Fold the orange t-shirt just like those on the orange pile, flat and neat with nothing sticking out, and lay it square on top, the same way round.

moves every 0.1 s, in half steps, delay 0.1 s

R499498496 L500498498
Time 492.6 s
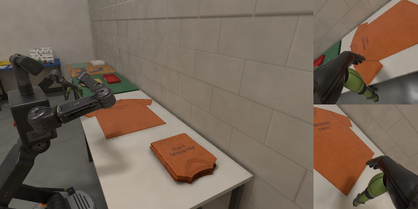C524 R407631551501600499579500562096t515488623i521606624m504606625r487607622l472604602e434593476 L334643609499600500421499439096t515512623i521394624m504394625r487393622l472396602e253639603

B501503499
B505509497
B509518493
B514528490
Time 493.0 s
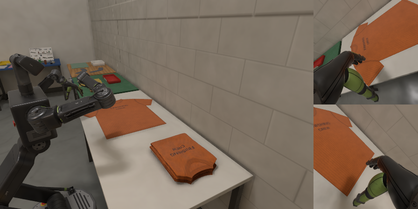C524 R407631553500600500579500561096t515488623i521606624m504606625r487607622l472604602e433593479 L334643612499600500420499440096t515512623i521394624m504394625r487393622l472396602e254639608

B518536487
R498500509 L497502507 B522543485
B524548483
B527553481
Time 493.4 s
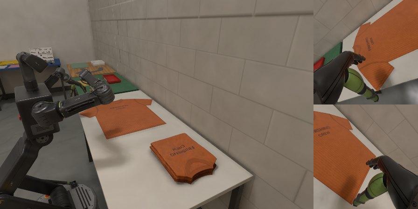C524 R406631570501600499582500557096t515488623i521606624m504606625r487607622l472604602e429593494 L335643632499600500418499443096t515512623i521394624m504394625r487393622l472396602e255639631

B528556480
B529557480
B529557480
B529556480
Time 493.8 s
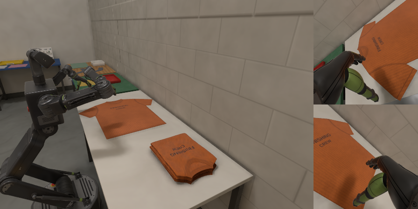C524 R406631593501600499585500552096t515488623i521606624m504606625r487607622l472604602e424593515 L339644659499600500414499448096t515512623i521394624m504394625r487393622l472396602e259639662

B527553481
B525549482
B522544484
B518537487
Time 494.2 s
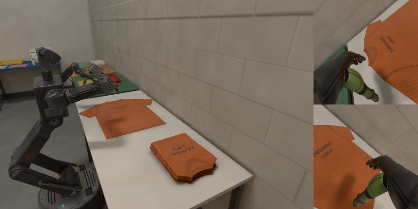C524 R407631612500600499588500548096t515488623i521606624m504606625r487607622l472604602e421593533 L344644682499600500412499453096t515512623i521394624m504394625r487393622l472396602e264639689

B514528490
B510520493
B505511496
hold
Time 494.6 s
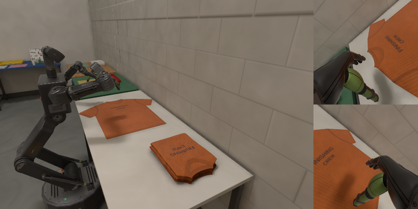C524 R407631620500600499589500545096t515488623i521606624m504606625r487607622l472604602e420593540 L346644691499600500411499455096t515512623i521394624m504394625r487393622l472396602e266639701

hold
hold
hold
hold
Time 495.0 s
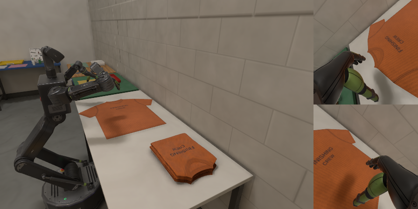C524 R407631620500600499589500545096t515488623i521606624m504606625r487607622l472604602e419593541 L346643691499600500411499455096t515512623i521394624m504394625r487393622l472396602e266639701

hold
hold
hold
R522500487t500504501i500496501m500495500r500495500l500497502 L523496503t500496501i500504501m500505500r500505500l500503502
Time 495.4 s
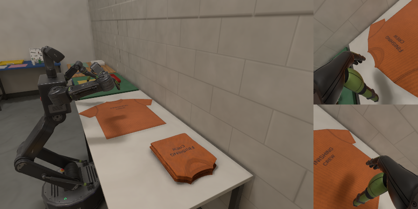C524 R407631620500600499589500545096t515488623i521606624m504606625r487607622l472604602e419593541 L346644691499600500411499455096t515512623i521394624m504394625r487393622l472396602e266639701

R542502478t500512501i500488501m500488500r500488500l500491505 L544498512t500489501i500512501m500512500r500512500l500509505
R548504477t500511501i500487501m500488500r500488500 L548498513i500513501m500512500r500512500e492416518
R541504480t500512500i500489500m500488500r500489500l501491504 L542500513t500488500i500511500m500512500r500512500l501509504e497428513
R537504481t500511501i500496501m500497500r500495500 L536500512t500488501i500504501m500503500r500506500e523480511
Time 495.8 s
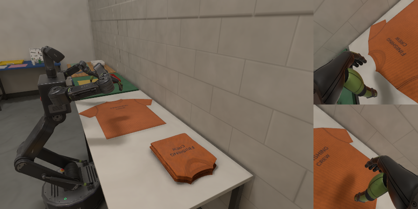C524 R418633616500600499589500546075t515502624i521591626m504592625r488592622l472594607e421595534 L356644695498600500411498455075t515499624i521409626m504408625r488408622l472406607e266623704

R535504482t500504500i500497500m500496500r500496500l500498501 L538500512t500495500i500503500m500504500r500504500l500502501e548526511
R544508477t500513500i500493500m500496500l500498501 L549502515t500486500i500508500m500504500l500502501e568550511
R565514469t500498499i500501499m500498500 L565508522t500498500i500498500m500501500
R579520461i500501500 L577512523t500503500i500499500m500501500
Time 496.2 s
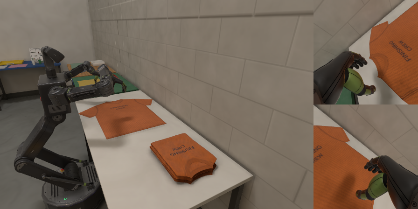C524 R430635611500600499589500546064t515509624i521588626m504589625r488590622l472591608e421599526 L368646699499600499411499455063t515489625i521412626m504411625r488410622l472409608e280632707

R583524460502500500500 L582514524
R581528461t500497500 L580518525
R580532463 L576522525501498498500
R576536466 L572526526
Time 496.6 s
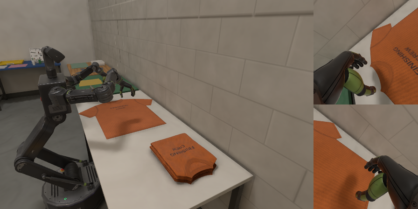C524 R446641604500600499589500546070t515504624i521589626m504590625r488590622l472591609e420605516 L384650704499600500411499455069t515495625i521411626m504411625r488410622l472409609e298639706

R574540466 L570530527
R574544466 L568534525
R574546466 L565536524e555524479
R570548467502500500500 L561538523
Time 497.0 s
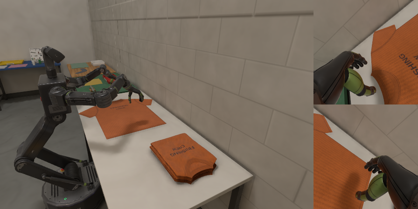C524 R464653596500600499589501546070t515504624i521589626m504590625r488590622l472591609e420610512 L401658711499600500411499455069t515495625i521411626m504411625r488410622l472409609e311644702

R568554468 L558542521
R565556470 L554544522
R564558473 L550546521
R562560475 L546550520501498498500
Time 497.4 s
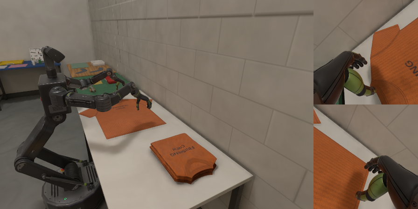C524 R478664590499600500589501546070t515504624i521589626m504590625r488590622l472591609e420616511 L412667715499600500411499455069t515495625i521411626m504411625r488410622l472409609e320646698

R558566476 L543554519
R552570478 L537560516
R543576484 L530564514
R534570486 L521562510
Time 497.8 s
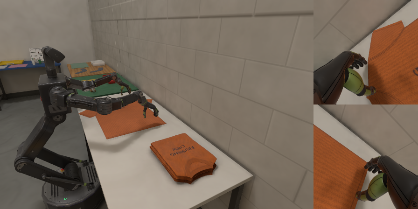C524 R490680586499600500589501546070t515504624i521589626m504590625r488590622l472591609e420623515 L421681719500600500411500454069t515495625i521411626m504411625r488410622l472409609e327649694

R522552491 L512546506
R513528493 L505526503
R501510498 L500510500
hold
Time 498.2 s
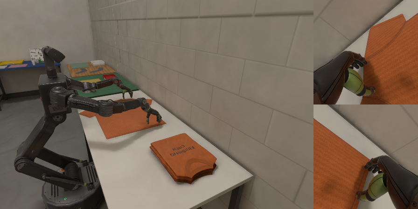C524 R493688584500600500589500546070t515504624i521589626m504590625r488590622l472591609e420627518 L423688719500600500411500454069t515495625i521411626m504411625r488410622l472409609e328651692

hold
hold
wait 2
R498494500 L496494499
hold
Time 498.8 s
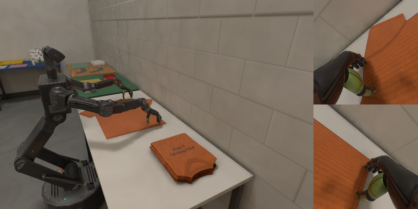C524 R493688584500600500589500546070t515504624i521589626m504590625r488590622l472591609e420627518 L423688719500600501411500454069t515495625i521411626m504411625r488410622l472409609e328651692

hold
hold
R496502499 L500504498
R496508499 L500510498
R494516499 L499516496
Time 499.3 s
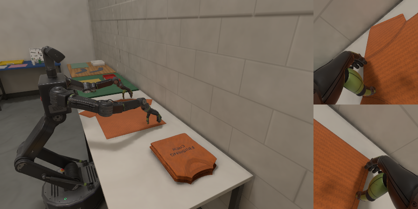C524 R493689584500600500589500546070t515504624i521589626m504590625r488590622l472591609e420627518 L423689719500600500411500454069t515495625i521411626m504411625r488410622l472409609e328652692

R494518501 L499518496498500500500
R496514501 L499514496
R498506499 L499508496
R498502499
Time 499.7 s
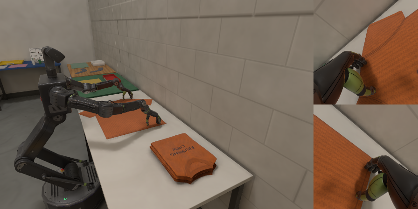C524 R492692585500600500589500546070t515504624i521589626m504590625r488590622l472591609e420629518 L424692719500600500411500454069t515495625i521411626m504411625r488410622l472409609e328653691

hold
hold
hold
L498500500
R498502500 L498502499
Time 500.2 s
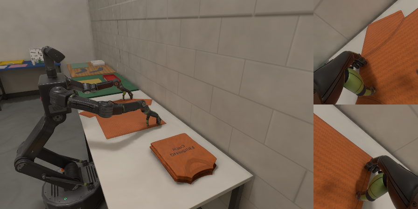C524 R492692585500600500589500546070t515504624i521589626m504590625r488590622l472591609e420629518 L424693719500600500411500454069t515495625i521411626m504411625r488410622l472409609e328653691

R498504500 L498504499
R498504499 L498504499
R498504499 L498504499
R498504499 L498506499
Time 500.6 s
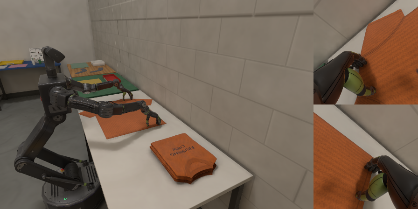C524 R492694585500600500589500546070t515504624i521589626m504590625r488590622l472591609e420629519 L423693719500600500411500454069t515495625i521411626m504411625r488410622l472409609e328653690

R498506499 Li500499499
R498506499 L498506500
R498506499500500502500
Ri500500499 Lt500501499m500499500
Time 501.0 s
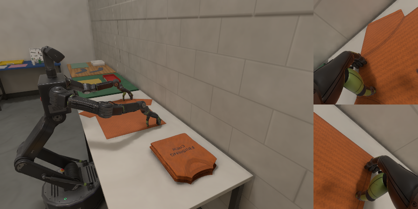C524 R493694585500600501589499546070t515504624i521589626m504590625r488590622l472591609e420630519 L424694719500600500411500454070t515496625i521411625m504411625r488410622l472409609e328653690

L498506499
hold
R496508499
Lm500499501
Rm500500501 Lt500500501i500500501
Rt500506500i500493500m500495500r500495500l500495501 L498506499t500493501i500507501m500505501r500505500l500505501
R498506499 Li500506500
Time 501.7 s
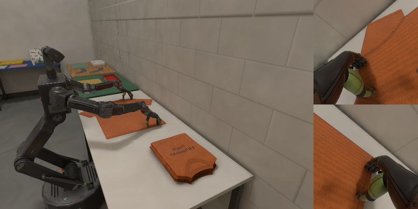C524 R493694585500600501589499546069t515504624i521588625m504589625r488589622l472590609e420630519 L424694719501600500411500454069t515496624i521412626m504411625r488411622l472410609e328653690

Ri500493500r500495500l500495500 Lt500495500i500504500m500505500r500505500l500505500
Rt500506500i500494500m500495500r500495500l500496500 Lt500496500i500504500m500505500r500505500l500504500
Ri500494500r500495500l500496500 Lt500496500i500505500m500505500r500505500l500504500
Rt500506500m500495500r500495500l500496500 Lt500495500m500505500r500505500l500504500
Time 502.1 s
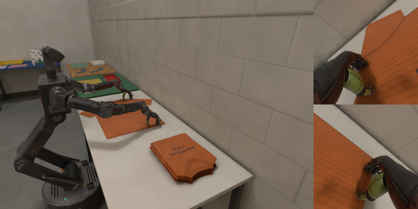C524 R493694585500600501589500546060t515508624i521581625m504584625r488583622l473584609e420630519 L424694719500600500411500454061t515492624i521416626m504416625r488417622l473416609e328653690

Ri500495501m500496501r500495500l500496500 Li500505500m500505500r500505500l500504500
Rt500506501i500496501m500496501r500495500l500496500 Lt500495500i500505500m500505500r500505500l500504500
Rt500506500i500495500m500496500r500495500l500496500 Lt500495500i500505500m500505500r500505500l500504500
R496506499i500494499m500495500r500495500l500496500 Lt500499500i500505500m500505500r500505500l500504500
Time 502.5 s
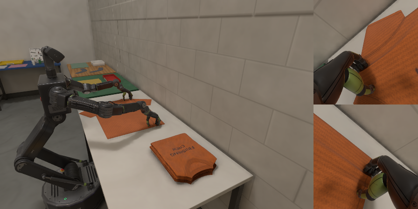C524 R493694585500600501589500546050t515512625i521576626m504579625r488576622l472578609e420630519 L424694719500600500411500454052t515489624i521422625m504423625r488424622l472422609e328653690

Rt500505500i500494500r500495500l500496500 Lt500501500i500505500m500505500r500505500l500504500
Rt500505500m500496501r500495500l500496500 Li500505500m500505500r500505500l500504500
Rt500505500i500496500m500496500r500495500l500496500 Li500505500m500504500r500505500l500504500
Rt500506500i500494500m500496501r500495500l500496500 L496506499i500505500m500504500r500505500l500504500
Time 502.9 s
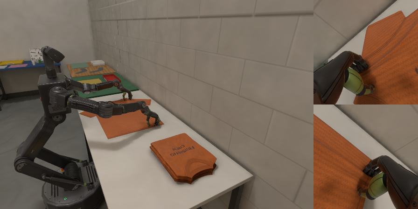C524 R492694585500600501589500546041t515516624i521571626m504573625r488570622l472573609e420630519 L424694719501600500411500454047t515490624i521427625m504428625r488430622l472427609e328653690

Rt500506500i500494500m500495500r500495500l500495500 Li500505500m500504500r500505500l500505500
Ri500495500m500496500r500495500l500495500 Li500506500m500504500r500505500l500505500
Rt500506500i500494500m500495500r500495500l500495500 Li500506500m500504500r500505500l500505500
Rt500506500i500494500m500496501r500495500l500494500 Li500506500m500504500r500505500l500506500
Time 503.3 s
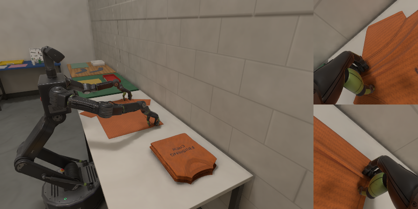C524 R492694585500600501589500546033t515519625i521565626m504569625r488565622l472568609e420630519 L424693719501600500411500454043t515490624i521432626m504432625r488435622l472432609e328653690

Rt500506500i500494500m500496501r500495500l500494500 L496508499i500506500m500504500r500505500l500506500
Rt500507499i500493499m500495500r500495500l500494500 Li500506500m500504500r500505500l500506500
Rt500507500i500493500m500495500r500495500l500494500 Li500506500m500504500r500505500l500506500
Rt500507500i500494500m500495500r500495500l500494500 Li500506500m500504501r500505500l500506500
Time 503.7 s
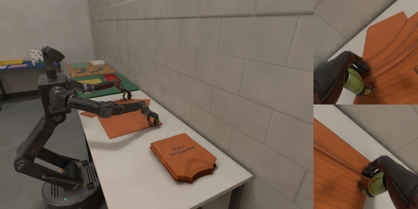C524 R492694585500600501589500546021t515525624i521558626m504562625r488559622l472561610e420630519 L424693719501600500411501454037t515490624i521438626m504437625r488441622l472439610e328653690

Rt500506500i500494500m500495500r500495500l500494500 Li500506499m500504500r500505500l501506500
Rt500507500i500493499m500495500r500494500l501494500 Li500506500m500505500r500505500l501506500
Rt500508499i500493498m500495500r500494500l501494500 Li500506500m500505500r500505500l500506500
Rt500508499i500493498m500495500r500494500l501495500 Li500505500m500504500r500505500l500505500
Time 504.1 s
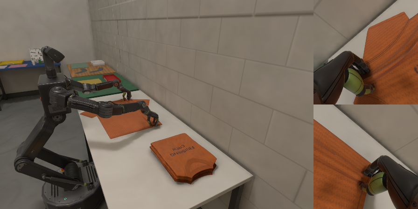C524 R492694585500600501589500546010t515529625i521553626m504556625r488552622l472553610e420630519 L424693719501600500411500454031t515490624i521445626m504443625r488447622l473447610e328653690

Rt500503499m500495500 Li500506499m500505500r500505500
Rm500495500 Li500506499m500505500
R498506499m500495500
Rm500495500 L498506499m500504500
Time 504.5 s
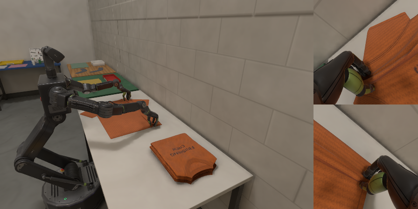C524 R492694585500600501589500546005t515530625i522549625m504551625r488547622l473549610e420630519 L424694719500600500411500454024t515489624i521451625m504449625r488453622l472451610e328653690

Rt501520494i498490496m500497498 Lm500504501
Rt504537485i497481491m500493495 Lt501473497i499507497m500502499
Rt506548474i496475486m501490493 L496506499t503456489i498515492m500506496
Rm501490494 Lt506445479i497520488m501509494
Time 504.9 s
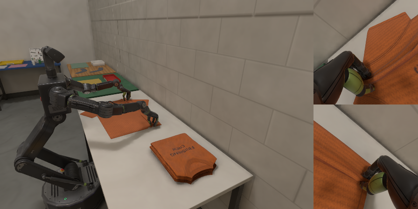C524 R492694585500600501589500546001t515533625i521548625m504548624r488547622l473549610e420630519 L424694719500600499411500454009t515480624i520458623m504454624r488453622l472451610e328653690

R500508498 Lt505455480m501511495
Rt507546474m503489494 L498506500t505457479
Lt505456479
R500506498 Lt505456478
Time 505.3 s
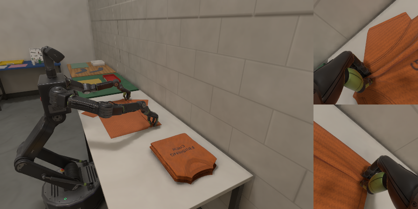C524 R492694585500600501589500546000t515534624i522549625m502548624r488547622l473549610e420630519 L423694719500600500411500454002t516472624i521456624m504455624r488453622l472451610e328653690

Rt507546474m503488494 Lm501510494
Lt505456478
hold
hold
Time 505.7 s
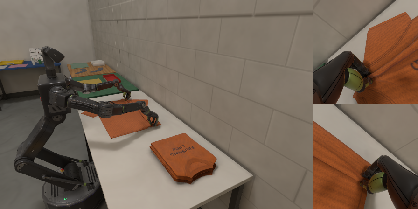C524 R492694585500600501589500546000t515534624i522549625m505548625r488547622l473549610e420630519 L423694719500600500411500454002t516472624i521455624m505455624r488453622l472451610e328653690

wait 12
R498508499
hold
R498506499m500488493
Li497522487
hold
hold
hold
hold
R498502499 L498502500
R498490499e500486500 L498490500e500486498
R498472499e500470502 L498472500e500468498
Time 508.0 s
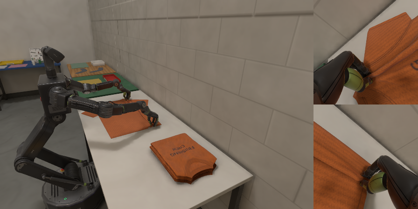C524 R492693585499600500589500546000t515534624i522549625m505548625r488547622l473549610e420629519 L423693719500600499411499454002t516471624i521455624m505455624r488453622l472451610e328652690

R498452500e500458500 L498452500e500456500
R496446499e500456500 L496444499e502456501
R495448497e500458502 L496448499e504458499
R498456499e501460504 L498456499e504458499
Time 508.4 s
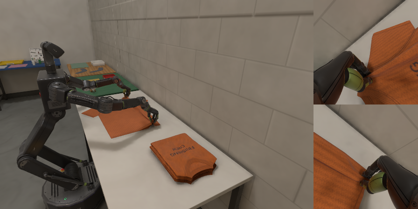C524 R492682585500600500589500546000t515534624i522549625m505549625r488547622l473549610e420619518 L423681719500600500411500454002t516471624i521454624m505455624r488453622l472451610e328643691

R498462499e501464506 L498464499e506460499
R498462500e499464506 L498464500e505460497
R498468499e500464508 L498468500e505460495
R498482499 L498482499e505476497
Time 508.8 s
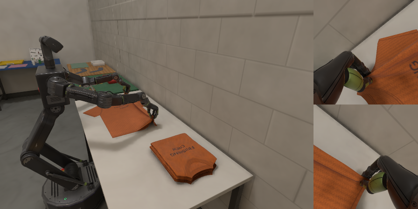C524 R492675585500600500589500546000t515534624i522549625m505549625r488547622l473549610e420611518 L424675719500600500411500454002t516471624i521454624m505455624r488453622l472451610e328634690

hold
hold
hold
hold
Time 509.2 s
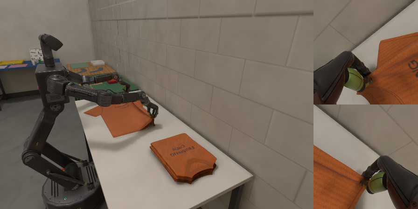C524 R492675585500600500589500546000t515534624i522549625m505549625r488547622l473549610e420610518 L423675719500600500411500454002t516471624i521454624m505455624r488453622l472451610e328634690

hold
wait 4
R498478499501500496500 L498476499501500498500
R498456499503500493500 L496454499504500493500
R497436497506500490500 L496436501506500490500
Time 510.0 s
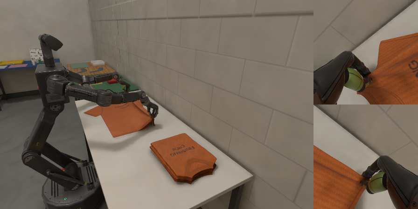C524 R493672585502600501589498546000t515534624i522549625m505549625r488547622l473549610e420608516 L424672719501600500411501454001t516471624i521454624m505455624r488453622l472451610e326633691

R495426497506500488500 L494428501506500488500
R497420497505500486500 L498420500506500488500
R500422498507500488500 L498422500507500488500
R501422498507500488500 L498422500507500486500
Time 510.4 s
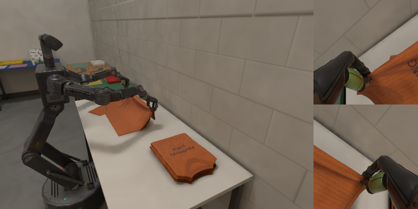C524 R493657585511599505588488546000t515535624i522550625m505549625r488547622l473549610e419603510 L424656719510599505412511454001t516471624i521454624m505455624r488453622l472451610e324630694

R500420500505500486500 L498422500506500488500
R500420500505500486500 L499420502506500488500
R500422500507500488500 L500420500507500486500
R502422500507500486500 L500424500507500486500
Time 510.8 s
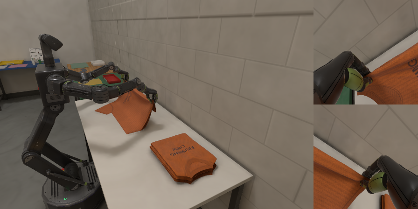C524 R494638585521597511586476544000t515535624i522550626m505549625r488547622l473549610e418598506 L424638720521597511414524455001t516470624i521454624m505455625r488453622l472451610e323627696

R502422500509500484500 L502422501509500484500
R502422501510500481500 L503422503510500481500
R507424503510500481500 L505424505510500481500e504478507
R510424506508500482500 L510424506508500482500
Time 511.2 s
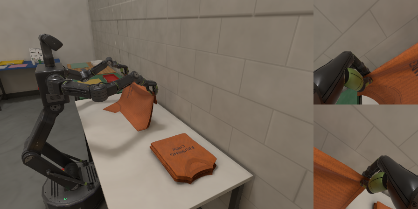C524 R495623586532593517583464543000t515535624i522550626m505549625r488547622l473549610e417594503 L426623720532593517417536457001t516470624i521454624m505454625r488453622l472451610e323623698

R512424506508500482500 L512426507508500482500
R512426507510500481500m500487492 L514426507510500481500
R514426507510500481500 L514426507510500481500
R516428509510500481500 L516426509510500481500
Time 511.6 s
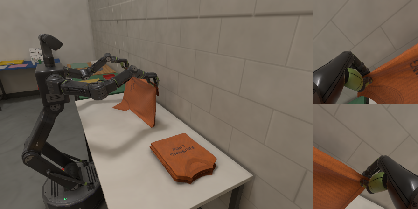C524 R499607588545587523577450540000t515535624i522550626m504549626r488547622l473549610e417592504 L430607722544587523423550460001t516470624i521453624m504454625r488453622l472451610e326619698

R519428510510500481500 L519428510510500481500
R521428510510500481500 L519430510510500481500
R521430510510500481500 L521430512510500481500
R522432513510500479500 L524430513510500479500
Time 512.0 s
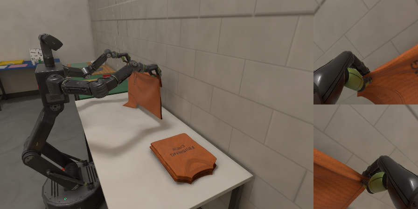C524 R504591590556578529569437536000t515536624i522551626m503549626r488547622l473549610e418589507 L435591725556578529431563465001t516469624i521453624m504453625r488453622l472451610e331614697

R526432513512502479500 L526432513512500479500
R530434516512502479500 L528436516512500479500
R535438517510500479500 L533438519512500479500m501513492
R537442518510500479500 L538442520512500479500
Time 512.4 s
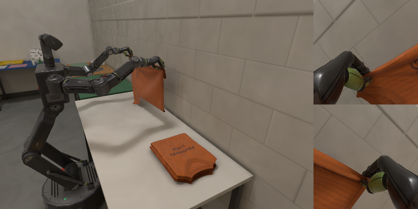C524 R511577594567566535559425530000t515536624i522551626m503549626r488547622l473549610e420587514 L442577729567566535441575470001t516469624i521453625m504453625r488453622l472451610e337609695

R537446518512500479500 L537446518510500479500
R528458516509500484500 L528458516507498484500
R519472510506500488500 L517472510506498488500
R507484503 L507484503
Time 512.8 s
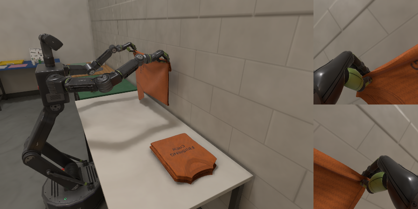C524 R520566598575554539548416525000t515536624i522551626m503550626r488547622l473549610e422586522 L451566733575554539452584475001t516469623i521453625m504453626r488453622l472451610e343604692

R498494499 L498494500501500498500
hold
hold
R498498499
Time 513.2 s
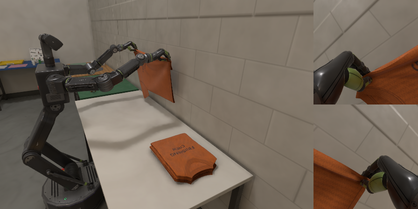C524 R520565598575553539547415524000t515536624i522551626m503550626r488547622l473549610e422586522 L451565733575553539453585476001t516469623i521453625m504453626r488453622l472451610e343604692

hold
hold
hold
L495498497
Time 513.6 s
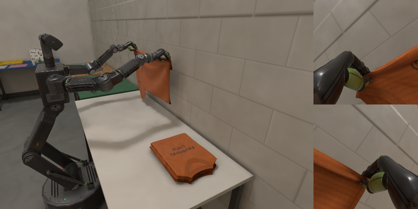C524 R520566599575553539547415524000t515536624i522551626m503550626r488547622l473549610e422586523 L451565733575553539453585476001t516469623i521453625m504453626r488453622l472451610e343604692

hold
hold
hold
hold
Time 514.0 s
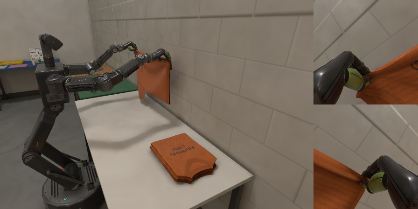C524 R520565598575553539547415524000t515536624i522551626m503550626r488547622l473549610e422586523 L451566733575553539453585476001t516469623i521453625m504453626r488453622l472451610e343604692

hold
hold
hold
hold
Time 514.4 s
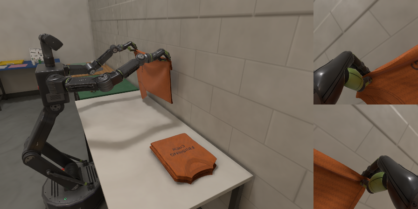C524 R520565598575553539547415524000t515536624i522551626m503550626r488547622l473549610e422586523 L451566733575553539453585476001t516469623i521453625m504453626r488453622l472451610e343604692

hold
hold
hold
hold
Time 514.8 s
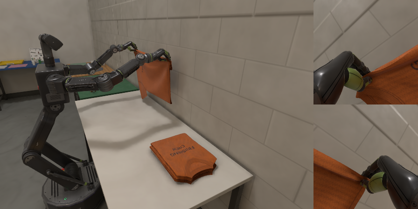C524 R520565598575553539547415524000t515536624i522551626m503550626r488547622l473549610e422586523 L451566733575553539453585476001t516469623i521453625m504453626r488453622l472451610e343604692

hold
hold
hold
hold
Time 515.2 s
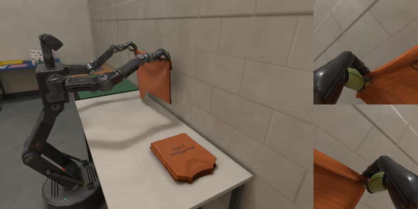C524 R520565598575553539547415524000t515536624i522551626m503550626r488547622l473549610e422586523 L451566733575553539453585476001t516469623i521453625m504453626r488453622l472451610e343604692

hold
hold
hold
hold
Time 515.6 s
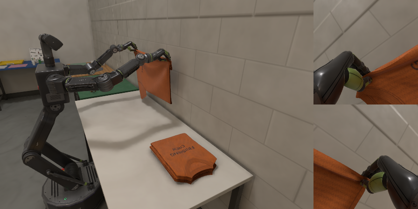C524 R520565598575553539547415524000t515536624i522551626m503550626r488547622l473549610e422586523 L451566733575553539453585476001t516469623i521453625m504453626r488453622l472451610e343604692

hold
hold
hold
R493514497500502500500 L491514498
R488532494499502502500 L485534497499500502500
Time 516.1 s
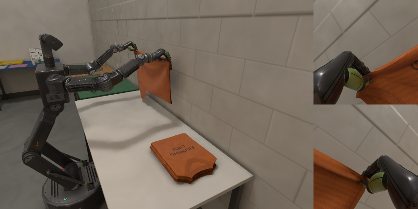C524 R520567598575553539547415524000t515536624i522551626m503550626r488547622l473549610e422587522 L451567733575553539453585476001t516469623i521453625m504453626r488453622l472451610e343606692

R479548490497500505500 L478548493497500505500
R470554484497500507500 L469552489497500507500
R460554478497500507500 L459552483497500507500e460542515
R455546475497500505500 L452546478497500505500
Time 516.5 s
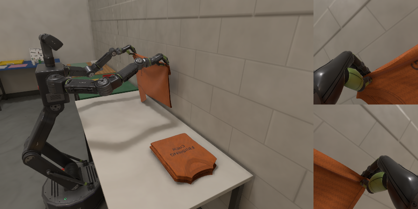C524 R514579596573557538551418526000t515536624i522551626m503550626r488547622l473549610e420594514 L445579731573557538449582474001t516469623i521453625m504453626r488453622l472451610e336615695

R451542474497500505500 L449544475497500505500
R449542475497500505500 L449542475497500505500
R451544474497500505500 L451544476497500505500
R453546476497500507500 L451546476497500507500
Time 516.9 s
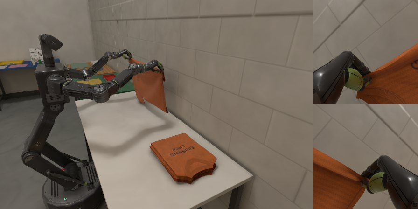C524 R505587591571560536553420527000t515536624i522551626m503550626r488547622l473549610e417600503 L435588726571560537447580472001t516469623i521453625m504453626r488453622l472451610e325625696

R453548476497500507500e481524463 L451546476496500507500
R453548476496500507500e479546470 L451546476496500507500
R453546474496500507500e476564477 L452544478497500505500
R453546474497500507500e474572484 L452544478497500505500
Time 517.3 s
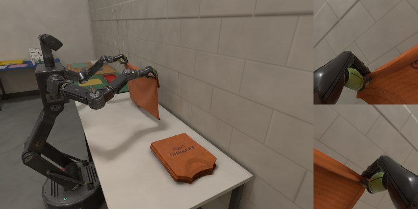C524 R495598586568564535557423529000t515536624i522551626m503550626r488547622l473549610e412609496 L425598720568564535443577470001t516469623i521453625m504453625r488453622l472451610e315632697

R453548476497500505500e470572484 L451546476497500507500
R453546476497500505500e469568489 L451546476497500507500
R453546474497500507500e465566490 L451546476497500507500
R453546474497500507500e461566493 L451546476496502507500
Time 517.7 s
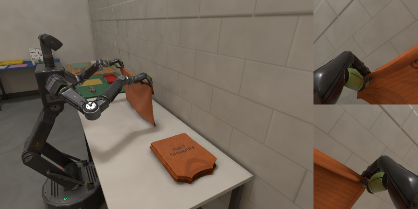C524 R485609580565568534560426531000t515536624i522551626m503549626r488547622l473549610e404624492 L415609715565568534440574469001t516469623i521453625m504453625r488453622l472451610e303637696

R453546476495500505500e458566497 L452544478496500507500
R453546476495500505500e452568499 L454546478497500507500
R453546474497500507500e449564502 L453546476497500505500
R453546474497502507500e447560502 L451546476497500505500
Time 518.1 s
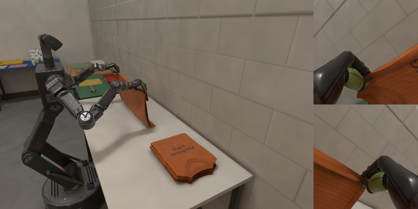C524 R474620575562571532563430533000t515536624i522551626m503549626r488547622l473549610e394639492 L405620710562572532436570467001t516469623i521453625m504453625r488453622l472451610e291640695

R453546474497502505500e443556501 L451544476497500507500
R453548474497500505500e441552501 L451546476497500507500
R453546474497500505500e438546500 L452546478497500507500
R451546476495500505500e436540500 L453546476
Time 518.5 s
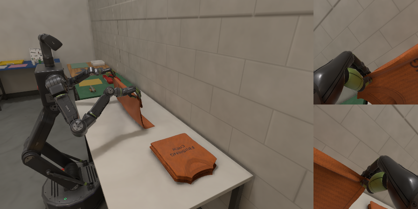C524 R464630570559574531566433534000t515536624i522551626m503549626r488547622l473549610e380650491 L394630705559575530434566466001t516469623i521453625m504453625r488453622l472451610e278643691

R453546476495500505500e434534499 L453544476497500505500
R453546474497500507500e432530497 L451546476497500507500
R453546474497500507500e431526494 L451546476497500507500
R451546476497500505500e430520492 L451546476497500507500
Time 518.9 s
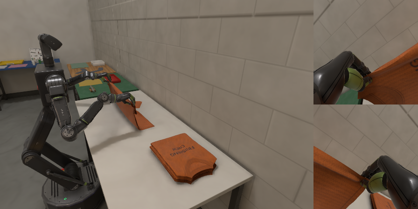C524 R454641564556577529569437535000t515536624i522551626m503549626r488547622l473549610e365657491 L384641699556577529431563465001t516469624i521453625m504453625r488453622l472451610e266644685

R451546476497502505500e428514492 L453546476497500507500
R455544475497502505500e428508492 L456544477497500505500
R467534481497500505500e445502494 L465534481499500504500
R479522488e466500496 L477522489
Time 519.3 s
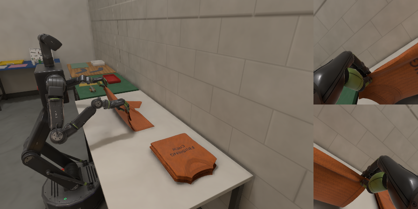C524 R443651559553580527571440536000t515536624i522551626m503549626r488547622l473549610e350659489 L374651694553580527429560463001t516469624i521453625m504453625r488453622l472451610e256645678

R490510494e483500498 L489510496499500502500
L498502499
hold
hold
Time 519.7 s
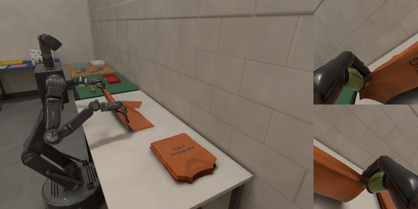C524 R441653558553580527572441537000t515536624i522551626m503549626r488547622l473549610e348659489 L372653693552581527428559463001t516469624i521453625m504453625r488453622l472451610e254645677

hold
R500500498
hold
hold
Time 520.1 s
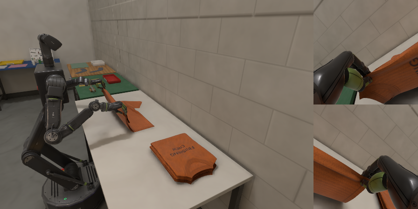C524 R441653558553580527572441537000t515536624i522551626m503549626r488547622l473549610e348659488 L372653693552581527428559463001t516469624i521453625m504453625r488453622l472451610e254645677

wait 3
R492508494 L491508496
R483520490499500502500e465502500 L482520492
R472530484e449502502 L474530486
R467536481e438496498 L467536483500498502500
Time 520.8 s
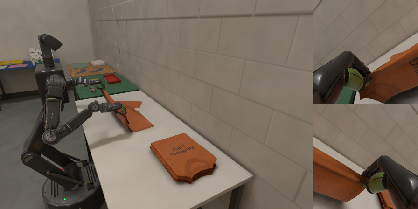C524 R438657556552581527572442537000t515536624i522551626m503549626r488547622l473549610e341659488 L368657691552581527428559463001t516469624i521453625m504453625r488453622l472451610e250645672

R464538480e437490494 L465538481
R466538479498500500500e439486494 L465538481
R466538479e441484493 L465538481
R464538480499500502500e443480493 L465538481
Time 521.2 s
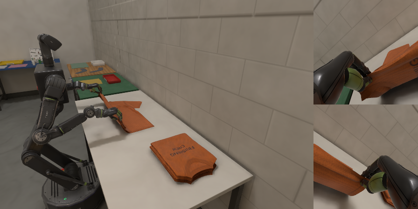C524 R430666552552581526572442537000t515536624i522551626m503549626r488547622l473549610e328657487 L361665687552581527428558463001t516469624i521453625m504453625r488453622l472451610e242646660

R464538480 L465538481499500502500
R464536480 L465536481
R464536480 L465536481
R462536480499500502500 L462538480
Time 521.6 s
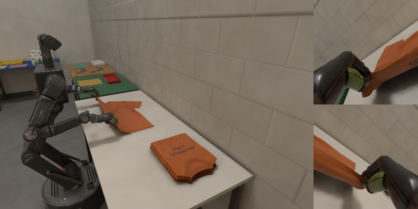C524 R423673548551582526573443538000t515536624i522551626m503549626r488547622l473549610e316651485 L353673683551582527428558462001t516469624i521453625m504453625r488453622l472451610e236645648

R462536480 L462536480500500502500
R464536480 L463536482499500502500
R462534480499500502500 L463534482499500502500
R461532480 L461532480
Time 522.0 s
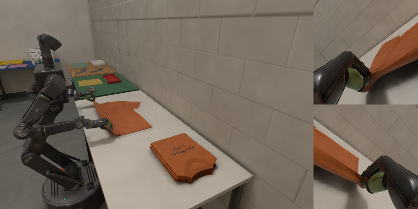C524 R414681543550582526573443538000t515536624i522551626m503549626r488547622l473549610e307645484 L345681679551582526427557462001t516469624i521453625m504453625r488453622l472451610e231642635

R461530480499500502500 L460530478499500502500
R460526477 L458528479
R459522475499500502500 L456524479499500504500
R460520477499500504500 L458520479
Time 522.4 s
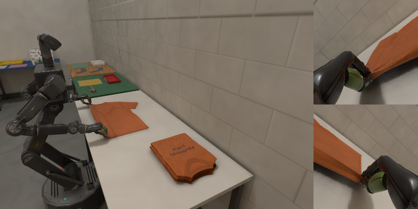C524 R405687539549583525574445538000t515536624i522551626m503549626r488547622l473549610e300637482 L336687674550583526427556462001t516469624i521453625m504453625r488453622l472451610e228637624

R469514483 L468514485
R479508488 L479510490
R490504494 L491504496
L498500500
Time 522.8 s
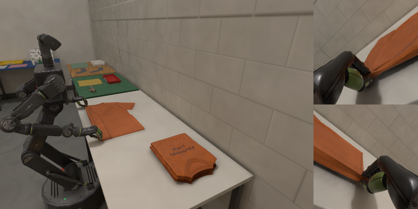C524 R398690535548584525575446538000t515536624i522551626m503550626r488547622l473549610e297632481 L329690670549583526426555462001t516469624i521453625m504453625r488453622l472451610e227634618

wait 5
Lm501512492
Rt504534483i497481491m501494495r499505500l498505500 Lt503468485i498515492m501505495r499495500l499495500
Rt501509495i499502498m501510499r499518502l497514501 Lt500489496i500494500m500489499r499482502l498486501
Rt500489500i499518500m501523501r499521501l499520500 Lt499507500i500478501m499479501r500479501l499477500
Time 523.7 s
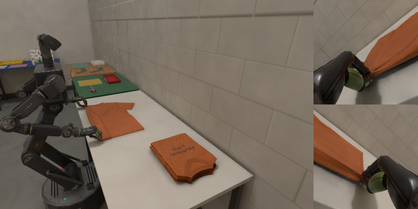C524 R398690535548584525575446538000t515536624i522551626m503551625r487550622l472552610e297632481 L329690670549583526426555462002t516469623i521452625m505452625r487451622l472448610e226634618

Rt500483501i499520500m501519500r500519499l501519500 Lt498512501i500478501m499476501r500479500l501481500
Rt500479502i499521499m501516500r501511498 Lt498516502i499478499m499482500r501489498
Rt500490500i500509499m500505499l501507499 Lt499508501i500490499m500492499r500494499l501495499
Rt500498500i500502500m500501500 Lt500502501i500497500m500499500
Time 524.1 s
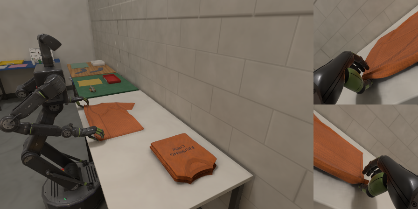C524 R398690535548584525575446538038t515521624i521574625m504574625r487572621l472573610e297632481 L329690670549583526426555462038t515479624i521426625m504426625r487428622l472427610e226634618

Lr500499500
Li500502500
Ri500499500 Li500501500
Li500501500
Rt500501500 Lt501500500
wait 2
L502500501
L507502503
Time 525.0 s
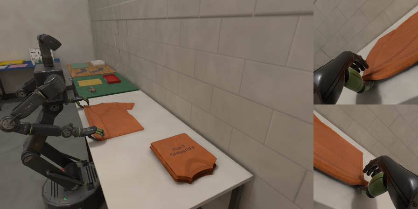C524 R398690535548584525575446538036t515522624i521573626m504572625r487573621l472575609e297632481 L329690670549584526426555462036t515478625i521428625m504427626r487427622l472426609e226634618

hold
Rt500499500 Lt500501500
Lt500502500
hold
R502500500 L501500504
R506498490498504500500 L493496514499500502500t500503500
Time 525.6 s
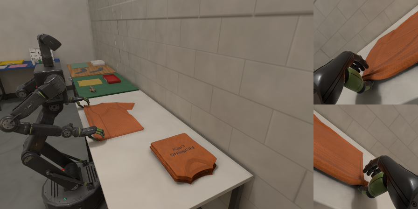C524 R398690535548584525575446538036t515521624i521573626m504572625r487573621l472575609e297632481 L329690670549584526426555462035t515478624i521428625m504427626r487427622l472426609e227634619

R512494479497510503500 L484492526
R517486469497514503500 L478484540497500505500t499501500
R522480462497516503500 L478480546495500505500t500499500
R518482471499512504500 L486482536497500505500
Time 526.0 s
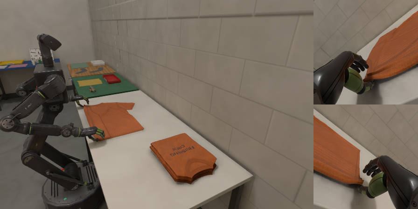C524 R402687528548586519579448532037t515521624i521573626m504572625r487573621l472575609e295633483 L325687678546586523424551460037t515480624i521428625m504427626r487427622l472425609e223629628

R513488485 L492490520t500499500
R510492489499502502500 L497492513500500502500e496494501
R510494489499504502500 L497492513499500502500e499498496
R510492489499504502500 L495490515499500502500e501500494
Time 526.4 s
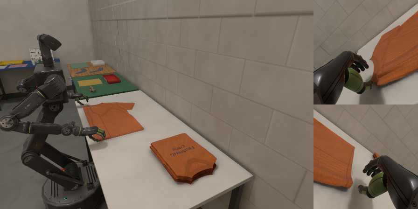C524 R404686525547587517581450530037t515521624i521573626m504572625r487573621l472575609e296633483 L323686681544587523423550460037t515479624i521428625m504427626r487427622l472425609e222627631

R508492492 L495490515499500502500
R508492492499502502500 L497488515499500502500
R512490489499504502500 L497488515499500504500e500498500
R521476483497508507500 L498478527497500507500e499500506
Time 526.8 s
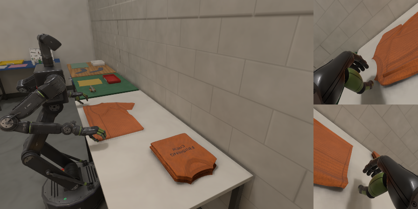C524 R405684523546588515583452529037t515521624i521572626m504572625r487573621l472575609e297633482 L322684684543588522422548459037t515479624i521428625m504427626r487427622l472425609e222627631

R530462479498512509500 L501464539496502509500e501502514
R536456487496508511500 L513456538494502510500e509520514
R542456503496504511500 L526454533494500510500e525548509
R548458513498502511500 L538458530496498509500e538566514
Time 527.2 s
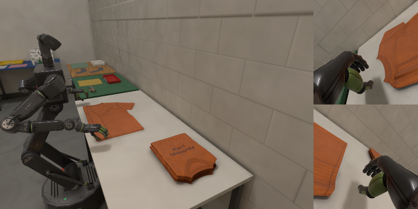C524 R411676519540591510587458525037t515521624i521572626m504572625r487573621l472575609e304636479 L323677691537591518419541459037t515479624i521428625m504427626r487427622l472425609e224632634

R551462517498500509500 L544464529496498509500e543560535
R552468521497500507500e578532484 L548468530496500507500e540546556
R553472525497500507500e584532489 L550470529497500507500
R553472525497500507500e589526487 L550474529497500507500
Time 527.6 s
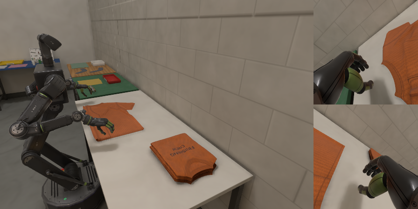C524 R422669523534593509590464525037t515521624i521572626m504572625r487573621l472575609e321643475 L332669698531594516417535457037t515479624i521428625m504427626r487427622l472425609e234644645

R551474525499500506500e588516490 L550476527497500505500
R539482520499500504500e568510494 L539482520497500505500
R527490512499500502500e545506498 L526488513
R512494507500500502500 L512494506
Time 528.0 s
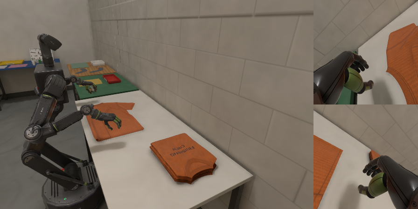C524 R431665528530595507592469525037t515521624i521572626m504572625r487573621l472575609e336646473 L341665703527595514415531457037t515479624i521428625m504427626r487427622l472425609e241647657

hold
R500498500
hold
L502500501
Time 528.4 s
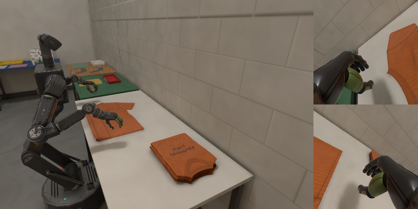C524 R432664528530595507592469525037t515521624i521572626m504572625r487573621l472575609e337646473 L342664703527595514415531457037t515479624i521428625m504427626r487427622l472425609e241647658

hold
R502502501
R504502501
hold
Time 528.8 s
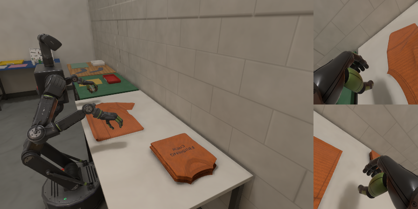C524 R432664528530595507592469525037t515521624i521572626m504572625r487573621l472575609e338646473 L342664703527595514415531457037t515479624i521428625m504427626r487427622l472425609e242647658

hold
R511500514499498502500t500498500i500502500m500502500r500502500l500502500 L523498495499500502500t500502500i500498500m500498500r500498500l500498500
R523500528 L549498489497500503500
R533500537499496504500 L571500486497500505500
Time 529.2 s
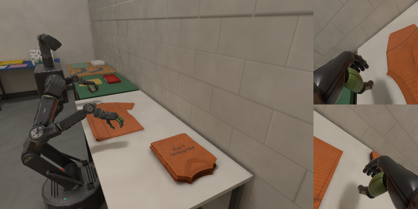C524 R434664531529595507592470526039t515520624i521574626m504574625r487574621l472576609e343646473 L347664702527596513415530456039t515480624i521426625m504426626r487426622l472424609e246649662

R539502544499496506500 L582502483497500507500
R540502548498496509500e578508517 L586500482497500507500
R540502548497494507500e575508524 L586500480496500507500
R538502547497494507500e569506525 L586498480495500505500
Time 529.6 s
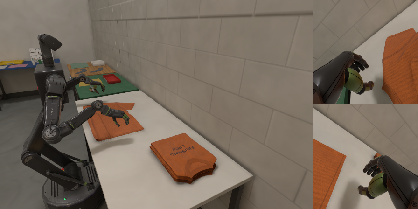C524 R443665541524597506592475530040t515519624i521574626m504574625r487575621l472577609e359648477 L365665698521597511414524456040t515481624i521426625m504425626r487425622l472424609e264654673

R535504545499494506500e564506528 L586498482497500505500
R535506545499494506500e561504531 L587500484497500507500
R535506543499494506500e562494527 L587500484496500507500e608514504
R534506541498494509500e560484521 L587500486495500505500
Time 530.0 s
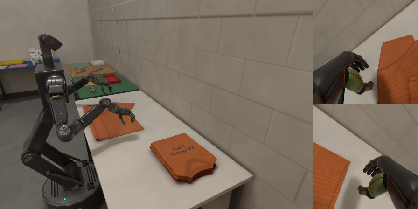C524 R452667552517598505592482535040t515519624i521574626m504574625r487575621l472577609e373648483 L386665694515599508413517455040t515481624i521426625m504425626r487425622l472424609e287658677

R534510541498494509500e555490526 L587502486497500505500
R534510541499494506500e552490529 L585502486497500507500
R532510540499494506500e550486527 L584500489496500507500
R529510536497494507500e549482526 L584500491495500505500
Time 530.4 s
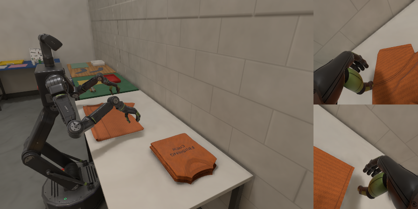C524 R458670559511599504591488539040t515519624i521574626m504574625r487575621l472577609e385645489 L403666692510599505412511454040t515481624i521426625m504425626r487425622l472424609e309657676

R529514536497494507500e546482528 L585506493495500505500
R529520534497494507500e542484529 L581516494497500507500
R526524533497494507500e535488529 L577526496497500505500
R523532528499496506500e526498531 L569542498497500505500
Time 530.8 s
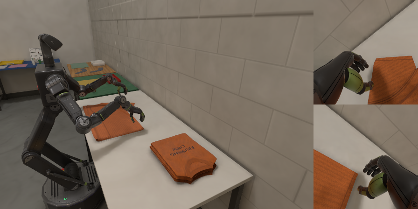C524 R465675567505600502590494543040t515519624i521574626m504574625r487575621l472577609e394642495 L421670690504600502411505454040t515481624i521426625m504425626r487425622l472424609e327652673

R520536524499496504500e521500530 L564552500497500505500
R518540523497496505500e520494526 L560558500499500502500
R515538519497496505500e522490524 L554558502499500502500e545470492
R512530516e517492519 L540548503499500502500e537470500
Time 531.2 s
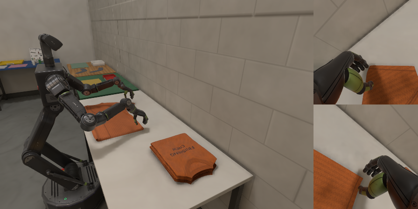C524 R469684571501600500589499546040t515519624i521574626m504574625r487575621l472577609e399640501 L435682690500600500411500454040t515481624i521426625m504425626r487425622l472424609e338646669

R506518509500500502500e511496512 L524532505
R501506504500500500500e506498507 L509514502
hold
hold
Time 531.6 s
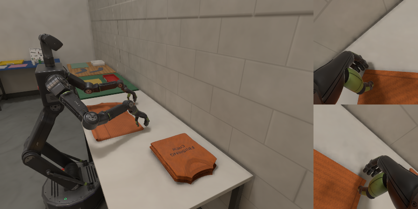C524 R471687573500600500589500546040t515519624i521574626m504574625r487575621l472577609e400640502 L439687691500600500411500454040t515481624i521426625m504425626r487425622l472424609e341644669

hold
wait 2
R496496501
R494494499 L494496501
hold
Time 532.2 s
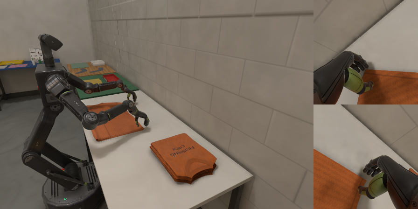C524 R470687573500600500589500546040t515519624i521574626m504574625r487575621l472577609e400640502 L439687691500600500411500454040t515481624i521426625m504425626r487425622l472424609e341645669

hold
hold
R499504504 L498504500
R498512511 L500512500
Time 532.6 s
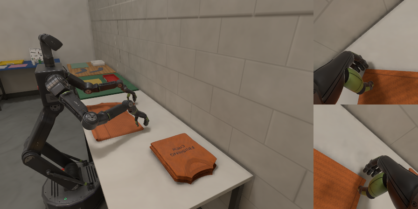C524 R470687572500600500589500546040t515519624i521574626m504574625r487575621l472577609e400640502 L438687691500600500411500454040t515481624i521426625m504425626r487425622l472424609e341645669

R499518513 L500518498
R501520512 L501520498
R500518510 L500518500
R500510508 L500510500
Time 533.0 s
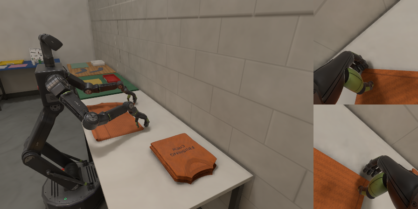C524 R471691575500600500589500546040t515519624i521574626m504574625r487575621l472577609e400642505 L439691691500600500411500454040t515481624i521426625m504425626r487425622l472424609e342645668

R497502505 L498504500
hold
hold
R498498500
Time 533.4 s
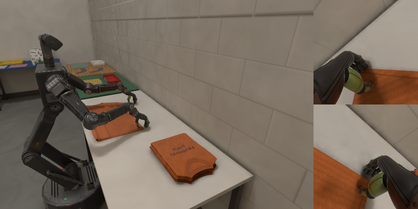C524 R471693576500600500589500546040t515519624i521574626m504574625r487575621l472577609e400642505 L439693691500600500411500454040t515481624i521426625m504425626r487425622l472424609e342645667

hold
R498500500 L498500500
R498502500 L498504500
R498504500 L498504500
R498504500 L496504499
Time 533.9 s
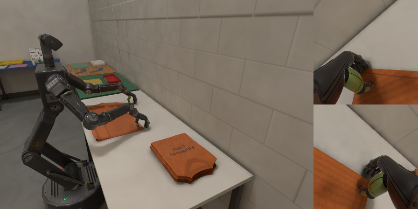C524 R471693576500600500589500546040t515519624i521574626m504574625r487575621l472577609e400642506 L439693691500600500411500454040t515481624i521426625m504426625r487425622l472424609e342645667

R496506501 L496506499
R496506501
L496506501499500502500
hold
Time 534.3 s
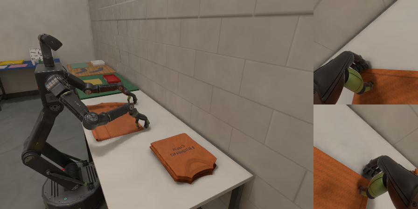C524 R471694576500600500589500546040t515519624i521574626m504574625r487575621l472577609e400642506 L439693691500600500411500454040t515481624i521426625m504426625r487425622l472424609e342645667

R498506499 L496508499
L496508499
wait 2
Rt500505500i500494500m500495500r500495500l500494500 Lt500495500i500505500m500504500r500505500l501505500
hold
Ri500494500m500495500r500495500 Li500505500m500504500r500505500l500505500
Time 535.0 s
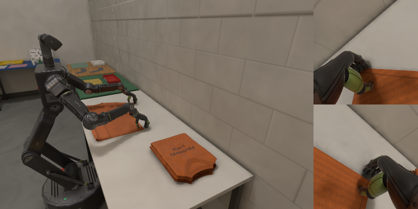C524 R471694576500600500589500546037t515520624i521572626m504572625r487572621l472574609e400642506 L439693691500600500411500454037t515480624i521428625m504427625r487427622l472426609e342645667

R498506500t500505500i500494500m500495500r500495500l501495500 Lt500495500i500505500m500504501r500505500l500505500
Ri500494500m500495500r500495500l501495500 Li500505500m500504501r500505500l500505500
Rt500499500i500494500m500495500r500495500l500495500 L498506500t500495500i500505500m500504501r500505500l500505500
Rt500499500i500494500m500495500r500495500l500495500 Lt500495500i500505500m500505500r500505500l500505500
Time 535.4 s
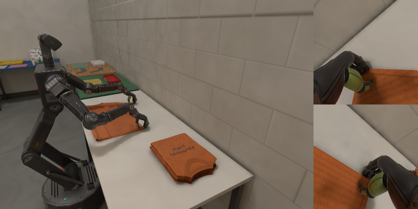C524 R471694576500600500589500546027t515522624i521563626m504565625r487565621l473567609e400642506 L439693691500600500411500454027t515476624i521435625m504434625r487434622l472433609e343644667

R498504499i500494500m500495500r500495500l500495500 Lt500495500i500505500m500505500r500505500l500505500
Ri500494500m500495500r500495500l500495500 L496508499t500494500i500505500m500505500r500505500l500505500
R498504499500500500500i500493500m500495500r500495500l500495500 Lt500494500i500506500m500504501r500506500l500505500
Ri500493500m500495500r500495500l500495500 Lt500493500i500506500m500504501r500506500l500505500
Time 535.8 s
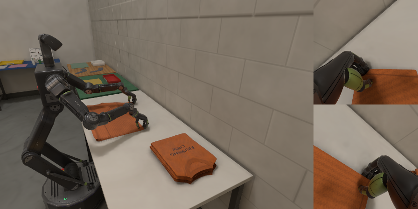C524 R471694576500600500589500546022t515522624i521557626m504560626r487560622l472561609e400642506 L440693691500600500411500454018t514473625i521440626m504439625r487440622l472438609e343644667

Ri500493499m500494500r500495500l500495500 L496506499t501493500i500506500m500505501r500506500l500505500
Ri500493498m500494499r500495500l500495500 Lt501492500i500506500m500505500r500506500l500505500
Ri500495498m500494499r500495500l500495500 Lt501492500i500506500m500505500r500506500l500505500
Rm500495500r500495500l500495500 Lt500492499i500507499m500505500r500506500l501505500
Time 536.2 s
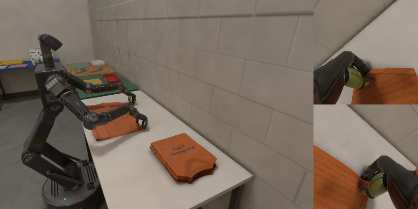C524 R471694576500600500589500546014t515522624i521549625m504553625r487554622l472555609e400642506 L440693691500600500411500454006t515467625i521447626m504445625r487447622l472444609e343644667

R498506499m500496500r500495500l500495500 L496508501t500491499i500506498m500505500r500505500l501506500
Rt500503500r500495500 Lt500496499m500505500
Rt502521496i499495498m500497498 Lt501487496i499506498m500502499
Rt504537487i498486493m501493495l501499500 Lt503469487i498515493m501506496
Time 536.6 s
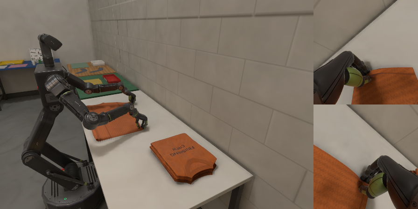C524 R471694576500600500589500546010t515522624i521547624m504548625r487548622l472550609e400642506 L440693691500600500411500454001t515465626i522449626m504450626r487453622l473451609e343644667

R498504500t506547477i498479488m501489493 L496506501t506455476i497524488m501510493
Rt505540479 Lt507452471i497527486m501512493
R498504500i497479488m500489494 L496506501
Rt505540479i497478488m501489495 Li497528485
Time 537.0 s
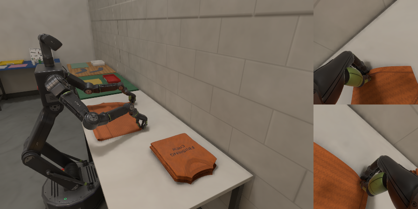C524 R471694576500600500589500546000t516534623i521546624m504546623r487547622l473549609e400642506 L440693691500600500411499454000t514462625i521449626m504450625r487453622l473451609e343644667

Ri497476487m501489495 L494506501t508454472
R498504499 Lm502513493
Rt505540478
L496508501
hold
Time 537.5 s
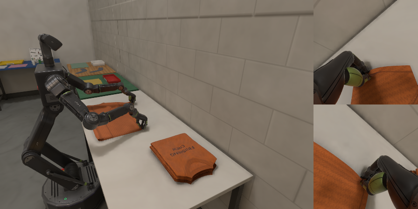C524 R471694576500600500589500546000t516537623i521548625m504545624r487547622l473549609e400642506 L440693691500600500411500454000t514461625i522448626m502450625r487453622l473451609e343644667

R498506499
hold
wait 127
R495498497500500498500 L492492500501500498500
R495492495 L487476499
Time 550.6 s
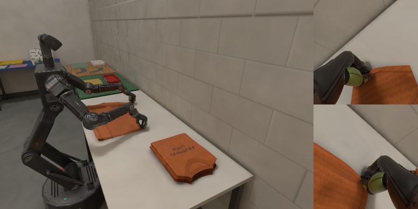C524 R471694576500600500589500546000t516538622i521549625m504545624r487547622l473549609e400642506 L439693691500600500411500454000t514460625i522448626m502450625r487453622l473451609e342645667

R492484494501500496500 L485456495503500495500i496529485
R490476492503500495500 L480442492504500493500
R488474493505500495500 L473438492504500491500
R488474494504500493500 L471442490504500491500t508454472
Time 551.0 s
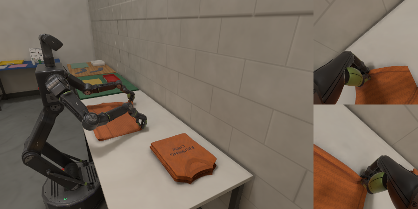C524 R470691575503600502589497546000t516539622i522550626m504545625r487547622l473549609e399641502 L436684690504600503411505454000t514461625i522449626m502450625r487453622l473451609e336648670

R486476493504500493500 L471446488504500491500
R486478493506498492500 L468448487504500491500
R486480493506500492500 L465450483504500491500
R484482491504500493500 L463454482506500490500
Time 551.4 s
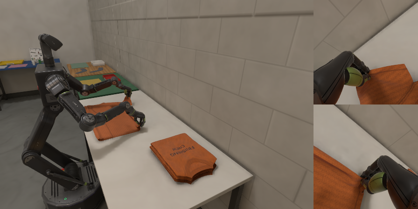C524 R467686573508599506588490546000t516539622i522550626m504545625r487547622l473549609e396640496 L430672687512599506412513454000t514460625i522448626m502450625r487453622l473451609e329652672

R481482490504500493500 L459458481506500490500
R481482490506500492500 L456460479504500489500
R479484490506500492500 L452466478506500488500
R477486489508500492500 L447474475507500488500
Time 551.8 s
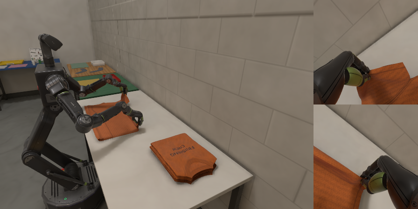C524 R464683571513599510588483545000t516539622i522550626m504545625r487547622l473549609e393639491 L422663682520597510414523455000t514460625i522448626m502450625r487453622l473451609e321655673

R474488487508498490500 L445482474507500486500
R472490486508498490500 L445488474507500484500
R472490486508500490500 L444492472509502484500e436518497
R470492486508500490500e465506475 L442494472509500484500
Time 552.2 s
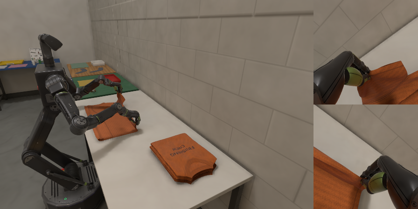C524 R459680569520597517586474545000t516539622i522550626m504545625r487547622l473549609e387638484 L410660676531594516417535457000t513460624i522448626m502450625r487453622l473451609e307660672

R471494488510498489500e453524482 L442496472507500484500
R473496488510498489500e439540492 L442498472507500486500
R474498487506500490500e433548503 L445502474507500488500
R474502486504500491500e430548510 L447508473506500488500
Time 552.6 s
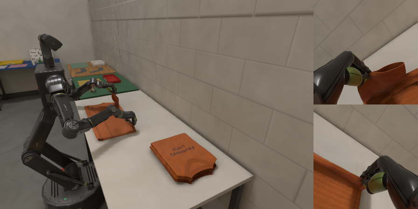C524 R453679566527593524583465544000t516539622i522550626m504545625r487547622l473549609e375645481 L398659670541588521421547459000t513459624i522449626m502449625r487453622l473451609e292663668

R476506485506500492500e434542509 L447518473506500490500
R476506487506500492500e440534508 L447524475506500490500
R477506489504500493500e446526508 L449526475504500491500
R479506488504500493500e448520508 L451528476504500491500
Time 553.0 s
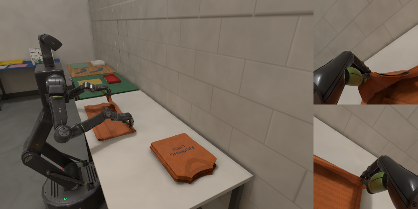C524 R448680564533590528581458542000t516539622i522550626m504545625r487547622l473549609e361653483 L387663665548584525425554461000t513459624i522449626m502449625r487453622l473451609e275664662

R481508488504498493500e452516505 L451532476504500491500
R481508490504498493500e455512502 L451534476504500493500
R481510490506500492500e459510501 L456534477
R481510490506500492500e461506501 L458534479
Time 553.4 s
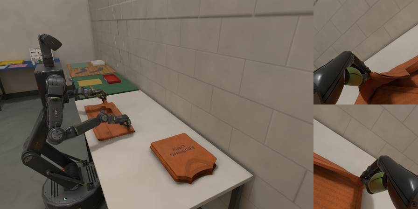C524 R444682561537587531578452541000t516539622i522550626m504545625r487547622l473549609e352656484 L377670659553580527429560463000t513459624i522449626m502449626r487453622l473451609e259662653

R484512491504500493500e466504502 L459538481
R484514493504498493500e468502503 L459540481
R484516493505498495500 L461542482
R484518491505500495500 L463542482
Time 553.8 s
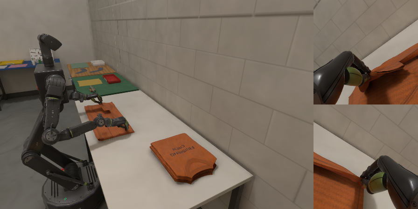C524 R441685559541584535575446539000t516539622i522550626m504545625r487547622l473549609e344656484 L368678655553580527429560463000t513459624i522449626m502449626r487453622l473451609e248657644

R486520491504500493500 L465544481
R486522493 L467544483499500502500e471482466
R488518494501500498500 L475536489e481488480
R493514497501500498500 L485524495499500502500
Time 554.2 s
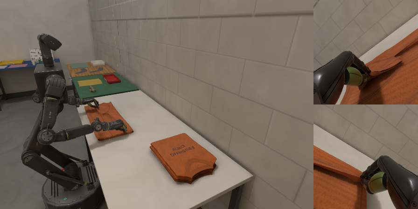C524 R437689558544581538573443538000t516539622i522550626m504545625r487547622l473549609e339656484 L361687651553581527428559463000t513459624i522449626m502449626r487453622l473451609e242653636

L493512497
hold
R500500502
hold
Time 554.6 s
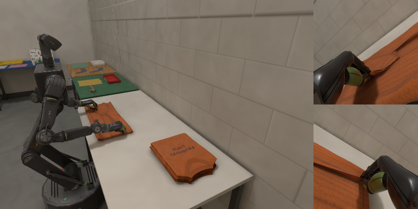C524 R437691557545581538572442537000t516539622i522550626m504545625r487547622l473549609e338656484 L359690650552581527428558463000t513459624i522449626m502449626r487453622l473451609e241653635

hold
hold
L503500503
R503500503
L503500503
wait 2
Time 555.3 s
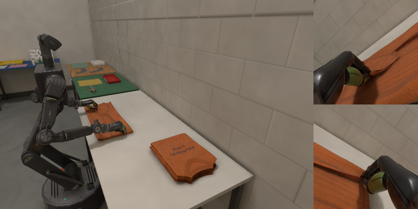C524 R437691557545581538572442538000t516539622i522550626m504545625r487547622l473549609e339657485 L359690650552581527428558463000t513459624i522449626m502449626r487453622l473451609e242653636

hold
Rt505536479i496474486r500501500 Lt508456473i496528485
Rt503524488i498485492m500499497r500507501l498506501 Lt506470485i497517492m502505496r500494500l498494501
Rt500501499i499505499m500513501r500514501l498516501 Lt503497497i499497499m501492499r500487500l498485501
Rt499486502i500518500m500526503r499523502l499519501 Lt502516500i499484499m501484500r499479500l499477501
Rt499481503i501519500m501523501r500516499l501518499 Lt502519501i498481500m502485500r500483500l501483500
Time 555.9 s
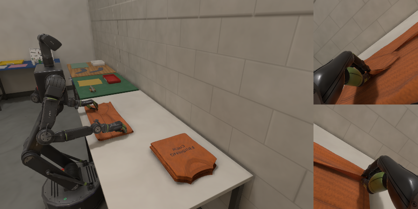C524 R437691557545581538572442537002t516539622i520557625m504557625r487560623l471562610e339657485 L359690650552581527428558463003t514460623i522444626m503441625r487441622l471438611e242653636

Rt499481503i501516500m501515500r500510499l502509499 Lt502521501i498483498m501487500r501490500l501492499
Rt500493501i500506500m500504499l501504499 Lt500508500i499494499m501495500r501496500l501497499
Rt500496501i500499500m499500500 Li500500499
Rt500496501i500498500 Li500502501
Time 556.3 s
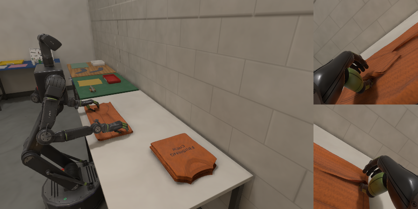C524 R437690557545580538572442537029t515526624i521570626m504570625r487570622l472572609e339657485 L359690650552581527428558463031t515476624i521430625m504430625r488430622l472428610e242653636

Rm500499500
Rt499495501 Lt499501501
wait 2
R500496502495500505500t499487500i500506500m500506500r500507500l500507500 L503492503497500507500t499510500i500493500m500493500r500492500l500493500
R501490504491500512500t499482500i500510500m500510500r500510500l500510500 L505486505493500514500t499520500i500485500m500485500r500487500l500485500
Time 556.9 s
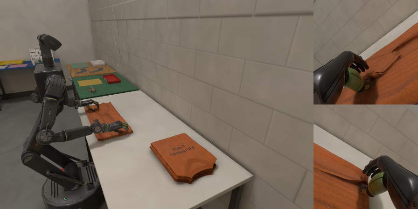C524 R437690557544582537573443538031t515524624i521570626m504571625r487571622l472573609e339656484 L359689650550582526427557462032t515476624i521429626m504429625r488429622l472427610e242654637

R501486506486502518500t500481499 L507482504490500519500t500522499r500487500
R501486506483504523500t500485499e528502504 L507482504487500524500t501510500r500491499
R501488506481504525500e536502504 L507488504486500528500
R501492506483502524500t500502500e548500501 L508494506486500528500t500496500
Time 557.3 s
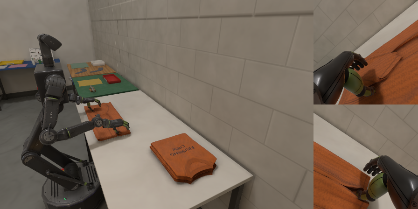C524 R436688558531591526581460542059t515505624i521579626m504579625r487580622l472581609e345656484 L360686651535592518419540458064t515494624i521416625m504415625r488415621l472413610e248656649

R501498506483500524500t500508501e551498500 L510498508486500528500
R501500506483500524500t500509501 L514498507486500526500
R501500506481500525500e566486499 L514498507486500526500
R501502504481502525500e572476493 L512500507486500528500
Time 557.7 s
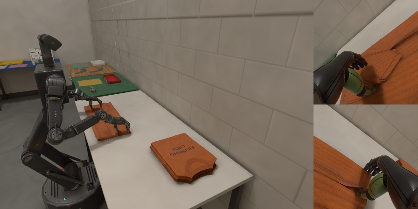C524 R436688558511599511587485546051t515513625i521579626m504580625r487580622l472582609e358655484 L362687652513599507412515455061t515491624i521416625m504415625r488415621l472413610e260661657

R503502503483502524500e572472493 L512502507486500528500
R503504503485500522500e567474499 L510506506486500526500
R501508504485498522500 L507510504486500526500
R501508506487500522500e551486515 L507510503487500526500
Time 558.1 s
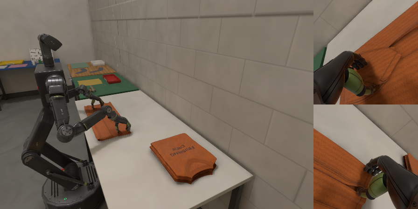C524 R436690558496600500589503546051t515514625i521579626m504580625r487580622l472582609e372650485 L363688653495600498411495455061t515491624i521416625m504415625r488415621l472413610e273665660

R501506504489500515500e542484511 L505508503490500521500
R500504502492500510500 L503506503493500514500
Re515492503
hold
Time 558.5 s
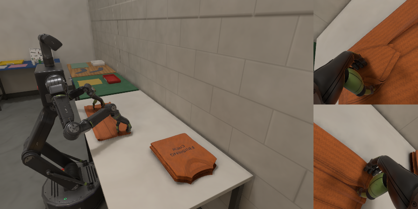C524 R436691558488599494588514545051t515514625i521579626m504579625r487580622l472582609e379648487 L364690653484598492412482455061t515491624i521416625m504415625r488415621l472413610e280666661

hold
hold
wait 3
R496500499 L496500499
hold
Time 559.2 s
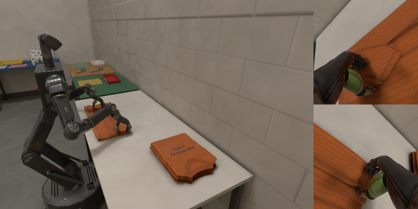C524 R436691558488599494588514545051t515514625i521579626m504579625r487580622l472582609e379647486 L364690653484598493412483455061t515491624i521416625m504415625r488415621l472413610e280666661

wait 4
R498500500
R498502500
R500502500i500500499
R504500501
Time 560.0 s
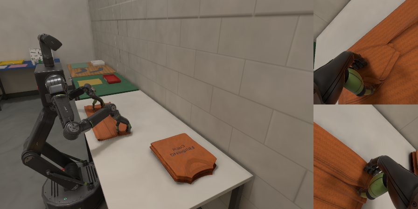C524 R436692558488599494588513545051t515514625i521579625m504579625r487580622l472582609e378647486 L363690653484598493412483455061t515491624i521416625m504415625r488415621l472413610e280666661

R507502504 L500498500
R508502506
R510500506r501500500
R510502506i500501501
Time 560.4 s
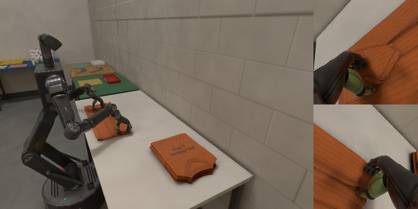C524 R437692559488599494588513545050t515514625i521578624m504578625r487579622l472582609e380648487 L363690653484598493412483455061t515491624i521416625m504415625r488415621l472413610e280666661

R510502506r501501499
R508502506m500502501
R508502506i500502501r500501500
R507502504
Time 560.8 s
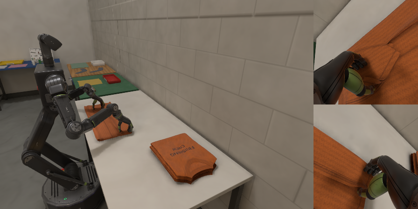C524 R439692560488599494588513545049t515514625i521578625m504578625r488580621l472582609e381648489 L363690653484598493412483455061t515491624i521416625m504415625r488415621l472413610e280666661

R505504503i500503501m500503501
R502504501r499500500
Ri500504500
hold
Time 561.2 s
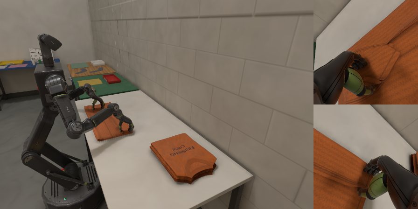C524 R440692561488599494588513545050t515514625i521578626m504578625r487580621l472582609e382648490 L363690653484598493412483455061t515491624i521416625m504415625r488415621l472413610e280666661

Ri500505500
Rm499504501
Ri500504500
R500498500i500504500 L500498500
R500490500e511490495 L500494500
R500488500e513486493
Rm500501500
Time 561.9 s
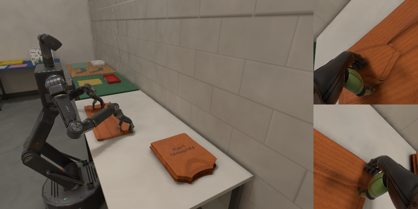C524 R441691561488599494588513545053t515514625i521582626m503582626r487580621l472582609e383647489 L363689653484598493412483455061t515491624i521416625m504415625r488415621l472413610e280666661

R498494500t500502500m501499500r500496500l500497500
Rt501507499i500497500m501497499l500496500 L498498500
Rt501512499i500494500m501496499
Rt501514498i500492499m500495499r500498500
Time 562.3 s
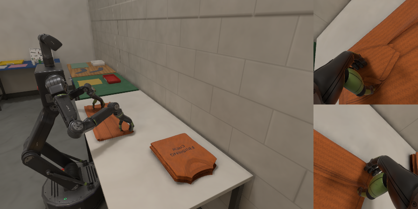C524 R440690561488599494588514545048t515518624i521581626m504580626r487577621l472578609e383646489 L363689653484598493412483455061t515491624i521416625m504415625r488415621l472413610e280666661

Rt500508499m500496499r500497500l500497500 L498498500
R500496500t500503500i500496500m500496500r500495500l500495500
Rt499499500m500496500r500495500l500495500
Rt499487501i500505500m500504500r500506500l500507500
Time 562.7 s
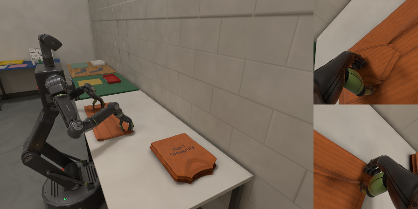C524 R441690561488599494588514545032t516527623i521574625m504575625r487573621l472574609e383646489 L363689653484598493412483455061t515491624i521416625m504415625r488415621l472413610e280666661

Ri500506500m500505500
hold
hold
B494500500
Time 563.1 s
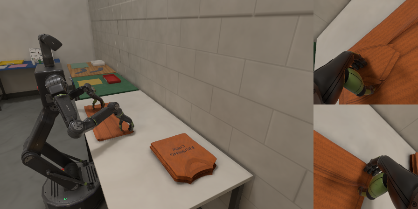C524 R441690561488599494588514545049t515516624i521579625m504579625r487579621l472582609e383646489 L363689653484598493412483455061t515491624i521416625m504415625r488415621l472413610e280666661

B480500500
B465500500
B457500501
L488494494 B457500501
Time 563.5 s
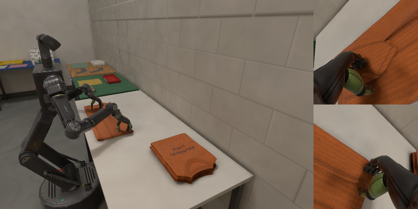C524 R429690555488599494588514545050t515515624i521579625m504579625r487580621l472582609e372646482 L352689647484598492412483455061t515491624i521416625m504415625r488415621l472413610e268666655

B465500500
B481500500
hold
hold
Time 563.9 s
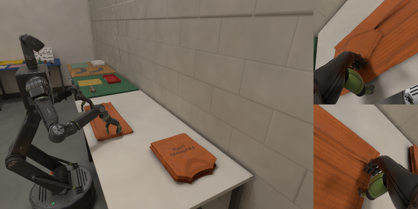C524 R419689550488599494588513546050t515515624i521579625m504579625r487580621l472582609e363646479 L342688642485599493412483455061t515491624i521416625m504415625r488415621l472413610e260666651

hold
hold
hold
hold
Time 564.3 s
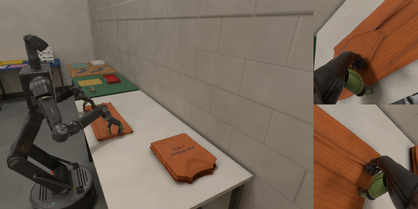C524 R421690551488599494588514546050t515515624i521579625m504579625r487580621l472582609e364646479 L344689643484598492412482455061t515491624i521416625m504415625r488415621l472413610e260666651

hold
hold
hold
R498496500t500502500i500499500m500499500r500499500l501500500 L500496500t500498500i500501500m500501500r500502500
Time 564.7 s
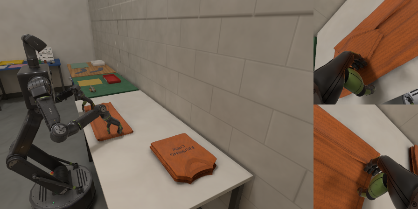C524 R421690551488599494588514546050t515515624i521579625m504579625r487580621l472582609e364646479 L343689643484598492412483455061t515491624i521416625m504415625r488415621l472413610e260666651

R496482499504500493500t500505500i500495500m500496500r500495500l501496500 L500482500501506498500t500488500i500512500m500512500r500512500l500511500
R495468497509500486500t500505500 L500468502503512493500t500488500
R495456497514500480500t500504500i500495500m500496500r500495500l500496500 L503456505502516491500t500495500i500502500m500501500r500505500l500506499
R497450497517500477500t500499500i501500500m500501500r500497500l500496500 L508450506502520491500t501481497i500508499m500504499r500504500l500504499
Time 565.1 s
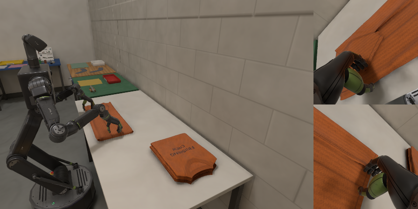C524 R421686551495600498589505546042t515519624i521575625m504576625r487575621l473579609e361644474 L344684643487599495409486460041t515481624i521426626m504425625r488425621l472423610e261665654

R495450497519500475500t501509499i500495500m500498500 L512452507502524491500t500498500i500504500m500502500r500505500l500505500
R495452497518500473500t500502500i500498500m500497500e464492469 L516456509501526494500t501483496i500513497m500509498r500502500l500502500
R495454497516500474500t501511498i500493499e461496474 L521460510499526496500t500507501i500499500m500502500
R496456499516498474500t500497500i500501500e462496478 L523462509499526496500t500506501
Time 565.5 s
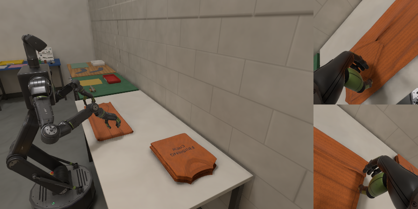C524 R421675551514598512587482545034t515524624i521571625m504573625r487573621l473575609e354642467 L348674645492600498403491477024t516470623i521433624m504429624r488428621l472426609e266662661

R496458499516498474500 L525462509501526494500
R496462499517498476500t499495501 L527464510501526494500
R496462499517498476500e443528503 L529466510499526496500
R496464499516500474500e425554524 L533468511499526496500
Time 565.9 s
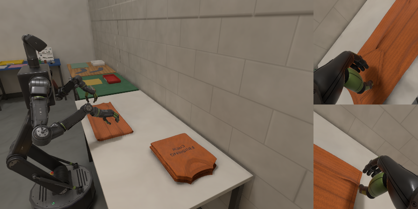C524 R421666551531591525581460543036t515522624i521572625m504572625r487573621l473575609e344644464 L354667647495600499400495497036t515478624i521428625m504428625r487427621l472425609e273658667

R497466497516500474500e422558535 L536470512499526494500
R497468497516498474500e430548535 L538474512501526494500
R498470499516498474500e439536531 L542478511501526496500
R498474499516500474500e451526526 L543484510499526496500
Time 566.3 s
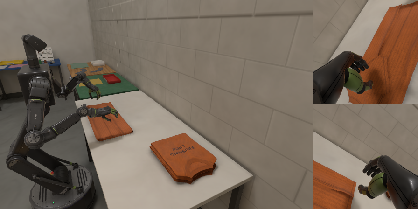C524 R421658551548579537570440537036t515522624i521572625m504572625r487573621l473575609e328654471 L362661649498600500402498517036t515479624i521428625m504428625r487427621l472425609e281655671

R500482498512500481500e463516519 L535488508499520496500
R498490499507500488500 L522494505499512496500
R498492500504500493500 L509496504500506498500
hold
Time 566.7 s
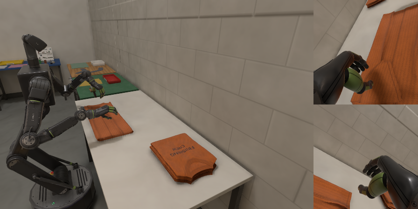C524 R421654551558569543562428532036t515522624i521572625m504572625r487573621l473575609e322657474 L369659651500600499405500530036t515479624i521428625m504428625r487427621l472425609e286653672

L498498500
hold
B500499500
B503492500
B508480500
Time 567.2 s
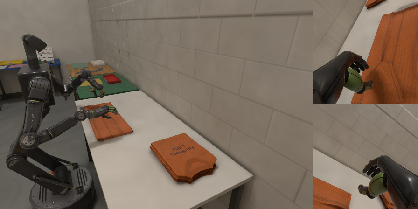C524 R421654551558569543562428532036t515522624i521572625m504572625r487573621l473575609e323657474 L369659651500600499405500530036t515479624i521428625m504428625r487427621l472425609e287653671

B513466501
B516455501
B519449501
B519448501
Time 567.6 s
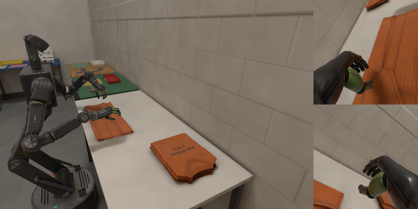C524 R434654540558569543561428532036t515522624i521572625m504572625r487573621l473575609e338656460 L381659640500600499405500530036t515479624i521428625m504428625r487427621l472425609e301653658

B518452501
B514461501
B510473500
B505487500
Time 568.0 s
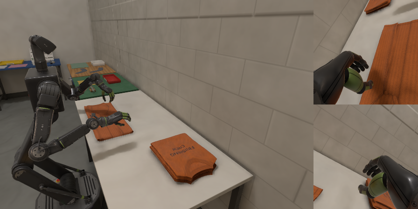C524 R450655525558569544562428532036t515522624i521572625m504572625r487573621l473575609e352657448 L397659625499600500405499530036t515479624i521428625m504428625r487427621l472425609e314653646

L491498504500500498500
hold
hold
hold
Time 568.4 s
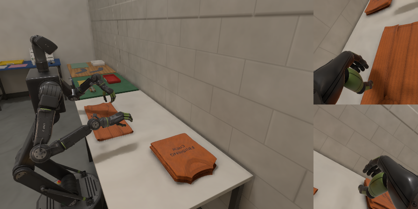C524 R450654526558569544561428532036t515522624i521572625m504572625r487573621l473575609e352657448 L397659625500600500405501530036t515479624i521428625m504428625r487427621l472425609e314653645

hold
hold
hold
hold
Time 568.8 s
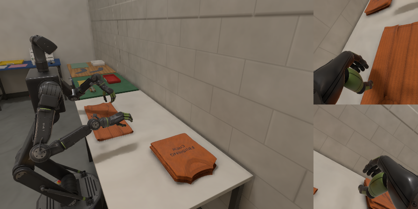C524 R451654525558569544562428532036t515522624i521572625m504572625r487573621l473575609e352657448 L398659624500600500405500530036t515479624i521428625m504428625r487427621l472425609e315653645

hold
hold
R497496503502498501500
R496494507507498503500
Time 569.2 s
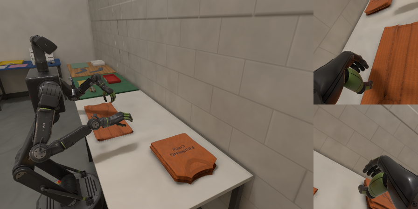C524 R451654525558569544562428532036t515522624i521572625m504572625r487573621l473575609e353656447 L398659624500600500405500530036t515479624i521428625m504428625r487427621l472425609e315653645

R493492514512496506500
R490488521516494507500
R489486525520492508500
R486484528525490511500
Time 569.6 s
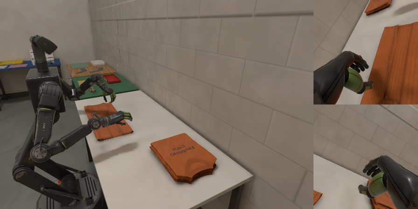C524 R449652530552566555564428526036t515522624i521572625m504572625r487573621l473575609e354657448 L398659624500600500405500530036t515479624i521428625m504428625r487427621l472425609e315653645

R484480530528488514500
R483474533533486517500
R481470533537486518500
R477468534540484522500e513500501
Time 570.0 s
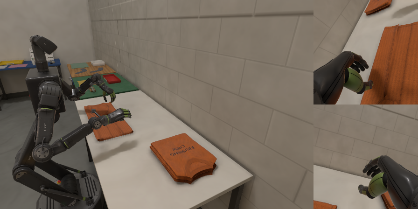C524 R445648536540558571570431517036t515522624i521572625m504572625r487573621l473575609e357656447 L398659624500600500405500530036t515479624i521428625m504428625r487427621l472425609e315653645

R477464534543484525500e516498500
R477458532545482526500e520496497
R478454530548482530500e522494497
R481452525549482534500e522494497
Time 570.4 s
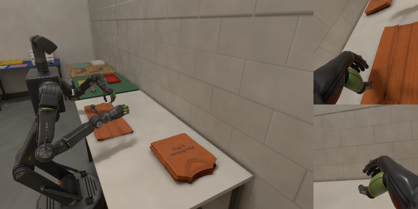C524 R439637545517533593583445505036t515522624i521572625m504572625r487573621l473575609e361655447 L398659624500600500405500530036t515479624i521428625m504428625r487427621l472425609e315653645

R482448521552480537500e524494497
R485446516555480541500e523492495
R490446511556482545500e524492497
R497446503556482548500e526492496
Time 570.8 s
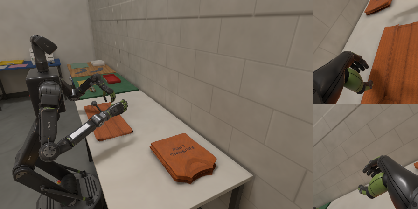C524 R436625549498496600596473500036t515522624i521572625m504572625r487573621l473575609e366654446 L398659624500600500405500530036t515479624i521428625m504428625r487427621l472425609e315653645

R503448497557482550500e526492496
R513452493558482554500e528492498
R520460489556484557500e528488496
R529466483560484564500e528490498
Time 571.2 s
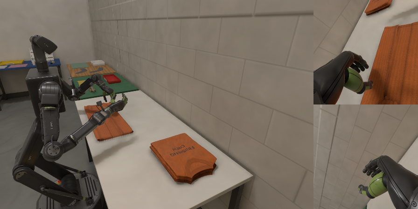C524 R438614547496454589599511510036t515522624i521572625m504572625r487573621l473575609e371652446 L398659624500600500405500530036t515479624i521428625m504428625r487427621l472425609e315653645

R537476481559484566500e526490498
R541488480557486567500e526488498
R543498482555488567500e526486498
R545512483551490570500e526486498
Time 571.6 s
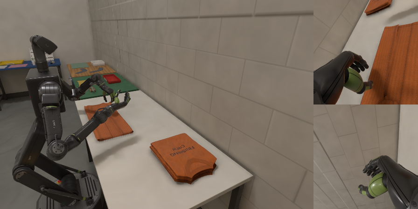C524 R447610543517427566584546530036t515522624i521572625m504572625r487573621l473575609e377650445 L398659624500600500405500530036t515479624i521428625m504428625r487427621l472425609e315653645

R546526485550492573500
R542538488546494575500
R537550491544496576500
R532560495540498577500
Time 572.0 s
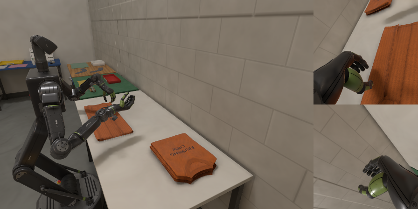C524 R460619539561431538543569557036t515522624i521572625m504572625r487573621l473575609e382647445 L398659624500600500405500530036t515479624i521428625m504428625r487427621l472425609e315653645

R522570499536500576500
R513576501534502576500
R501580504530504577500
R491582504526504578500
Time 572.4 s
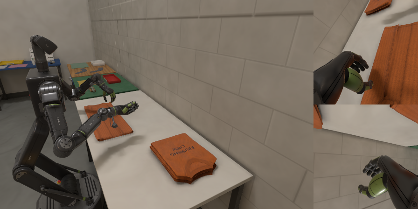C524 R465635538590463524508567573036t515522624i521572625m504572625r487573621l473575609e387643444 L398659624500600500405500530036t515479624i521428625m504428625r487427621l472425609e315653645

R479582505524506577500
R468578505520508576500
R458574504515508573500
R448566504512508571500
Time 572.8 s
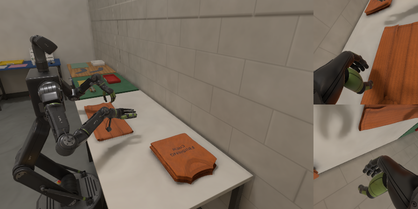C524 R461655539597515516478551583036t515522624i521572625m504572625r487573621l473575609e391640444 L398659624500600500405500530036t515479624i521428625m504428625r487427621l472425609e315653645

R441556503510510570500
R437546502507510566500e518484500
R433538501504508563500e516484498
R432528499501506557500e515488501
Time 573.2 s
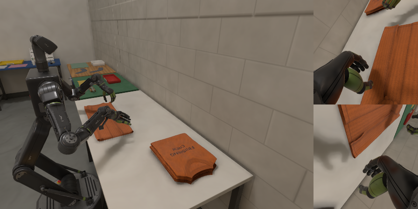C524 R447669539579560511464530588036t515522624i521572625m504572625r487573621l473575609e394637444 L398659624500600500405500530036t515479624i521428625m504428625r487427621l472425609e315653645

R430520500499506556500e513492501
R430512500498504552500e513492503
R434504499499502548500e511492504
R436500498498502544500e509494504
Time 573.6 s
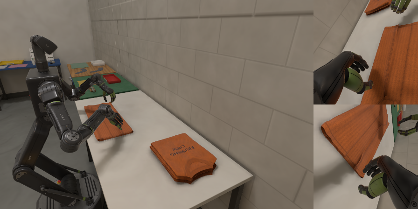C524 R429674538545589508458514590036t515522624i521572625m504572625r487573621l473575609e396636444 L398659624500600500405500530036t515479624i521428625m504428625r487427621l472425609e315653645

R442494497497502540500
R446490496496500536500
R450488495495500532500
R456486496494498526500
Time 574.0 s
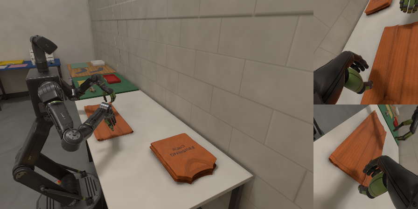C524 R418674537522597505456506590036t515522624i521572625m504572625r487573621l473575609e398635445 L398659624500600500405500530036t515479624i521428625m504428625r487427621l472425609e315653645

R462486496495498524500
R468488495496498519500
R474490496497498515500
R479490497499500513500
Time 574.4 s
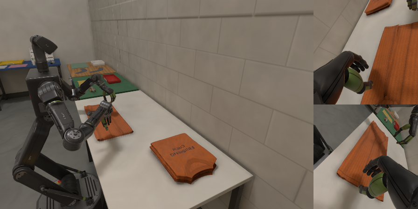C524 R409671536504600501454501589036t515522624i521572625m504572625r487573621l473575609e399634445 L398659624500600500405500530036t515479624i521428625m504428625r487427621l472425609e315653645

R485492497498500509500
hold
hold
Rt500498500i500501500m500502500r500501500l500501500 L501498496t500501500i500498500m500498500r500499500l500499500
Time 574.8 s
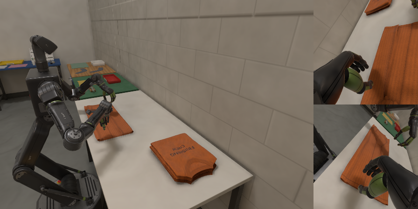C524 R407670535500600500454500589036t515522624i521572625m504572625r487573621l473575609e399634445 L398659624500600500405500530036t515479624i521428625m504428625r487427621l472425609e315653645

Ri500502500r500502500 L512498481500506500500t500502500r500498500l500498500
L526498463500512500500
R496500499l500501500 L543500445500518500500
R496502499 L552502432500522500500
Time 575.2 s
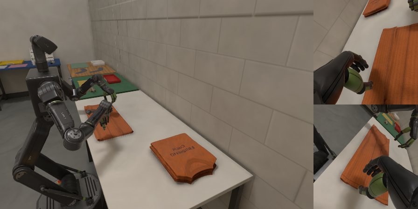C524 R407670535500600500454500589039t515520624i521574625m504574625r487575621l473576609e399634445 L404659617500600500407500538039t515480624i521426625m504426625r487425621l472423609e322653643

R496504499500500502500 L553504428500524500500
R496504501 L551504429500524498500
R496506501 L551506429500524498500
R496508501 L551510429500526498500
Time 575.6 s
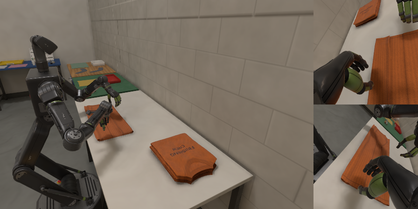C524 R406672535499600500454500589039t515520624i521574625m504574625r487575621l473577609e398635445 L416661601500600500416500554039t515480624i521426625m504426625r487425621l472423609e337652636

R494510501 L551512427500526498500
R494510501 L551512427500526498500e558474476
R494510501 L549514427500528500500e557460491
R495512503 L547518429500528500500e557464479
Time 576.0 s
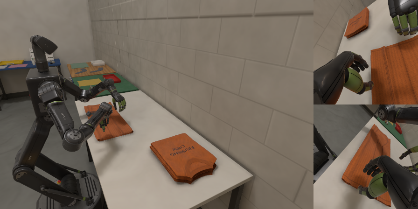C524 R406674535499600500454500589039t515520624i521574625m504574625r487575621l473577609e397636445 L426664587500600500427500568040t515480624i521426625m504426625r487425621l472423609e350646631

R495516503 L545522430500526498500
R494518501 L543526430500524498500
R492520502 L540538435500522498500
R493524504 L537550438500518498500e536482451
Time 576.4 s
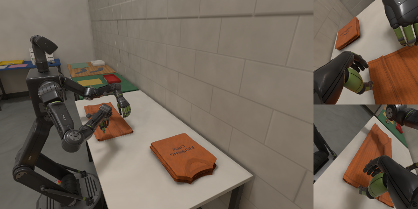C524 R405679536499600500454500589039t515520624i521574625m504574625r487575621l473577609e396637445 L438671570499600501443499582040t515480624i521426625m504426625r487425621l472423609e361642620

R493530506 L532558443498516499500e535474463
R493530506 L528560452500514498500e534468470
R495524503 L519550467500510498500e529474473
R494514501 L512532479500508498500e520480479
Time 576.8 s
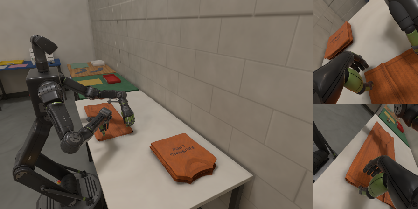C524 R404685537499600500454499589039t515520624i521574625m504574625r487575621l473577609e394640446 L444683560499600501452499588040t515480624i521426625m504426625r487425621l472423609e368636612

R496506501 L504514491e510488489
hold
hold
hold
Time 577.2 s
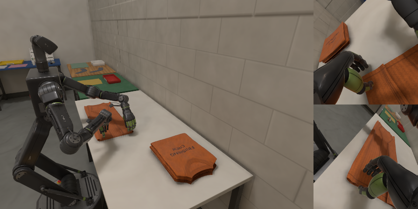C524 R404686537499600500454499589039t515520624i521574625m504574625r487575621l473577609e394640446 L446686558500600500454500589040t515480624i521426625m504426625r487425621l472423609e369634611

hold
hold
R498504499 L497504497
R498512499 L498512492e504496491
R497518497 L499518488e508492490
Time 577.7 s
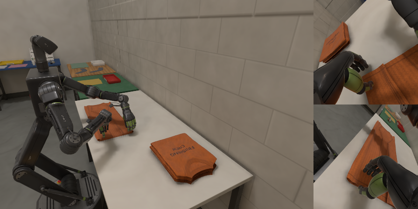C524 R404687536499600500454499589039t515520624i521574625m504574625r487575621l473577609e394640446 L446687557500600500454500589040t515480624i521426625m504426625r487425621l472423609e369634611

R497520497500500498500 L499520488e508490490
R497518497 L498516492498500500500e506494492
R498510499 L499510494e504496491
R496504501 Le501498494
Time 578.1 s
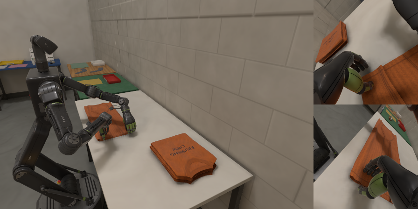C524 R404692535500600500454500589039t515520624i521574625m504574625r487575621l473577609e392641446 L446691555500600500454500589040t515480624i521426625m504426625r487425621l472423609e370633609

hold
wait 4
L496496501
hold
R498498500
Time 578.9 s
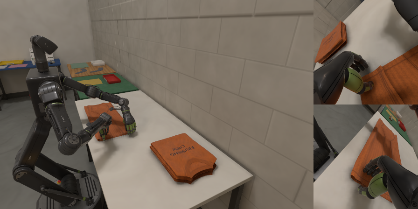C524 R404692536500600500454500589039t515520624i521574625m504574625r487575621l473577609e392641446 L446692555500600500454500589040t515480624i521426625m504426625r487425621l472423609e370633609

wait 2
L496500501
R498502500 L496502501
R498504500 L496504501
R496504501 L498504500
R498504500 L498504500
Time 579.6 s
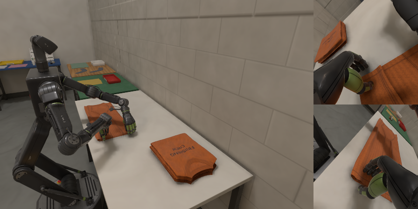C524 R404693536500600500454500589039t515520624i521574625m504574625r487575621l473577609e392641446 L446693555500600500454500589039t515480624i521426625m504426625r487425621l472423609e370633609

R498504500 L496504501
R498504500 L496504501
R498504500
R498504500m500501501
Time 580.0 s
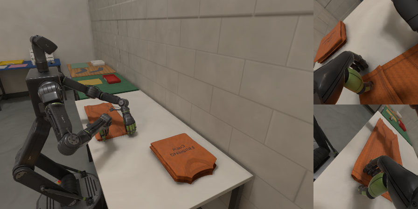C524 R404693536500600501454500589039t515520624i521574625m504574625r487575621l473577609e392642446 L446693555500600500454500589040t515481624i521426625m504426625r487425621l472423609e370633608

L497506503
hold
L497504503
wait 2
Rt500504500i500496500m500496500r500495500l500496500 Lt500495500i500504500m500504500r500505500l500505500
hold
Rt500504500i500496500r500495500 Li500504500m500504500l501505500
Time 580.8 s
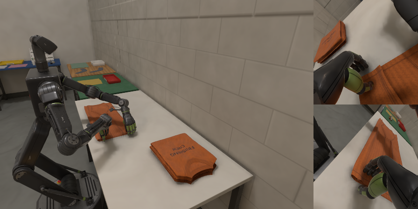C524 R404693536500600501454499589036t515521624i521572625m504572625r487573622l473575609e392642446 L446693555500600500454500589037t515480624i521428625m504428625r487427621l472426609e370633608

Rt500503500i500496500m500496500r500495500l500496500 Lt500496500i500504500m500504500r500505500l501505500
Rt500503500i500496500r500495500l500496500 Lt500496500i500504500m500504500l500505500
Rt500503500i500496500m500496500r500495500l500495500 Lt500501500i500504500m500504500r500504500l500505500
R499506496t500503500i500496500r500495500l500495500 Lt500501500i500504500m500504500r500504500l500505500
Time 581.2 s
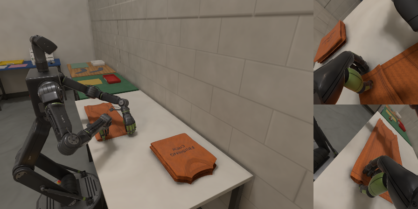C524 R404693536500600501454499589027t515526624i521568625m504567625r487566621l472569609e392642446 L446693555500600500454500589029t515478624i521433625m504433625r487433621l472433609e370633608

Rt500503500i500496500m500496501r500495500l500495500 Li500504500m500504500r500504500l500505500
R500504498t500504500i500496500r500495500l500495500 Li500504500m500504500r500504500l500505500
Rt500499500i500495500m500496500r500495500l500494500 Li500504500m500504500r500505500l500505500
Ri500495500m500495500r500495500l500494500 Li500504500m500504500r500504500l500505500
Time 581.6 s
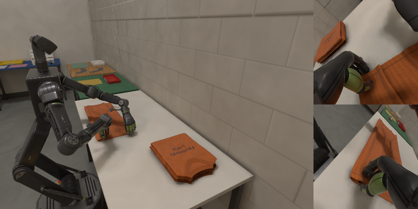C524 R403693536500600501454499589022t515528624i521565625m504565625r487560622l472564609e392642446 L446693555500600500454500589026t515478624i521438625m504438625r487437621l472438609e370633608

Ri500495500m500495500r500495500l500494500 Li500505500m500504500r500505500l500505500
R499504496i500495500m500496500r500495500l500494500 Li500505500m500504500r500505500l500505500
Ri500495500m500495500r500495500l500494500 Li500505500m500504500r500505500l500505500
Ri500494500m500495500r500495500l500494500 Li500505500m500504500r500505500l500505500
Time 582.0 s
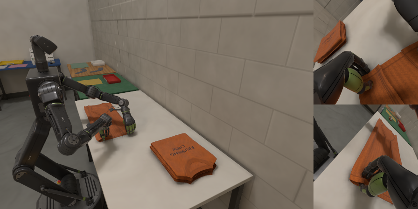C524 R403693536500600501454499589019t515526624i521560626m504560625r487554622l472556610e392642446 L446693555500600500454500589021t515478624i521443625m504442625r487443621l472444609e370633608

Ri500494500m500495500r500495500l500494500 L497506503i500505500m500504500r500505500l501506500
Ri500494500m500495500r500495500 Li500505500m500505500r500505500
Ri500493499m500495500 Li500506499m500505500r500505500
Ri500493499m500495500 Li500506498m500505500r500505500
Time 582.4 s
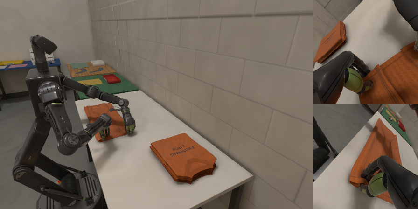C524 R403693536500600501454499589014t515526624i521554626m504554625r487548622l472550610e392642446 L446693555500600500454500589016t515478624i521448626m504448625r487449622l473450609e370633608

Ri500494499m500495500 Lm500505500r500503500
Ri500495499m500495500 Lt501487499i500504499m500501499
Rt501511498i499496498m500498499 L497504503t503470492i499511495m500505496
Rt503529492i498488495m500495497 Lt505455481i497520489m501510493
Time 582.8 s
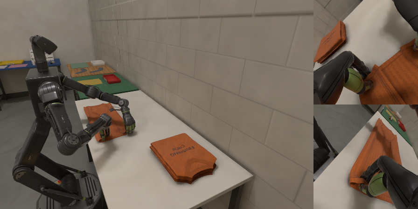C524 R404693536500600501454499589006t515526624i521547624m504548625r487547622l472549610e392642446 L446693555500600500454500589002t516470624i521456623m504451625r487453622l473451609e370633608

R500502498t505543481i498481489m501491494 Lt505458478i497520488m501512493
R500502498t506544477i498479488m501490494 L496504501t505462479i495521488
Rt506543477i499477487m501489495 Lt505463480i496522487m502510496
R498504499m500489494 L497504503t506463480m502511495
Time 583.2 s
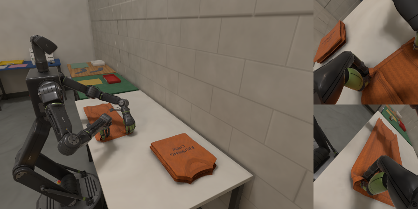C524 R404693536500600501454500589000t516535623i521548625m505548624r487547622l472549610e392642446 L446694555500600500454500589000t515464622i521454624m504453624r487453622l473451609e370633608

Ri497475486m500488494 Lt506462479m501512494
R498504499498500500500t506541477m500487494
Rt506542476m500486493 L497506503
hold
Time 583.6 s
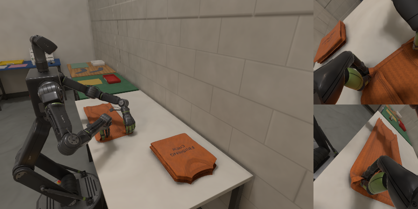C524 R404693536500600500454500589000t516535623i521548625m504547625r487547622l472549610e392642446 L446694555500600499454500589000t515464622i521454624m504453624r487453622l473451609e370633608

hold
R498500499 L497500503
R498492499 L497492503
R498484500 L497484503e504486516
R497476503 L497476503e506480519
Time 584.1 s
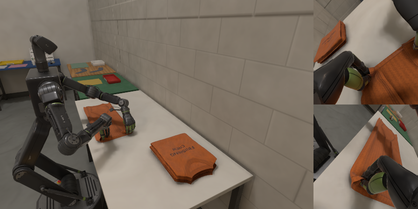C524 R404692535500600500454500589000t516536623i521548625m504547625r487547622l472549610e392641446 L446693555500600500454500589000t515464622i521453624m505453625r487453622l473451609e371632610

R495472503 L495470503e506482517
R496472501 L495472503e506482515
R498474500 L497472503e507480513
R498476500 L496474501502498500500e506482509
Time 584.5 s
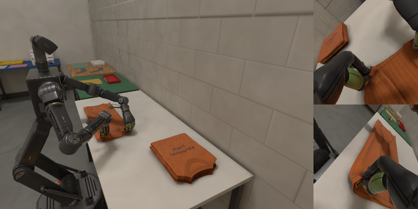C524 R403687536500600500454500589000t515536623i521548625m504547625r487547622l472549610e394640446 L445687555500600500454500589000t515464622i521453624m505453625r487453622l473451609e372628614

R496480501 L498478500e506484507
R497486503 L498486500500500500500e505486503
L496492501
hold
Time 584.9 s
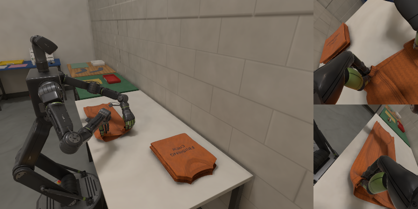C524 R403684536500600500454500589000t515536623i521548625m504547625r487547622l472549610e395639446 L446684555500600500454500589000t515464622i521453624m505453625r487453622l473451609e372625615

R498498500 L496498501
hold
hold
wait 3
R495480503498500499500 L495480505498500499500e503488512
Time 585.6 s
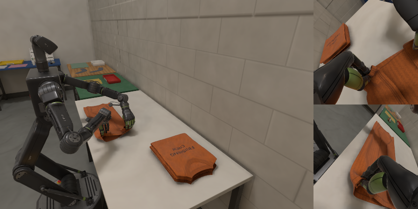C524 R403684536500600500454500589000t515536623i521548625m504547625r487547622l472549610e395639446 L445684556500600500454500589000t515464622i521453624m505453625r487453622l473451609e372625615

R492462508 L494462508e502472526
R489446515498500499500 L489446515495500497500e500468537
R488438519496500499500 L486436520495500497500
R487434522495500497500 L487432524495500497500
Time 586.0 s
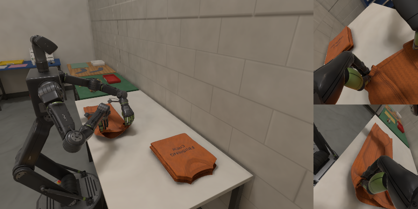C524 R402673539501600497454503589000t515536623i521548625m504547625r487547622l472549610e399638449 L444674558502600498454503589000t515464622i521453624m505453625r487453622l473451609e372619623

R483434523 L485434524493500497500
R481436525496500499500 L482436527493502497500
R482438529493498497500 L482436529493502496500
R481440531493498497500 L481440531493500496500
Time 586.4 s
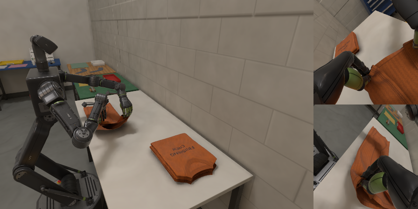C524 R399660544503600494454507588000t515536623i521548625m504547625r487547622l472549610e407639459 L441660564504600493455508589000t515464622i521453624m505453625r487453622l473451609e368615633

R479440534496500499500 L480440536493500497500
R478442538496500499500 L478442538493500497500
R477446540493500497500 L476446538493500497500
R475448543493500497500 L475448543493500496500
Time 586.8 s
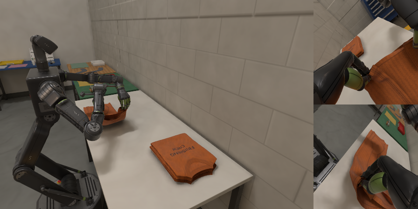C524 R395648552505599490454511588000t515536623i521548625m504547625r487547622l472549610e416637475 L437648571507599488455514588000t515464622i521454624m505453625r487453622l473451609e363612642

R474450545495500497500e538472586 L476450547493500496500
R470454548495500497500e537458582 L472454548491500496500
R469456550493500497500e537444580 L471458550491500496500
R469460550493500496500e531440579 L471462552491500496500
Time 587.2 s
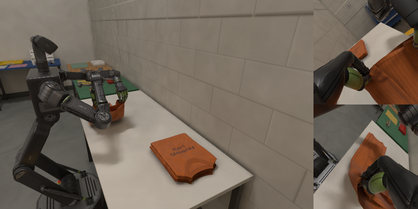C524 R389637563508598484455517587000t515536623i521548625m504547625r487547622l472549610e425628494 L431637583511598481455522587000t515464622i521454624m505453625r487453622l473451609e355611650

R471466550495500497500e519450574 L471466550493500497500
R476474538496500499500e509466557 L476476538495500497500
R483482524498500499500e506474536 L485484524496500499500
R492492510e503486514 L493492512
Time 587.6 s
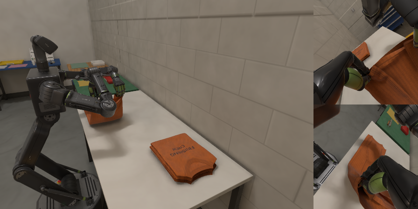C524 R385632571509598481455521587000t515536623i521548625m504547625r487547622l472549610e428619507 L427632590512597477456526586000t515464622i521454624m505453625r487453622l473451609e348611656

hold
hold
R500498498
hold
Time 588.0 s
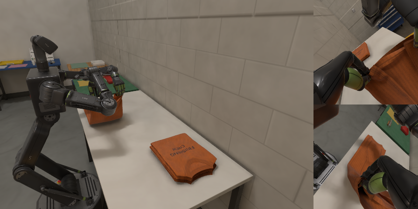C524 R385632571509598482455521587000t515536623i521548625m504547625r487547622l472549610e428619507 L427632591512597477456526586000t515464622i521454624m505453625r487453622l473451609e348611656

hold
R498498499
L499498496
hold
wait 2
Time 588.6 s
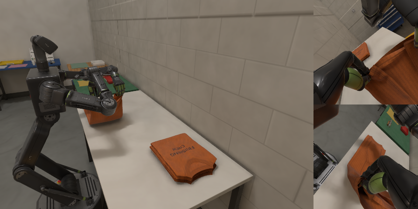C524 R385632571509598482455521587000t515536623i521548625m504547625r487547622l472549610e428619507 L427632590512597477456526586000t515464622i521454624m505453625r487453622l473451609e348611656

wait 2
B500501500
B500507500
B500517499
B500528499
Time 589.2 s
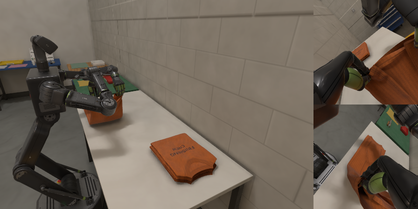C524 R383632574509598482455520587000t515536623i521548625m504547625r487547622l472549610e426619510 L425632593512597477456525586000t515464622i521454624m505453625r487453622l473451609e347611659

B499538499
B499546499
B499552498
B499556498
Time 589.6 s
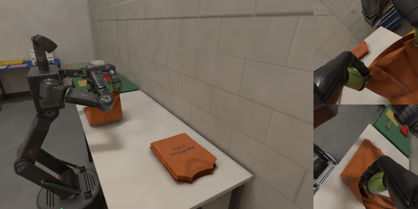C524 R373632593509598482455521587000t515537623i521548625m504547625r487547622l472549610e417618527 L415632613512597477456526586000t515464622i521454624m505453625r487453622l473451609e338611676

B499559498
B500559498
B500557498
B499554499
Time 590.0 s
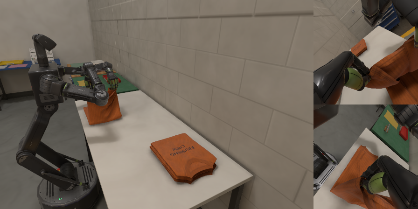C524 R363632613509598482456521587000t515537623i521548625m504547625r487547622l472549610e405619548 L405632632512597477457526586000t515464622i521454624m505453625r487453622l473451609e327611699

B499548499
B500541499
B500532499
B499523499
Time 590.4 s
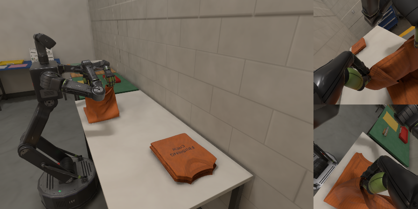C524 R354632630509598481456521587000t515537623i521548625m504547625r487547622l472549610e396619564 L396632649512596476457526586000t515464622i521454624m505453625r487453622l473451609e319611715

B500512499
hold
hold
hold
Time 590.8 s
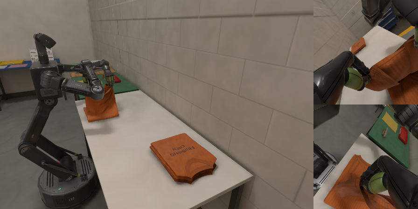C524 R353632632509598482456520588000t515537623i521548625m504547625r487547622l472549610e395619566 L395632650512597477457526586000t515464622i521454624m505453625r487453622l473451609e318611717

hold
hold
hold
hold
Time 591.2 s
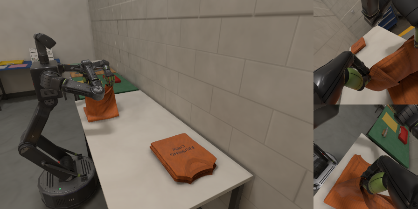C524 R353632632509598482456521588000t515537623i521548625m504547625r487547622l472549610e395619567 L395632651512597477457526586000t515464622i521454624m505453625r487453622l473451609e318611718

hold
hold
hold
hold
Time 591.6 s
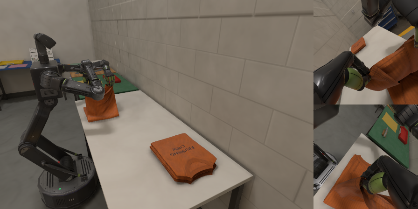C524 R353632632509598482456521588000t515537623i521548625m504547625r487547622l472549610e395619567 L395632651512597477457526586000t515464622i521454624m505453625r487453622l473451609e318611718

hold
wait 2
R492506510498500499500 L490506511498500499500
R485514522 L481514523495500497500
R477522534495498497500 L474524537493498496500
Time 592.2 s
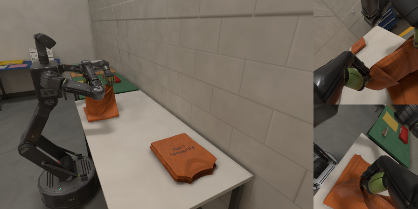C524 R351634635510598480456522587000t515537623i521548625m504547625r487547622l472549610e394619570 L393635654513596474457529586000t515464622i521454624m505453625r487453622l473451609e315613719

R473530541493498496500 L471530544491498496500
R473534543493500496500e489500548 L471534544491500496500
R475536541493500496500e495486538 L471536542491500496500
R476538538493498497500e492488537 L474538539491500496500
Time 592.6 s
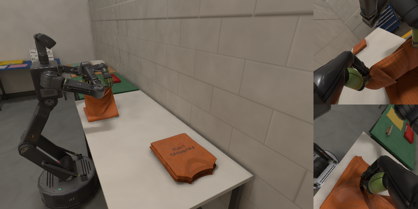C524 R346641643513596475456528585000t515537623i521549625m504547625r487547622l472549610e392618580 L388641662516594468457535583000t515464622i521454624m505453625r487453622l473451609e304620723

R478540536495498497500 L478542538490498494500
R479544534495500497500 L480546538491498496500
R479546534493500496500 L480546536493500496500
R481546533493500496500 L481548531493502496500
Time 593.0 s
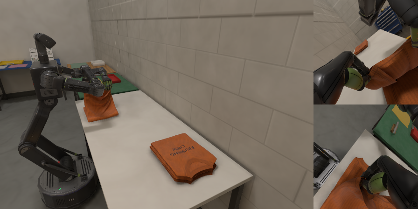C524 R342653652516594469457535583000t515537623i521549625m504547625r487547622l472549610e388620589 L383653672520590461459544580000t515464622i521454624m505453625r487453622l473451609e294626724

R483548531495500497500 L483548531493500496500
R484550528495500497500 L484550528493500496500
R483550524495500497500 L486552526493500496500e480522494
R485552522495500497500e487500524 L487554522493500497500e486522491
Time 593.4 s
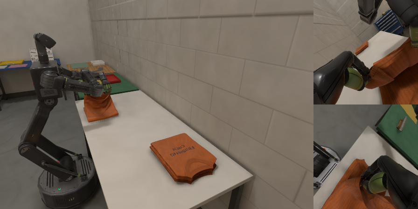C524 R338664659518592464457540581000t515537623i521549625m504547625r487547622l472549610e383624595 L379664678523587456460550577000t515464622i521454624m505453625r487453622l473451609e288632723

R486556520495500497500e489492523 L486556520493500497500e489526488
R490556517495500497500 L489556515493500496500e492528485
R491556514495500497500 L491558514493500496500e498528482
R493558512497500497500 L491558512493500496500e503528479
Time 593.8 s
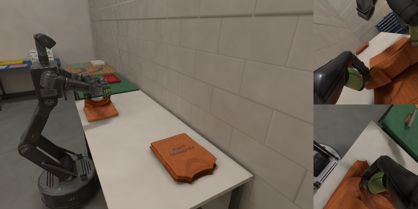C524 R336675662520590461458544579000t515537623i521549625m504547625r487547622l472549610e380625600 L377675682525584451462555575000t515464622i521454624m505453625r487453622l473451609e286637720

R494556510497502497500e472534511 L492556510493500497500e505526478
R495544505497502497500 L495546505496500499500e509522484
R496528501498500499500 L498528500498500499500e507514488
R498512500 L498512499e504506493
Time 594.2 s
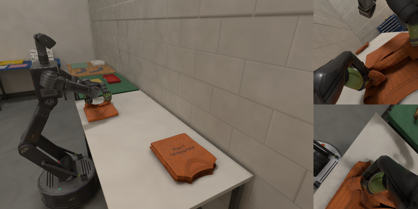C524 R336686664521588458460547578000t515537623i521549625m504547625r487547622l472549610e375630602 L376686683527581448463558572000t515463622i521454624m505453625r487453622l473451609e287642717

Le503500497
L500498498500500500500
hold
hold
hold
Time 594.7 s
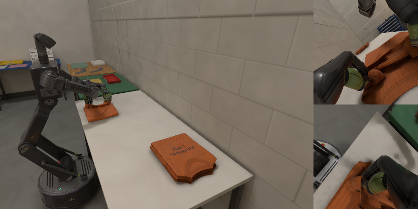C524 R336686664521588458459547579000t515537623i521549625m504547625r487547622l472549610e375630602 L376686684527581448463559572000t515463622i521454624m505453625r487453622l473451609e287642716

R499498496 L499496496
L501496496
R499498496
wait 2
Rt505539478i497475486m502488493 Lt505464481i497522488m501512494r500499500l499499500
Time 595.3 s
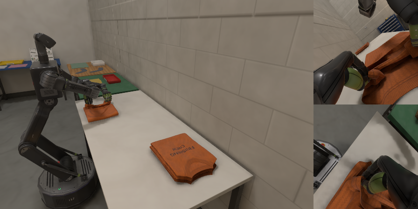C524 R336686664521588458459547579000t515537623i521549625m504547625r487547622l472549610e375630602 L377686683527581448463559572000t515463622i521454624m505453625r487453622l473451609e287642716

Rt503526489i498488494m501498497r500507501l499505500 Lt503475490i498510495m500502497r500493501l499494501
Rt500503498i500508500m500513500r499514500l499517501 Lt501497499i500489501m500487500r500486501l498485501
Rt500490501i501516501m500515500r500515500l500518500 Lt500510502i501480501m500482501r500483501l499483500
Rt501486502i503516500m500518500r501510499 Lt501513502i502480500m500484500r500489499l500488500
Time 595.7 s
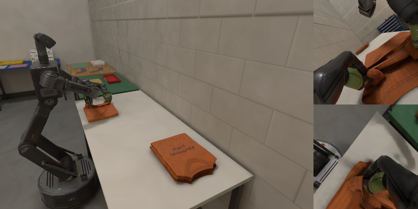C524 R336686664521588458459547579004t515538622i520557626m504557625r487559622l471563610e375630602 L377686683527581448463559572003t515462622i519445625m504443625r487441623l471439610e287642716

Rt501485502i502514499m501513500r501509500l501506499 Lt500514503i503485500m500488501r500491499l501494499
Rt500494501i501505499m501506500l501503499 Lt500505501i501495500m500495500l501496499
Rt500499500 Li501500500
Rm500498500
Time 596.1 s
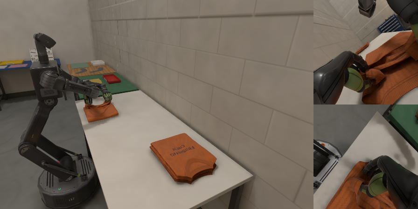C524 R336686664521588458459547579028t515525624i522568625m504568625r488567622l472569609e375630602 L377686683527581448463559572028t515474625i521432625m504432625r487432622l472431609e287642716

Rt500501500i499499500l500501500
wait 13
L498498499
R495498505504500501500 L493498506505500503500
R493496512509500504500 L489498515512500506500
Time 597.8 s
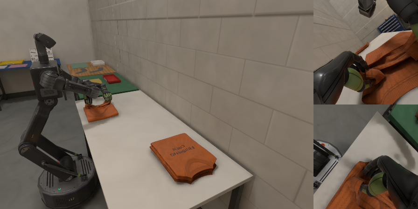C524 R335686665521589460459545579027t515526624i521568625m504567625r488568622l472570609e375630602 L376686685526583450462556573027t515474625i521432625m504432625r487432622l472431609e287642717

R488496521512500507500 L487496524518500508500
R486498526514500507500 L484498528521498510500
R482498529516500509500 L482498529521500512500
R482498529516500509500 L482496529521500512500
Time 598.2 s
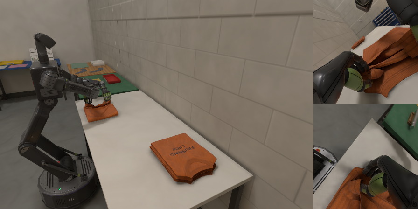C524 R332686671516594469457535583027t515526624i521568625m504567625r488568622l472570609e374632602 L373686691520590461459544580027t515474625i521432625m504432625r487432622l472431609e285637721

R484498528516500509500 L482496529521500512500
R484498530516500509500 L484496528521500510500
R484498528518500508500 L484496528523500511500
R485496524518500508500 L486492526523500511500
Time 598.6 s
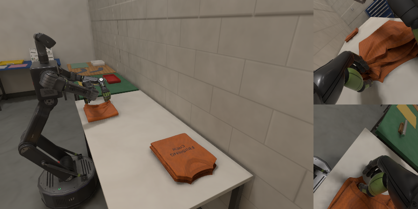C524 R328686679510598480455522587027t515526624i521568625m504567625r488568622l472570609e372635601 L369686698512596477456526586027t515474625i521432625m504432625r487432622l472431609e283632724

R489484515516500507500 L488482519519500510500
R494470508512500506500 L491468512514500509500e500468516
R497462505509500504500 L492462508512500506500
R499460502507500503500 L495460505509500504500
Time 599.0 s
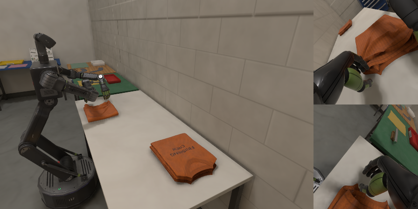C524 R326681682505599490454511588027t515526624i521568625m504567625r488568622l472570609e372635600 L367681703506599488454513588027t515474625i521432625m504432625r487432622l472431609e282625728

R498468499504500501500e511482504 L498468500507500504500
R497478497502500501500e511480504 L500478498505500503500
R500488498e507488503 L499488496
Re502496501
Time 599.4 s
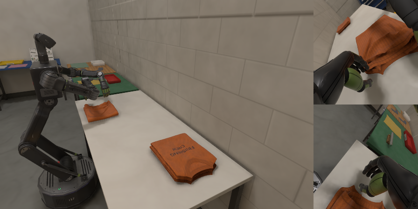C524 R326677682504600492454509588027t515526624i521568625m504567625r488568622l472570609e374632600 L366677703504600492454509588027t515474625i521432625m504432625r487432622l472431609e282623729

hold
hold
B500500499
B498499492
B495497479
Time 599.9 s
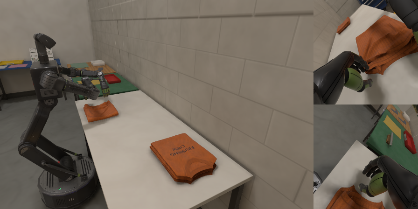C524 R326677682504600492454509589027t515526624i521568625m504567625r488568622l472570609e374632600 L367677703504600492454509588027t515474625i521432625m504432625r487432622l472431609e283623728

B491495463
B488493450
B486492439
B484491433
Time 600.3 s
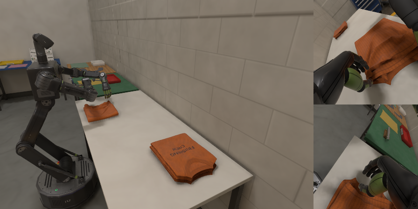C524 R333677673503600491466509593027t515526624i521568625m504567625r488568622l472570609e370632582 L376677688503600491465509593027t515474625i521432625m504432625r487432622l472431609e298623723

B483490429
B483491430
R498498499 B484492433
B486492441
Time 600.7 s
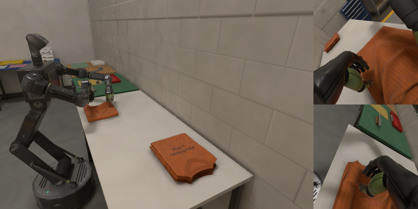C524 R343676652501600491489509599027t515526624i521568625m504567625r488568622l472570609e359632559 L388677657501600491489509599027t515474625i521432625m504432625r487432622l472431609e318623711

B489493452
B492495465
B495497479
hold
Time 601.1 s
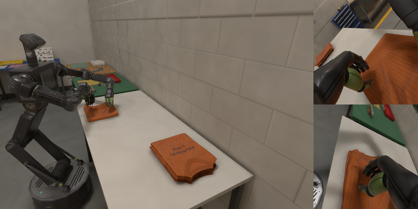C524 R346677642500600491500509600027t515526624i521568625m504567625r488568622l472570609e351632547 L391677642500600491499509600027t515474625i521432625m504432625r487432622l472431609e328623703

hold
hold
hold
L497496497
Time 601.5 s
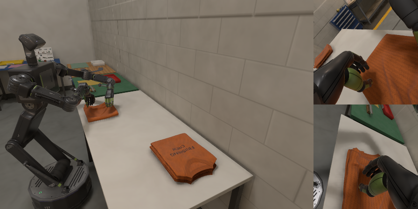C524 R346677642500600491500509600027t515526624i521568625m504567625r488568622l472570609e351632547 L391677642500600491500509600027t515474625i521432625m504432625r487432622l472431609e328623703

hold
hold
hold
R507494484503494495500t500496500i500504500m500505500r500505500l500504500 L504494491503494495500t500503500i500497501m500497500r500497500l500496500
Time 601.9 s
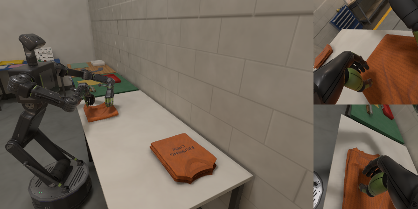C524 R346677642500600491500509600027t515526624i521568625m504567625r488568622l472570609e351632547 L391677642500600491500509600027t515474625i521432625m504432625r487432622l472431609e328623703

R514490470507488488500t500488500i500512500m500512500r500512500l500512500 L509488484507488488500t500512500i500488501m500489500r500488500l501490500
R522488454510482483500t500489500 L513486476510482483500i500489500m500489500
R526488445512478481500 L516488472512478481500l501492500
R528492444514476480500 L517492469514476480500l500496500
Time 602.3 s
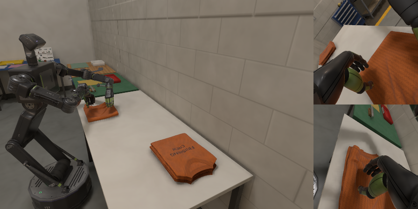C524 R350675635510599497490504599047t515516624i521578625m504578625r488578622l472581609e353631536 L394675639509600497490503599047t515484625i521422626m504422625r487421622l473421609e328621704

R526496445514476480500 L518494471513476478500
R528498442512478479500 L518496471512476479500
R528500442512478479500 L516500472512478481500
R527510440514480480500 L517508469514480480500
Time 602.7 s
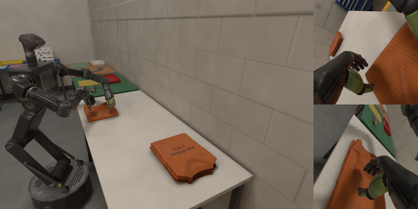C524 R358674622526596512470496595050t515514624i521579625m504579625r488579622l472582609e352630519 L399675633525596512470496595050t515486625i521421625m504421625r487420622l473419609e329622703

R527518440514482482500 L517516469514482480500
R526528443512484483500 L516526472512484481500
R525532447510486483500 L514530474512486483500
R519526459507490486500 L512524481509488488500
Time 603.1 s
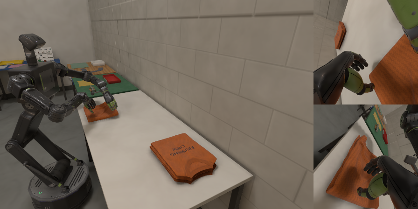C524 R364680610536590525458492590050t515514624i521579625m504579625r488580622l472582609e346631504 L404680627535590525458492590050t515486625i521421625m504421625r487420622l473419609e332628697

R510518473506494490500 L507516488506492490500
R503508487 L503508495
R499502496500498500500
hold
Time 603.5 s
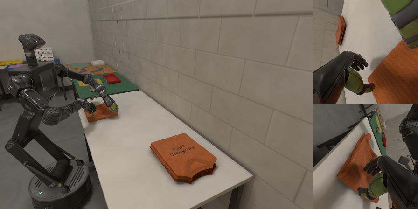C524 R366682607538588529454491589050t515514624i521579625m504579625r488580622l472582609e344631501 L405682626538588529454491588050t515486625i521421625m504421625r487420622l473419609e333631695

hold
hold
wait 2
R496498501
hold
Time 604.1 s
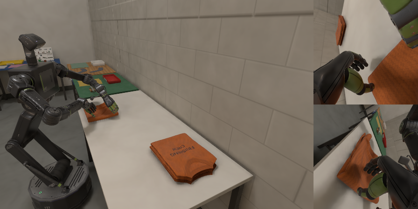C524 R366682607538588528454491589050t515514624i521579625m504579625r488580622l472582609e345631501 L405682626538588528454491589050t515486625i521421625m504421625r487420622l473419609e333631695

hold
hold
R497500495 L499500502
R493504489 L501504506
R489510488 L502510510
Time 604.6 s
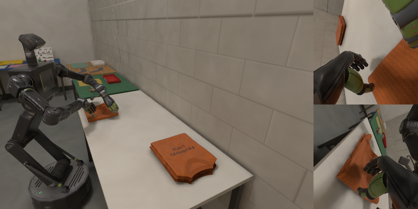C524 R365683607538588528454491589050t515514624i521579625m504579625r488580622l472582609e344631500 L405683626538588528454491589050t515486625i521421625m504421625r487420622l473419609e333631695

R489516488 L502514510
R493520489 L499518506
R497522495 L499520502
R498522499 L498522500
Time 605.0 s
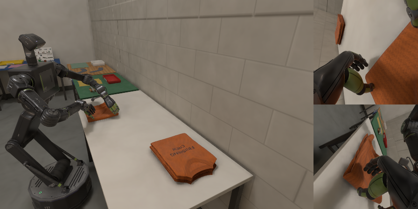C524 R364687604538588528454491589050t515514624i521579625m504579625r488580622l472582609e342633499 L406686628538588528454491589050t515486625i521421625m504421625r487420622l473419609e332632695

R496520499e501502504 L498520500
R496516499 L498516499
R500508500 L498510499
R498504499
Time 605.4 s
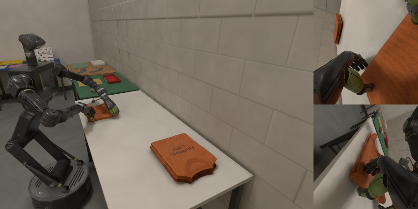C524 R364691605538588529454491589050t515514624i521579625m504579625r488580622l472582609e342634500 L406691628538588528454491589050t515486625i521421625m504421625r487420622l473419609e331633694

R498500499
hold
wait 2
R498500500 L500500500
R500502500 L500502500t500499499
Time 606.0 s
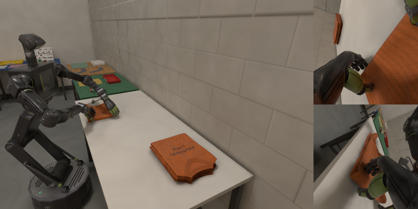C524 R364691605538588529454491588050t515514624i521579625m504579625r488580622l472582609e342634500 L406691628538588528454491589050t515486625i521421625m504421625r487420622l473419609e331634694

R500504500
R500502500 L500500500
R500502500 L500500500
R500504500 L500500500t501500500
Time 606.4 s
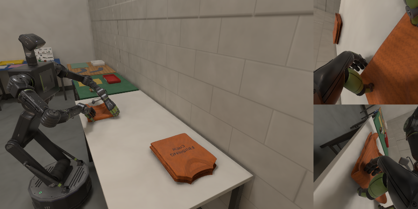C524 R364692605538588529454491588050t515514624i521579625m504579625r488580622l472582609e342634500 L406692629538588528454491589050t515486624i521421625m504421625r487420622l473419609e331634694

R500504500i501500501 L500502500
hold
hold
R500500500 L500502500t500500501
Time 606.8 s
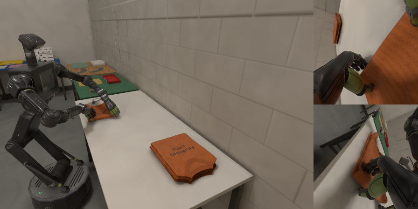C524 R364693605538588529454491588050t515514624i521579626m504579625r488580622l472582609e342634500 L407692629538588529454491589050t515486624i521421625m504421625r487420622l473419609e331634694

hold
hold
Lt500499500
Rt500505500i500494500m500495500r500495500l500494500 Lt500495500i500505500m500505500r500505500l500505500
hold
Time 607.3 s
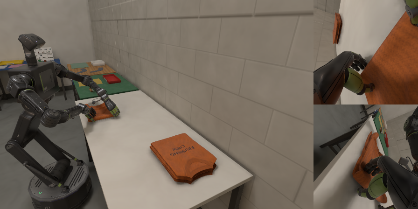C524 R365693605538588529454491588050t515514624i521579626m504579625r488579622l472582609e342634500 L407693629538588528454491589050t515486625i521421625m504421625r487420622l473419609e331634694

Rt500505500r500495500l500494500 Lt500495500m500505500r500505500l500505500
Rt500504500i500493499m500496500r500494500l500494500 Lt500495500i500504500m500505500r500505500l500505500
Rt500504500i500493499m500496500r500494500l500494500 Lt501495500i500504500m500505500r500505500l500505500
Rt500504500m500496500r500494500l500495500 Lt501495500i500504500m500505500r500505500l500505500
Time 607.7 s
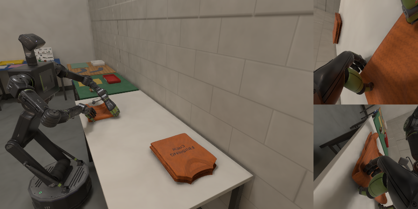C524 R365693605538588529454491588038t515520624i521574626m504573625r488572622l472573609e342634501 L407693629538588529454491589041t514483625i521427625m504428625r487427622l473426609e331634694

Rt500504500i500495500m500496500r500494500l500495500 Lt501494500i500504500m500505500r500505500l500505500
R500502498t500504500i500495500m500496500r500494500l500495500 Lt501494500i500504500m500505500r500505500l500505500
R500504498t500505500m500496500r500494500l500495500 L500502500t501493499i500504500m500505500r500505500l500505500
Rt500505500i500494500m500496500r500494500l501495500 Lt501492499i500504500m500505500r500505500l500505500
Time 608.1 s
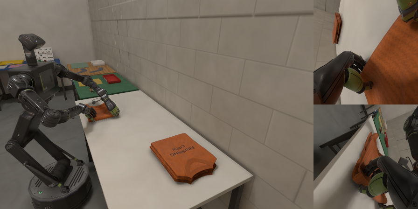C524 R365693605538588529454491588030t515524625i521570626m504568625r488565622l472567609e342635501 L407693629538588529454491589032t514479625i521432625m504433625r487433622l472432609e331634694

Rt500505500i500494500m500496501r500494500l501495500 L500502498i500504500m500505499r500505500l500505500
R500504498t500506500i500493500m500496501r500494500l500495500 Lt501494500i500504500m500506500r500505500l500505500
Rt501506500i500498499m500495500r500494500l500495500 Lt501494500i500505500m500505500r500505500l500505500
Rt501507499m500494499r500494500l500495500 L498504500t502493500i500505500m500505500r500505500l500505500
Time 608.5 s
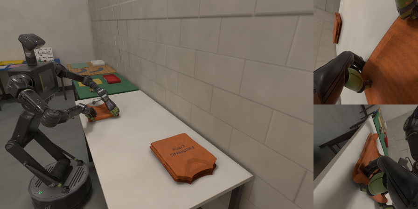C524 R365693606538588529454490588022t514529625i521568626m504563626r488557622l472560609e342635501 L407693629538588529454491589022t513475625i521437625m504440626r487440622l472439609e331634694

Rt501507499m500494499r500494499l500495500 Lt502492500i500505500m500506500r500505500l500505500
R500506498t501506500m500494500r500494499l500495500 L498504500t502496500i500505500m500506500r500506500l500505500
Ri501499500m500495500r500494500l500495500 Lt502497499i500506500m500506500r500506500l500505500
Rt501506500i501500500m500494499l500495500 Li500507500m500507499r500506500l500505500
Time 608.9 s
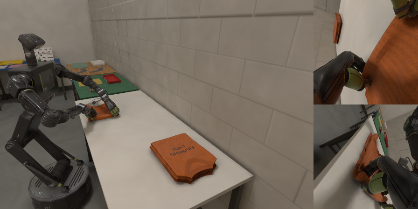C524 R365693606538588529454490588016t514533625i520568625m504558626r487551622l472555609e342635501 L407693629539588528454491589016t513473626i521440626m504445626r487445622l472444609e331634694

Rt501508499m500493499r500497500l500495500 Li500507499m500507499r500506500l500505500
Rt501509499m500493499 Li500508499m500507499r500505500l501505500
R500506498t501507498i500499500m500497498r500505499l500502500 Li500508498
Rt503526490i500488497m500492495r500507499l501507500 Li500508499
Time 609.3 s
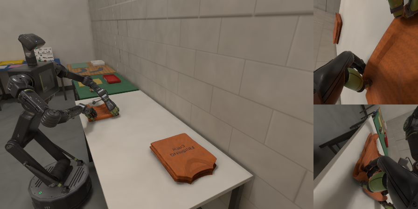C524 R365693606538588529454490588013t515535626i521569625m504556627r487548622l472549609e342635501 L407693629539588528454492589012t514475625i521445626m503451626r487452622l472450609e331634694

Rt505541479i499479494m501487493r500505499 Lt502491499i500504499
Rt507546472i499475491m501483492 L499506502t503473492i499513495m501507496
Lt506457482i498521490m502512493
Rt506541474 Lt508452475i497526486m502514491
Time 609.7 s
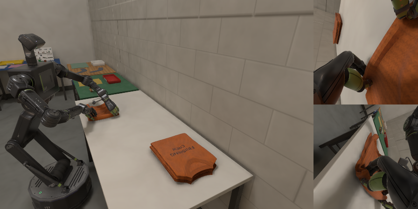C524 R365693606538588529454490588003t515543624i519563624m503558627r487554621l473556609e342635501 L407693629539588528454491589004t513470624i522450625m503452626r487453622l473451609e331634694

Lt508455476
R500506498 Li498525487
Rm503481491l500499500 Lt508455476i497526487
Li497526486
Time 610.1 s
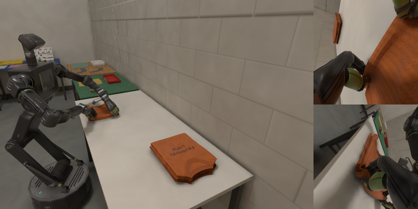C524 R365693606538588529454490588003t515543624i519563624m502558627r487554621l473556609e342635501 L407693629539588528454491589003t513468624i521449626m504452626r487452622l473451609e331634694

Lt508454475i497527485
hold
hold
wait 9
R498490499496500499500 L497486503
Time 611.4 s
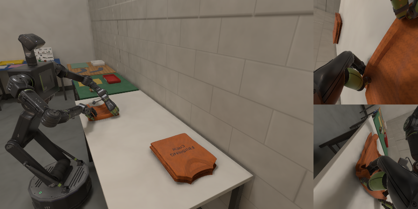C524 R365693606538588529454490588003t516543624i519563624m506559627r487554621l473555609e342635501 L407693629539588528454491589003t513468624i521450626m504451626r487452622l473451609e331634694

R496470501 L497468505
R495448503496500499500 L499446504498500499500
R493432504493502497500 L497432505t507460481i497523489m501513493
R493426504493502497500 L497426503498500499500t506467486i498519491m501511494
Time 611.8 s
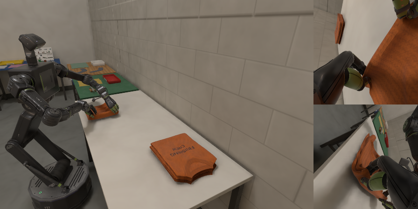C524 R365683606539588526454495589003t517543624i519563624m506559628r487554621l473555609e345631501 L407683630539588527454493589003t513468624i521450626m504451626r487452622l473451609e331630697

R495428503495500497500 L497426503496498499500t506465485i497520490
R497428503495500497500 L499426502495498497500t506461482i497522489m500513493
R494428501496500499500 L499428502495500497500t507457478i497524487m499514491
R496428501496500499500 L498428500493500497500t508454475i496526486m500515491
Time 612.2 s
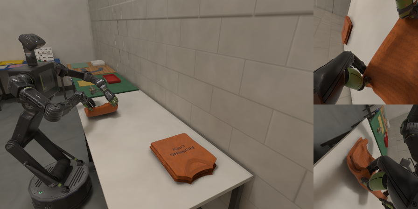C524 R364668607541588522455499589003t517543624i519563624m506559628r487554621l473555609e349624502 L407668631540588524454496589003t513468624i522450626m504451627r487452622l473451609e332624700

R496430501496500499500 L498428500493500497500
R497428503495500497500 L498428500495500497500
R496428501495500497500 L498428500495500497500i496527485
R496428501496500499500 L498428500495500497500t508457477i496526486
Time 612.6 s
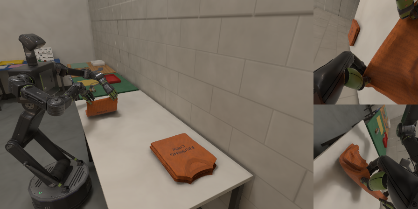C524 R364651608543588519454503589003t517543624i519563624m506559627r487554621l473555609e353615504 L407651631542588520454502589002t513468624i522450626m503451626r487452622l473451609e332619702

R498428499496500499500 L500428498495500497500t507460481i497524488m502513493
R500428498495500497500 L501428496495500497500t507459480
R499428496495500497500e512446507 L501428496495500497500t507460480e511472502
R501428494496500499500 L503428493493500497500t505467486i498519491m500512493e512472499
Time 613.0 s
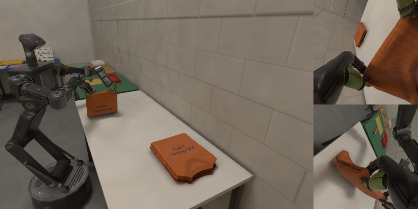C524 R365637607544588516454507589003t517543624i519562624m506558627r487554621l473555609e356604506 L407637630544588517454506589003t513468624i521450626m506450627r487452623l473451609e334613703

R503430493496500499500 L504428493495500497500t504475491i498515494m499509495e514476497
R504430491495500497500 L506430490495500497500t504476492m500509495e519476492
R506430488495500497500 L507428488495500497500
R507430488495500497500 L509430486493500497500t503474491
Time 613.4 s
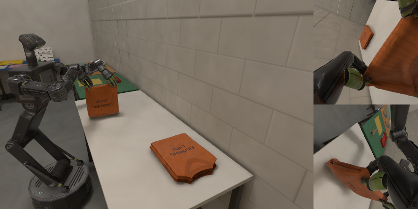C524 R366622606546588513455510588003t517543624i519562624m506558627r487554621l473555609e358594507 L409622629546588513454511588003t514469625i526451625m504451627r487452623l473451609e337607702

R511430487 L513430485493500496500i494512494
R518436481498500499500 L518436481
R526440478495500497500 L526440478497500497500i494513494
R535444473 L535446473495500497500
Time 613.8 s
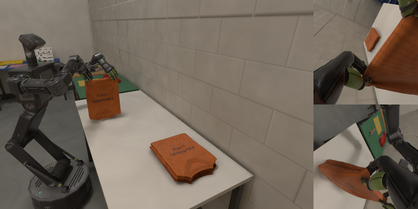C524 R371608602547588511455514588003t517543624i519562624m506558627r487554621l473555609e357586507 L414608625548587510454515588003t514468625i523449626m504450627r487452622l473451609e343603697

R538448471498500499500 L541450472
R542454468498500499500 L542454470497500497500t504473490i497517493m500510495
R544460467495500497500e495476495 L544458467495500497500t505469487i497519491m501511494
R548464466 L548464466495500497500t506464484i497522490m501512493
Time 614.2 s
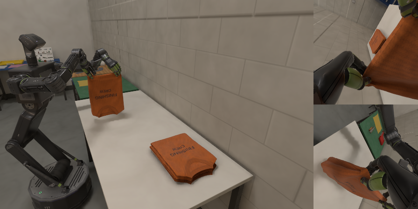C524 R381599596548587509454516587003t517543624i519562624m506558627r487554621l473555609e356581506 L424599619549587507455518587003t513468625i522450626m503451627r487452622l473451609e351598688

R549470464498502499500 L551470463t507460480i496523488m502513492
R553474461 L553476461t507457478i496525487m498515492
R552478459 L553480461500500498500t508453474i496527485m497516491
R552482459 L552482459
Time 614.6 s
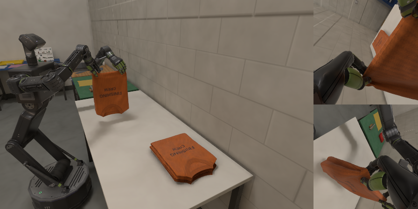C524 R394593587548587508455517588003t517543624i519562624m506558627r487554621l473555609e356580505 L438593610549587506455520587002t513467625i522450626m504450627r487452623l473451609e358593675

R552484459 L550484460
R553488461 L550488460t508454474
R549490462 L551490462m501516490
R536494471 L538494471
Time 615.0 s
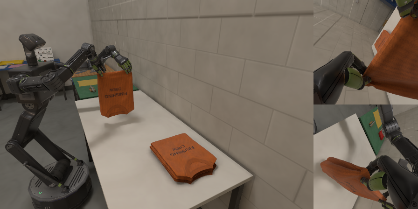C524 R405591579548587508455517588003t517543624i519562624m506558627r487554621l473555609e356580506 L448591602549587506455520587002t513467625i522450626m504450627r487452623l473451609e362588661

R524494480 L524496480
R508496492 Lt508456476i496526486m501515491
R498496499 L500496500t506463483i497522489m501513493
R496498501 L497496503t505470488i497518492m501511494
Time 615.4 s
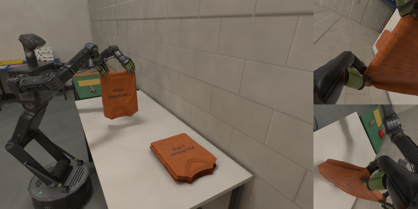C524 R409590577548587508455517588003t517543624i519562624m506558627r487554621l473555609e356580506 L452591599550587506455520587003t513467625i522450626m505450627r487452623l473451609e363586656

Lt504475491i498515493m500509495
hold
hold
L496498501
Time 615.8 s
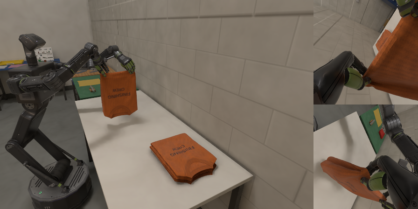C524 R409591577548587508455517588003t517543624i519562624m506558627r487554621l473555609e356580506 L452591599550586506455520587003t512469625i518451625m504451627r487452622l473451609e363586656

L495498503
hold
hold
hold
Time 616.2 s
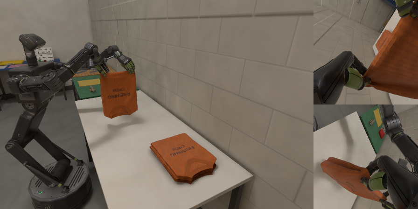C524 R409591577548587508455517588003t517543624i519562624m506558627r487554621l473555609e356580506 L452591600550586506455520587003t512469625i518451625m504451627r487452622l473451609e363586656

Rt505541474
hold
L496498501
hold
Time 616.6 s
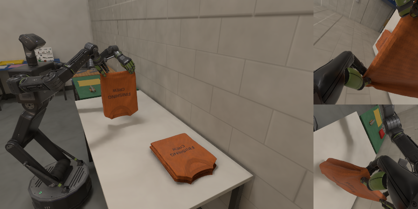C524 R409591577548587508455517588003t517543624i519562624m506558627r487554621l473555609e356580506 L452591599550587506455520587003t512469625i518451625m504451627r487452622l473451609e363587656

hold
hold
hold
hold
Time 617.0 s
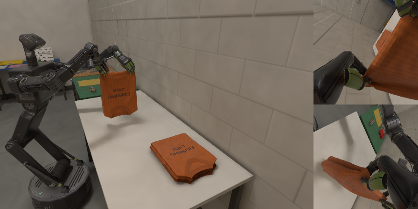C524 R409591577548587508455517588003t517543624i519562624m506558627r487554621l473555609e356580506 L452591600550587506455520587003t512469625i518451625m504451627r487452622l473451609e363587656

hold
hold
hold
hold
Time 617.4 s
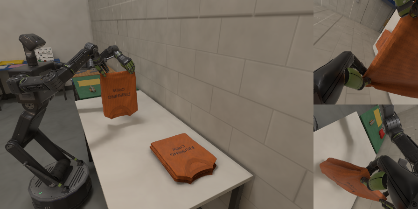C524 R409591577548587508455517588003t517543624i519562624m506558627r487554621l473555609e356580506 L452591600550587506455520587003t512469625i518451625m504451627r487452622l473451609e363587656

hold
hold
hold
hold
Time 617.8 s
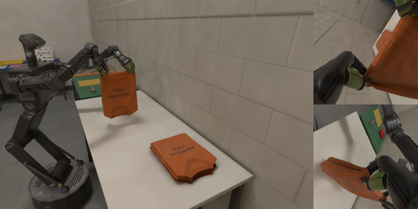C524 R409591577548587508455517588003t517543624i519562624m506558627r487554621l473555609e356580506 L452591600550587506455520587003t512469625i518451625m504451627r487452622l473451609e363587656

hold
hold
hold
hold
hold
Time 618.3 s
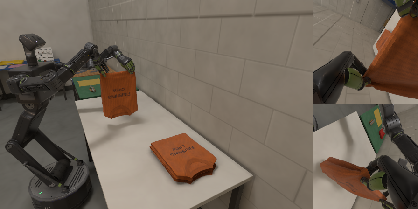C524 R409591577548587508455517588003t517543624i519562624m506558627r487554621l473555609e356580506 L452591600550587506455520587003t512469625i518451625m504451627r487452622l473451609e363587656

hold
B502498500
B505495500
B509491500
B513487500
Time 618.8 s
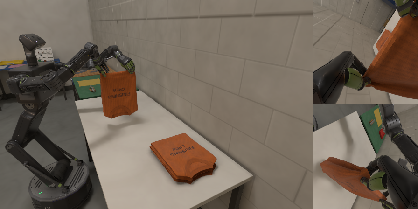C524 R410590576549587508455517588003t517543624i519562624m506558627r487554621l473555609e358580504 L453591599550586506455520587003t512469625i518451625m504451627r487452622l473451609e365587654

B518482500
B522478500
B525474500
B528471500
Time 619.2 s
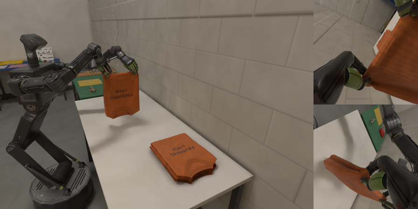C524 R418591567548587508455517588003t517543624i519562624m506558627r487554621l473555609e367580495 L461591590550587506455520587003t512469625i518451625m504451627r487452622l473451609e374587645

B532468500
B535464500
B538461500
B541459500
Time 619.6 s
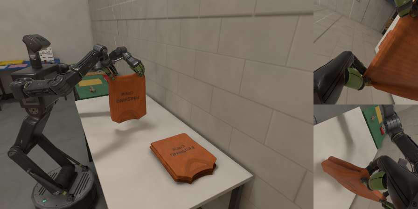C524 R434590550548587508455517588003t517543624i519562624m506558627r487554621l473555609e382580479 L477591573550586506455520587003t512469625i518451625m504451627r487452622l473451609e389587629

B543457500
B546454500
B547452500
B548451500
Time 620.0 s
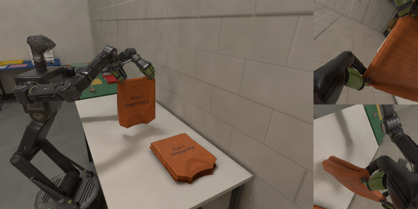C524 R451591532548587508455517588003t517543624i519562624m506558627r487554621l473555609e401580459 L494591555550586506455520587003t512469625i518451625m504451627r487452622l473451609e408587609

B550449500
B551448500
B551448500
B551448500
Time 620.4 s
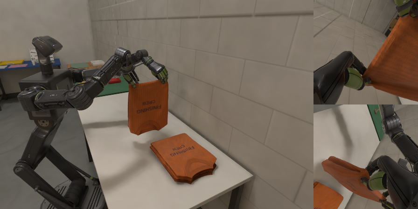C524 R473591509548587508455517588003t517543624i519562624m506558627r487554621l473555609e423580436 L516591532550587506455520587003t512469625i518451625m504451627r487452622l473451609e430587586

B551448500
B550449500
B550450500
B549451501
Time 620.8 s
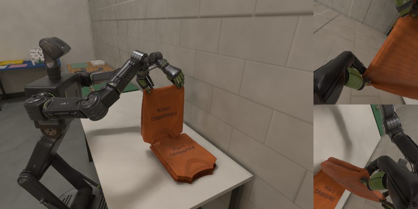C524 R498591483548587508455517588003t517543624i519562624m506558627r487554621l473555609e445580413 L540591506550587506455520587003t512469625i518451625m504451627r487452622l473451609e452587563

B547452501
B545454500
B543456500
B541459500
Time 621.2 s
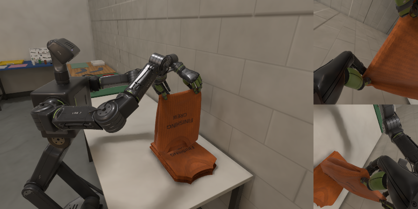C524 R515591465548587508455517588003t517543624i519562624m506558627r487554621l473555609e465580392 L558591487550587506455520587003t512469625i518451625m504451627r487452622l473451609e471587542

B538462500
B535465500
B532467500
B528471500
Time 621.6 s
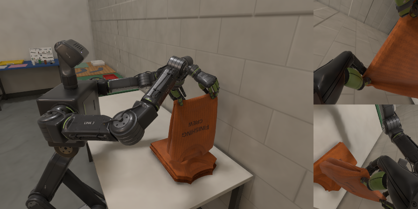C524 R533591446548587508455517588003t517543624i519562624m506558627r487554621l473555609e480580376 L576591469550587506455520587003t512469625i518451625m504451627r487452622l473451609e487587526

B524475500
B521479500
B518482500
B513486500
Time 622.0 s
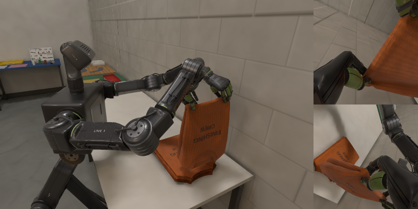C524 R542591436548587508455517588003t517543624i519562624m506558627r487554621l473555609e489580366 L585591459550586506455520587003t512469625i518451625m504451627r487452622l473451609e496587516

B509491500
B505495500
hold
hold
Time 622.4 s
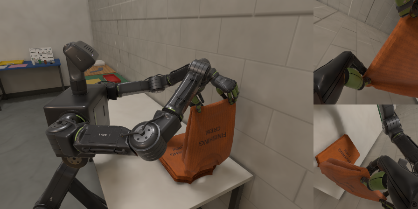C524 R545591433548587508455517588003t517543624i519562624m506558627r487554621l473555609e492580363 L588591456550587506455520587003t512469625i518451625m504451627r487452622l473451609e499587514

hold
hold
hold
hold
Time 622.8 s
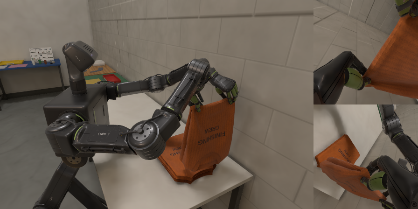C524 R545591434548587508455517588003t517543624i519562624m506558627r487554621l473555609e492580363 L587591457550586506455520587003t512469625i518451625m504451627r487452622l473451609e499587513

hold
hold
hold
hold
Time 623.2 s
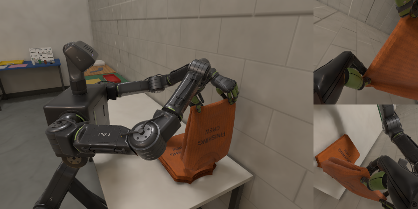C524 R545591434548587508455517588003t517543624i519562624m506558627r487554621l473555609e492580363 L587591457550586506455520587003t512469625i518451625m504451627r487452622l473451609e499587513

hold
hold
hold
hold
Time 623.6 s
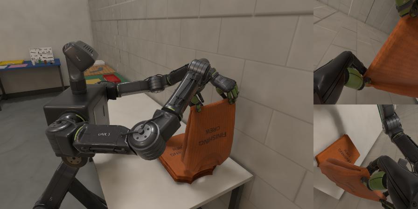C524 R545591434548587508455517588003t517543624i519562624m506558627r487554621l473555609e492580363 L587591457550586506455520587003t512469625i518451625m504451627r487452622l473451609e499587513

R496498501
hold
hold
hold
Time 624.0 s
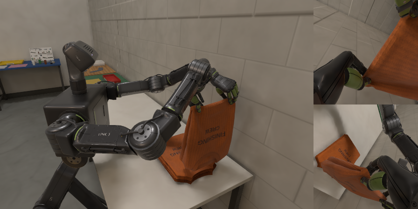C524 R545591434548587508455517588003t517543624i519562624m506558627r487554621l473555609e492580363 L587591457550586506455520587003t512469625i518451625m504451627r487452622l473451609e499587513

hold
hold
hold
hold
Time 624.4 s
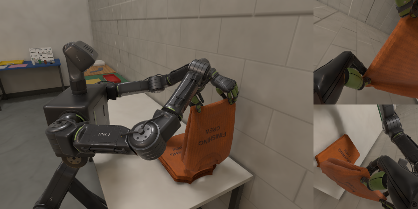C524 R545591434548587508455517588003t517543624i519562624m506558627r487554621l473555609e492580363 L587591457550587506455520587003t512469625i518451625m504451627r487452622l473451609e499587513

hold
hold
hold
hold
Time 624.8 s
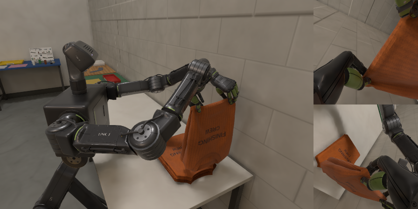C524 R545591434548587508455517588003t517543624i519562624m506558627r487554621l473555609e492580363 L587591457550586506455520587003t512469625i518451625m504451627r487452622l473451609e499587513

hold
R495498489 L495498489
R497498476 L495498477
R496500466 L494500464
R497504460 L496502458
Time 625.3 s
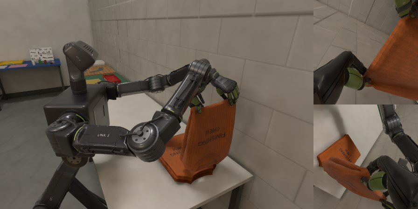C524 R545591430548587508455517588003t517543624i519562624m506558627r487554621l473555609e491581361 L587591452550587506455520587003t512469625i518451625m504451627r487452622l473451609e499586511

R498506457 L498506457
R501510459502500500500 L499510459
R504518464 L502518467
R505526470 L505524470
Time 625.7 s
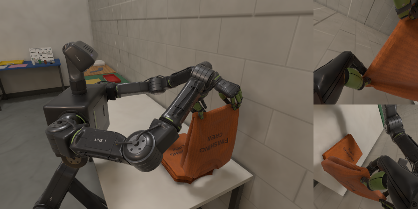C524 R546595420548587509455516588003t517543624i519562624m506558627r487554621l473555609e489584355 L588595442550587506455520587003t512469625i518451625m504451627r487452622l473451609e500586504

R505530478 L505530476
R502534483 L503534485498500499500
R499536494498500499500 L499538496
R495538505e496514491 L495538505498500499500
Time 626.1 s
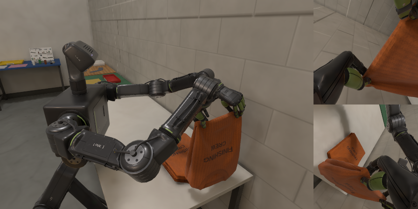C524 R547602416549587509455517588003t517543624i519562624m506558627r487554621l473555609e487589351 L589602439550586505455521587003t512469625i518451625m504451627r487452622l473451609e500591502

R491538514496500499500e497516495 L491538514496502499500t506469488i502516493m501510494
R488534519e502518501 L487534522495500497500t507465485i501518491m501511493
R486526526498500499500e506514507 L484528528495500497500t508461482i501521490m501513493
R481518533498502499500e506508509 L481518533495500497500t508458479i499524488m500514492
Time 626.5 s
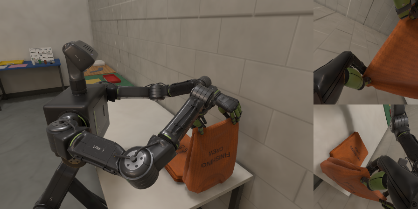C524 R545610420549587507455519587002t517543624i519562624m506558627r487554621l473555609e487592350 L587610443552586503456524586003t513468625i521450626m505450627r487452622l473451609e499598510

R478514538496502499500e507502513 L478512540t508455476i497526486m500515491
R477504540496500499500 L477504540496500499500t508453474i497527485m502516491
R477500540498500499500 L477502540496500499500e490514543
R477502540497500497500 L478502540498500499500e487512542
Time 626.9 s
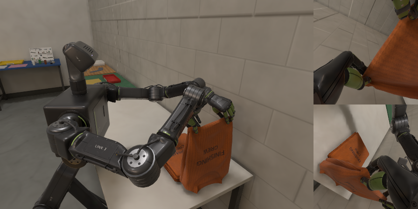C524 R541612428550586504455522587002t517543624i519562624m506558627r487554621l473555609e488592353 L583612451553585500456527585002t513467625i521450626m503450627r487452623l473451609e497604520

R477506540 L478504540498500499500e485512542
R478508538498500499500 L478508538495500497500
R480512536496500499500 L480512538495500497500
R480516536496500499500 L480516536496500499500
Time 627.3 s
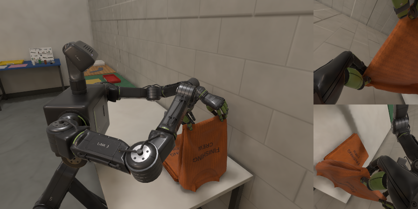C524 R536615438552586502455525586002t517543624i519562624m506558627r487554621l473555609e490592357 L578615460554584498456531584002t513467625i521450626m503450627r487452623l473451609e493607530

R479520534498500499500 L481520533496500499500
R479522532497500497500 L481524533495500497500
R480524529495500497500 L483524531495500497500
R484526528 L484526528496500499500
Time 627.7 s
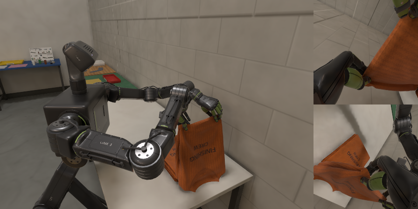C524 R533620444553585500456528585002t518543624i519562624m506558627r487554621l473555609e492593360 L575620466556583495457534583002t513467625i521449626m503450627r487452623l473451609e488613538

R484530526498500499500 L486528526496500499500
R483532524498500499500 L485532524498500499500
R485532522498500499500 L485532522497500497500
R486530520498500499500 L487532522495500497500
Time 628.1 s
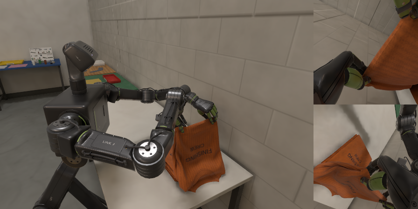C524 R530627449554584498456530585002t518543624i519562624m506558627r487554621l473555609e493596364 L572627472557582493457537582002t513467625i521449626m503450627r487452623l473451609e482618544

R489524515498500499500 L490524517
R492516510 L492516508t509454474
L497506503
L498500499
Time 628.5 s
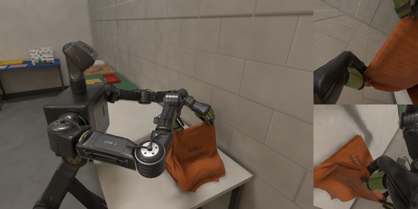C524 R528631452554584497456531584002t518543624i519562624m506558627r487554621l473555609e494598366 L571631475557582491457539582002t513467624i521449626m503450627r487452623l473451609e479620547

hold
hold
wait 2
R497498497
L499496496
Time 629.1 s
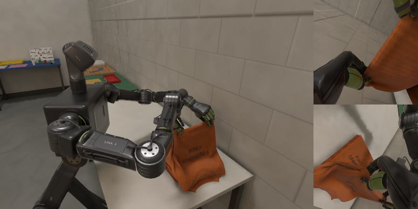C524 R529631452554584498456531584002t518543624i519562624m506558627r487554621l473555609e494598365 L571631475557582491457538582002t513467624i521449626m503450627r487452623l473451609e479620547

hold
hold
hold
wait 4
R493504506498502499500 L492504508498500499500
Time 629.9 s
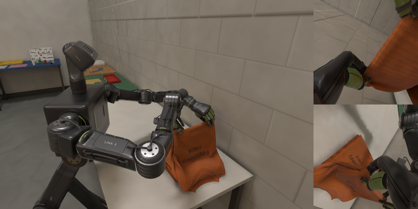C524 R529631452554584498456531584002t518543624i519562624m506558627r487554621l473555609e494598365 L571631474557582491457538582002t513467624i521449626m503450627r487452623l473451609e480620546

R487512515 L488512517
R482520527497500497500 L484520526495500497500
R481524531495500497500 L483524531495500497500
R479526532 L481528531495500497500
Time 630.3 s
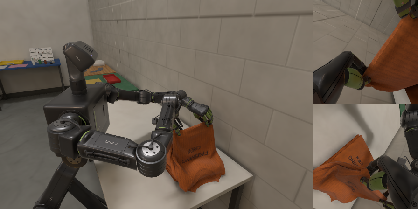C524 R526635456555583496457533584002t518543624i519562624m506558627r487554621l473555609e495599370 L569635479558580489458541581002t513467624i521449626m503450627r487452623l473451609e474623551

R481526531496500499500 L481526531495500497500
R480526529495500497500 L481528531495500497500
R480526529 L480526529495502497500
R479526532497500497500 L480528529495500497500i496528485
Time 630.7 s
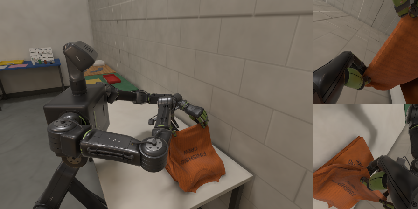C524 R522642464557582493457537583002t518543624i519562624m506558627r487554621l473555609e496602376 L565642487560579486459546579002t513467624i521449626m503450627r487452623l473451609e467625557

R480528529495502497500 L483526531495500497500
R480528529495502497500 L483528531495500497500
R480528529e503502532 L483528531495500497500
R480528529498500499500e502506536 L480528529495500497500
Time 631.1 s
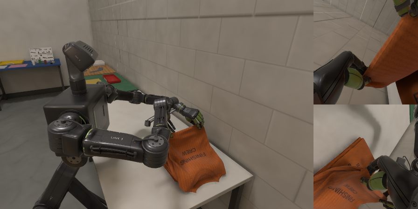C524 R519648470558581490459540582002t518543624i519562624m506558627r487554621l473555609e497603384 L561648493562577483460549577002t513467624i522449626m503450627r487452623l473451609e460625562

R482526529495500497500 L480528529495500497500
R480528529495500497500 L482530529495500497500
R480528529495500497500 L482530529495500497500
R480530529 L482528529495500497500
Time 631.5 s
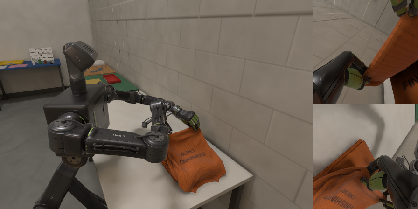C524 R515654477559579487459544580002t518543624i519562624m506558627r487554621l473555609e497605392 L558654500563575480461553575002t513467624i522449626m503450627r487452623l473451609e453627565

R480528529498500499500 L482528529495500497500
R480528529495500497500 L482528527495500497500
R480528529495500497500 L482528529495500497500
R481526531495500497500 L481528531495500497500
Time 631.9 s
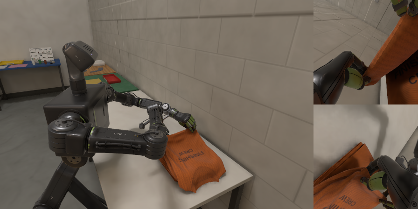C524 R512661484561578485460547579002t518543624i519562624m506558627r487554621l473555609e496609400 L554661506565572477462557573002t513467624i522449626m503450627r487452623l473451609e445635564

R481526531 L481528531493500497500
R479524532496500499500e487524540 L481526533493500497500
R479524532495500497500e482534545 L481526533495500497500
R479524532495500497500e480530548 L481524533495500497500
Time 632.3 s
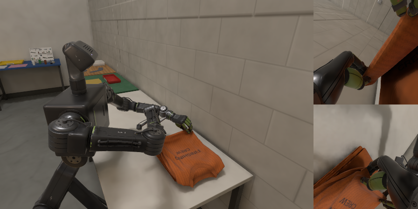C524 R508667491562577482460550577002t518543624i519562624m506558627r487554621l473555609e493614409 L550667514566570473464561570002t513467624i522449626m503450627r487452623l473451609e438642561

R481524531495500497500e479528544 L481522531495500497500
R485518524e481526533 L485518524495500497500
R489510515498500499500e485520522 L491512516
Re493510512 L495502505
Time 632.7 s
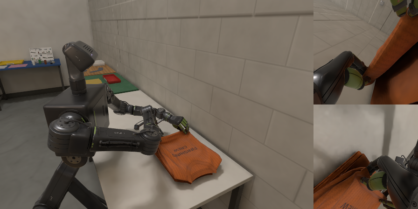C524 R505672497563575480461553575002t518543624i519562624m506558627r487554621l473555609e489619416 L547672520568567471465565568002t513467624i522449626m503450627r487452623l473451609e434646558

hold
hold
hold
R496498499
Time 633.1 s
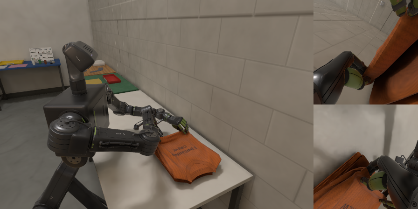C524 R504672498563575479461553575002t518543624i519562624m506558627r487554621l473555609e489619417 L547673520568567471465565568002t513467624i522449626m503450627r487452623l473451609e434646558

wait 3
R495500503 L497500503
R492502508 L494502508
R489502513502502500500 L493502512e497496503
R487504515 L491502514
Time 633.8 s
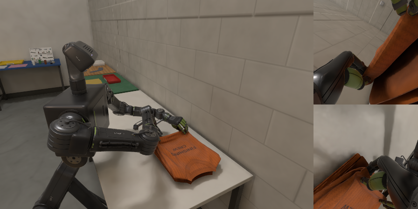C524 R503673500563575480462553576002t518543624i519562624m506558627r487554621l473555609e488620419 L546673523568567471465565568002t513467624i522449626m503450627r487452623l473451609e433646559

R486504518 L488504517
R488504517 L488504517
R491502512 L491502512
R492500508 L494502508
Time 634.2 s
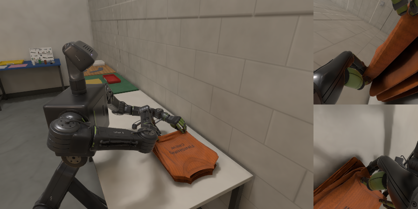C524 R501674504563575480462553576002t518543624i519562624m506558627r487554621l473555609e487620422 L544675526568567471465565568002t513467624i522449626m503450627r487452623l473451609e431646559

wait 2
R498498499
hold
Rm499482491
Rt503534480i501483494m499484492r500501501l499502500 Lt507461480i497522489m502511492r500498499l499497500
Rt499512493i501493498m498495496r500507501l499507500 Lt504480492i498505496m501497497r500490500l498489501
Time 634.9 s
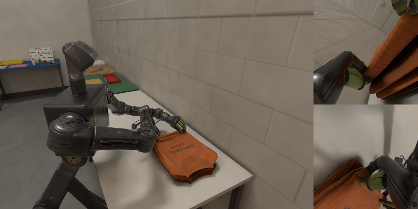C524 R501675504563575480462553576002t518543624i519562624m507558627r487554621l473556609e486620423 L544675526568567471465565568002t513467624i522449626m503450627r487451623l473451609e431646559

Rt497489500i501503501m498507498r500512500l500512500 Lt503502499i499487500m501489497r500486500l499482500
Rt497484500i501505501m499510498r500512500 Lt503508500i500484499m501488498r500485499
Rt497482501i501506502m499510499l501508500 Lt503511501i500485499m501486499r501489499
Ri501504501m499505500l500504500 Lt501509501i500491499l501494500
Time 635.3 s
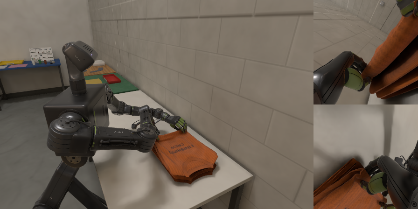C524 R501675504563575480462553576023t515529624i521567625m504567625r487567622l473568609e486620423 L544675527568567471465565568021t515471624i521434625m504436624r487435622l472434609e431646559

Rt500496500i500501500m499501500 Lt500503501i500498500m500496501
Rt501501500m500499500
Lt499499500i500502501
hold
Li500501500
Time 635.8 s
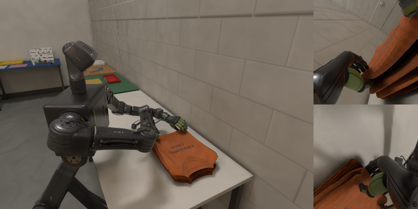C524 R501675504563575480462553576027t515526624i521567625m504568625r487568622l472570609e486620423 L544675526568567471465565568027t515474624i521433625m504432625r488432622l472430609e431646559

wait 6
B499501500
hold
B499502500
hold
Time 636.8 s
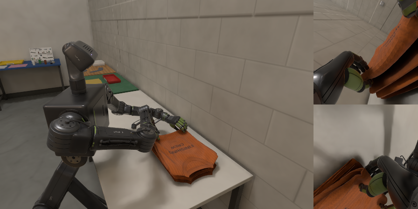C524 R500675505563575480462553576027t515526624i521567625m504568625r487568622l472570609e486620423 L543675527568567471465565568027t515474624i521433625m504432625r488432622l472430609e431646559

B499502500
B499502500
B498503500
B498503500
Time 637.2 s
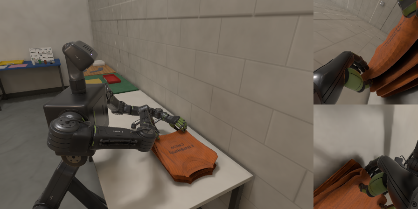C524 R500675505563575480462553576027t515526624i521567625m504568625r487568622l472570609e485620424 L543675528568567471465565568027t515474624i521433625m504432625r488432622l472430609e430646560

B498503500
B498503500
B498503500
B498503500
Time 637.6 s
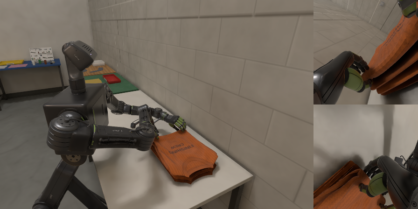C524 R499675507563575480462553576027t515526624i521567625m504568625r487568622l472570609e485620426 L542675529568567471465565568027t515474624i521433625m504432625r488432622l472430609e429646562

B498504500
B498504500
B498504500
B497504500
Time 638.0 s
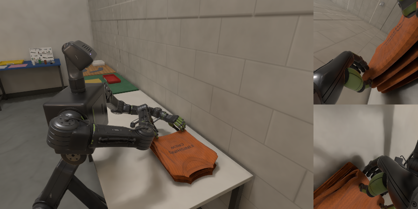C524 R498675509563575480462553576027t515526624i521567625m504568625r487568622l472570609e484620427 L541675531568567471465565568027t515474624i521433625m504432625r488432622l472430609e429646563

R497498497502498500500 B497505500
B497505500
R498498499500500500500 B498505500
B498504500
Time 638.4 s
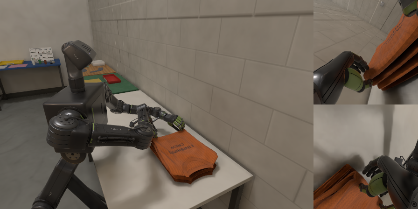C524 R497675511563575480461553576027t515526624i521567625m504568625r487568622l472570609e483621429 L540675533568567471465565568027t515474624i521433625m504432625r488432622l472430609e427646566

R500498498 B497504500
B497505500
B497505500
B497505500
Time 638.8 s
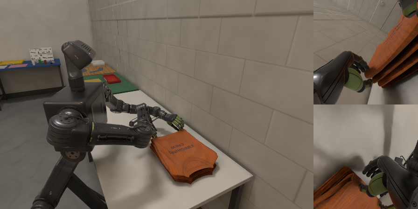C524 R496675513563575480461553576027t515526624i521567625m504568625r487568622l472570609e481621431 L539675535568567471465565568027t515474624i521433625m504432625r488432622l472430609e426646568

B497504500
B498504500
B498504500
B497505500
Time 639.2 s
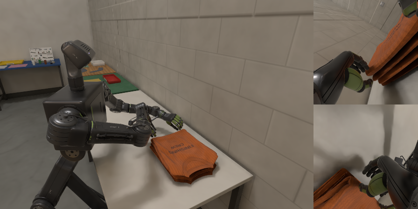C524 R495675515563575480461553576027t515526624i521567625m504568625r487568622l472570609e480621433 L538675537568567471465565568027t515474624i521433625m504432625r488432622l472430609e425646569

B497504500
B498504500
B498504500
B498504499
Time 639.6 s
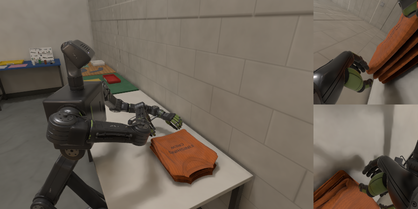C524 R494675517563575480461553576027t515526624i521567625m504568625r487568622l472570609e479621435 L537675539568567471465565568027t515474624i521433625m504432625r488432622l472430609e424646571

B498503499
B498503500
B498503501
B498503500
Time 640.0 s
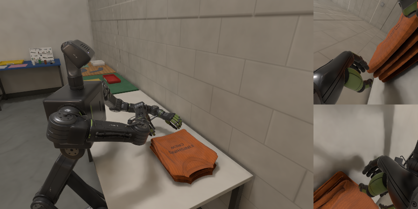C524 R493675518563575480461553576027t515526624i521567625m504568625r487568622l472570609e478621436 L536675540568567471465565568027t515474624i521433625m504432625r488432622l472430609e423646573

B498502500
B499502500
B499502500
hold
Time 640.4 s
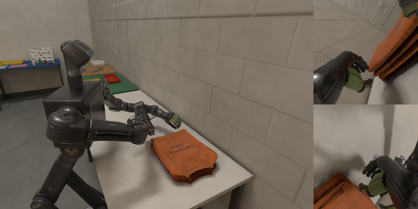C524 R492675519563575480461553576027t515526624i521567625m504568625r487568622l472570609e478621437 L535675541568567471465565568027t515474624i521433625m504432625r488432622l472430609e423646574

B499501500
hold
hold
B500501500
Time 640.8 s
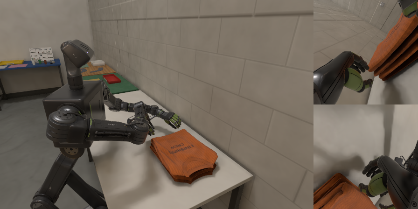C524 R492675519563575480461553576027t515526624i521567625m504568625r487568622l472570609e478621438 L535675541568567471465565568027t515474624i521433625m504432625r488432622l472430609e423646574

B499503500
B496506500
B495507500
hold
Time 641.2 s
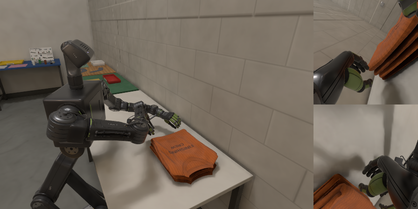C524 R491675521563575480461553576027t515526624i521567625m504568625r487568622l472570609e476621440 L534675543568567471465565568027t515474624i521433625m504432625r488432622l472430609e421646576

hold
hold
hold
hold
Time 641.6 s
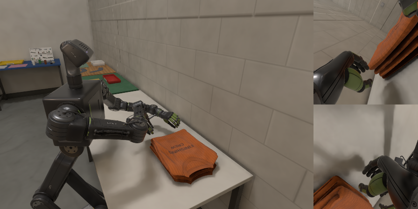C524 R491675521563575480461552576027t515526624i521567625m504568625r487568622l472570609e476621440 L534675543568568471465564568027t515474624i521433625m504432625r488432622l472430609e421646576

hold
hold
hold
hold
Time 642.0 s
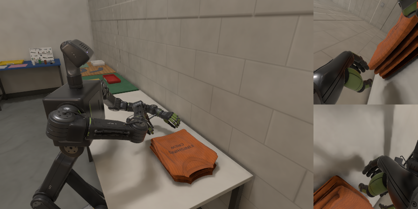C524 R491675522563575480461553576027t515526624i521567625m504568625r487568622l472570609e476621440 L534675544568567471465565568027t515474624i521433625m504432625r488432622l472430609e421646576

R499494496t500498500i500502500m500502500r500502500l500502500 L497494497t500501500i500498500m500499500r500498500l500498500
R495476489503504503500t500486500i500514500m500514500r501512500l500514500 L493480496503498503500t500513500i500486500m500487500r500487500l500487500
R491456478506510509500t500478500i500521500m500519500r501521500l500519500 L489464496506498509500t500521500i500478500m500481500r500482501l500481500
R490438465509516512500t500481500i500518500m500518500l501516499 L484448493509496514500m500481500l501484499
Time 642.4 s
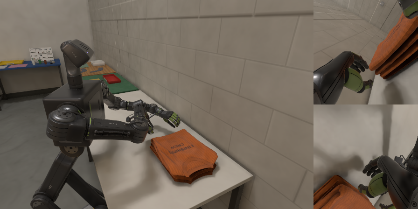C524 R490670519560577480463550578049t515515624i521579626m504579625r488578622l472582610e478620437 L533671543566570473462562569048t515484625i521421626m504422626r488422622l472418610e420642580

R490426459512518516500r500512499e525472459 L481438488510494516500r500489500l501493499
R493426452512520518500l500504499e531450450 L478436485510496518500r500494499l500497499
R496432448513522520500t500499500l500501500e532440441 L477438483511496520500
R499444443514524517500l500501500e525450432 L476440483509492521500
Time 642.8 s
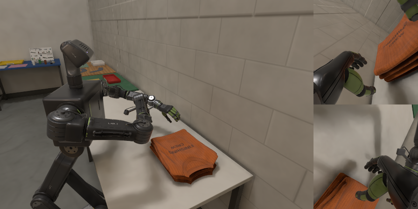C524 R488655510546586480469537588070t515504624i521589625m504589625r488590621l472591609e484610425 L528659541556581482452550572070t515495624i521411625m504411626r488411622l473411609e421619592

R502456438513526513500l500501500 L471446482505488519500
R505462433511528512500l500501500 L471450482500484518500
R508466430511528510500 L473452480498484519500
R512468427511526510500 L472454478498484519500
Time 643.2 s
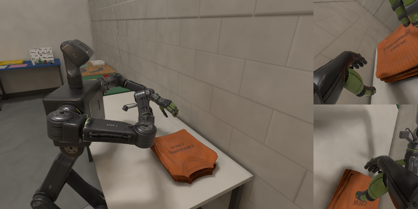C524 R489646494533592480488525596070t515504624i521589625m504589625r488590621l473591609e487608409 L521648538544589489436539566070t515495624i521411625m504411626r488410621l472409609e421602596

R515468423511526510500 L472454478498484519500
R516470418512528509500 L472454478500482518500
R517474416512528509500 L472458478500482518500
R521478415510526508500 L472460478500484516500
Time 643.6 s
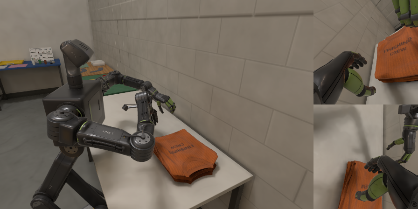C524 R493641476522596484506515599070t515504624i521589625m504589625r488590621l473591608e484609390 L515639534533594495424530557070t515495624i521411625m504411626r488410621l472409609e421599596

R523478415508524508500 L474464477500486516500
R524480416510524508500 L474468477500486516500
R526482416510524508500 L474470477500486516500
R526486416508522508500e460496423 L476472477499486515500
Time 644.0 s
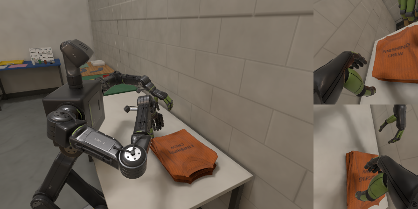C524 R498637460515598487522509597070t515504624i521589625m504589625r488590621l473591608e477610372 L510633530523597497416521549070t515495624i521411625m504411626r488410621l472409609e424602595

R528486416508522508500 L476476477501488514500
R530488415510522506500 L476480477501488514500
R530490415510520506500 L476482477501488514500
R530492417508518506500 L479484478501488514500
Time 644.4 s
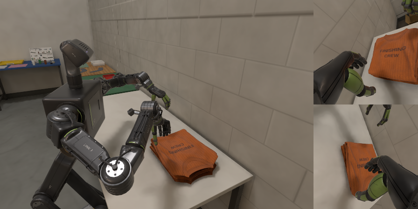C524 R504635442507599493537504593070t515504624i521589625m504589625r488590621l473591608e467609357 L505629525513599499410512541070t515495624i521411625m504411626r488410621l472409609e431606593

R532492417508520506500 L479486478499490513500
R534494418508520506500 L478490476499490513500
R533496420508518506500 L478492476501490512500
R526498434507514504500 L483494481500492510500
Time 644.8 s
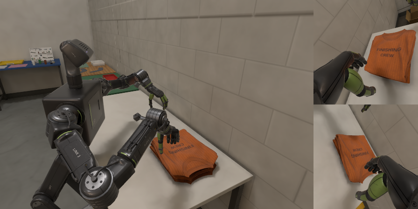C524 R511634425502600498550501587070t515504624i521589625m504589625r488590621l473591608e457609347 L500627521503600500406503533070t515495624i521411625m504411626r488410621l472409609e440609590

R518498455505510503500 L487496489500494508500
R509498477 L490498494501496504500
R501498494500502500500 L496498499
hold
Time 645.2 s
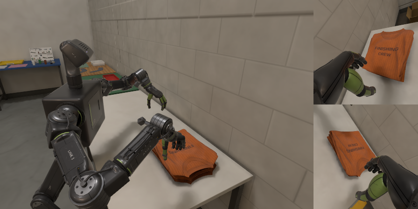C524 R514634419500600501554499584070t515504624i521589625m504589625r488590621l473591608e454609345 L499626519500600500405500530070t515495624i521411625m504411626r488410621l472409609e443609588

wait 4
R498498500
hold
hold
R498498500
Rt510506501i501507499m500503500
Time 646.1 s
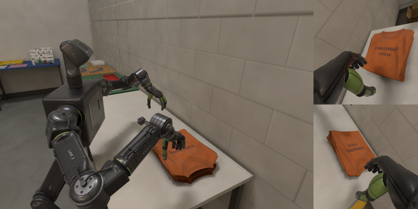C524 R514634419500600500554500584070t515504624i521589625m504589625r488590621l473591608e454609345 L499627519500600500405500530070t515495624i521411625m504411626r488410621l472409609e443609589

Rt538525497i502519496m500517501r499507500l499502499
Rt555551483i504537486m500536496r498519498l497506498
Rt546571464i504542478m500554482r496540488l492519490
Rt508577453m501546477r496544480l490524484
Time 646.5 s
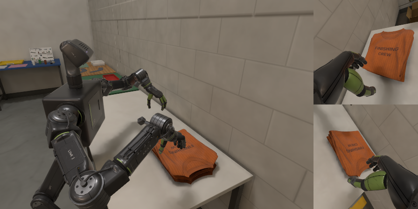C524 R514634419500600500554500584061t571548611i524624614m504625622r486611619l469599605e454609345 L499627519500600500405500530070t515495624i521411625m504411626r488410621l472409609e443609589

Rt485555463i502515488r497533480l491523481
Rt483527482i501508492m501510490l495513487
Rt491508495i501506494r499506493
R496500501t495503499
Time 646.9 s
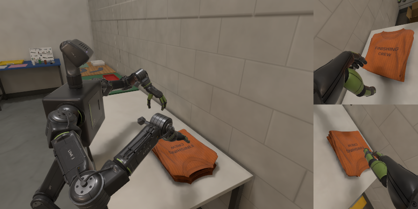C524 R514634419500600500554500584030t560602575i526642599m505653603r483644599l461618591e454609345 L499627519500600500405500530070t515495624i521411625m504411626r488410621l472409609e443609589

R484508502502504500500l499503496
R470522505501508498500
R456536506503512495500
R446546508507516494500
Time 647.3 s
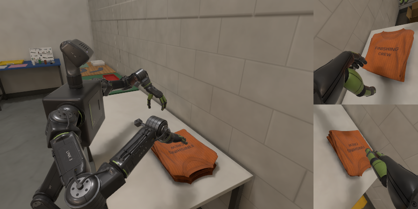C524 R509639420502600502558497581029t555604574i527643597m505653602r482645597l461619590e449610342 L499627519500600500405500530070t515495624i521411625m504411626r488410621l472409609e443609589

R443552511507518494500
R445556513506516492500
R450558516506516492500e459510483
R453560517507518494500
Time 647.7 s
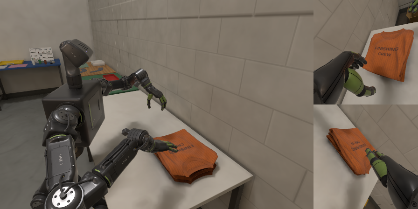C524 R497651423508599506568490573029t555604574i527643597m505653602r482645597l461619590e439613337 L499626519500600500405500530070t515495624i521411625m504411626r488410621l472409609e443609588

R457562518509518494500
R461566519508518492500
R468568522506520492500
R473568525506520492500
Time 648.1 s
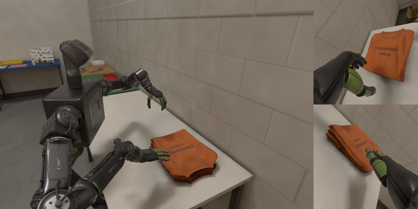C524 R489666428514598511577482561029t555604574i527643597m505653602r482645597l461619590e433621338 L499626519500600500405500530070t515495624i521411625m504411626r488410621l472409609e443609588

R479568525506518492500
R483570524504516493500
R487572524503516493500
R488572521503516493500
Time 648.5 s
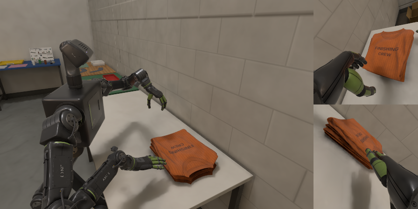C524 R486681433520597513583476550029t555604574i527643597m505653602r482645597l461619590e428636344 L499627519500600500405500530070t515495624i521411625m504411626r488410621l472409609e443610588

R492558518503512493500
R494538512501508496500
R497518505
R499504502500500498500
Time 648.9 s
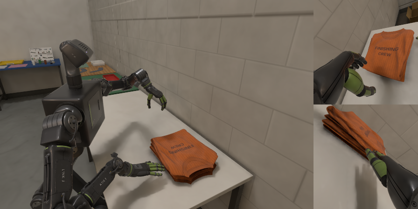C524 R485691437524596513586473544029t555604574i527643597m505653602r482645597l461619590e423644349 L499627519500600500405500530070t515495624i521411625m504411626r488410621l472409609e443610588

hold
R500498498
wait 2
R500498498
Re507494496
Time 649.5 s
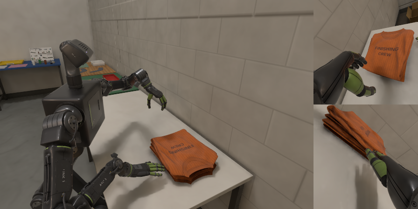C524 R485691437524596512585473544029t555604574i527643597m505653602r482645597l461619590e423644349 L499627519500600500405500530070t515495624i521411625m504411626r488410621l472409609e443610588

R500498498
R500498498
hold
hold
R500500502
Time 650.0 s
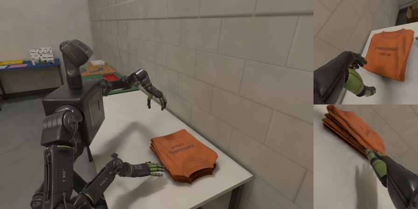C524 R485691436524596512585473544029t555604574i527643597m505653602r482645597l461619590e424644348 L499627519500600500405500530070t515495624i521411625m504411626r488410621l472409609e443610588

R503502505
R504502509
R506502509502500500500
R510500508
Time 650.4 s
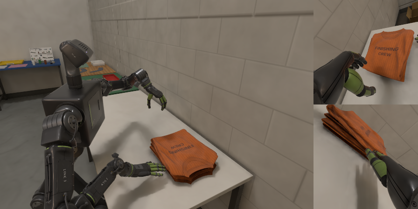C524 R486692438524596513585473544029t555604574i527643597m505653602r482645597l461619590e425645350 L499627519500600500405500530070t515495624i521411625m504411626r488410621l472409609e443610588

R512498507
R512498507
R512498506
R512498506
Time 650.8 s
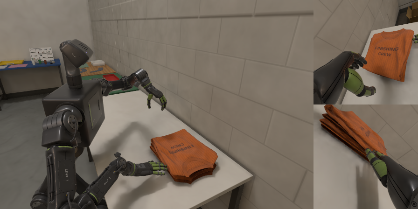C524 R489692440524596513585472544029t555604574i527643597m505653602r482645597l461619590e428646352 L499627519500600500405500530070t515495624i521411625m504411626r488410621l472409609e443610588

R512498506
R512498506
R512496506
R510496506
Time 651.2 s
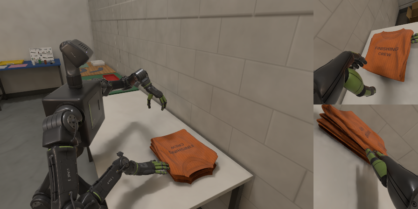C524 R492692441524596513585472544029t555604574i527643597m505653602r482645597l461619590e430647353 L499627519500600500405500530070t515495624i521411625m504411626r488410621l472409609e443610588

R505498503
hold
hold
hold
hold
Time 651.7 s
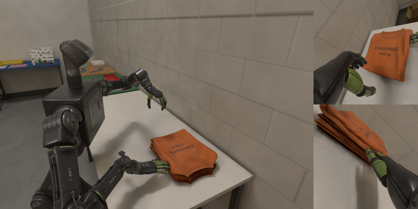C524 R493692442525596513585472544029t555604574i527643597m505653602r482645597l461619590e430647354 L499627519500600500405500530070t515495624i521411625m504411626r488410621l472409609e443610588

R502498501
R507498503
R509500504
R510500506500502500500
R510500508m499500500
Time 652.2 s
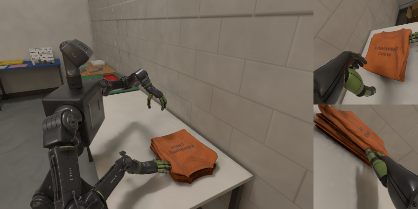C524 R495692442525596513585472544029t555604574i527643597m505653602r482645597l461619590e432648355 L499627519500600500405500530070t515495624i521411625m504411626r488410621l472409609e443610588

R510502508m499500500r500500501
R512500506
R512500506r500499501
R512498506
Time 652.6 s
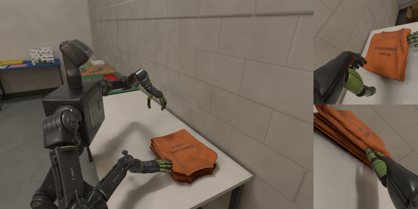C524 R498692444525596513586472543030t555604574i527643597m504654601r482646597l461619590e434649357 L499627519500600500405500530070t515495624i521411625m504411626r488410621l472409609e443610588

R512498506m499500501
R509500504r501499500
Rm500499502
R500498500m500499501
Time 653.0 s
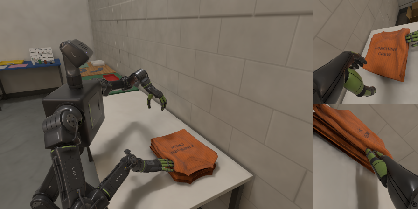C524 R500692445525596513586472543030t555604574i527643597m504655601r482645597l461619590e435650358 L499627519500600500405500530070t515495624i521411625m504411626r488410621l472409609e443610588

Rm500498502
Rm500499501r500500501
Rm499499500
R498502500499500502500m499499500
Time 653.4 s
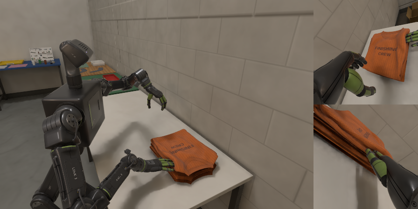C524 R500692445526596513585471543029t555604574i527643597m504652604r482645597l461619590e435650358 L499627519500600500405500530070t515495624i521411625m504411626r488410621l472409609e443610588

R500502498m500499500
R500498492m500499499
R505496485499498504500m500499499
R509498475m499500498
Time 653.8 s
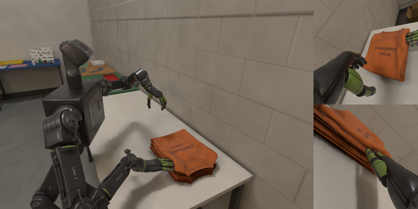C524 R501691444524596513585472545028t555604574i527643597m506651605r483644598l461619590e436649357 L499627519500600500405500530070t515495624i521411625m504411626r488410621l472409609e443610588

R513500468m498500497r500500499
R513500466m498501495
R514500464m497504491
R513498466
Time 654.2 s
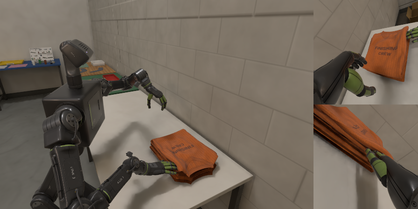C524 R504692436524596512585473545030t555604574i527643597m504654598r483644597l461619589e435644353 L499627519500600500405500530070t515495624i521411625m504411626r488410621l472409609e443610588

R513496466m498505493
R513496466m499502499r500500501
R511498467m500499505
R511498467m501497507
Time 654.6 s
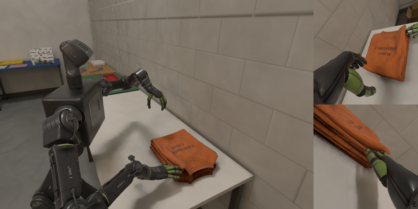C524 R507691429523596512586474544031t555604574i527643597m503657597r483645598l461620589e434640349 L499627519500600500405500530070t515495624i521411625m504411626r488410621l472409609e443610588

R511498469m501496506
R511498467l500503497e500476484
R509498467
R506496466
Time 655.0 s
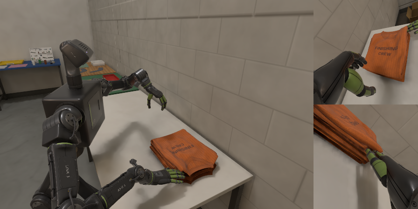C524 R510691423523596512586474544030t555604574i527643597m504653602r483644598l461621587e434635345 L499626519500600500405500530070t515495624i521411625m504411626r488410621l472409609e443609588

R507496468l499502497
R507496468l499502497
R502496465
R496494466l500502498
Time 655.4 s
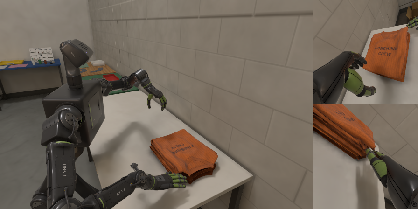C524 R511691416523596512586474544030t555604574i527643597m504653602r483644598l460622587e432631342 L499627519500600500405500530070t515495624i521411625m504411626r488410621l472409609e443609588

R492492467l500502497
R489490470
R487488470
R485486471l500499501
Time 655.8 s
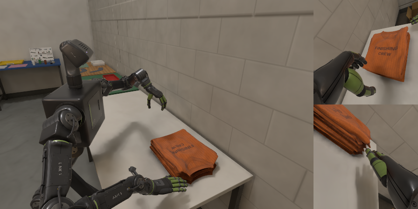C524 R509689409523596512586474544030t555604574i527643597m504653602r483644598l460624584e428626338 L499626519500600500405500530070t515495624i521411625m504411626r488410621l472409609e443609588

R483486473l500499501
R485488479
R489492486
R492496494
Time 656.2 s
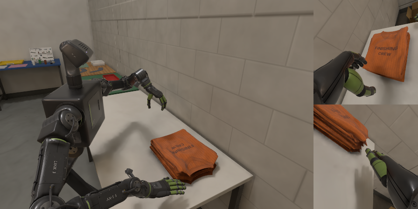C524 R506687404523596513586474544030t555604574i527643597m504653602r483644598l460623585e425621335 L499626519500600500405500530070t515495624i521411625m504411626r488410621l472409609e443609588

hold
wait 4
R499498502
hold
hold
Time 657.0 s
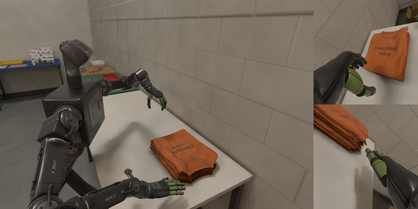C524 R506687404523596513586474544030t555604574i527643597m504653602r483644598l460623585e425621335 L499626519500600500405500530070t515495624i521411625m504411626r488410621l472409609e443609588

hold
R503488512501500496500
R510476524503500493500
R515468538504500491500
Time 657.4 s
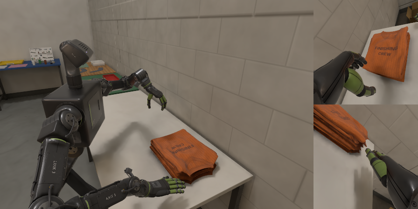C524 R507685407525596513585471544030t555604574i527643597m504653602r483644598l460623585e425622336 L499626519500600500405500530070t515495624i521411625m504411626r488410621l472409609e443609588

R519466547506500488500
R521474555505500486500
R522484559505500486500e525544529
R522494561506500488500
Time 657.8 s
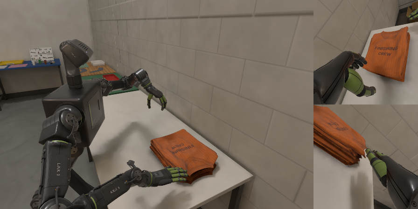C524 R513679418534592517582462543030t555604574i527643597m504653602r483644598l460623585e430630341 L499627519500600500405500530070t515495624i521411625m504411626r488410621l472409609e443610588

R522500561504500491500
R520504561504500491500
R520504561504502491500
R518506561506500490500
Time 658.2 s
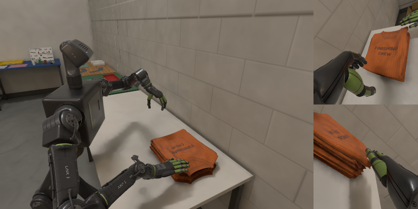C524 R519680434541589520579454541030t555604574i527643597m504653602r483644598l460623585e435641350 L499627519500600500405500530070t515495624i521411625m504411626r488410621l472409609e443610588

R516510560506500490500
R513520556504500491500
R510526551503500493500
R504526534e504528536
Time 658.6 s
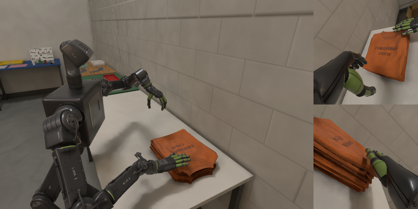C524 R522685446546586523576449540030t555604574i527643597m504653602r483644598l460623585e437652362 L499627519500600500405500530070t515495624i521411625m504411626r488410621l472409609e443610588

R502522516e501514520
R499514504e498506509
Re499502502
hold
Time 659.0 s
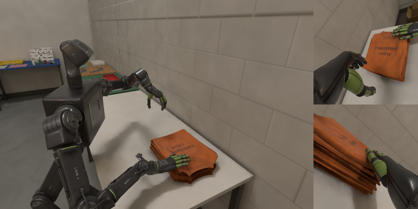C524 R522688447546586523576449540030t555604574i527643597m504653602r483644598l460623585e437654364 L499627519500600500405500530070t515495624i521411625m504411626r488410621l472409609e443609588

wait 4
R500496498
hold
hold
hold
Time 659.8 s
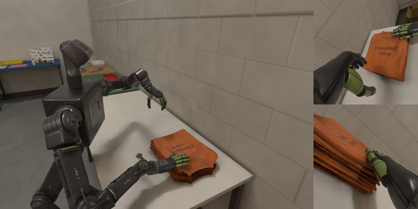C524 R522687447546586523576449540030t555604574i527643597m504653602r483644598l460623585e437654364 L499627519500600500405500530070t515495624i521411625m504411626r488410621l472409609e443610588

R500502498
R500506498
R498508500
R498508500
R500510498
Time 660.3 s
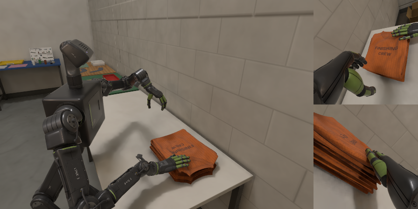C524 R522689447546586523576449540030t555604574i527643597m504653602r483644598l460623585e436655365 L499627519500600500405500530070t515495624i521411625m504411626r488410621l472409609e443610588

R500510498
R500510498
R500510498
R500510500
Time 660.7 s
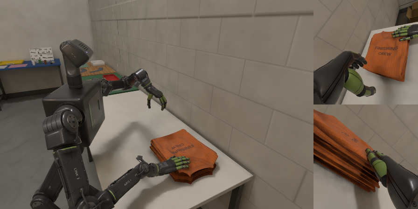C524 R523692447546586523576449540029t555604574i527643597m504653602r483644598l460623585e435656366 L499627519500600500405500530070t515495624i521411625m504411626r488410621l472409609e443610588

R498510500
R498510500
R500510498
R500510498
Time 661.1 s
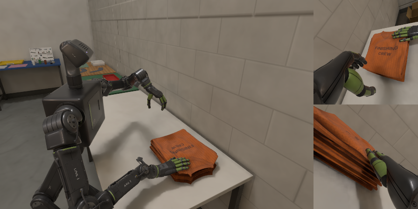C524 R523694447546586523576448540029t555604574i527643597m504653602r483644598l460623585e435657367 L499627519500600500405500530070t515495624i521411625m504411626r488410621l472409609e443610588

R500512500
R500514500r500500499
R500516498t501499501
R498516499t501499502i500499500
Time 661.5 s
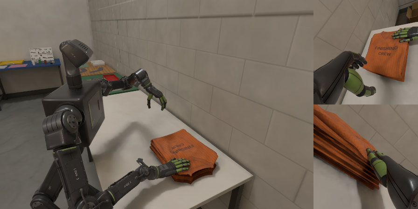C524 R523696448547585524575447540029t555605573i527644596m504653601r483645597l460623585e434658368 L499626519500600500405500530070t515495624i521411625m504411626r488410621l472409609e443610588

R500498498500500500500r499501500
Rm500500501
R500502498t502498502
Rt502498502r500499501
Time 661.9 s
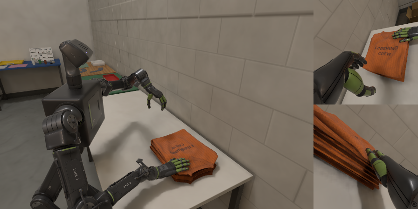C524 R523695448547585525575447539029t556604574i527643596m504654601r482646597l460623585e433658368 L499627519500600500405500530070t515495624i521411625m504411626r488410621l472409609e443610588

Rt501498502
Rm500499500
Rr500499500
Rt501499501
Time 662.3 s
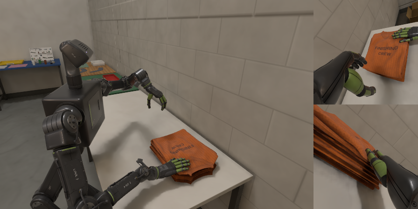C524 R523695448547585525575447539030t555604575i527643596m504653602r482645597l460623585e434658368 L499627519500600500405500530070t515495624i521411625m504411626r488410621l472409609e443610588

R498502499
R498490499497502503500
R498474499r500501500
R500454498498500500500
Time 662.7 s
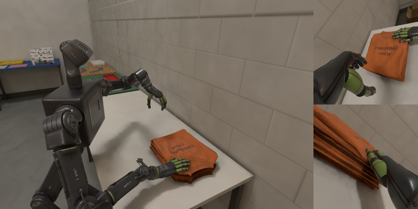C524 R523694448546586524576448539030t556603575i527643596m504653602r482644597l460623585e435656367 L499627519500600500405500530070t515495624i521411625m504411626r488410621l472409609e443610588

R500438498
R496432499t500501499
R493434497
R489434496t499501499
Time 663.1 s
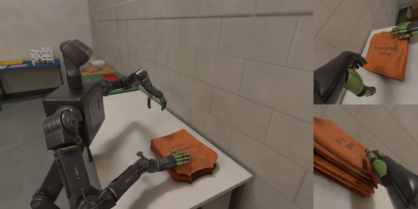C524 R523681447546586523576448540030t556603575i527643596m504653602r482645597l460623585e439652363 L499627519500600500405500530070t515495624i521411625m504411626r488410621l472409609e443610588

R486436493e515472476
R486448493
R488466494
R493482497
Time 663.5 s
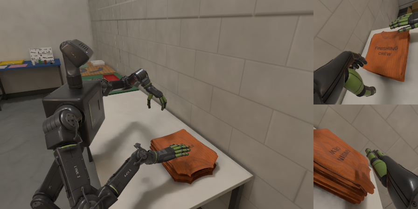C524 R520669446546586523576448540029t555604575i527643596m504653602r482645597l460623585e441647359 L499627519500600500405500530070t515495624i521411625m504411626r488410621l472409609e443609588

hold
hold
hold
B500500503
R498498499 B500500513
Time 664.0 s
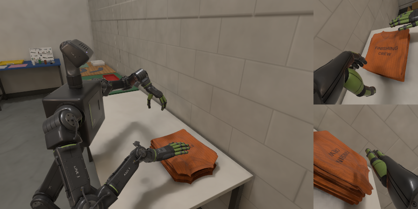C524 R520668446546586523576449540029t555604575i527643596m504653602r482645597l460623585e442647359 L499627520500600500405500530070t515495624i521411625m504411626r488410621l472409609e443609589

B500500530
B500500546
B501500558
B501500564
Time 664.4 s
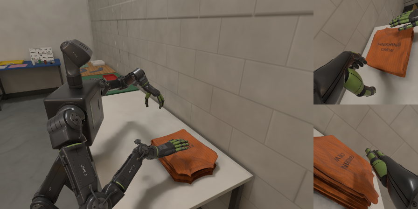C524 R521668462543586529570448549029t555604575i527643596m504653602r482645597l460623585e454647365 L491626532500600500402500518070t515495624i521411625m504411626r488410621l472409609e426609593

B501500565
B500501560
B500501550
B500500535
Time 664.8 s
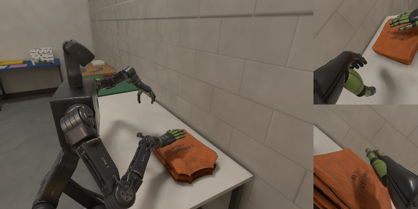C524 R520668482537586535561449560029t555604575i527643596m504653602r482645597l460623585e471647377 L479627546500600500400500501070t515495624i521411625m504411626r488410621l472409609e403609596

B500499518
hold
hold
hold
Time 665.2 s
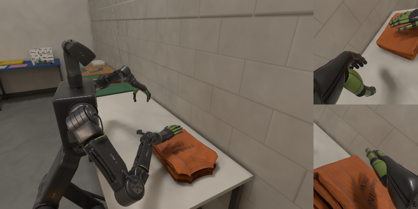C524 R519668488536586537558449563029t555604575i527643596m504653602r482645597l460623585e474647379 L474627549500600500400500496070t515495624i521411625m504411626r488410621l472409609e399610596

hold
hold
Rt501500500i500497504m500499501
Rt503498501i499480514m500488510r501496504l500499501
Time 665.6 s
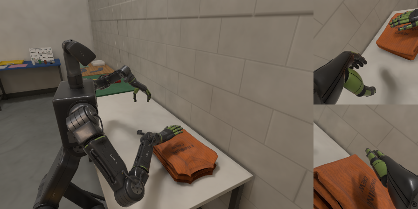C524 R519668488536586537558449563029t556604575i527643597m504653602r482645597l460623585e474647379 L474627550500600500400500496070t515495624i521411625m504411626r488410621l472409609e399609596

Rt506496502i497459515m500463518r502476515l502489509
Rt506494504i497448506m500445512r504451515l504470513
Rt505495504i498459495m500447499r503447506l506456508
Rt503497502i499478493m500467493r502460495l506460498
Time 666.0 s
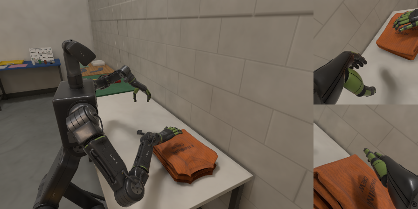C524 R519668488536586537558449563000t561599578i524595611m504607619r485609614l463602597e474647379 L474627549500600500400500496070t515495624i521411625m504411626r488410621l472409609e399609596

Ri500491496r501481494l503478495
Rt502498500i500497499m500495498r501492496l501491497
Rt502498501r500496498l500495499
Rl502495503
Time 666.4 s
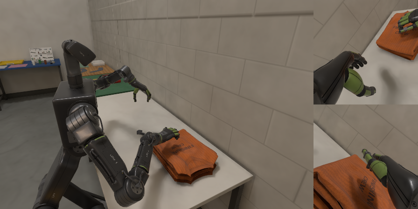C524 R519668488536586537558449563000t564597579i523581605m504584612r487580607l468571593e474647379 L474627549500600500400500496070t515495624i521411625m504411626r488410621l472409609e399609596

Rl502495503
Rl502494503
Rl502494503
Rl501494503
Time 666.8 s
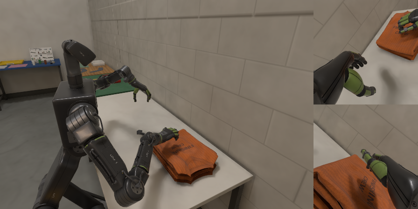C524 R519668488536586537558449563000t565596580i523580605m504584611r486578606l470564596e474647379 L474627549500600500400500496070t515495624i521411625m504411626r488410621l472409609e399609596

Rl501494502
Rl501495502
Rl500497503
Rl500500503
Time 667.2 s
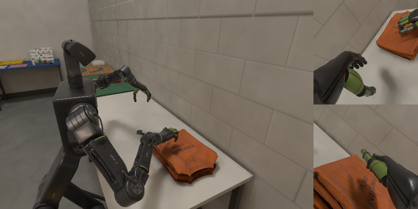C524 R519668488536586537558449563000t565596580i523580605m504584611r486578606l471557600e474647379 L474627549500600500400500496070t515495624i521411625m504411626r488410621l472409609e399609596

Rl500502503
Rl500504503
Rl500504503
Rl499504503
R509496496499502502500l499504502
R527490492495504505500l499504502
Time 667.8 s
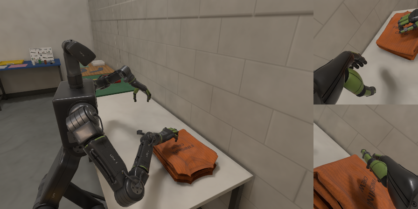C524 R519668487535586537559449563000t565596580i523580605m504584611r486578606l471563606e475646379 L474627549500600500400500496070t515495624i521411625m504411626r488410621l472409609e399609596

R548486487494504508500l500505502
R562486485492506510500l500504502
R569486486491508512500l500504502
R569488488489508513500l499504501
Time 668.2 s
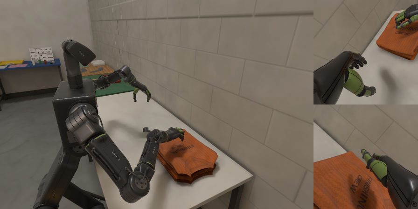C524 R532666484530591529566458563000t565596580i523580605m504584611r486578606l471569609e482640381 L475627549500600500400500496070t515495624i521411625m504411626r488410621l472409609e399609596

R571490490489508513500l499505501
R571490490489508513500l499505501
R572492491489508513500l499504501
R572494493489508515500l499504501
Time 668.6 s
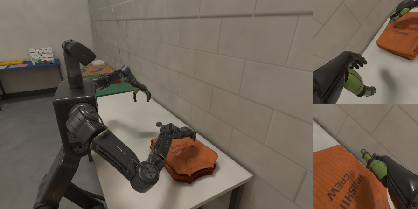C524 R546665482523595520572469562000t565596580i523580605m504584611r486578606l470575610e491633387 L474627549500600500400500496070t515495624i521411625m504411626r488410621l472409609e398609596

R573496497487508515500l499505500e538464547
R574498499487508513500l500505500e535464555
R572502502489508513500l500505500
R568512503491508512500l500504500
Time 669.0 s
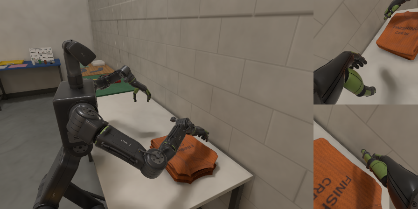C524 R563665482513599510579484560000t565596580i523580605m504584611r486578606l469581610e498625399 L475626549500600500400500496070t515495624i521411625m504411626r488410621l472409609e398609596

R566524503491508512500l499505500
R563534506489508515500l499505499
R546546504491506512500l499506499
R523560503495504505500l499505498
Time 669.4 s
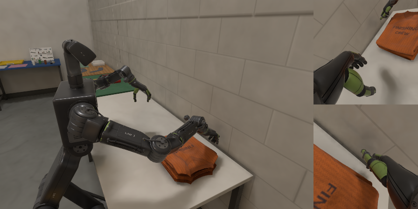C524 R578673483501600501583499556000t565596580i523580605m504584611r486578606l468588609e501621417 L475627550500600500400500496070t515495624i521411625m504411626r488410621l472409609e398609596

R506560499498502500500
R499544496
R499522496
hold
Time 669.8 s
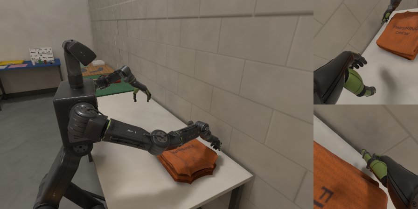C524 R579682483500600500583500555000t565596580i523580605m504584611r486578606l468588609e500624422 L474627549500600500400500496070t515495624i521411625m504411626r488410621l472409609e398609596

hold
hold
hold
hold
R495498497
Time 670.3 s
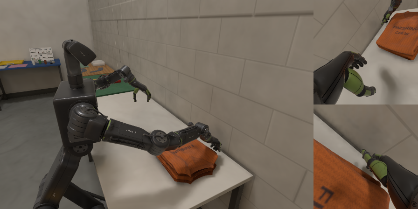C524 R579683483500600500583500555000t565596580i523580605m504584611r486578606l468588609e500624422 L474627550500600500400500496070t515495624i521411625m504411626r488410621l472409609e398609596

hold
hold
hold
R495498495
R492498494
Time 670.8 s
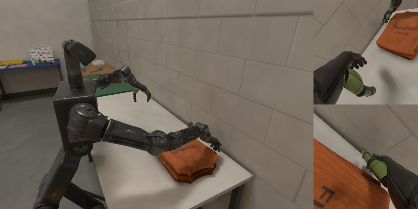C524 R578683483500600500583500555000t565596580i523580605m504584611r486578606l468588609e500624422 L474627550500600500400500496070t515495624i521411625m504411626r488410621l472409609e398609596

R490500492
R488498493
R488498493
R488498493
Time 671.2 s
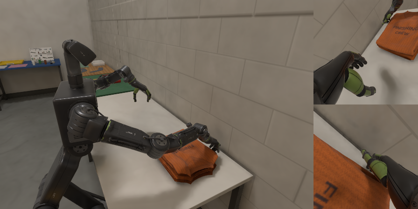C524 R576683482500600500583500555000t565596580i523580605m504584611r486578606l468588609e499626418 L474627550500600500400500496070t515495624i521411625m504411626r488410621l472409609e398609596

R488498491
R486496493
R488498493
R488498493
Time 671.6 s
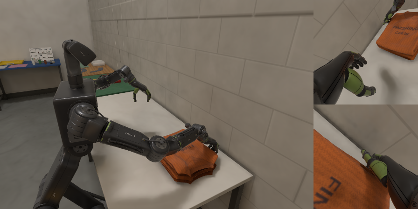C524 R574683481500600500583500555000t565596580i523580605m504584611r486578606l468588609e499627415 L474627550500600500400500496070t515495624i521411625m504411626r488410621l472409609e398609596

R488498493
R488496493
R488498493
R488498493e504496489
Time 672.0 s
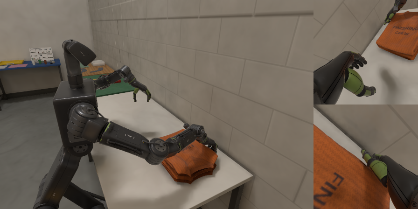C524 R572683480500600500583500555000t565596580i523580605m504584611r486578606l468588609e498628411 L474627550500600500400500496070t515495624i521411625m504411626r488410621l472409609e398609596

R488498493
R490496492
R490498494
hold
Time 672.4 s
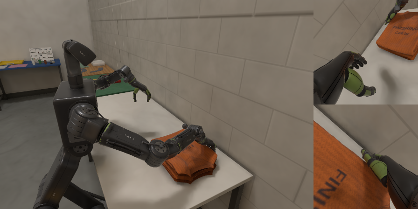C524 R570683479500600500583500555000t565596580i523580605m504584611r486578606l468588609e498627408 L474627549500600500400500496070t515495624i521411625m504411626r488410621l472409609e398609596

hold
hold
R502498501
R507498503
R509498504
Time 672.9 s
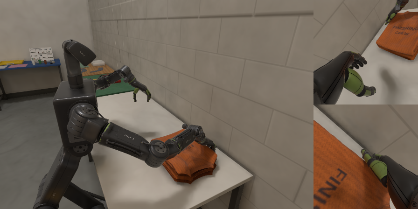C524 R570683479500600500583500555000t565596580i523580605m504583611r486578606l468588609e499627410 L474627549500600500400500496070t515495624i521411625m504411626r488410621l472409609e398609596

R512498506
R514498509
R518496508
R518496508
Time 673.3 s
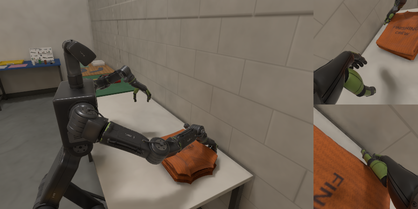C524 R573683481500600500583500555000t565596580i523580605m504583611r486578606l468588609e499626415 L474627549500600500400500496070t515495624i521411625m504411626r488410621l472409609e398609596

R518498508
R514498507
R509496504
R504498501
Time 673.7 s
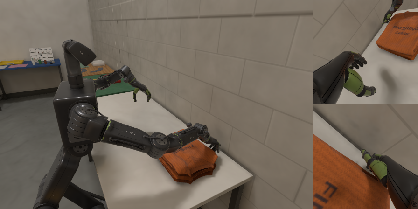C524 R577683483500600500583500555000t565596580i523580605m504583611r486578606l468588609e500624420 L474627550500600500400500496070t515495624i521411625m504411626r488410621l472409609e398609596

hold
hold
hold
R495498497
R489498496
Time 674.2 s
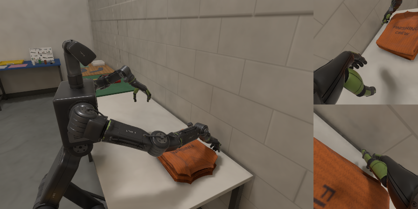C524 R578683483500600500583500555000t565596580i523580605m504583611r486578606l468588609e500624421 L474627550500600500400500496070t515495624i521411625m504411626r488410621l472409609e398609596

R486498495
R486496495
R486496495
R486496495
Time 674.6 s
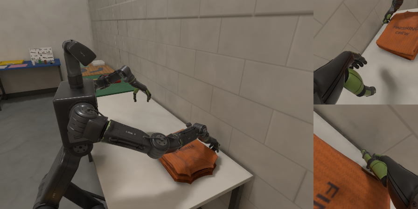C524 R575683482500600500583500555000t565596580i523580605m504583611r486578606l468588609e500626417 L474627550500600500400500496070t515495624i521411625m504411626r488410621l472409609e398609596

R487496497
R487496497
R488498494
R488496493
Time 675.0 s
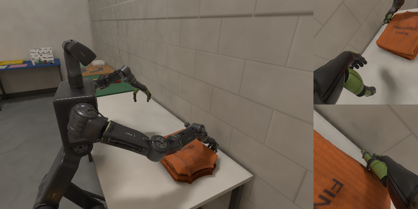C524 R573683482501600500583500555000t565596580i523580605m504583611r486578606l468588609e499626414 L474627550500600500400500496070t515495624i521411625m504411626r488410621l472409609e398609596

R486496493
R488496493
R488496494
R488496494
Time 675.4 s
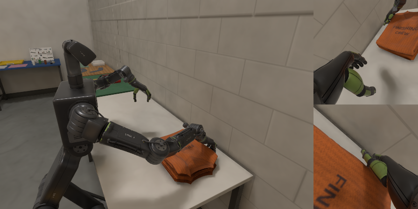C524 R570682481500600500583500555000t565596580i523580605m504583611r486578606l468588609e499627411 L474627549500600500400500496070t515495624i521411625m504411626r488410621l472409609e398609596

R488496493
R488496493
R488498493
R488498493
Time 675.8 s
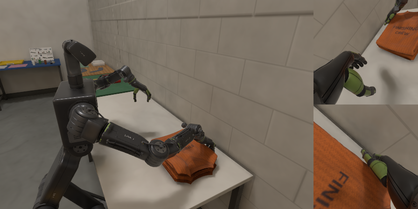C524 R568682480500600500583500555000t565596580i523580605m504584611r486578606l468588609e498628409 L474627550500600500400500496070t515495624i521411625m504411626r488410621l472409609e398609596

R488496493
R490496492
R488498493
R488498493
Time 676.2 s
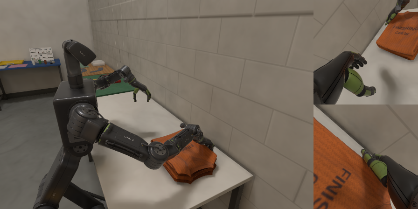C524 R566682479500600500583500555000t565596580i523580605m504584611r486578606l468588609e498629406 L474627549500600500400500496070t515495624i521411625m504411626r488410621l472409609e398609596

hold
hold
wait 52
R501498498
R505498497
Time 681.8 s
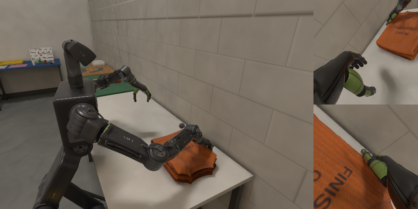C524 R565682478500600500583500555000t565596580i523580605m504584611r486578606l468588609e498629405 L474627550500600500400500496070t515495624i521411625m504411626r488410621l472409609e398609596

R510498498
R513498495
R515498494
R519498494
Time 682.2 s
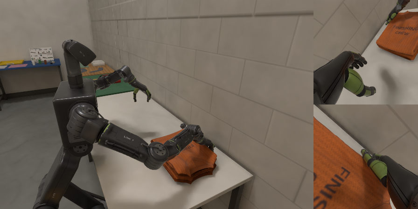C524 R568682478500600500583500555000t565596580i523580605m504584611r486578606l468588609e498628407 L474627550500600500400500496070t515495624i521411625m504411626r488410621l472409609e398609596

R519496494
R521496491
R523498493
R523498495
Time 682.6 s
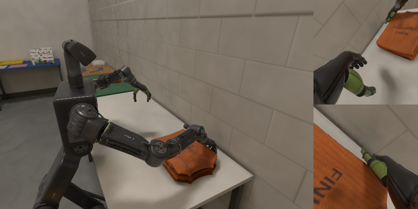C524 R574682477500600500583500555000t565596580i523580605m504584611r486578606l468588609e499627410 L474627549500600500400500496070t515495624i521411625m504411626r488410621l472409609e398609596

R524498497
R523498495
R522496499
R516494500
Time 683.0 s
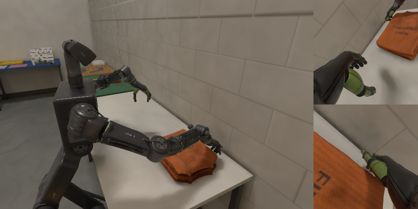C524 R579682476500600500583500555000t565596580i523580605m504584611r486578606l468588609e500625416 L474627550500600500400500496070t515495624i521411625m504411626r488410621l472409609e398609596

hold
hold
R496476501503500497500
R492456508504500493500
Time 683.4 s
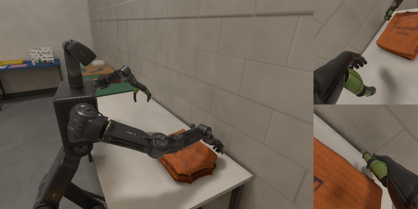C524 R580681477500600500583500555000t565596580i523580605m504584611r486578606l468588609e500624416 L474627550500600500400500496070t515495624i521411625m504411626r488410621l472409609e398609596

R479448523504500491500
R464454541504500493500
R450466551
R441480555
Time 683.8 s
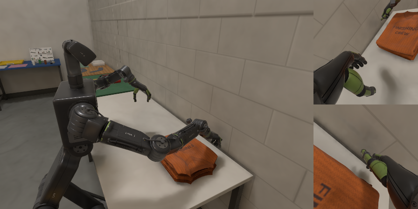C524 R575671484506600504583493555000t565596580i523580605m504584611r486578606l468588609e500624412 L474626549500600500400500496070t515495624i521411625m504411626r488410621l472409609e398609596

R437486556
R437488556
R437492554
R437494554e498504525
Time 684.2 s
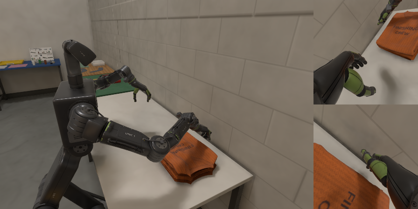C524 R562669496506600504583493555000t565596580i523580605m504584611r486578606l468588609e499627415 L474627550500600500400500496070t515495624i521411625m504411626r488410621l472409609e398609596

R437496556
R439496557
R440502559
R442504559
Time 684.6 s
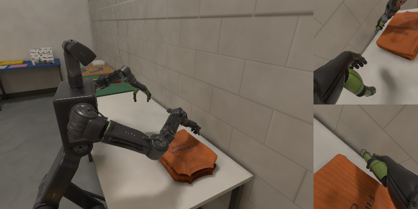C524 R548669509506600504583493555000t565596580i523580605m504584611r486578606l468588609e498628423 L474627550500600500400500496070t515495624i521411625m504411626r488410621l472409609e398609596

R444510560
R450516557
R466522539
R485524516e494504518
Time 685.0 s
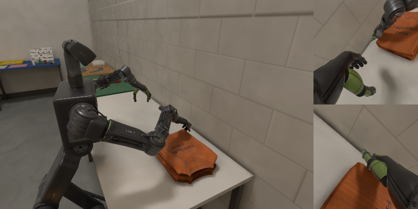C524 R537672522506600504583493555000t565596580i523580605m504584611r486578606l468588609e494631432 L474627550500600500400500496070t515495624i521411625m504411626r488410621l472409609e399609596

R497514503
R500502498
hold
hold
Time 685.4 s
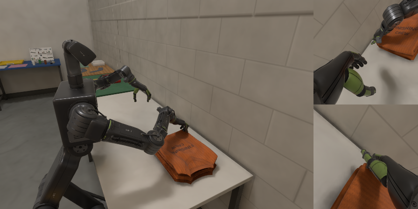C524 R536675523506600504583493555000t565596580i523580605m504584611r486578606l468588609e494631433 L475627549500600500400500497070t515495624i521411625m504411626r488410621l472409609e399610596

hold
R499502496500500502500
R501508496500502502500
R501510496
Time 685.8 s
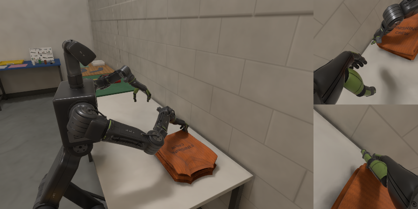C524 R536675523505600504583493555000t565596580i523580605m504584611r486578606l468588609e494631433 L474627550500600500400500496070t515495624i521411625m504411626r488410621l472409609e399609596

R498510499
R498510499
R498508499
R500508498
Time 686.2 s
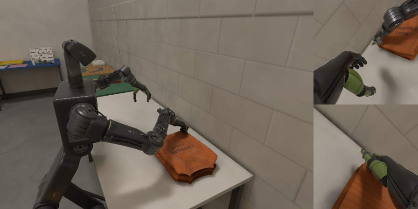C524 R536678523505600504584493554000t565596580i523580605m504584611r486578606l468588609e493633433 L474627550500600500400500496070t515495624i521411625m504411626r488410621l472409609e399609596

R499510496
R497508497
R498508499
R500506498
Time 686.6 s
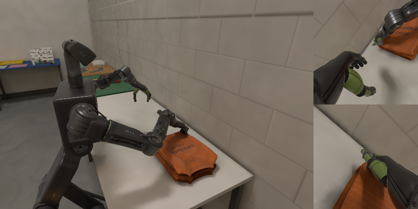C524 R536681523506600504584493554000t565596580i523580605m504584611r486578606l468588609e493634434 L474627550500600500400500496070t515495624i521411625m504411626r488410621l472409609e399609596

R500506498
R499506496
R497506497
R499508496
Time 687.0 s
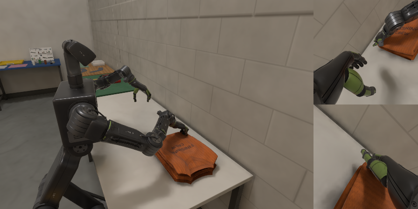C524 R536682523506600504584493554000t565596580i523580605m504584611r486578606l468588609e492634434 L474627550500600500400500496070t515495624i521411625m504411626r488410621l472409609e399609596

R499508496
R497510497
R497512497
R499514496
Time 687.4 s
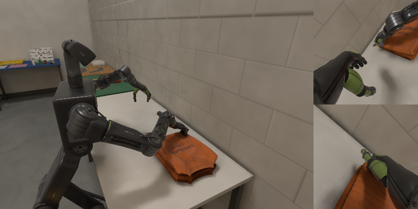C524 R536682524507600504583492554000t565596580i523580605m504583610r486578606l468588609e492635434 L474626550500600500400500496070t515495624i521411625m504411626r488410621l472409609e399610596

R497514497
R500498498500500500500
R499498496499500502500
hold
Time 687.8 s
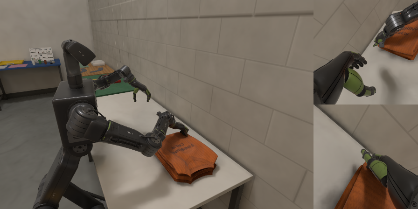C524 R537682524508600504583491554000t565596580i523580605m504583610r486578606l468588609e492635434 L474627550500600500400500496070t515495624i521411625m504411626r488410621l472409609e399610596

hold
R497502497500500502500
hold
hold
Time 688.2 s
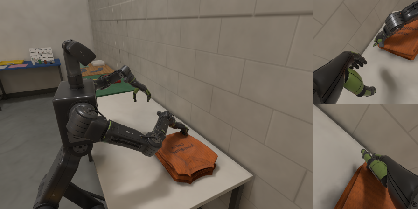C524 R537682524507600504583492555000t565596580i523580605m504583610r486578606l468588609e492634434 L474627550500600500400500497070t515495624i521411625m504411626r488410621l472409609e399610596

R497490497499500502500
R497474497
R497458495
R492444494500500502500
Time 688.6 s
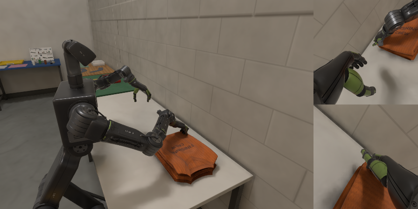C524 R536678523506600503584493554000t565596580i523580605m504584611r486578606l468588609e493633433 L475627550500600500400500496070t515495624i521411625m504411626r488410621l472409609e399610596

R481444488
R466452479
R460468477
R474484486
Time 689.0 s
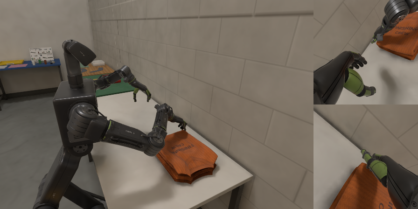C524 R530668520506600504584493554000t565596580i523580605m504584611r486578606l468588609e495632429 L474627550500600500400500496070t515495624i521411625m504411626r488410621l472409609e399609596

hold
R500498498
hold
R497498497
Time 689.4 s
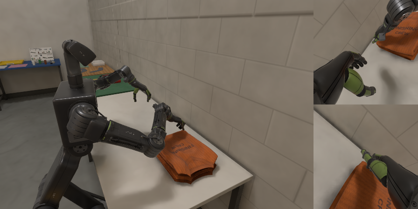C524 R529668520505600504584494554000t565596580i523580605m504584611r486578606l468588609e495632429 L474627550500600500400500496070t515495624i521411625m504411626r488410621l472409609e399609596

R483496488
R464496478
R448494469
R436494464499500502500
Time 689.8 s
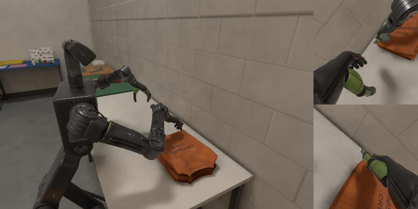C524 R522667516505600504584493554000t565596580i523580605m504584611r486578606l468588609e494634425 L474627550500600500400500496070t515495624i521411625m504411626r488410621l472409609e399609596

R431498461
R431498461499498502500e495512470
R429498459
R429498459497500503500
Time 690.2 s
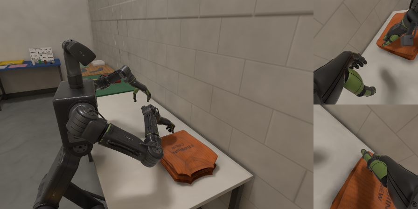C524 R507667507504600503583495555000t565596580i523580605m504584611r486578606l468588609e493638418 L474627550500600500400500496070t515495624i521411625m504411626r488410621l472409609e399609596

R431502459
R433506458
R433514458
R438520463e484518477
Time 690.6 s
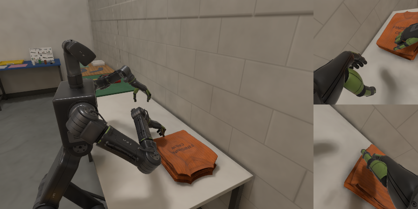C524 R491669498503600502584496555000t565596580i523580605m504584611r486578606l468588609e489643412 L474627550500600500400500496070t515495624i521411625m504411626r488410621l472409609e399609596

R459526475e488514482
R481528490e491512490
R493518497
hold
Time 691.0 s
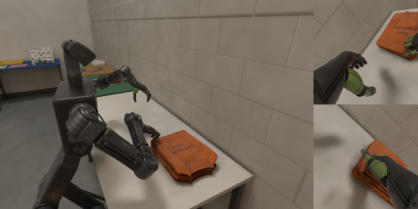C524 R487674495503600502584497555000t565596580i523580605m504584611r486578606l468588609e487645410 L474627550500600500400500496070t515495624i521411625m504411626r488410621l472409609e399610596

R500498498
hold
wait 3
R501498498
hold
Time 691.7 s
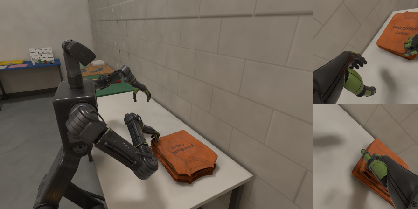C524 R487674496503600502584497555000t565596580i523580605m504584611r486578606l468588609e487645410 L474627550500600500400500496070t515495624i521411625m504411626r488410621l472409609e399610596

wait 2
R498500499
R498506499
R498510499
R500510498
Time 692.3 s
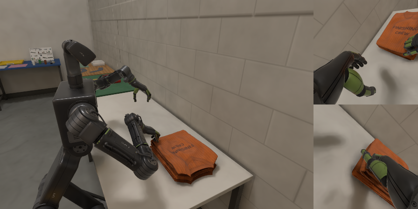C524 R487675496503600502584497555000t565596580i523580605m504584611r486578606l468588609e487646409 L474627550500600500400500496070t515495624i521411625m504411626r488410621l472409609e399610596

R500508498
R499510496
R497510497
R498510499
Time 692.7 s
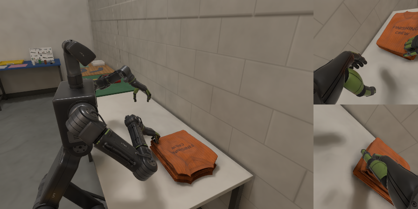C524 R487678495503600502584497555000t565596580i523580605m504584611r486578606l468588609e486646409 L474627550500600500400500496070t515495624i521411625m504411626r488410621l472409609e399610596

R498508499
R500508498
R500508498
R500508498
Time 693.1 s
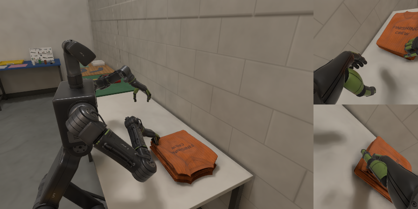C524 R487680496503600502584497555000t565596580i523580605m504584611r486578606l468588609e485647408 L474627550500600500400500496070t515495624i521411625m504411626r488410621l472409609e399610596

R500506498
R500506498
R500506498
R500506498
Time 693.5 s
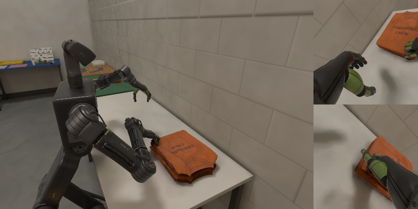C524 R487681496503600502584496555000t565596580i523580605m504583611r486578606l468588609e485648408 L474627550500600500400500496070t515495624i521411625m504411626r488410621l472409609e399610596

R497508497
R497508497500500500500
R497510497
R499512496
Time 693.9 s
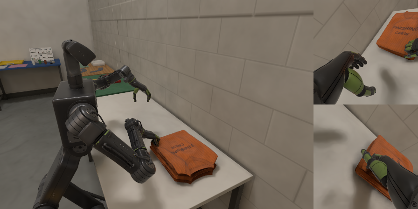C524 R487682496504600502583495555000t565596580i523580605m504583610r486578606l468588609e484648408 L474627550500600500400500496070t515495624i521411625m504411626r488410621l472409609e399610596

R499512496
R500498498500500500500
R498498499500500502500
hold
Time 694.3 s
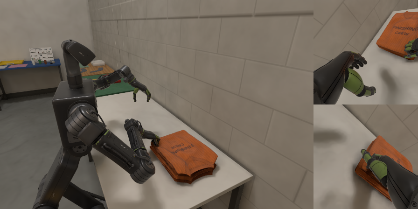C524 R487682496505600503583494555000t565596580i523580605m504583610r486578606l468588609e484648408 L474627550500600500400500496070t515495624i521411625m504411626r488410621l472409609e399610596

R499502496
hold
hold
hold
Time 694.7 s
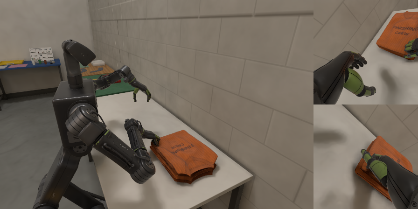C524 R487682496505600503583494555000t565596580i523580605m504583610r486578606l468588609e484648407 L474627550500600500400500496070t515495624i521411625m504411626r488410621l472409609e399610596

R497488497499500502500
R497474497
R500460498
R501452496
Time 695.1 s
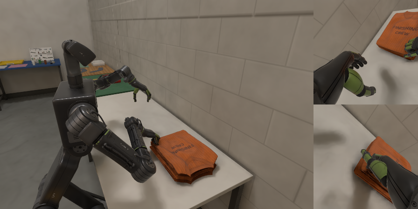C524 R487677496504600502584496555000t565596580i523580605m504583611r486578606l468588609e486647409 L475627550500600500400500496070t515495624i521411625m504411626r488410621l472409609e399610596

R507452484
R512460473
R512472473
R507488484
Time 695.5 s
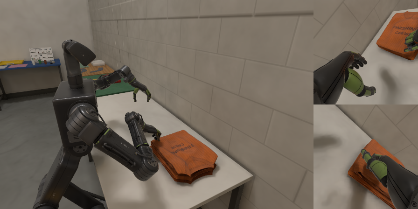C524 R489669492504600502584496555000t565596580i523580605m504584611r486578606l468588609e488644406 L474627550500600500400500496070t515495624i521411625m504411626r488410621l472409609e399610596

hold
hold
R508494480
R519492459
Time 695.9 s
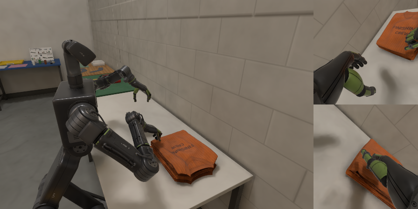C524 R491668489504600502584496555000t565596580i523580605m504584611r486578606l468588609e488643404 L474627550500600500400500496070t515495624i521411625m504411626r488410621l472409609e399610596

R531492437501500498500
R537492428
R538494423
R538496425e487460409
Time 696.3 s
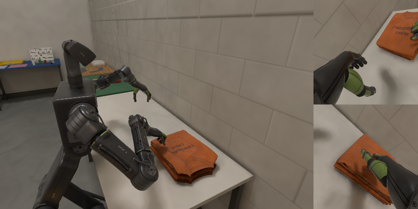C524 R498667475504600503584495555000t565596580i523580605m504584611r486578606l468588609e486638387 L474626549500600500400500497070t515495624i521411625m504411626r488410621l472409609e399610596

R540496425500502500500
R540498425
R540502425500504500500
R540504425500506500500
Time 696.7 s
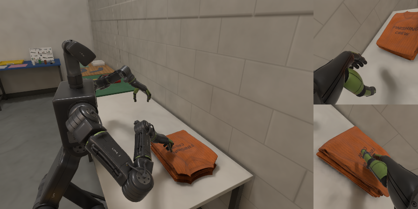C524 R507667459504600503584495553000t565596580i523580605m504584611r486578606l468588609e481629368 L474627549500600500400500496070t515495624i521411625m504411626r488410621l472409609e399610596

R539510427499506502500
R536516432499504502500
R525522455
R510526479
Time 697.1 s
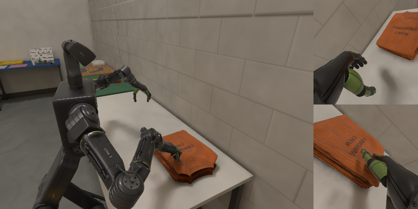C524 R515671446503600502586497551000t565596580i523580605m504584611r486578606l468588609e475622357 L474626549500600500400500496070t515495624i521411625m504411626r488410621l472409609e399610596

R501516494
R498504499
hold
hold
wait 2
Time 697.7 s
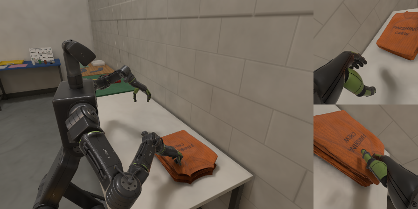C524 R515674445503600502586497551000t565596580i523580605m504584611r486578606l468588609e474622357 L474626549500600500400500497070t515495624i521411625m504411626r488410621l472409609e399610596

R498498500
hold
R498498500
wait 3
R498502499500502500500
R498508499
R500510498
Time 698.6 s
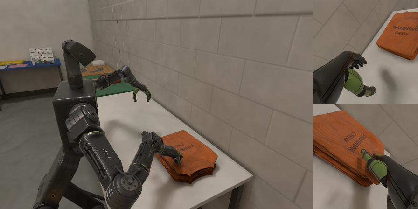C524 R515674445503600502586497550000t565596580i523580605m504584611r486578606l468588609e474623357 L474627549500600500400500496070t515495624i521411625m504411626r488410621l472409609e399610596

R500510500
R498510500
R498510499
R498510499
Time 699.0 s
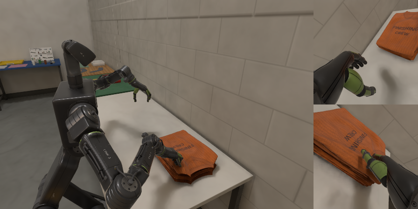C524 R515677445503600502586497550000t565596580i523580605m504584611r486578606l468588609e473624358 L474627549500600500400500496070t515495624i521411625m504411626r488410621l472409609e399610596

R498508500
R498508500
R498508499
R500508498
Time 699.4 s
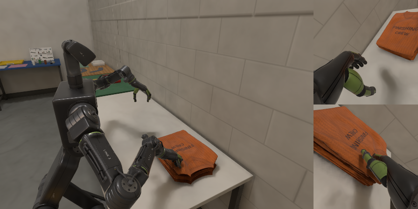C524 R515679445503600502586496550000t565596580i523580605m504583611r486578606l468588609e473625358 L474627549500600500400500496070t515495624i521411625m504411626r488410621l472409609e399610596

R500508498
R498508499e502498501
R498508500
R500506498
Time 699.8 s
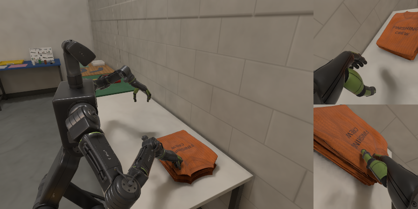C524 R515681445503600502586496550000t565596580i523580605m504583611r486578606l468588609e473625358 L474626549500600500400500496070t515495624i521411625m504411626r488410621l472409609e399610596

R498508499
R498508499
R498510499
R498512499
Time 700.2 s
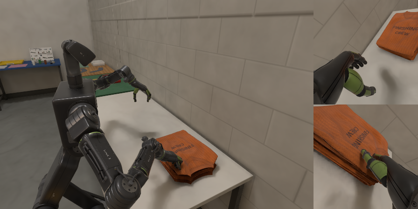C524 R515681446504600502586496550000t565596580i523580605m504583610r486578606l468588609e473625358 L474626549500600500400500496070t515495624i521411625m504411626r488410621l472409609e399610596

R498512499
R497514497
R500498498500500502500
hold
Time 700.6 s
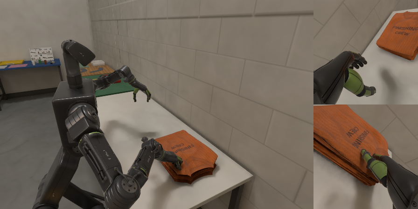C524 R515681446505600502586494550000t565596580i523580605m504583609r486578606l468588609e473626358 L474626549500600500400500497070t515495624i521411625m504411626r488410621l472409609e399610596

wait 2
R498502499
hold
R497496497
R497478497
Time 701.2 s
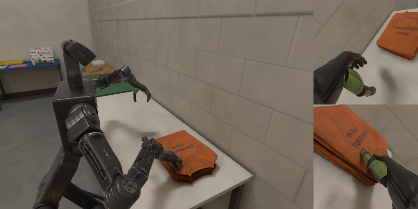C524 R515681445504600502586495550000t565596580i523580605m504583610r486578606l468588609e473625358 L474626549500600500400500496070t515495624i521411625m504411626r488410621l472409609e399610596

R498458499499500502500
R498438500
R498428499
R494426493
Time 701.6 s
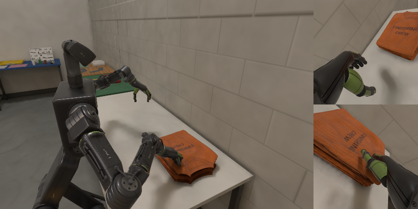C524 R515671445504600502586496550000t565596580i523580605m504583611r486578606l468588610e475621357 L475627549500600500400500496070t515495624i521411625m504411626r488410621l472409609e399610596

R491426488502502500500
R491448490501502498500
hold
R498498499
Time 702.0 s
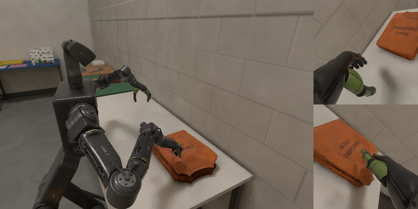C524 R514659444505600502587495549000t565596580i523580605m504583611r486578606l468588610e475616355 L474626549500600500400500496070t515495624i521411625m504411626r488410621l472409609e399610596

hold
R498498499
R492484494501500498500
R487468487503502495500
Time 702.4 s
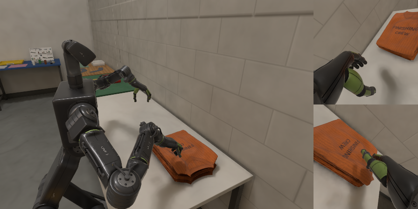C524 R514659443505600502587495549000t565596580i523580605m504583611r486578606l468588610e474616354 L475627549500600500400500496070t515495624i521411625m504411626r488410621l472409609e399610596

R481450480504504493500
R478438474504504491500
R481450480503504493500
R491476490501502498500
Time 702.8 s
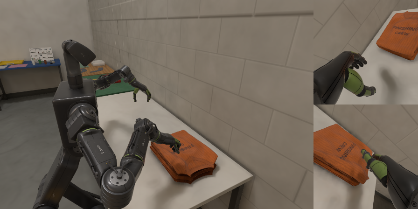C524 R510647439511599505588488546000t565596580i523580605m504583611r486578606l468588610e470608349 L474626549500600500400500497070t515495624i521411625m504411626r488410621l472409609e399610596

hold
hold
hold
hold
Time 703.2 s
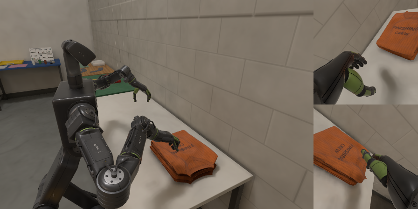C524 R510647438511599505588488546000t565596580i523580605m504583611r486578606l468588610e469608349 L475627549500600500400500496070t515495624i521411625m504411626r488410621l472409609e399610596

hold
Rt504495503i500501504m500501501
Rt512473517i499508513m500505504r500502503
Rt503442536i498517519m500512510r501510509l501507498
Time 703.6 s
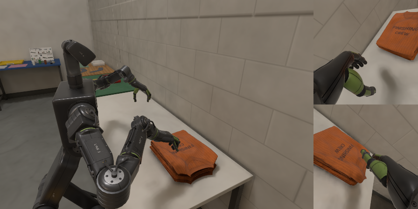C524 R510647438511599505588488546000t573582589i523586614m504587614r486580608l468588609e469608349 L475626549500600500400500496070t515495624i521411625m504411626r488410621l472409609e399610596

Rt472417541i498524513m500518512r501520514l503511496
Rt442417527i499513506m500517509r501524512l503515494
Rr501515506l503511495
Rt470471498i500501500l501508496
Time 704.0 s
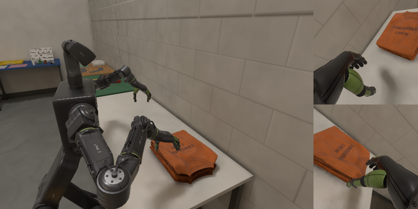C524 R510647438511599505588488546096t522494625i521603624m504606625r488604622l471602603e469608349 L475626549500600500400500496070t515495624i521411625m504411626r488410621l472409609e399610596

Rt489490498r500503500
Rt494496499
Rt497499499l501500500
Rt499500500 B497500500
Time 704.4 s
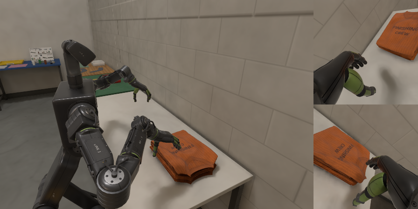C524 R510647438511599505588488546096t515488623i521605624m504606625r488607622l471605602e469608349 L475627549500600500400500496070t515495624i521411625m504411626r488410621l472409609e399610596

B487500500
B472500500
B458500500
B451500500
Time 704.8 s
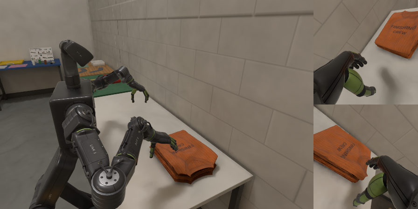C524 R497647434510599505588488546096t515488623i521605624m504606625r488607622l472604602e459607345 L462627545500600500400500497070t515495624i521411625m504411626r488410621l472409609e388609592

B451500500
B458500500
B471500501
B487500501
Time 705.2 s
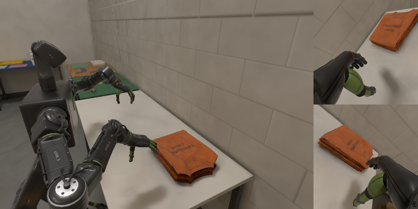C524 R480646429512599506588487546096t515488623i521605624m504606625r488607622l472604602e442608340 L444626539501600500400501496070t515495624i521411625m504411626r488410621l472409609e371610586

hold
hold
hold
hold
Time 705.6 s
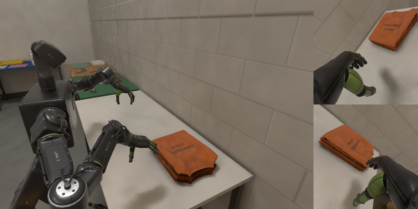C524 R483647430510599505588488546096t515488623i521605624m504606625r488607622l472604602e442608340 L448627540500600500400500496070t515495624i521411625m504411626r488410621l472409609e371610586

hold
hold
hold
hold
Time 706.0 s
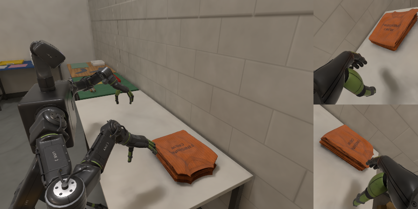C524 R482647429511599506588488546096t515488623i521605624m504606625r488607622l472604602e441608339 L446626540500600500400500496070t515495624i521411625m504411626r488410621l472409609e370610586

hold
hold
hold
hold
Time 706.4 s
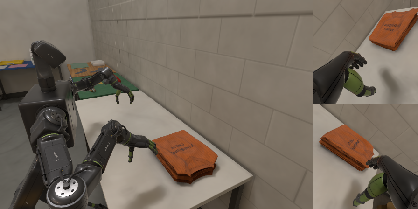C524 R482647429511599505588488546096t515488623i521605624m504606625r488607622l472604602e442608339 L446627540500600500400500496070t515495624i521411625m504411626r488410621l472409609e370610586

hold
hold
hold
hold
hold
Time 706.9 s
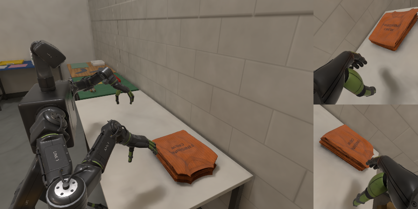C524 R482647429511599505588488546096t515488623i521605624m504606625r488607622l472604602e442608339 L446627540500600500400500496070t515495624i521411625m504411626r488410621l472409609e370610586

hold
hold
hold
hold
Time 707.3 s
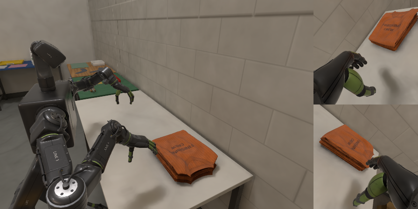C524 R482647429511599505588488546096t515488623i521605624m504606625r488607622l472604602e442608339 L446626540500600500400500496070t515495624i521411625m504411626r488410621l472409609e370610586

hold
hold
hold
hold
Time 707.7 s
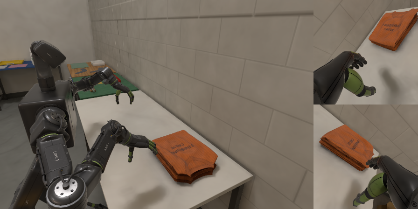C524 R482647429511599505588488546096t515488623i521605624m504606625r488607622l472604602e442608339 L446626540500600500400500496070t515495624i521411625m504411626r488410621l472409609e370610586

done
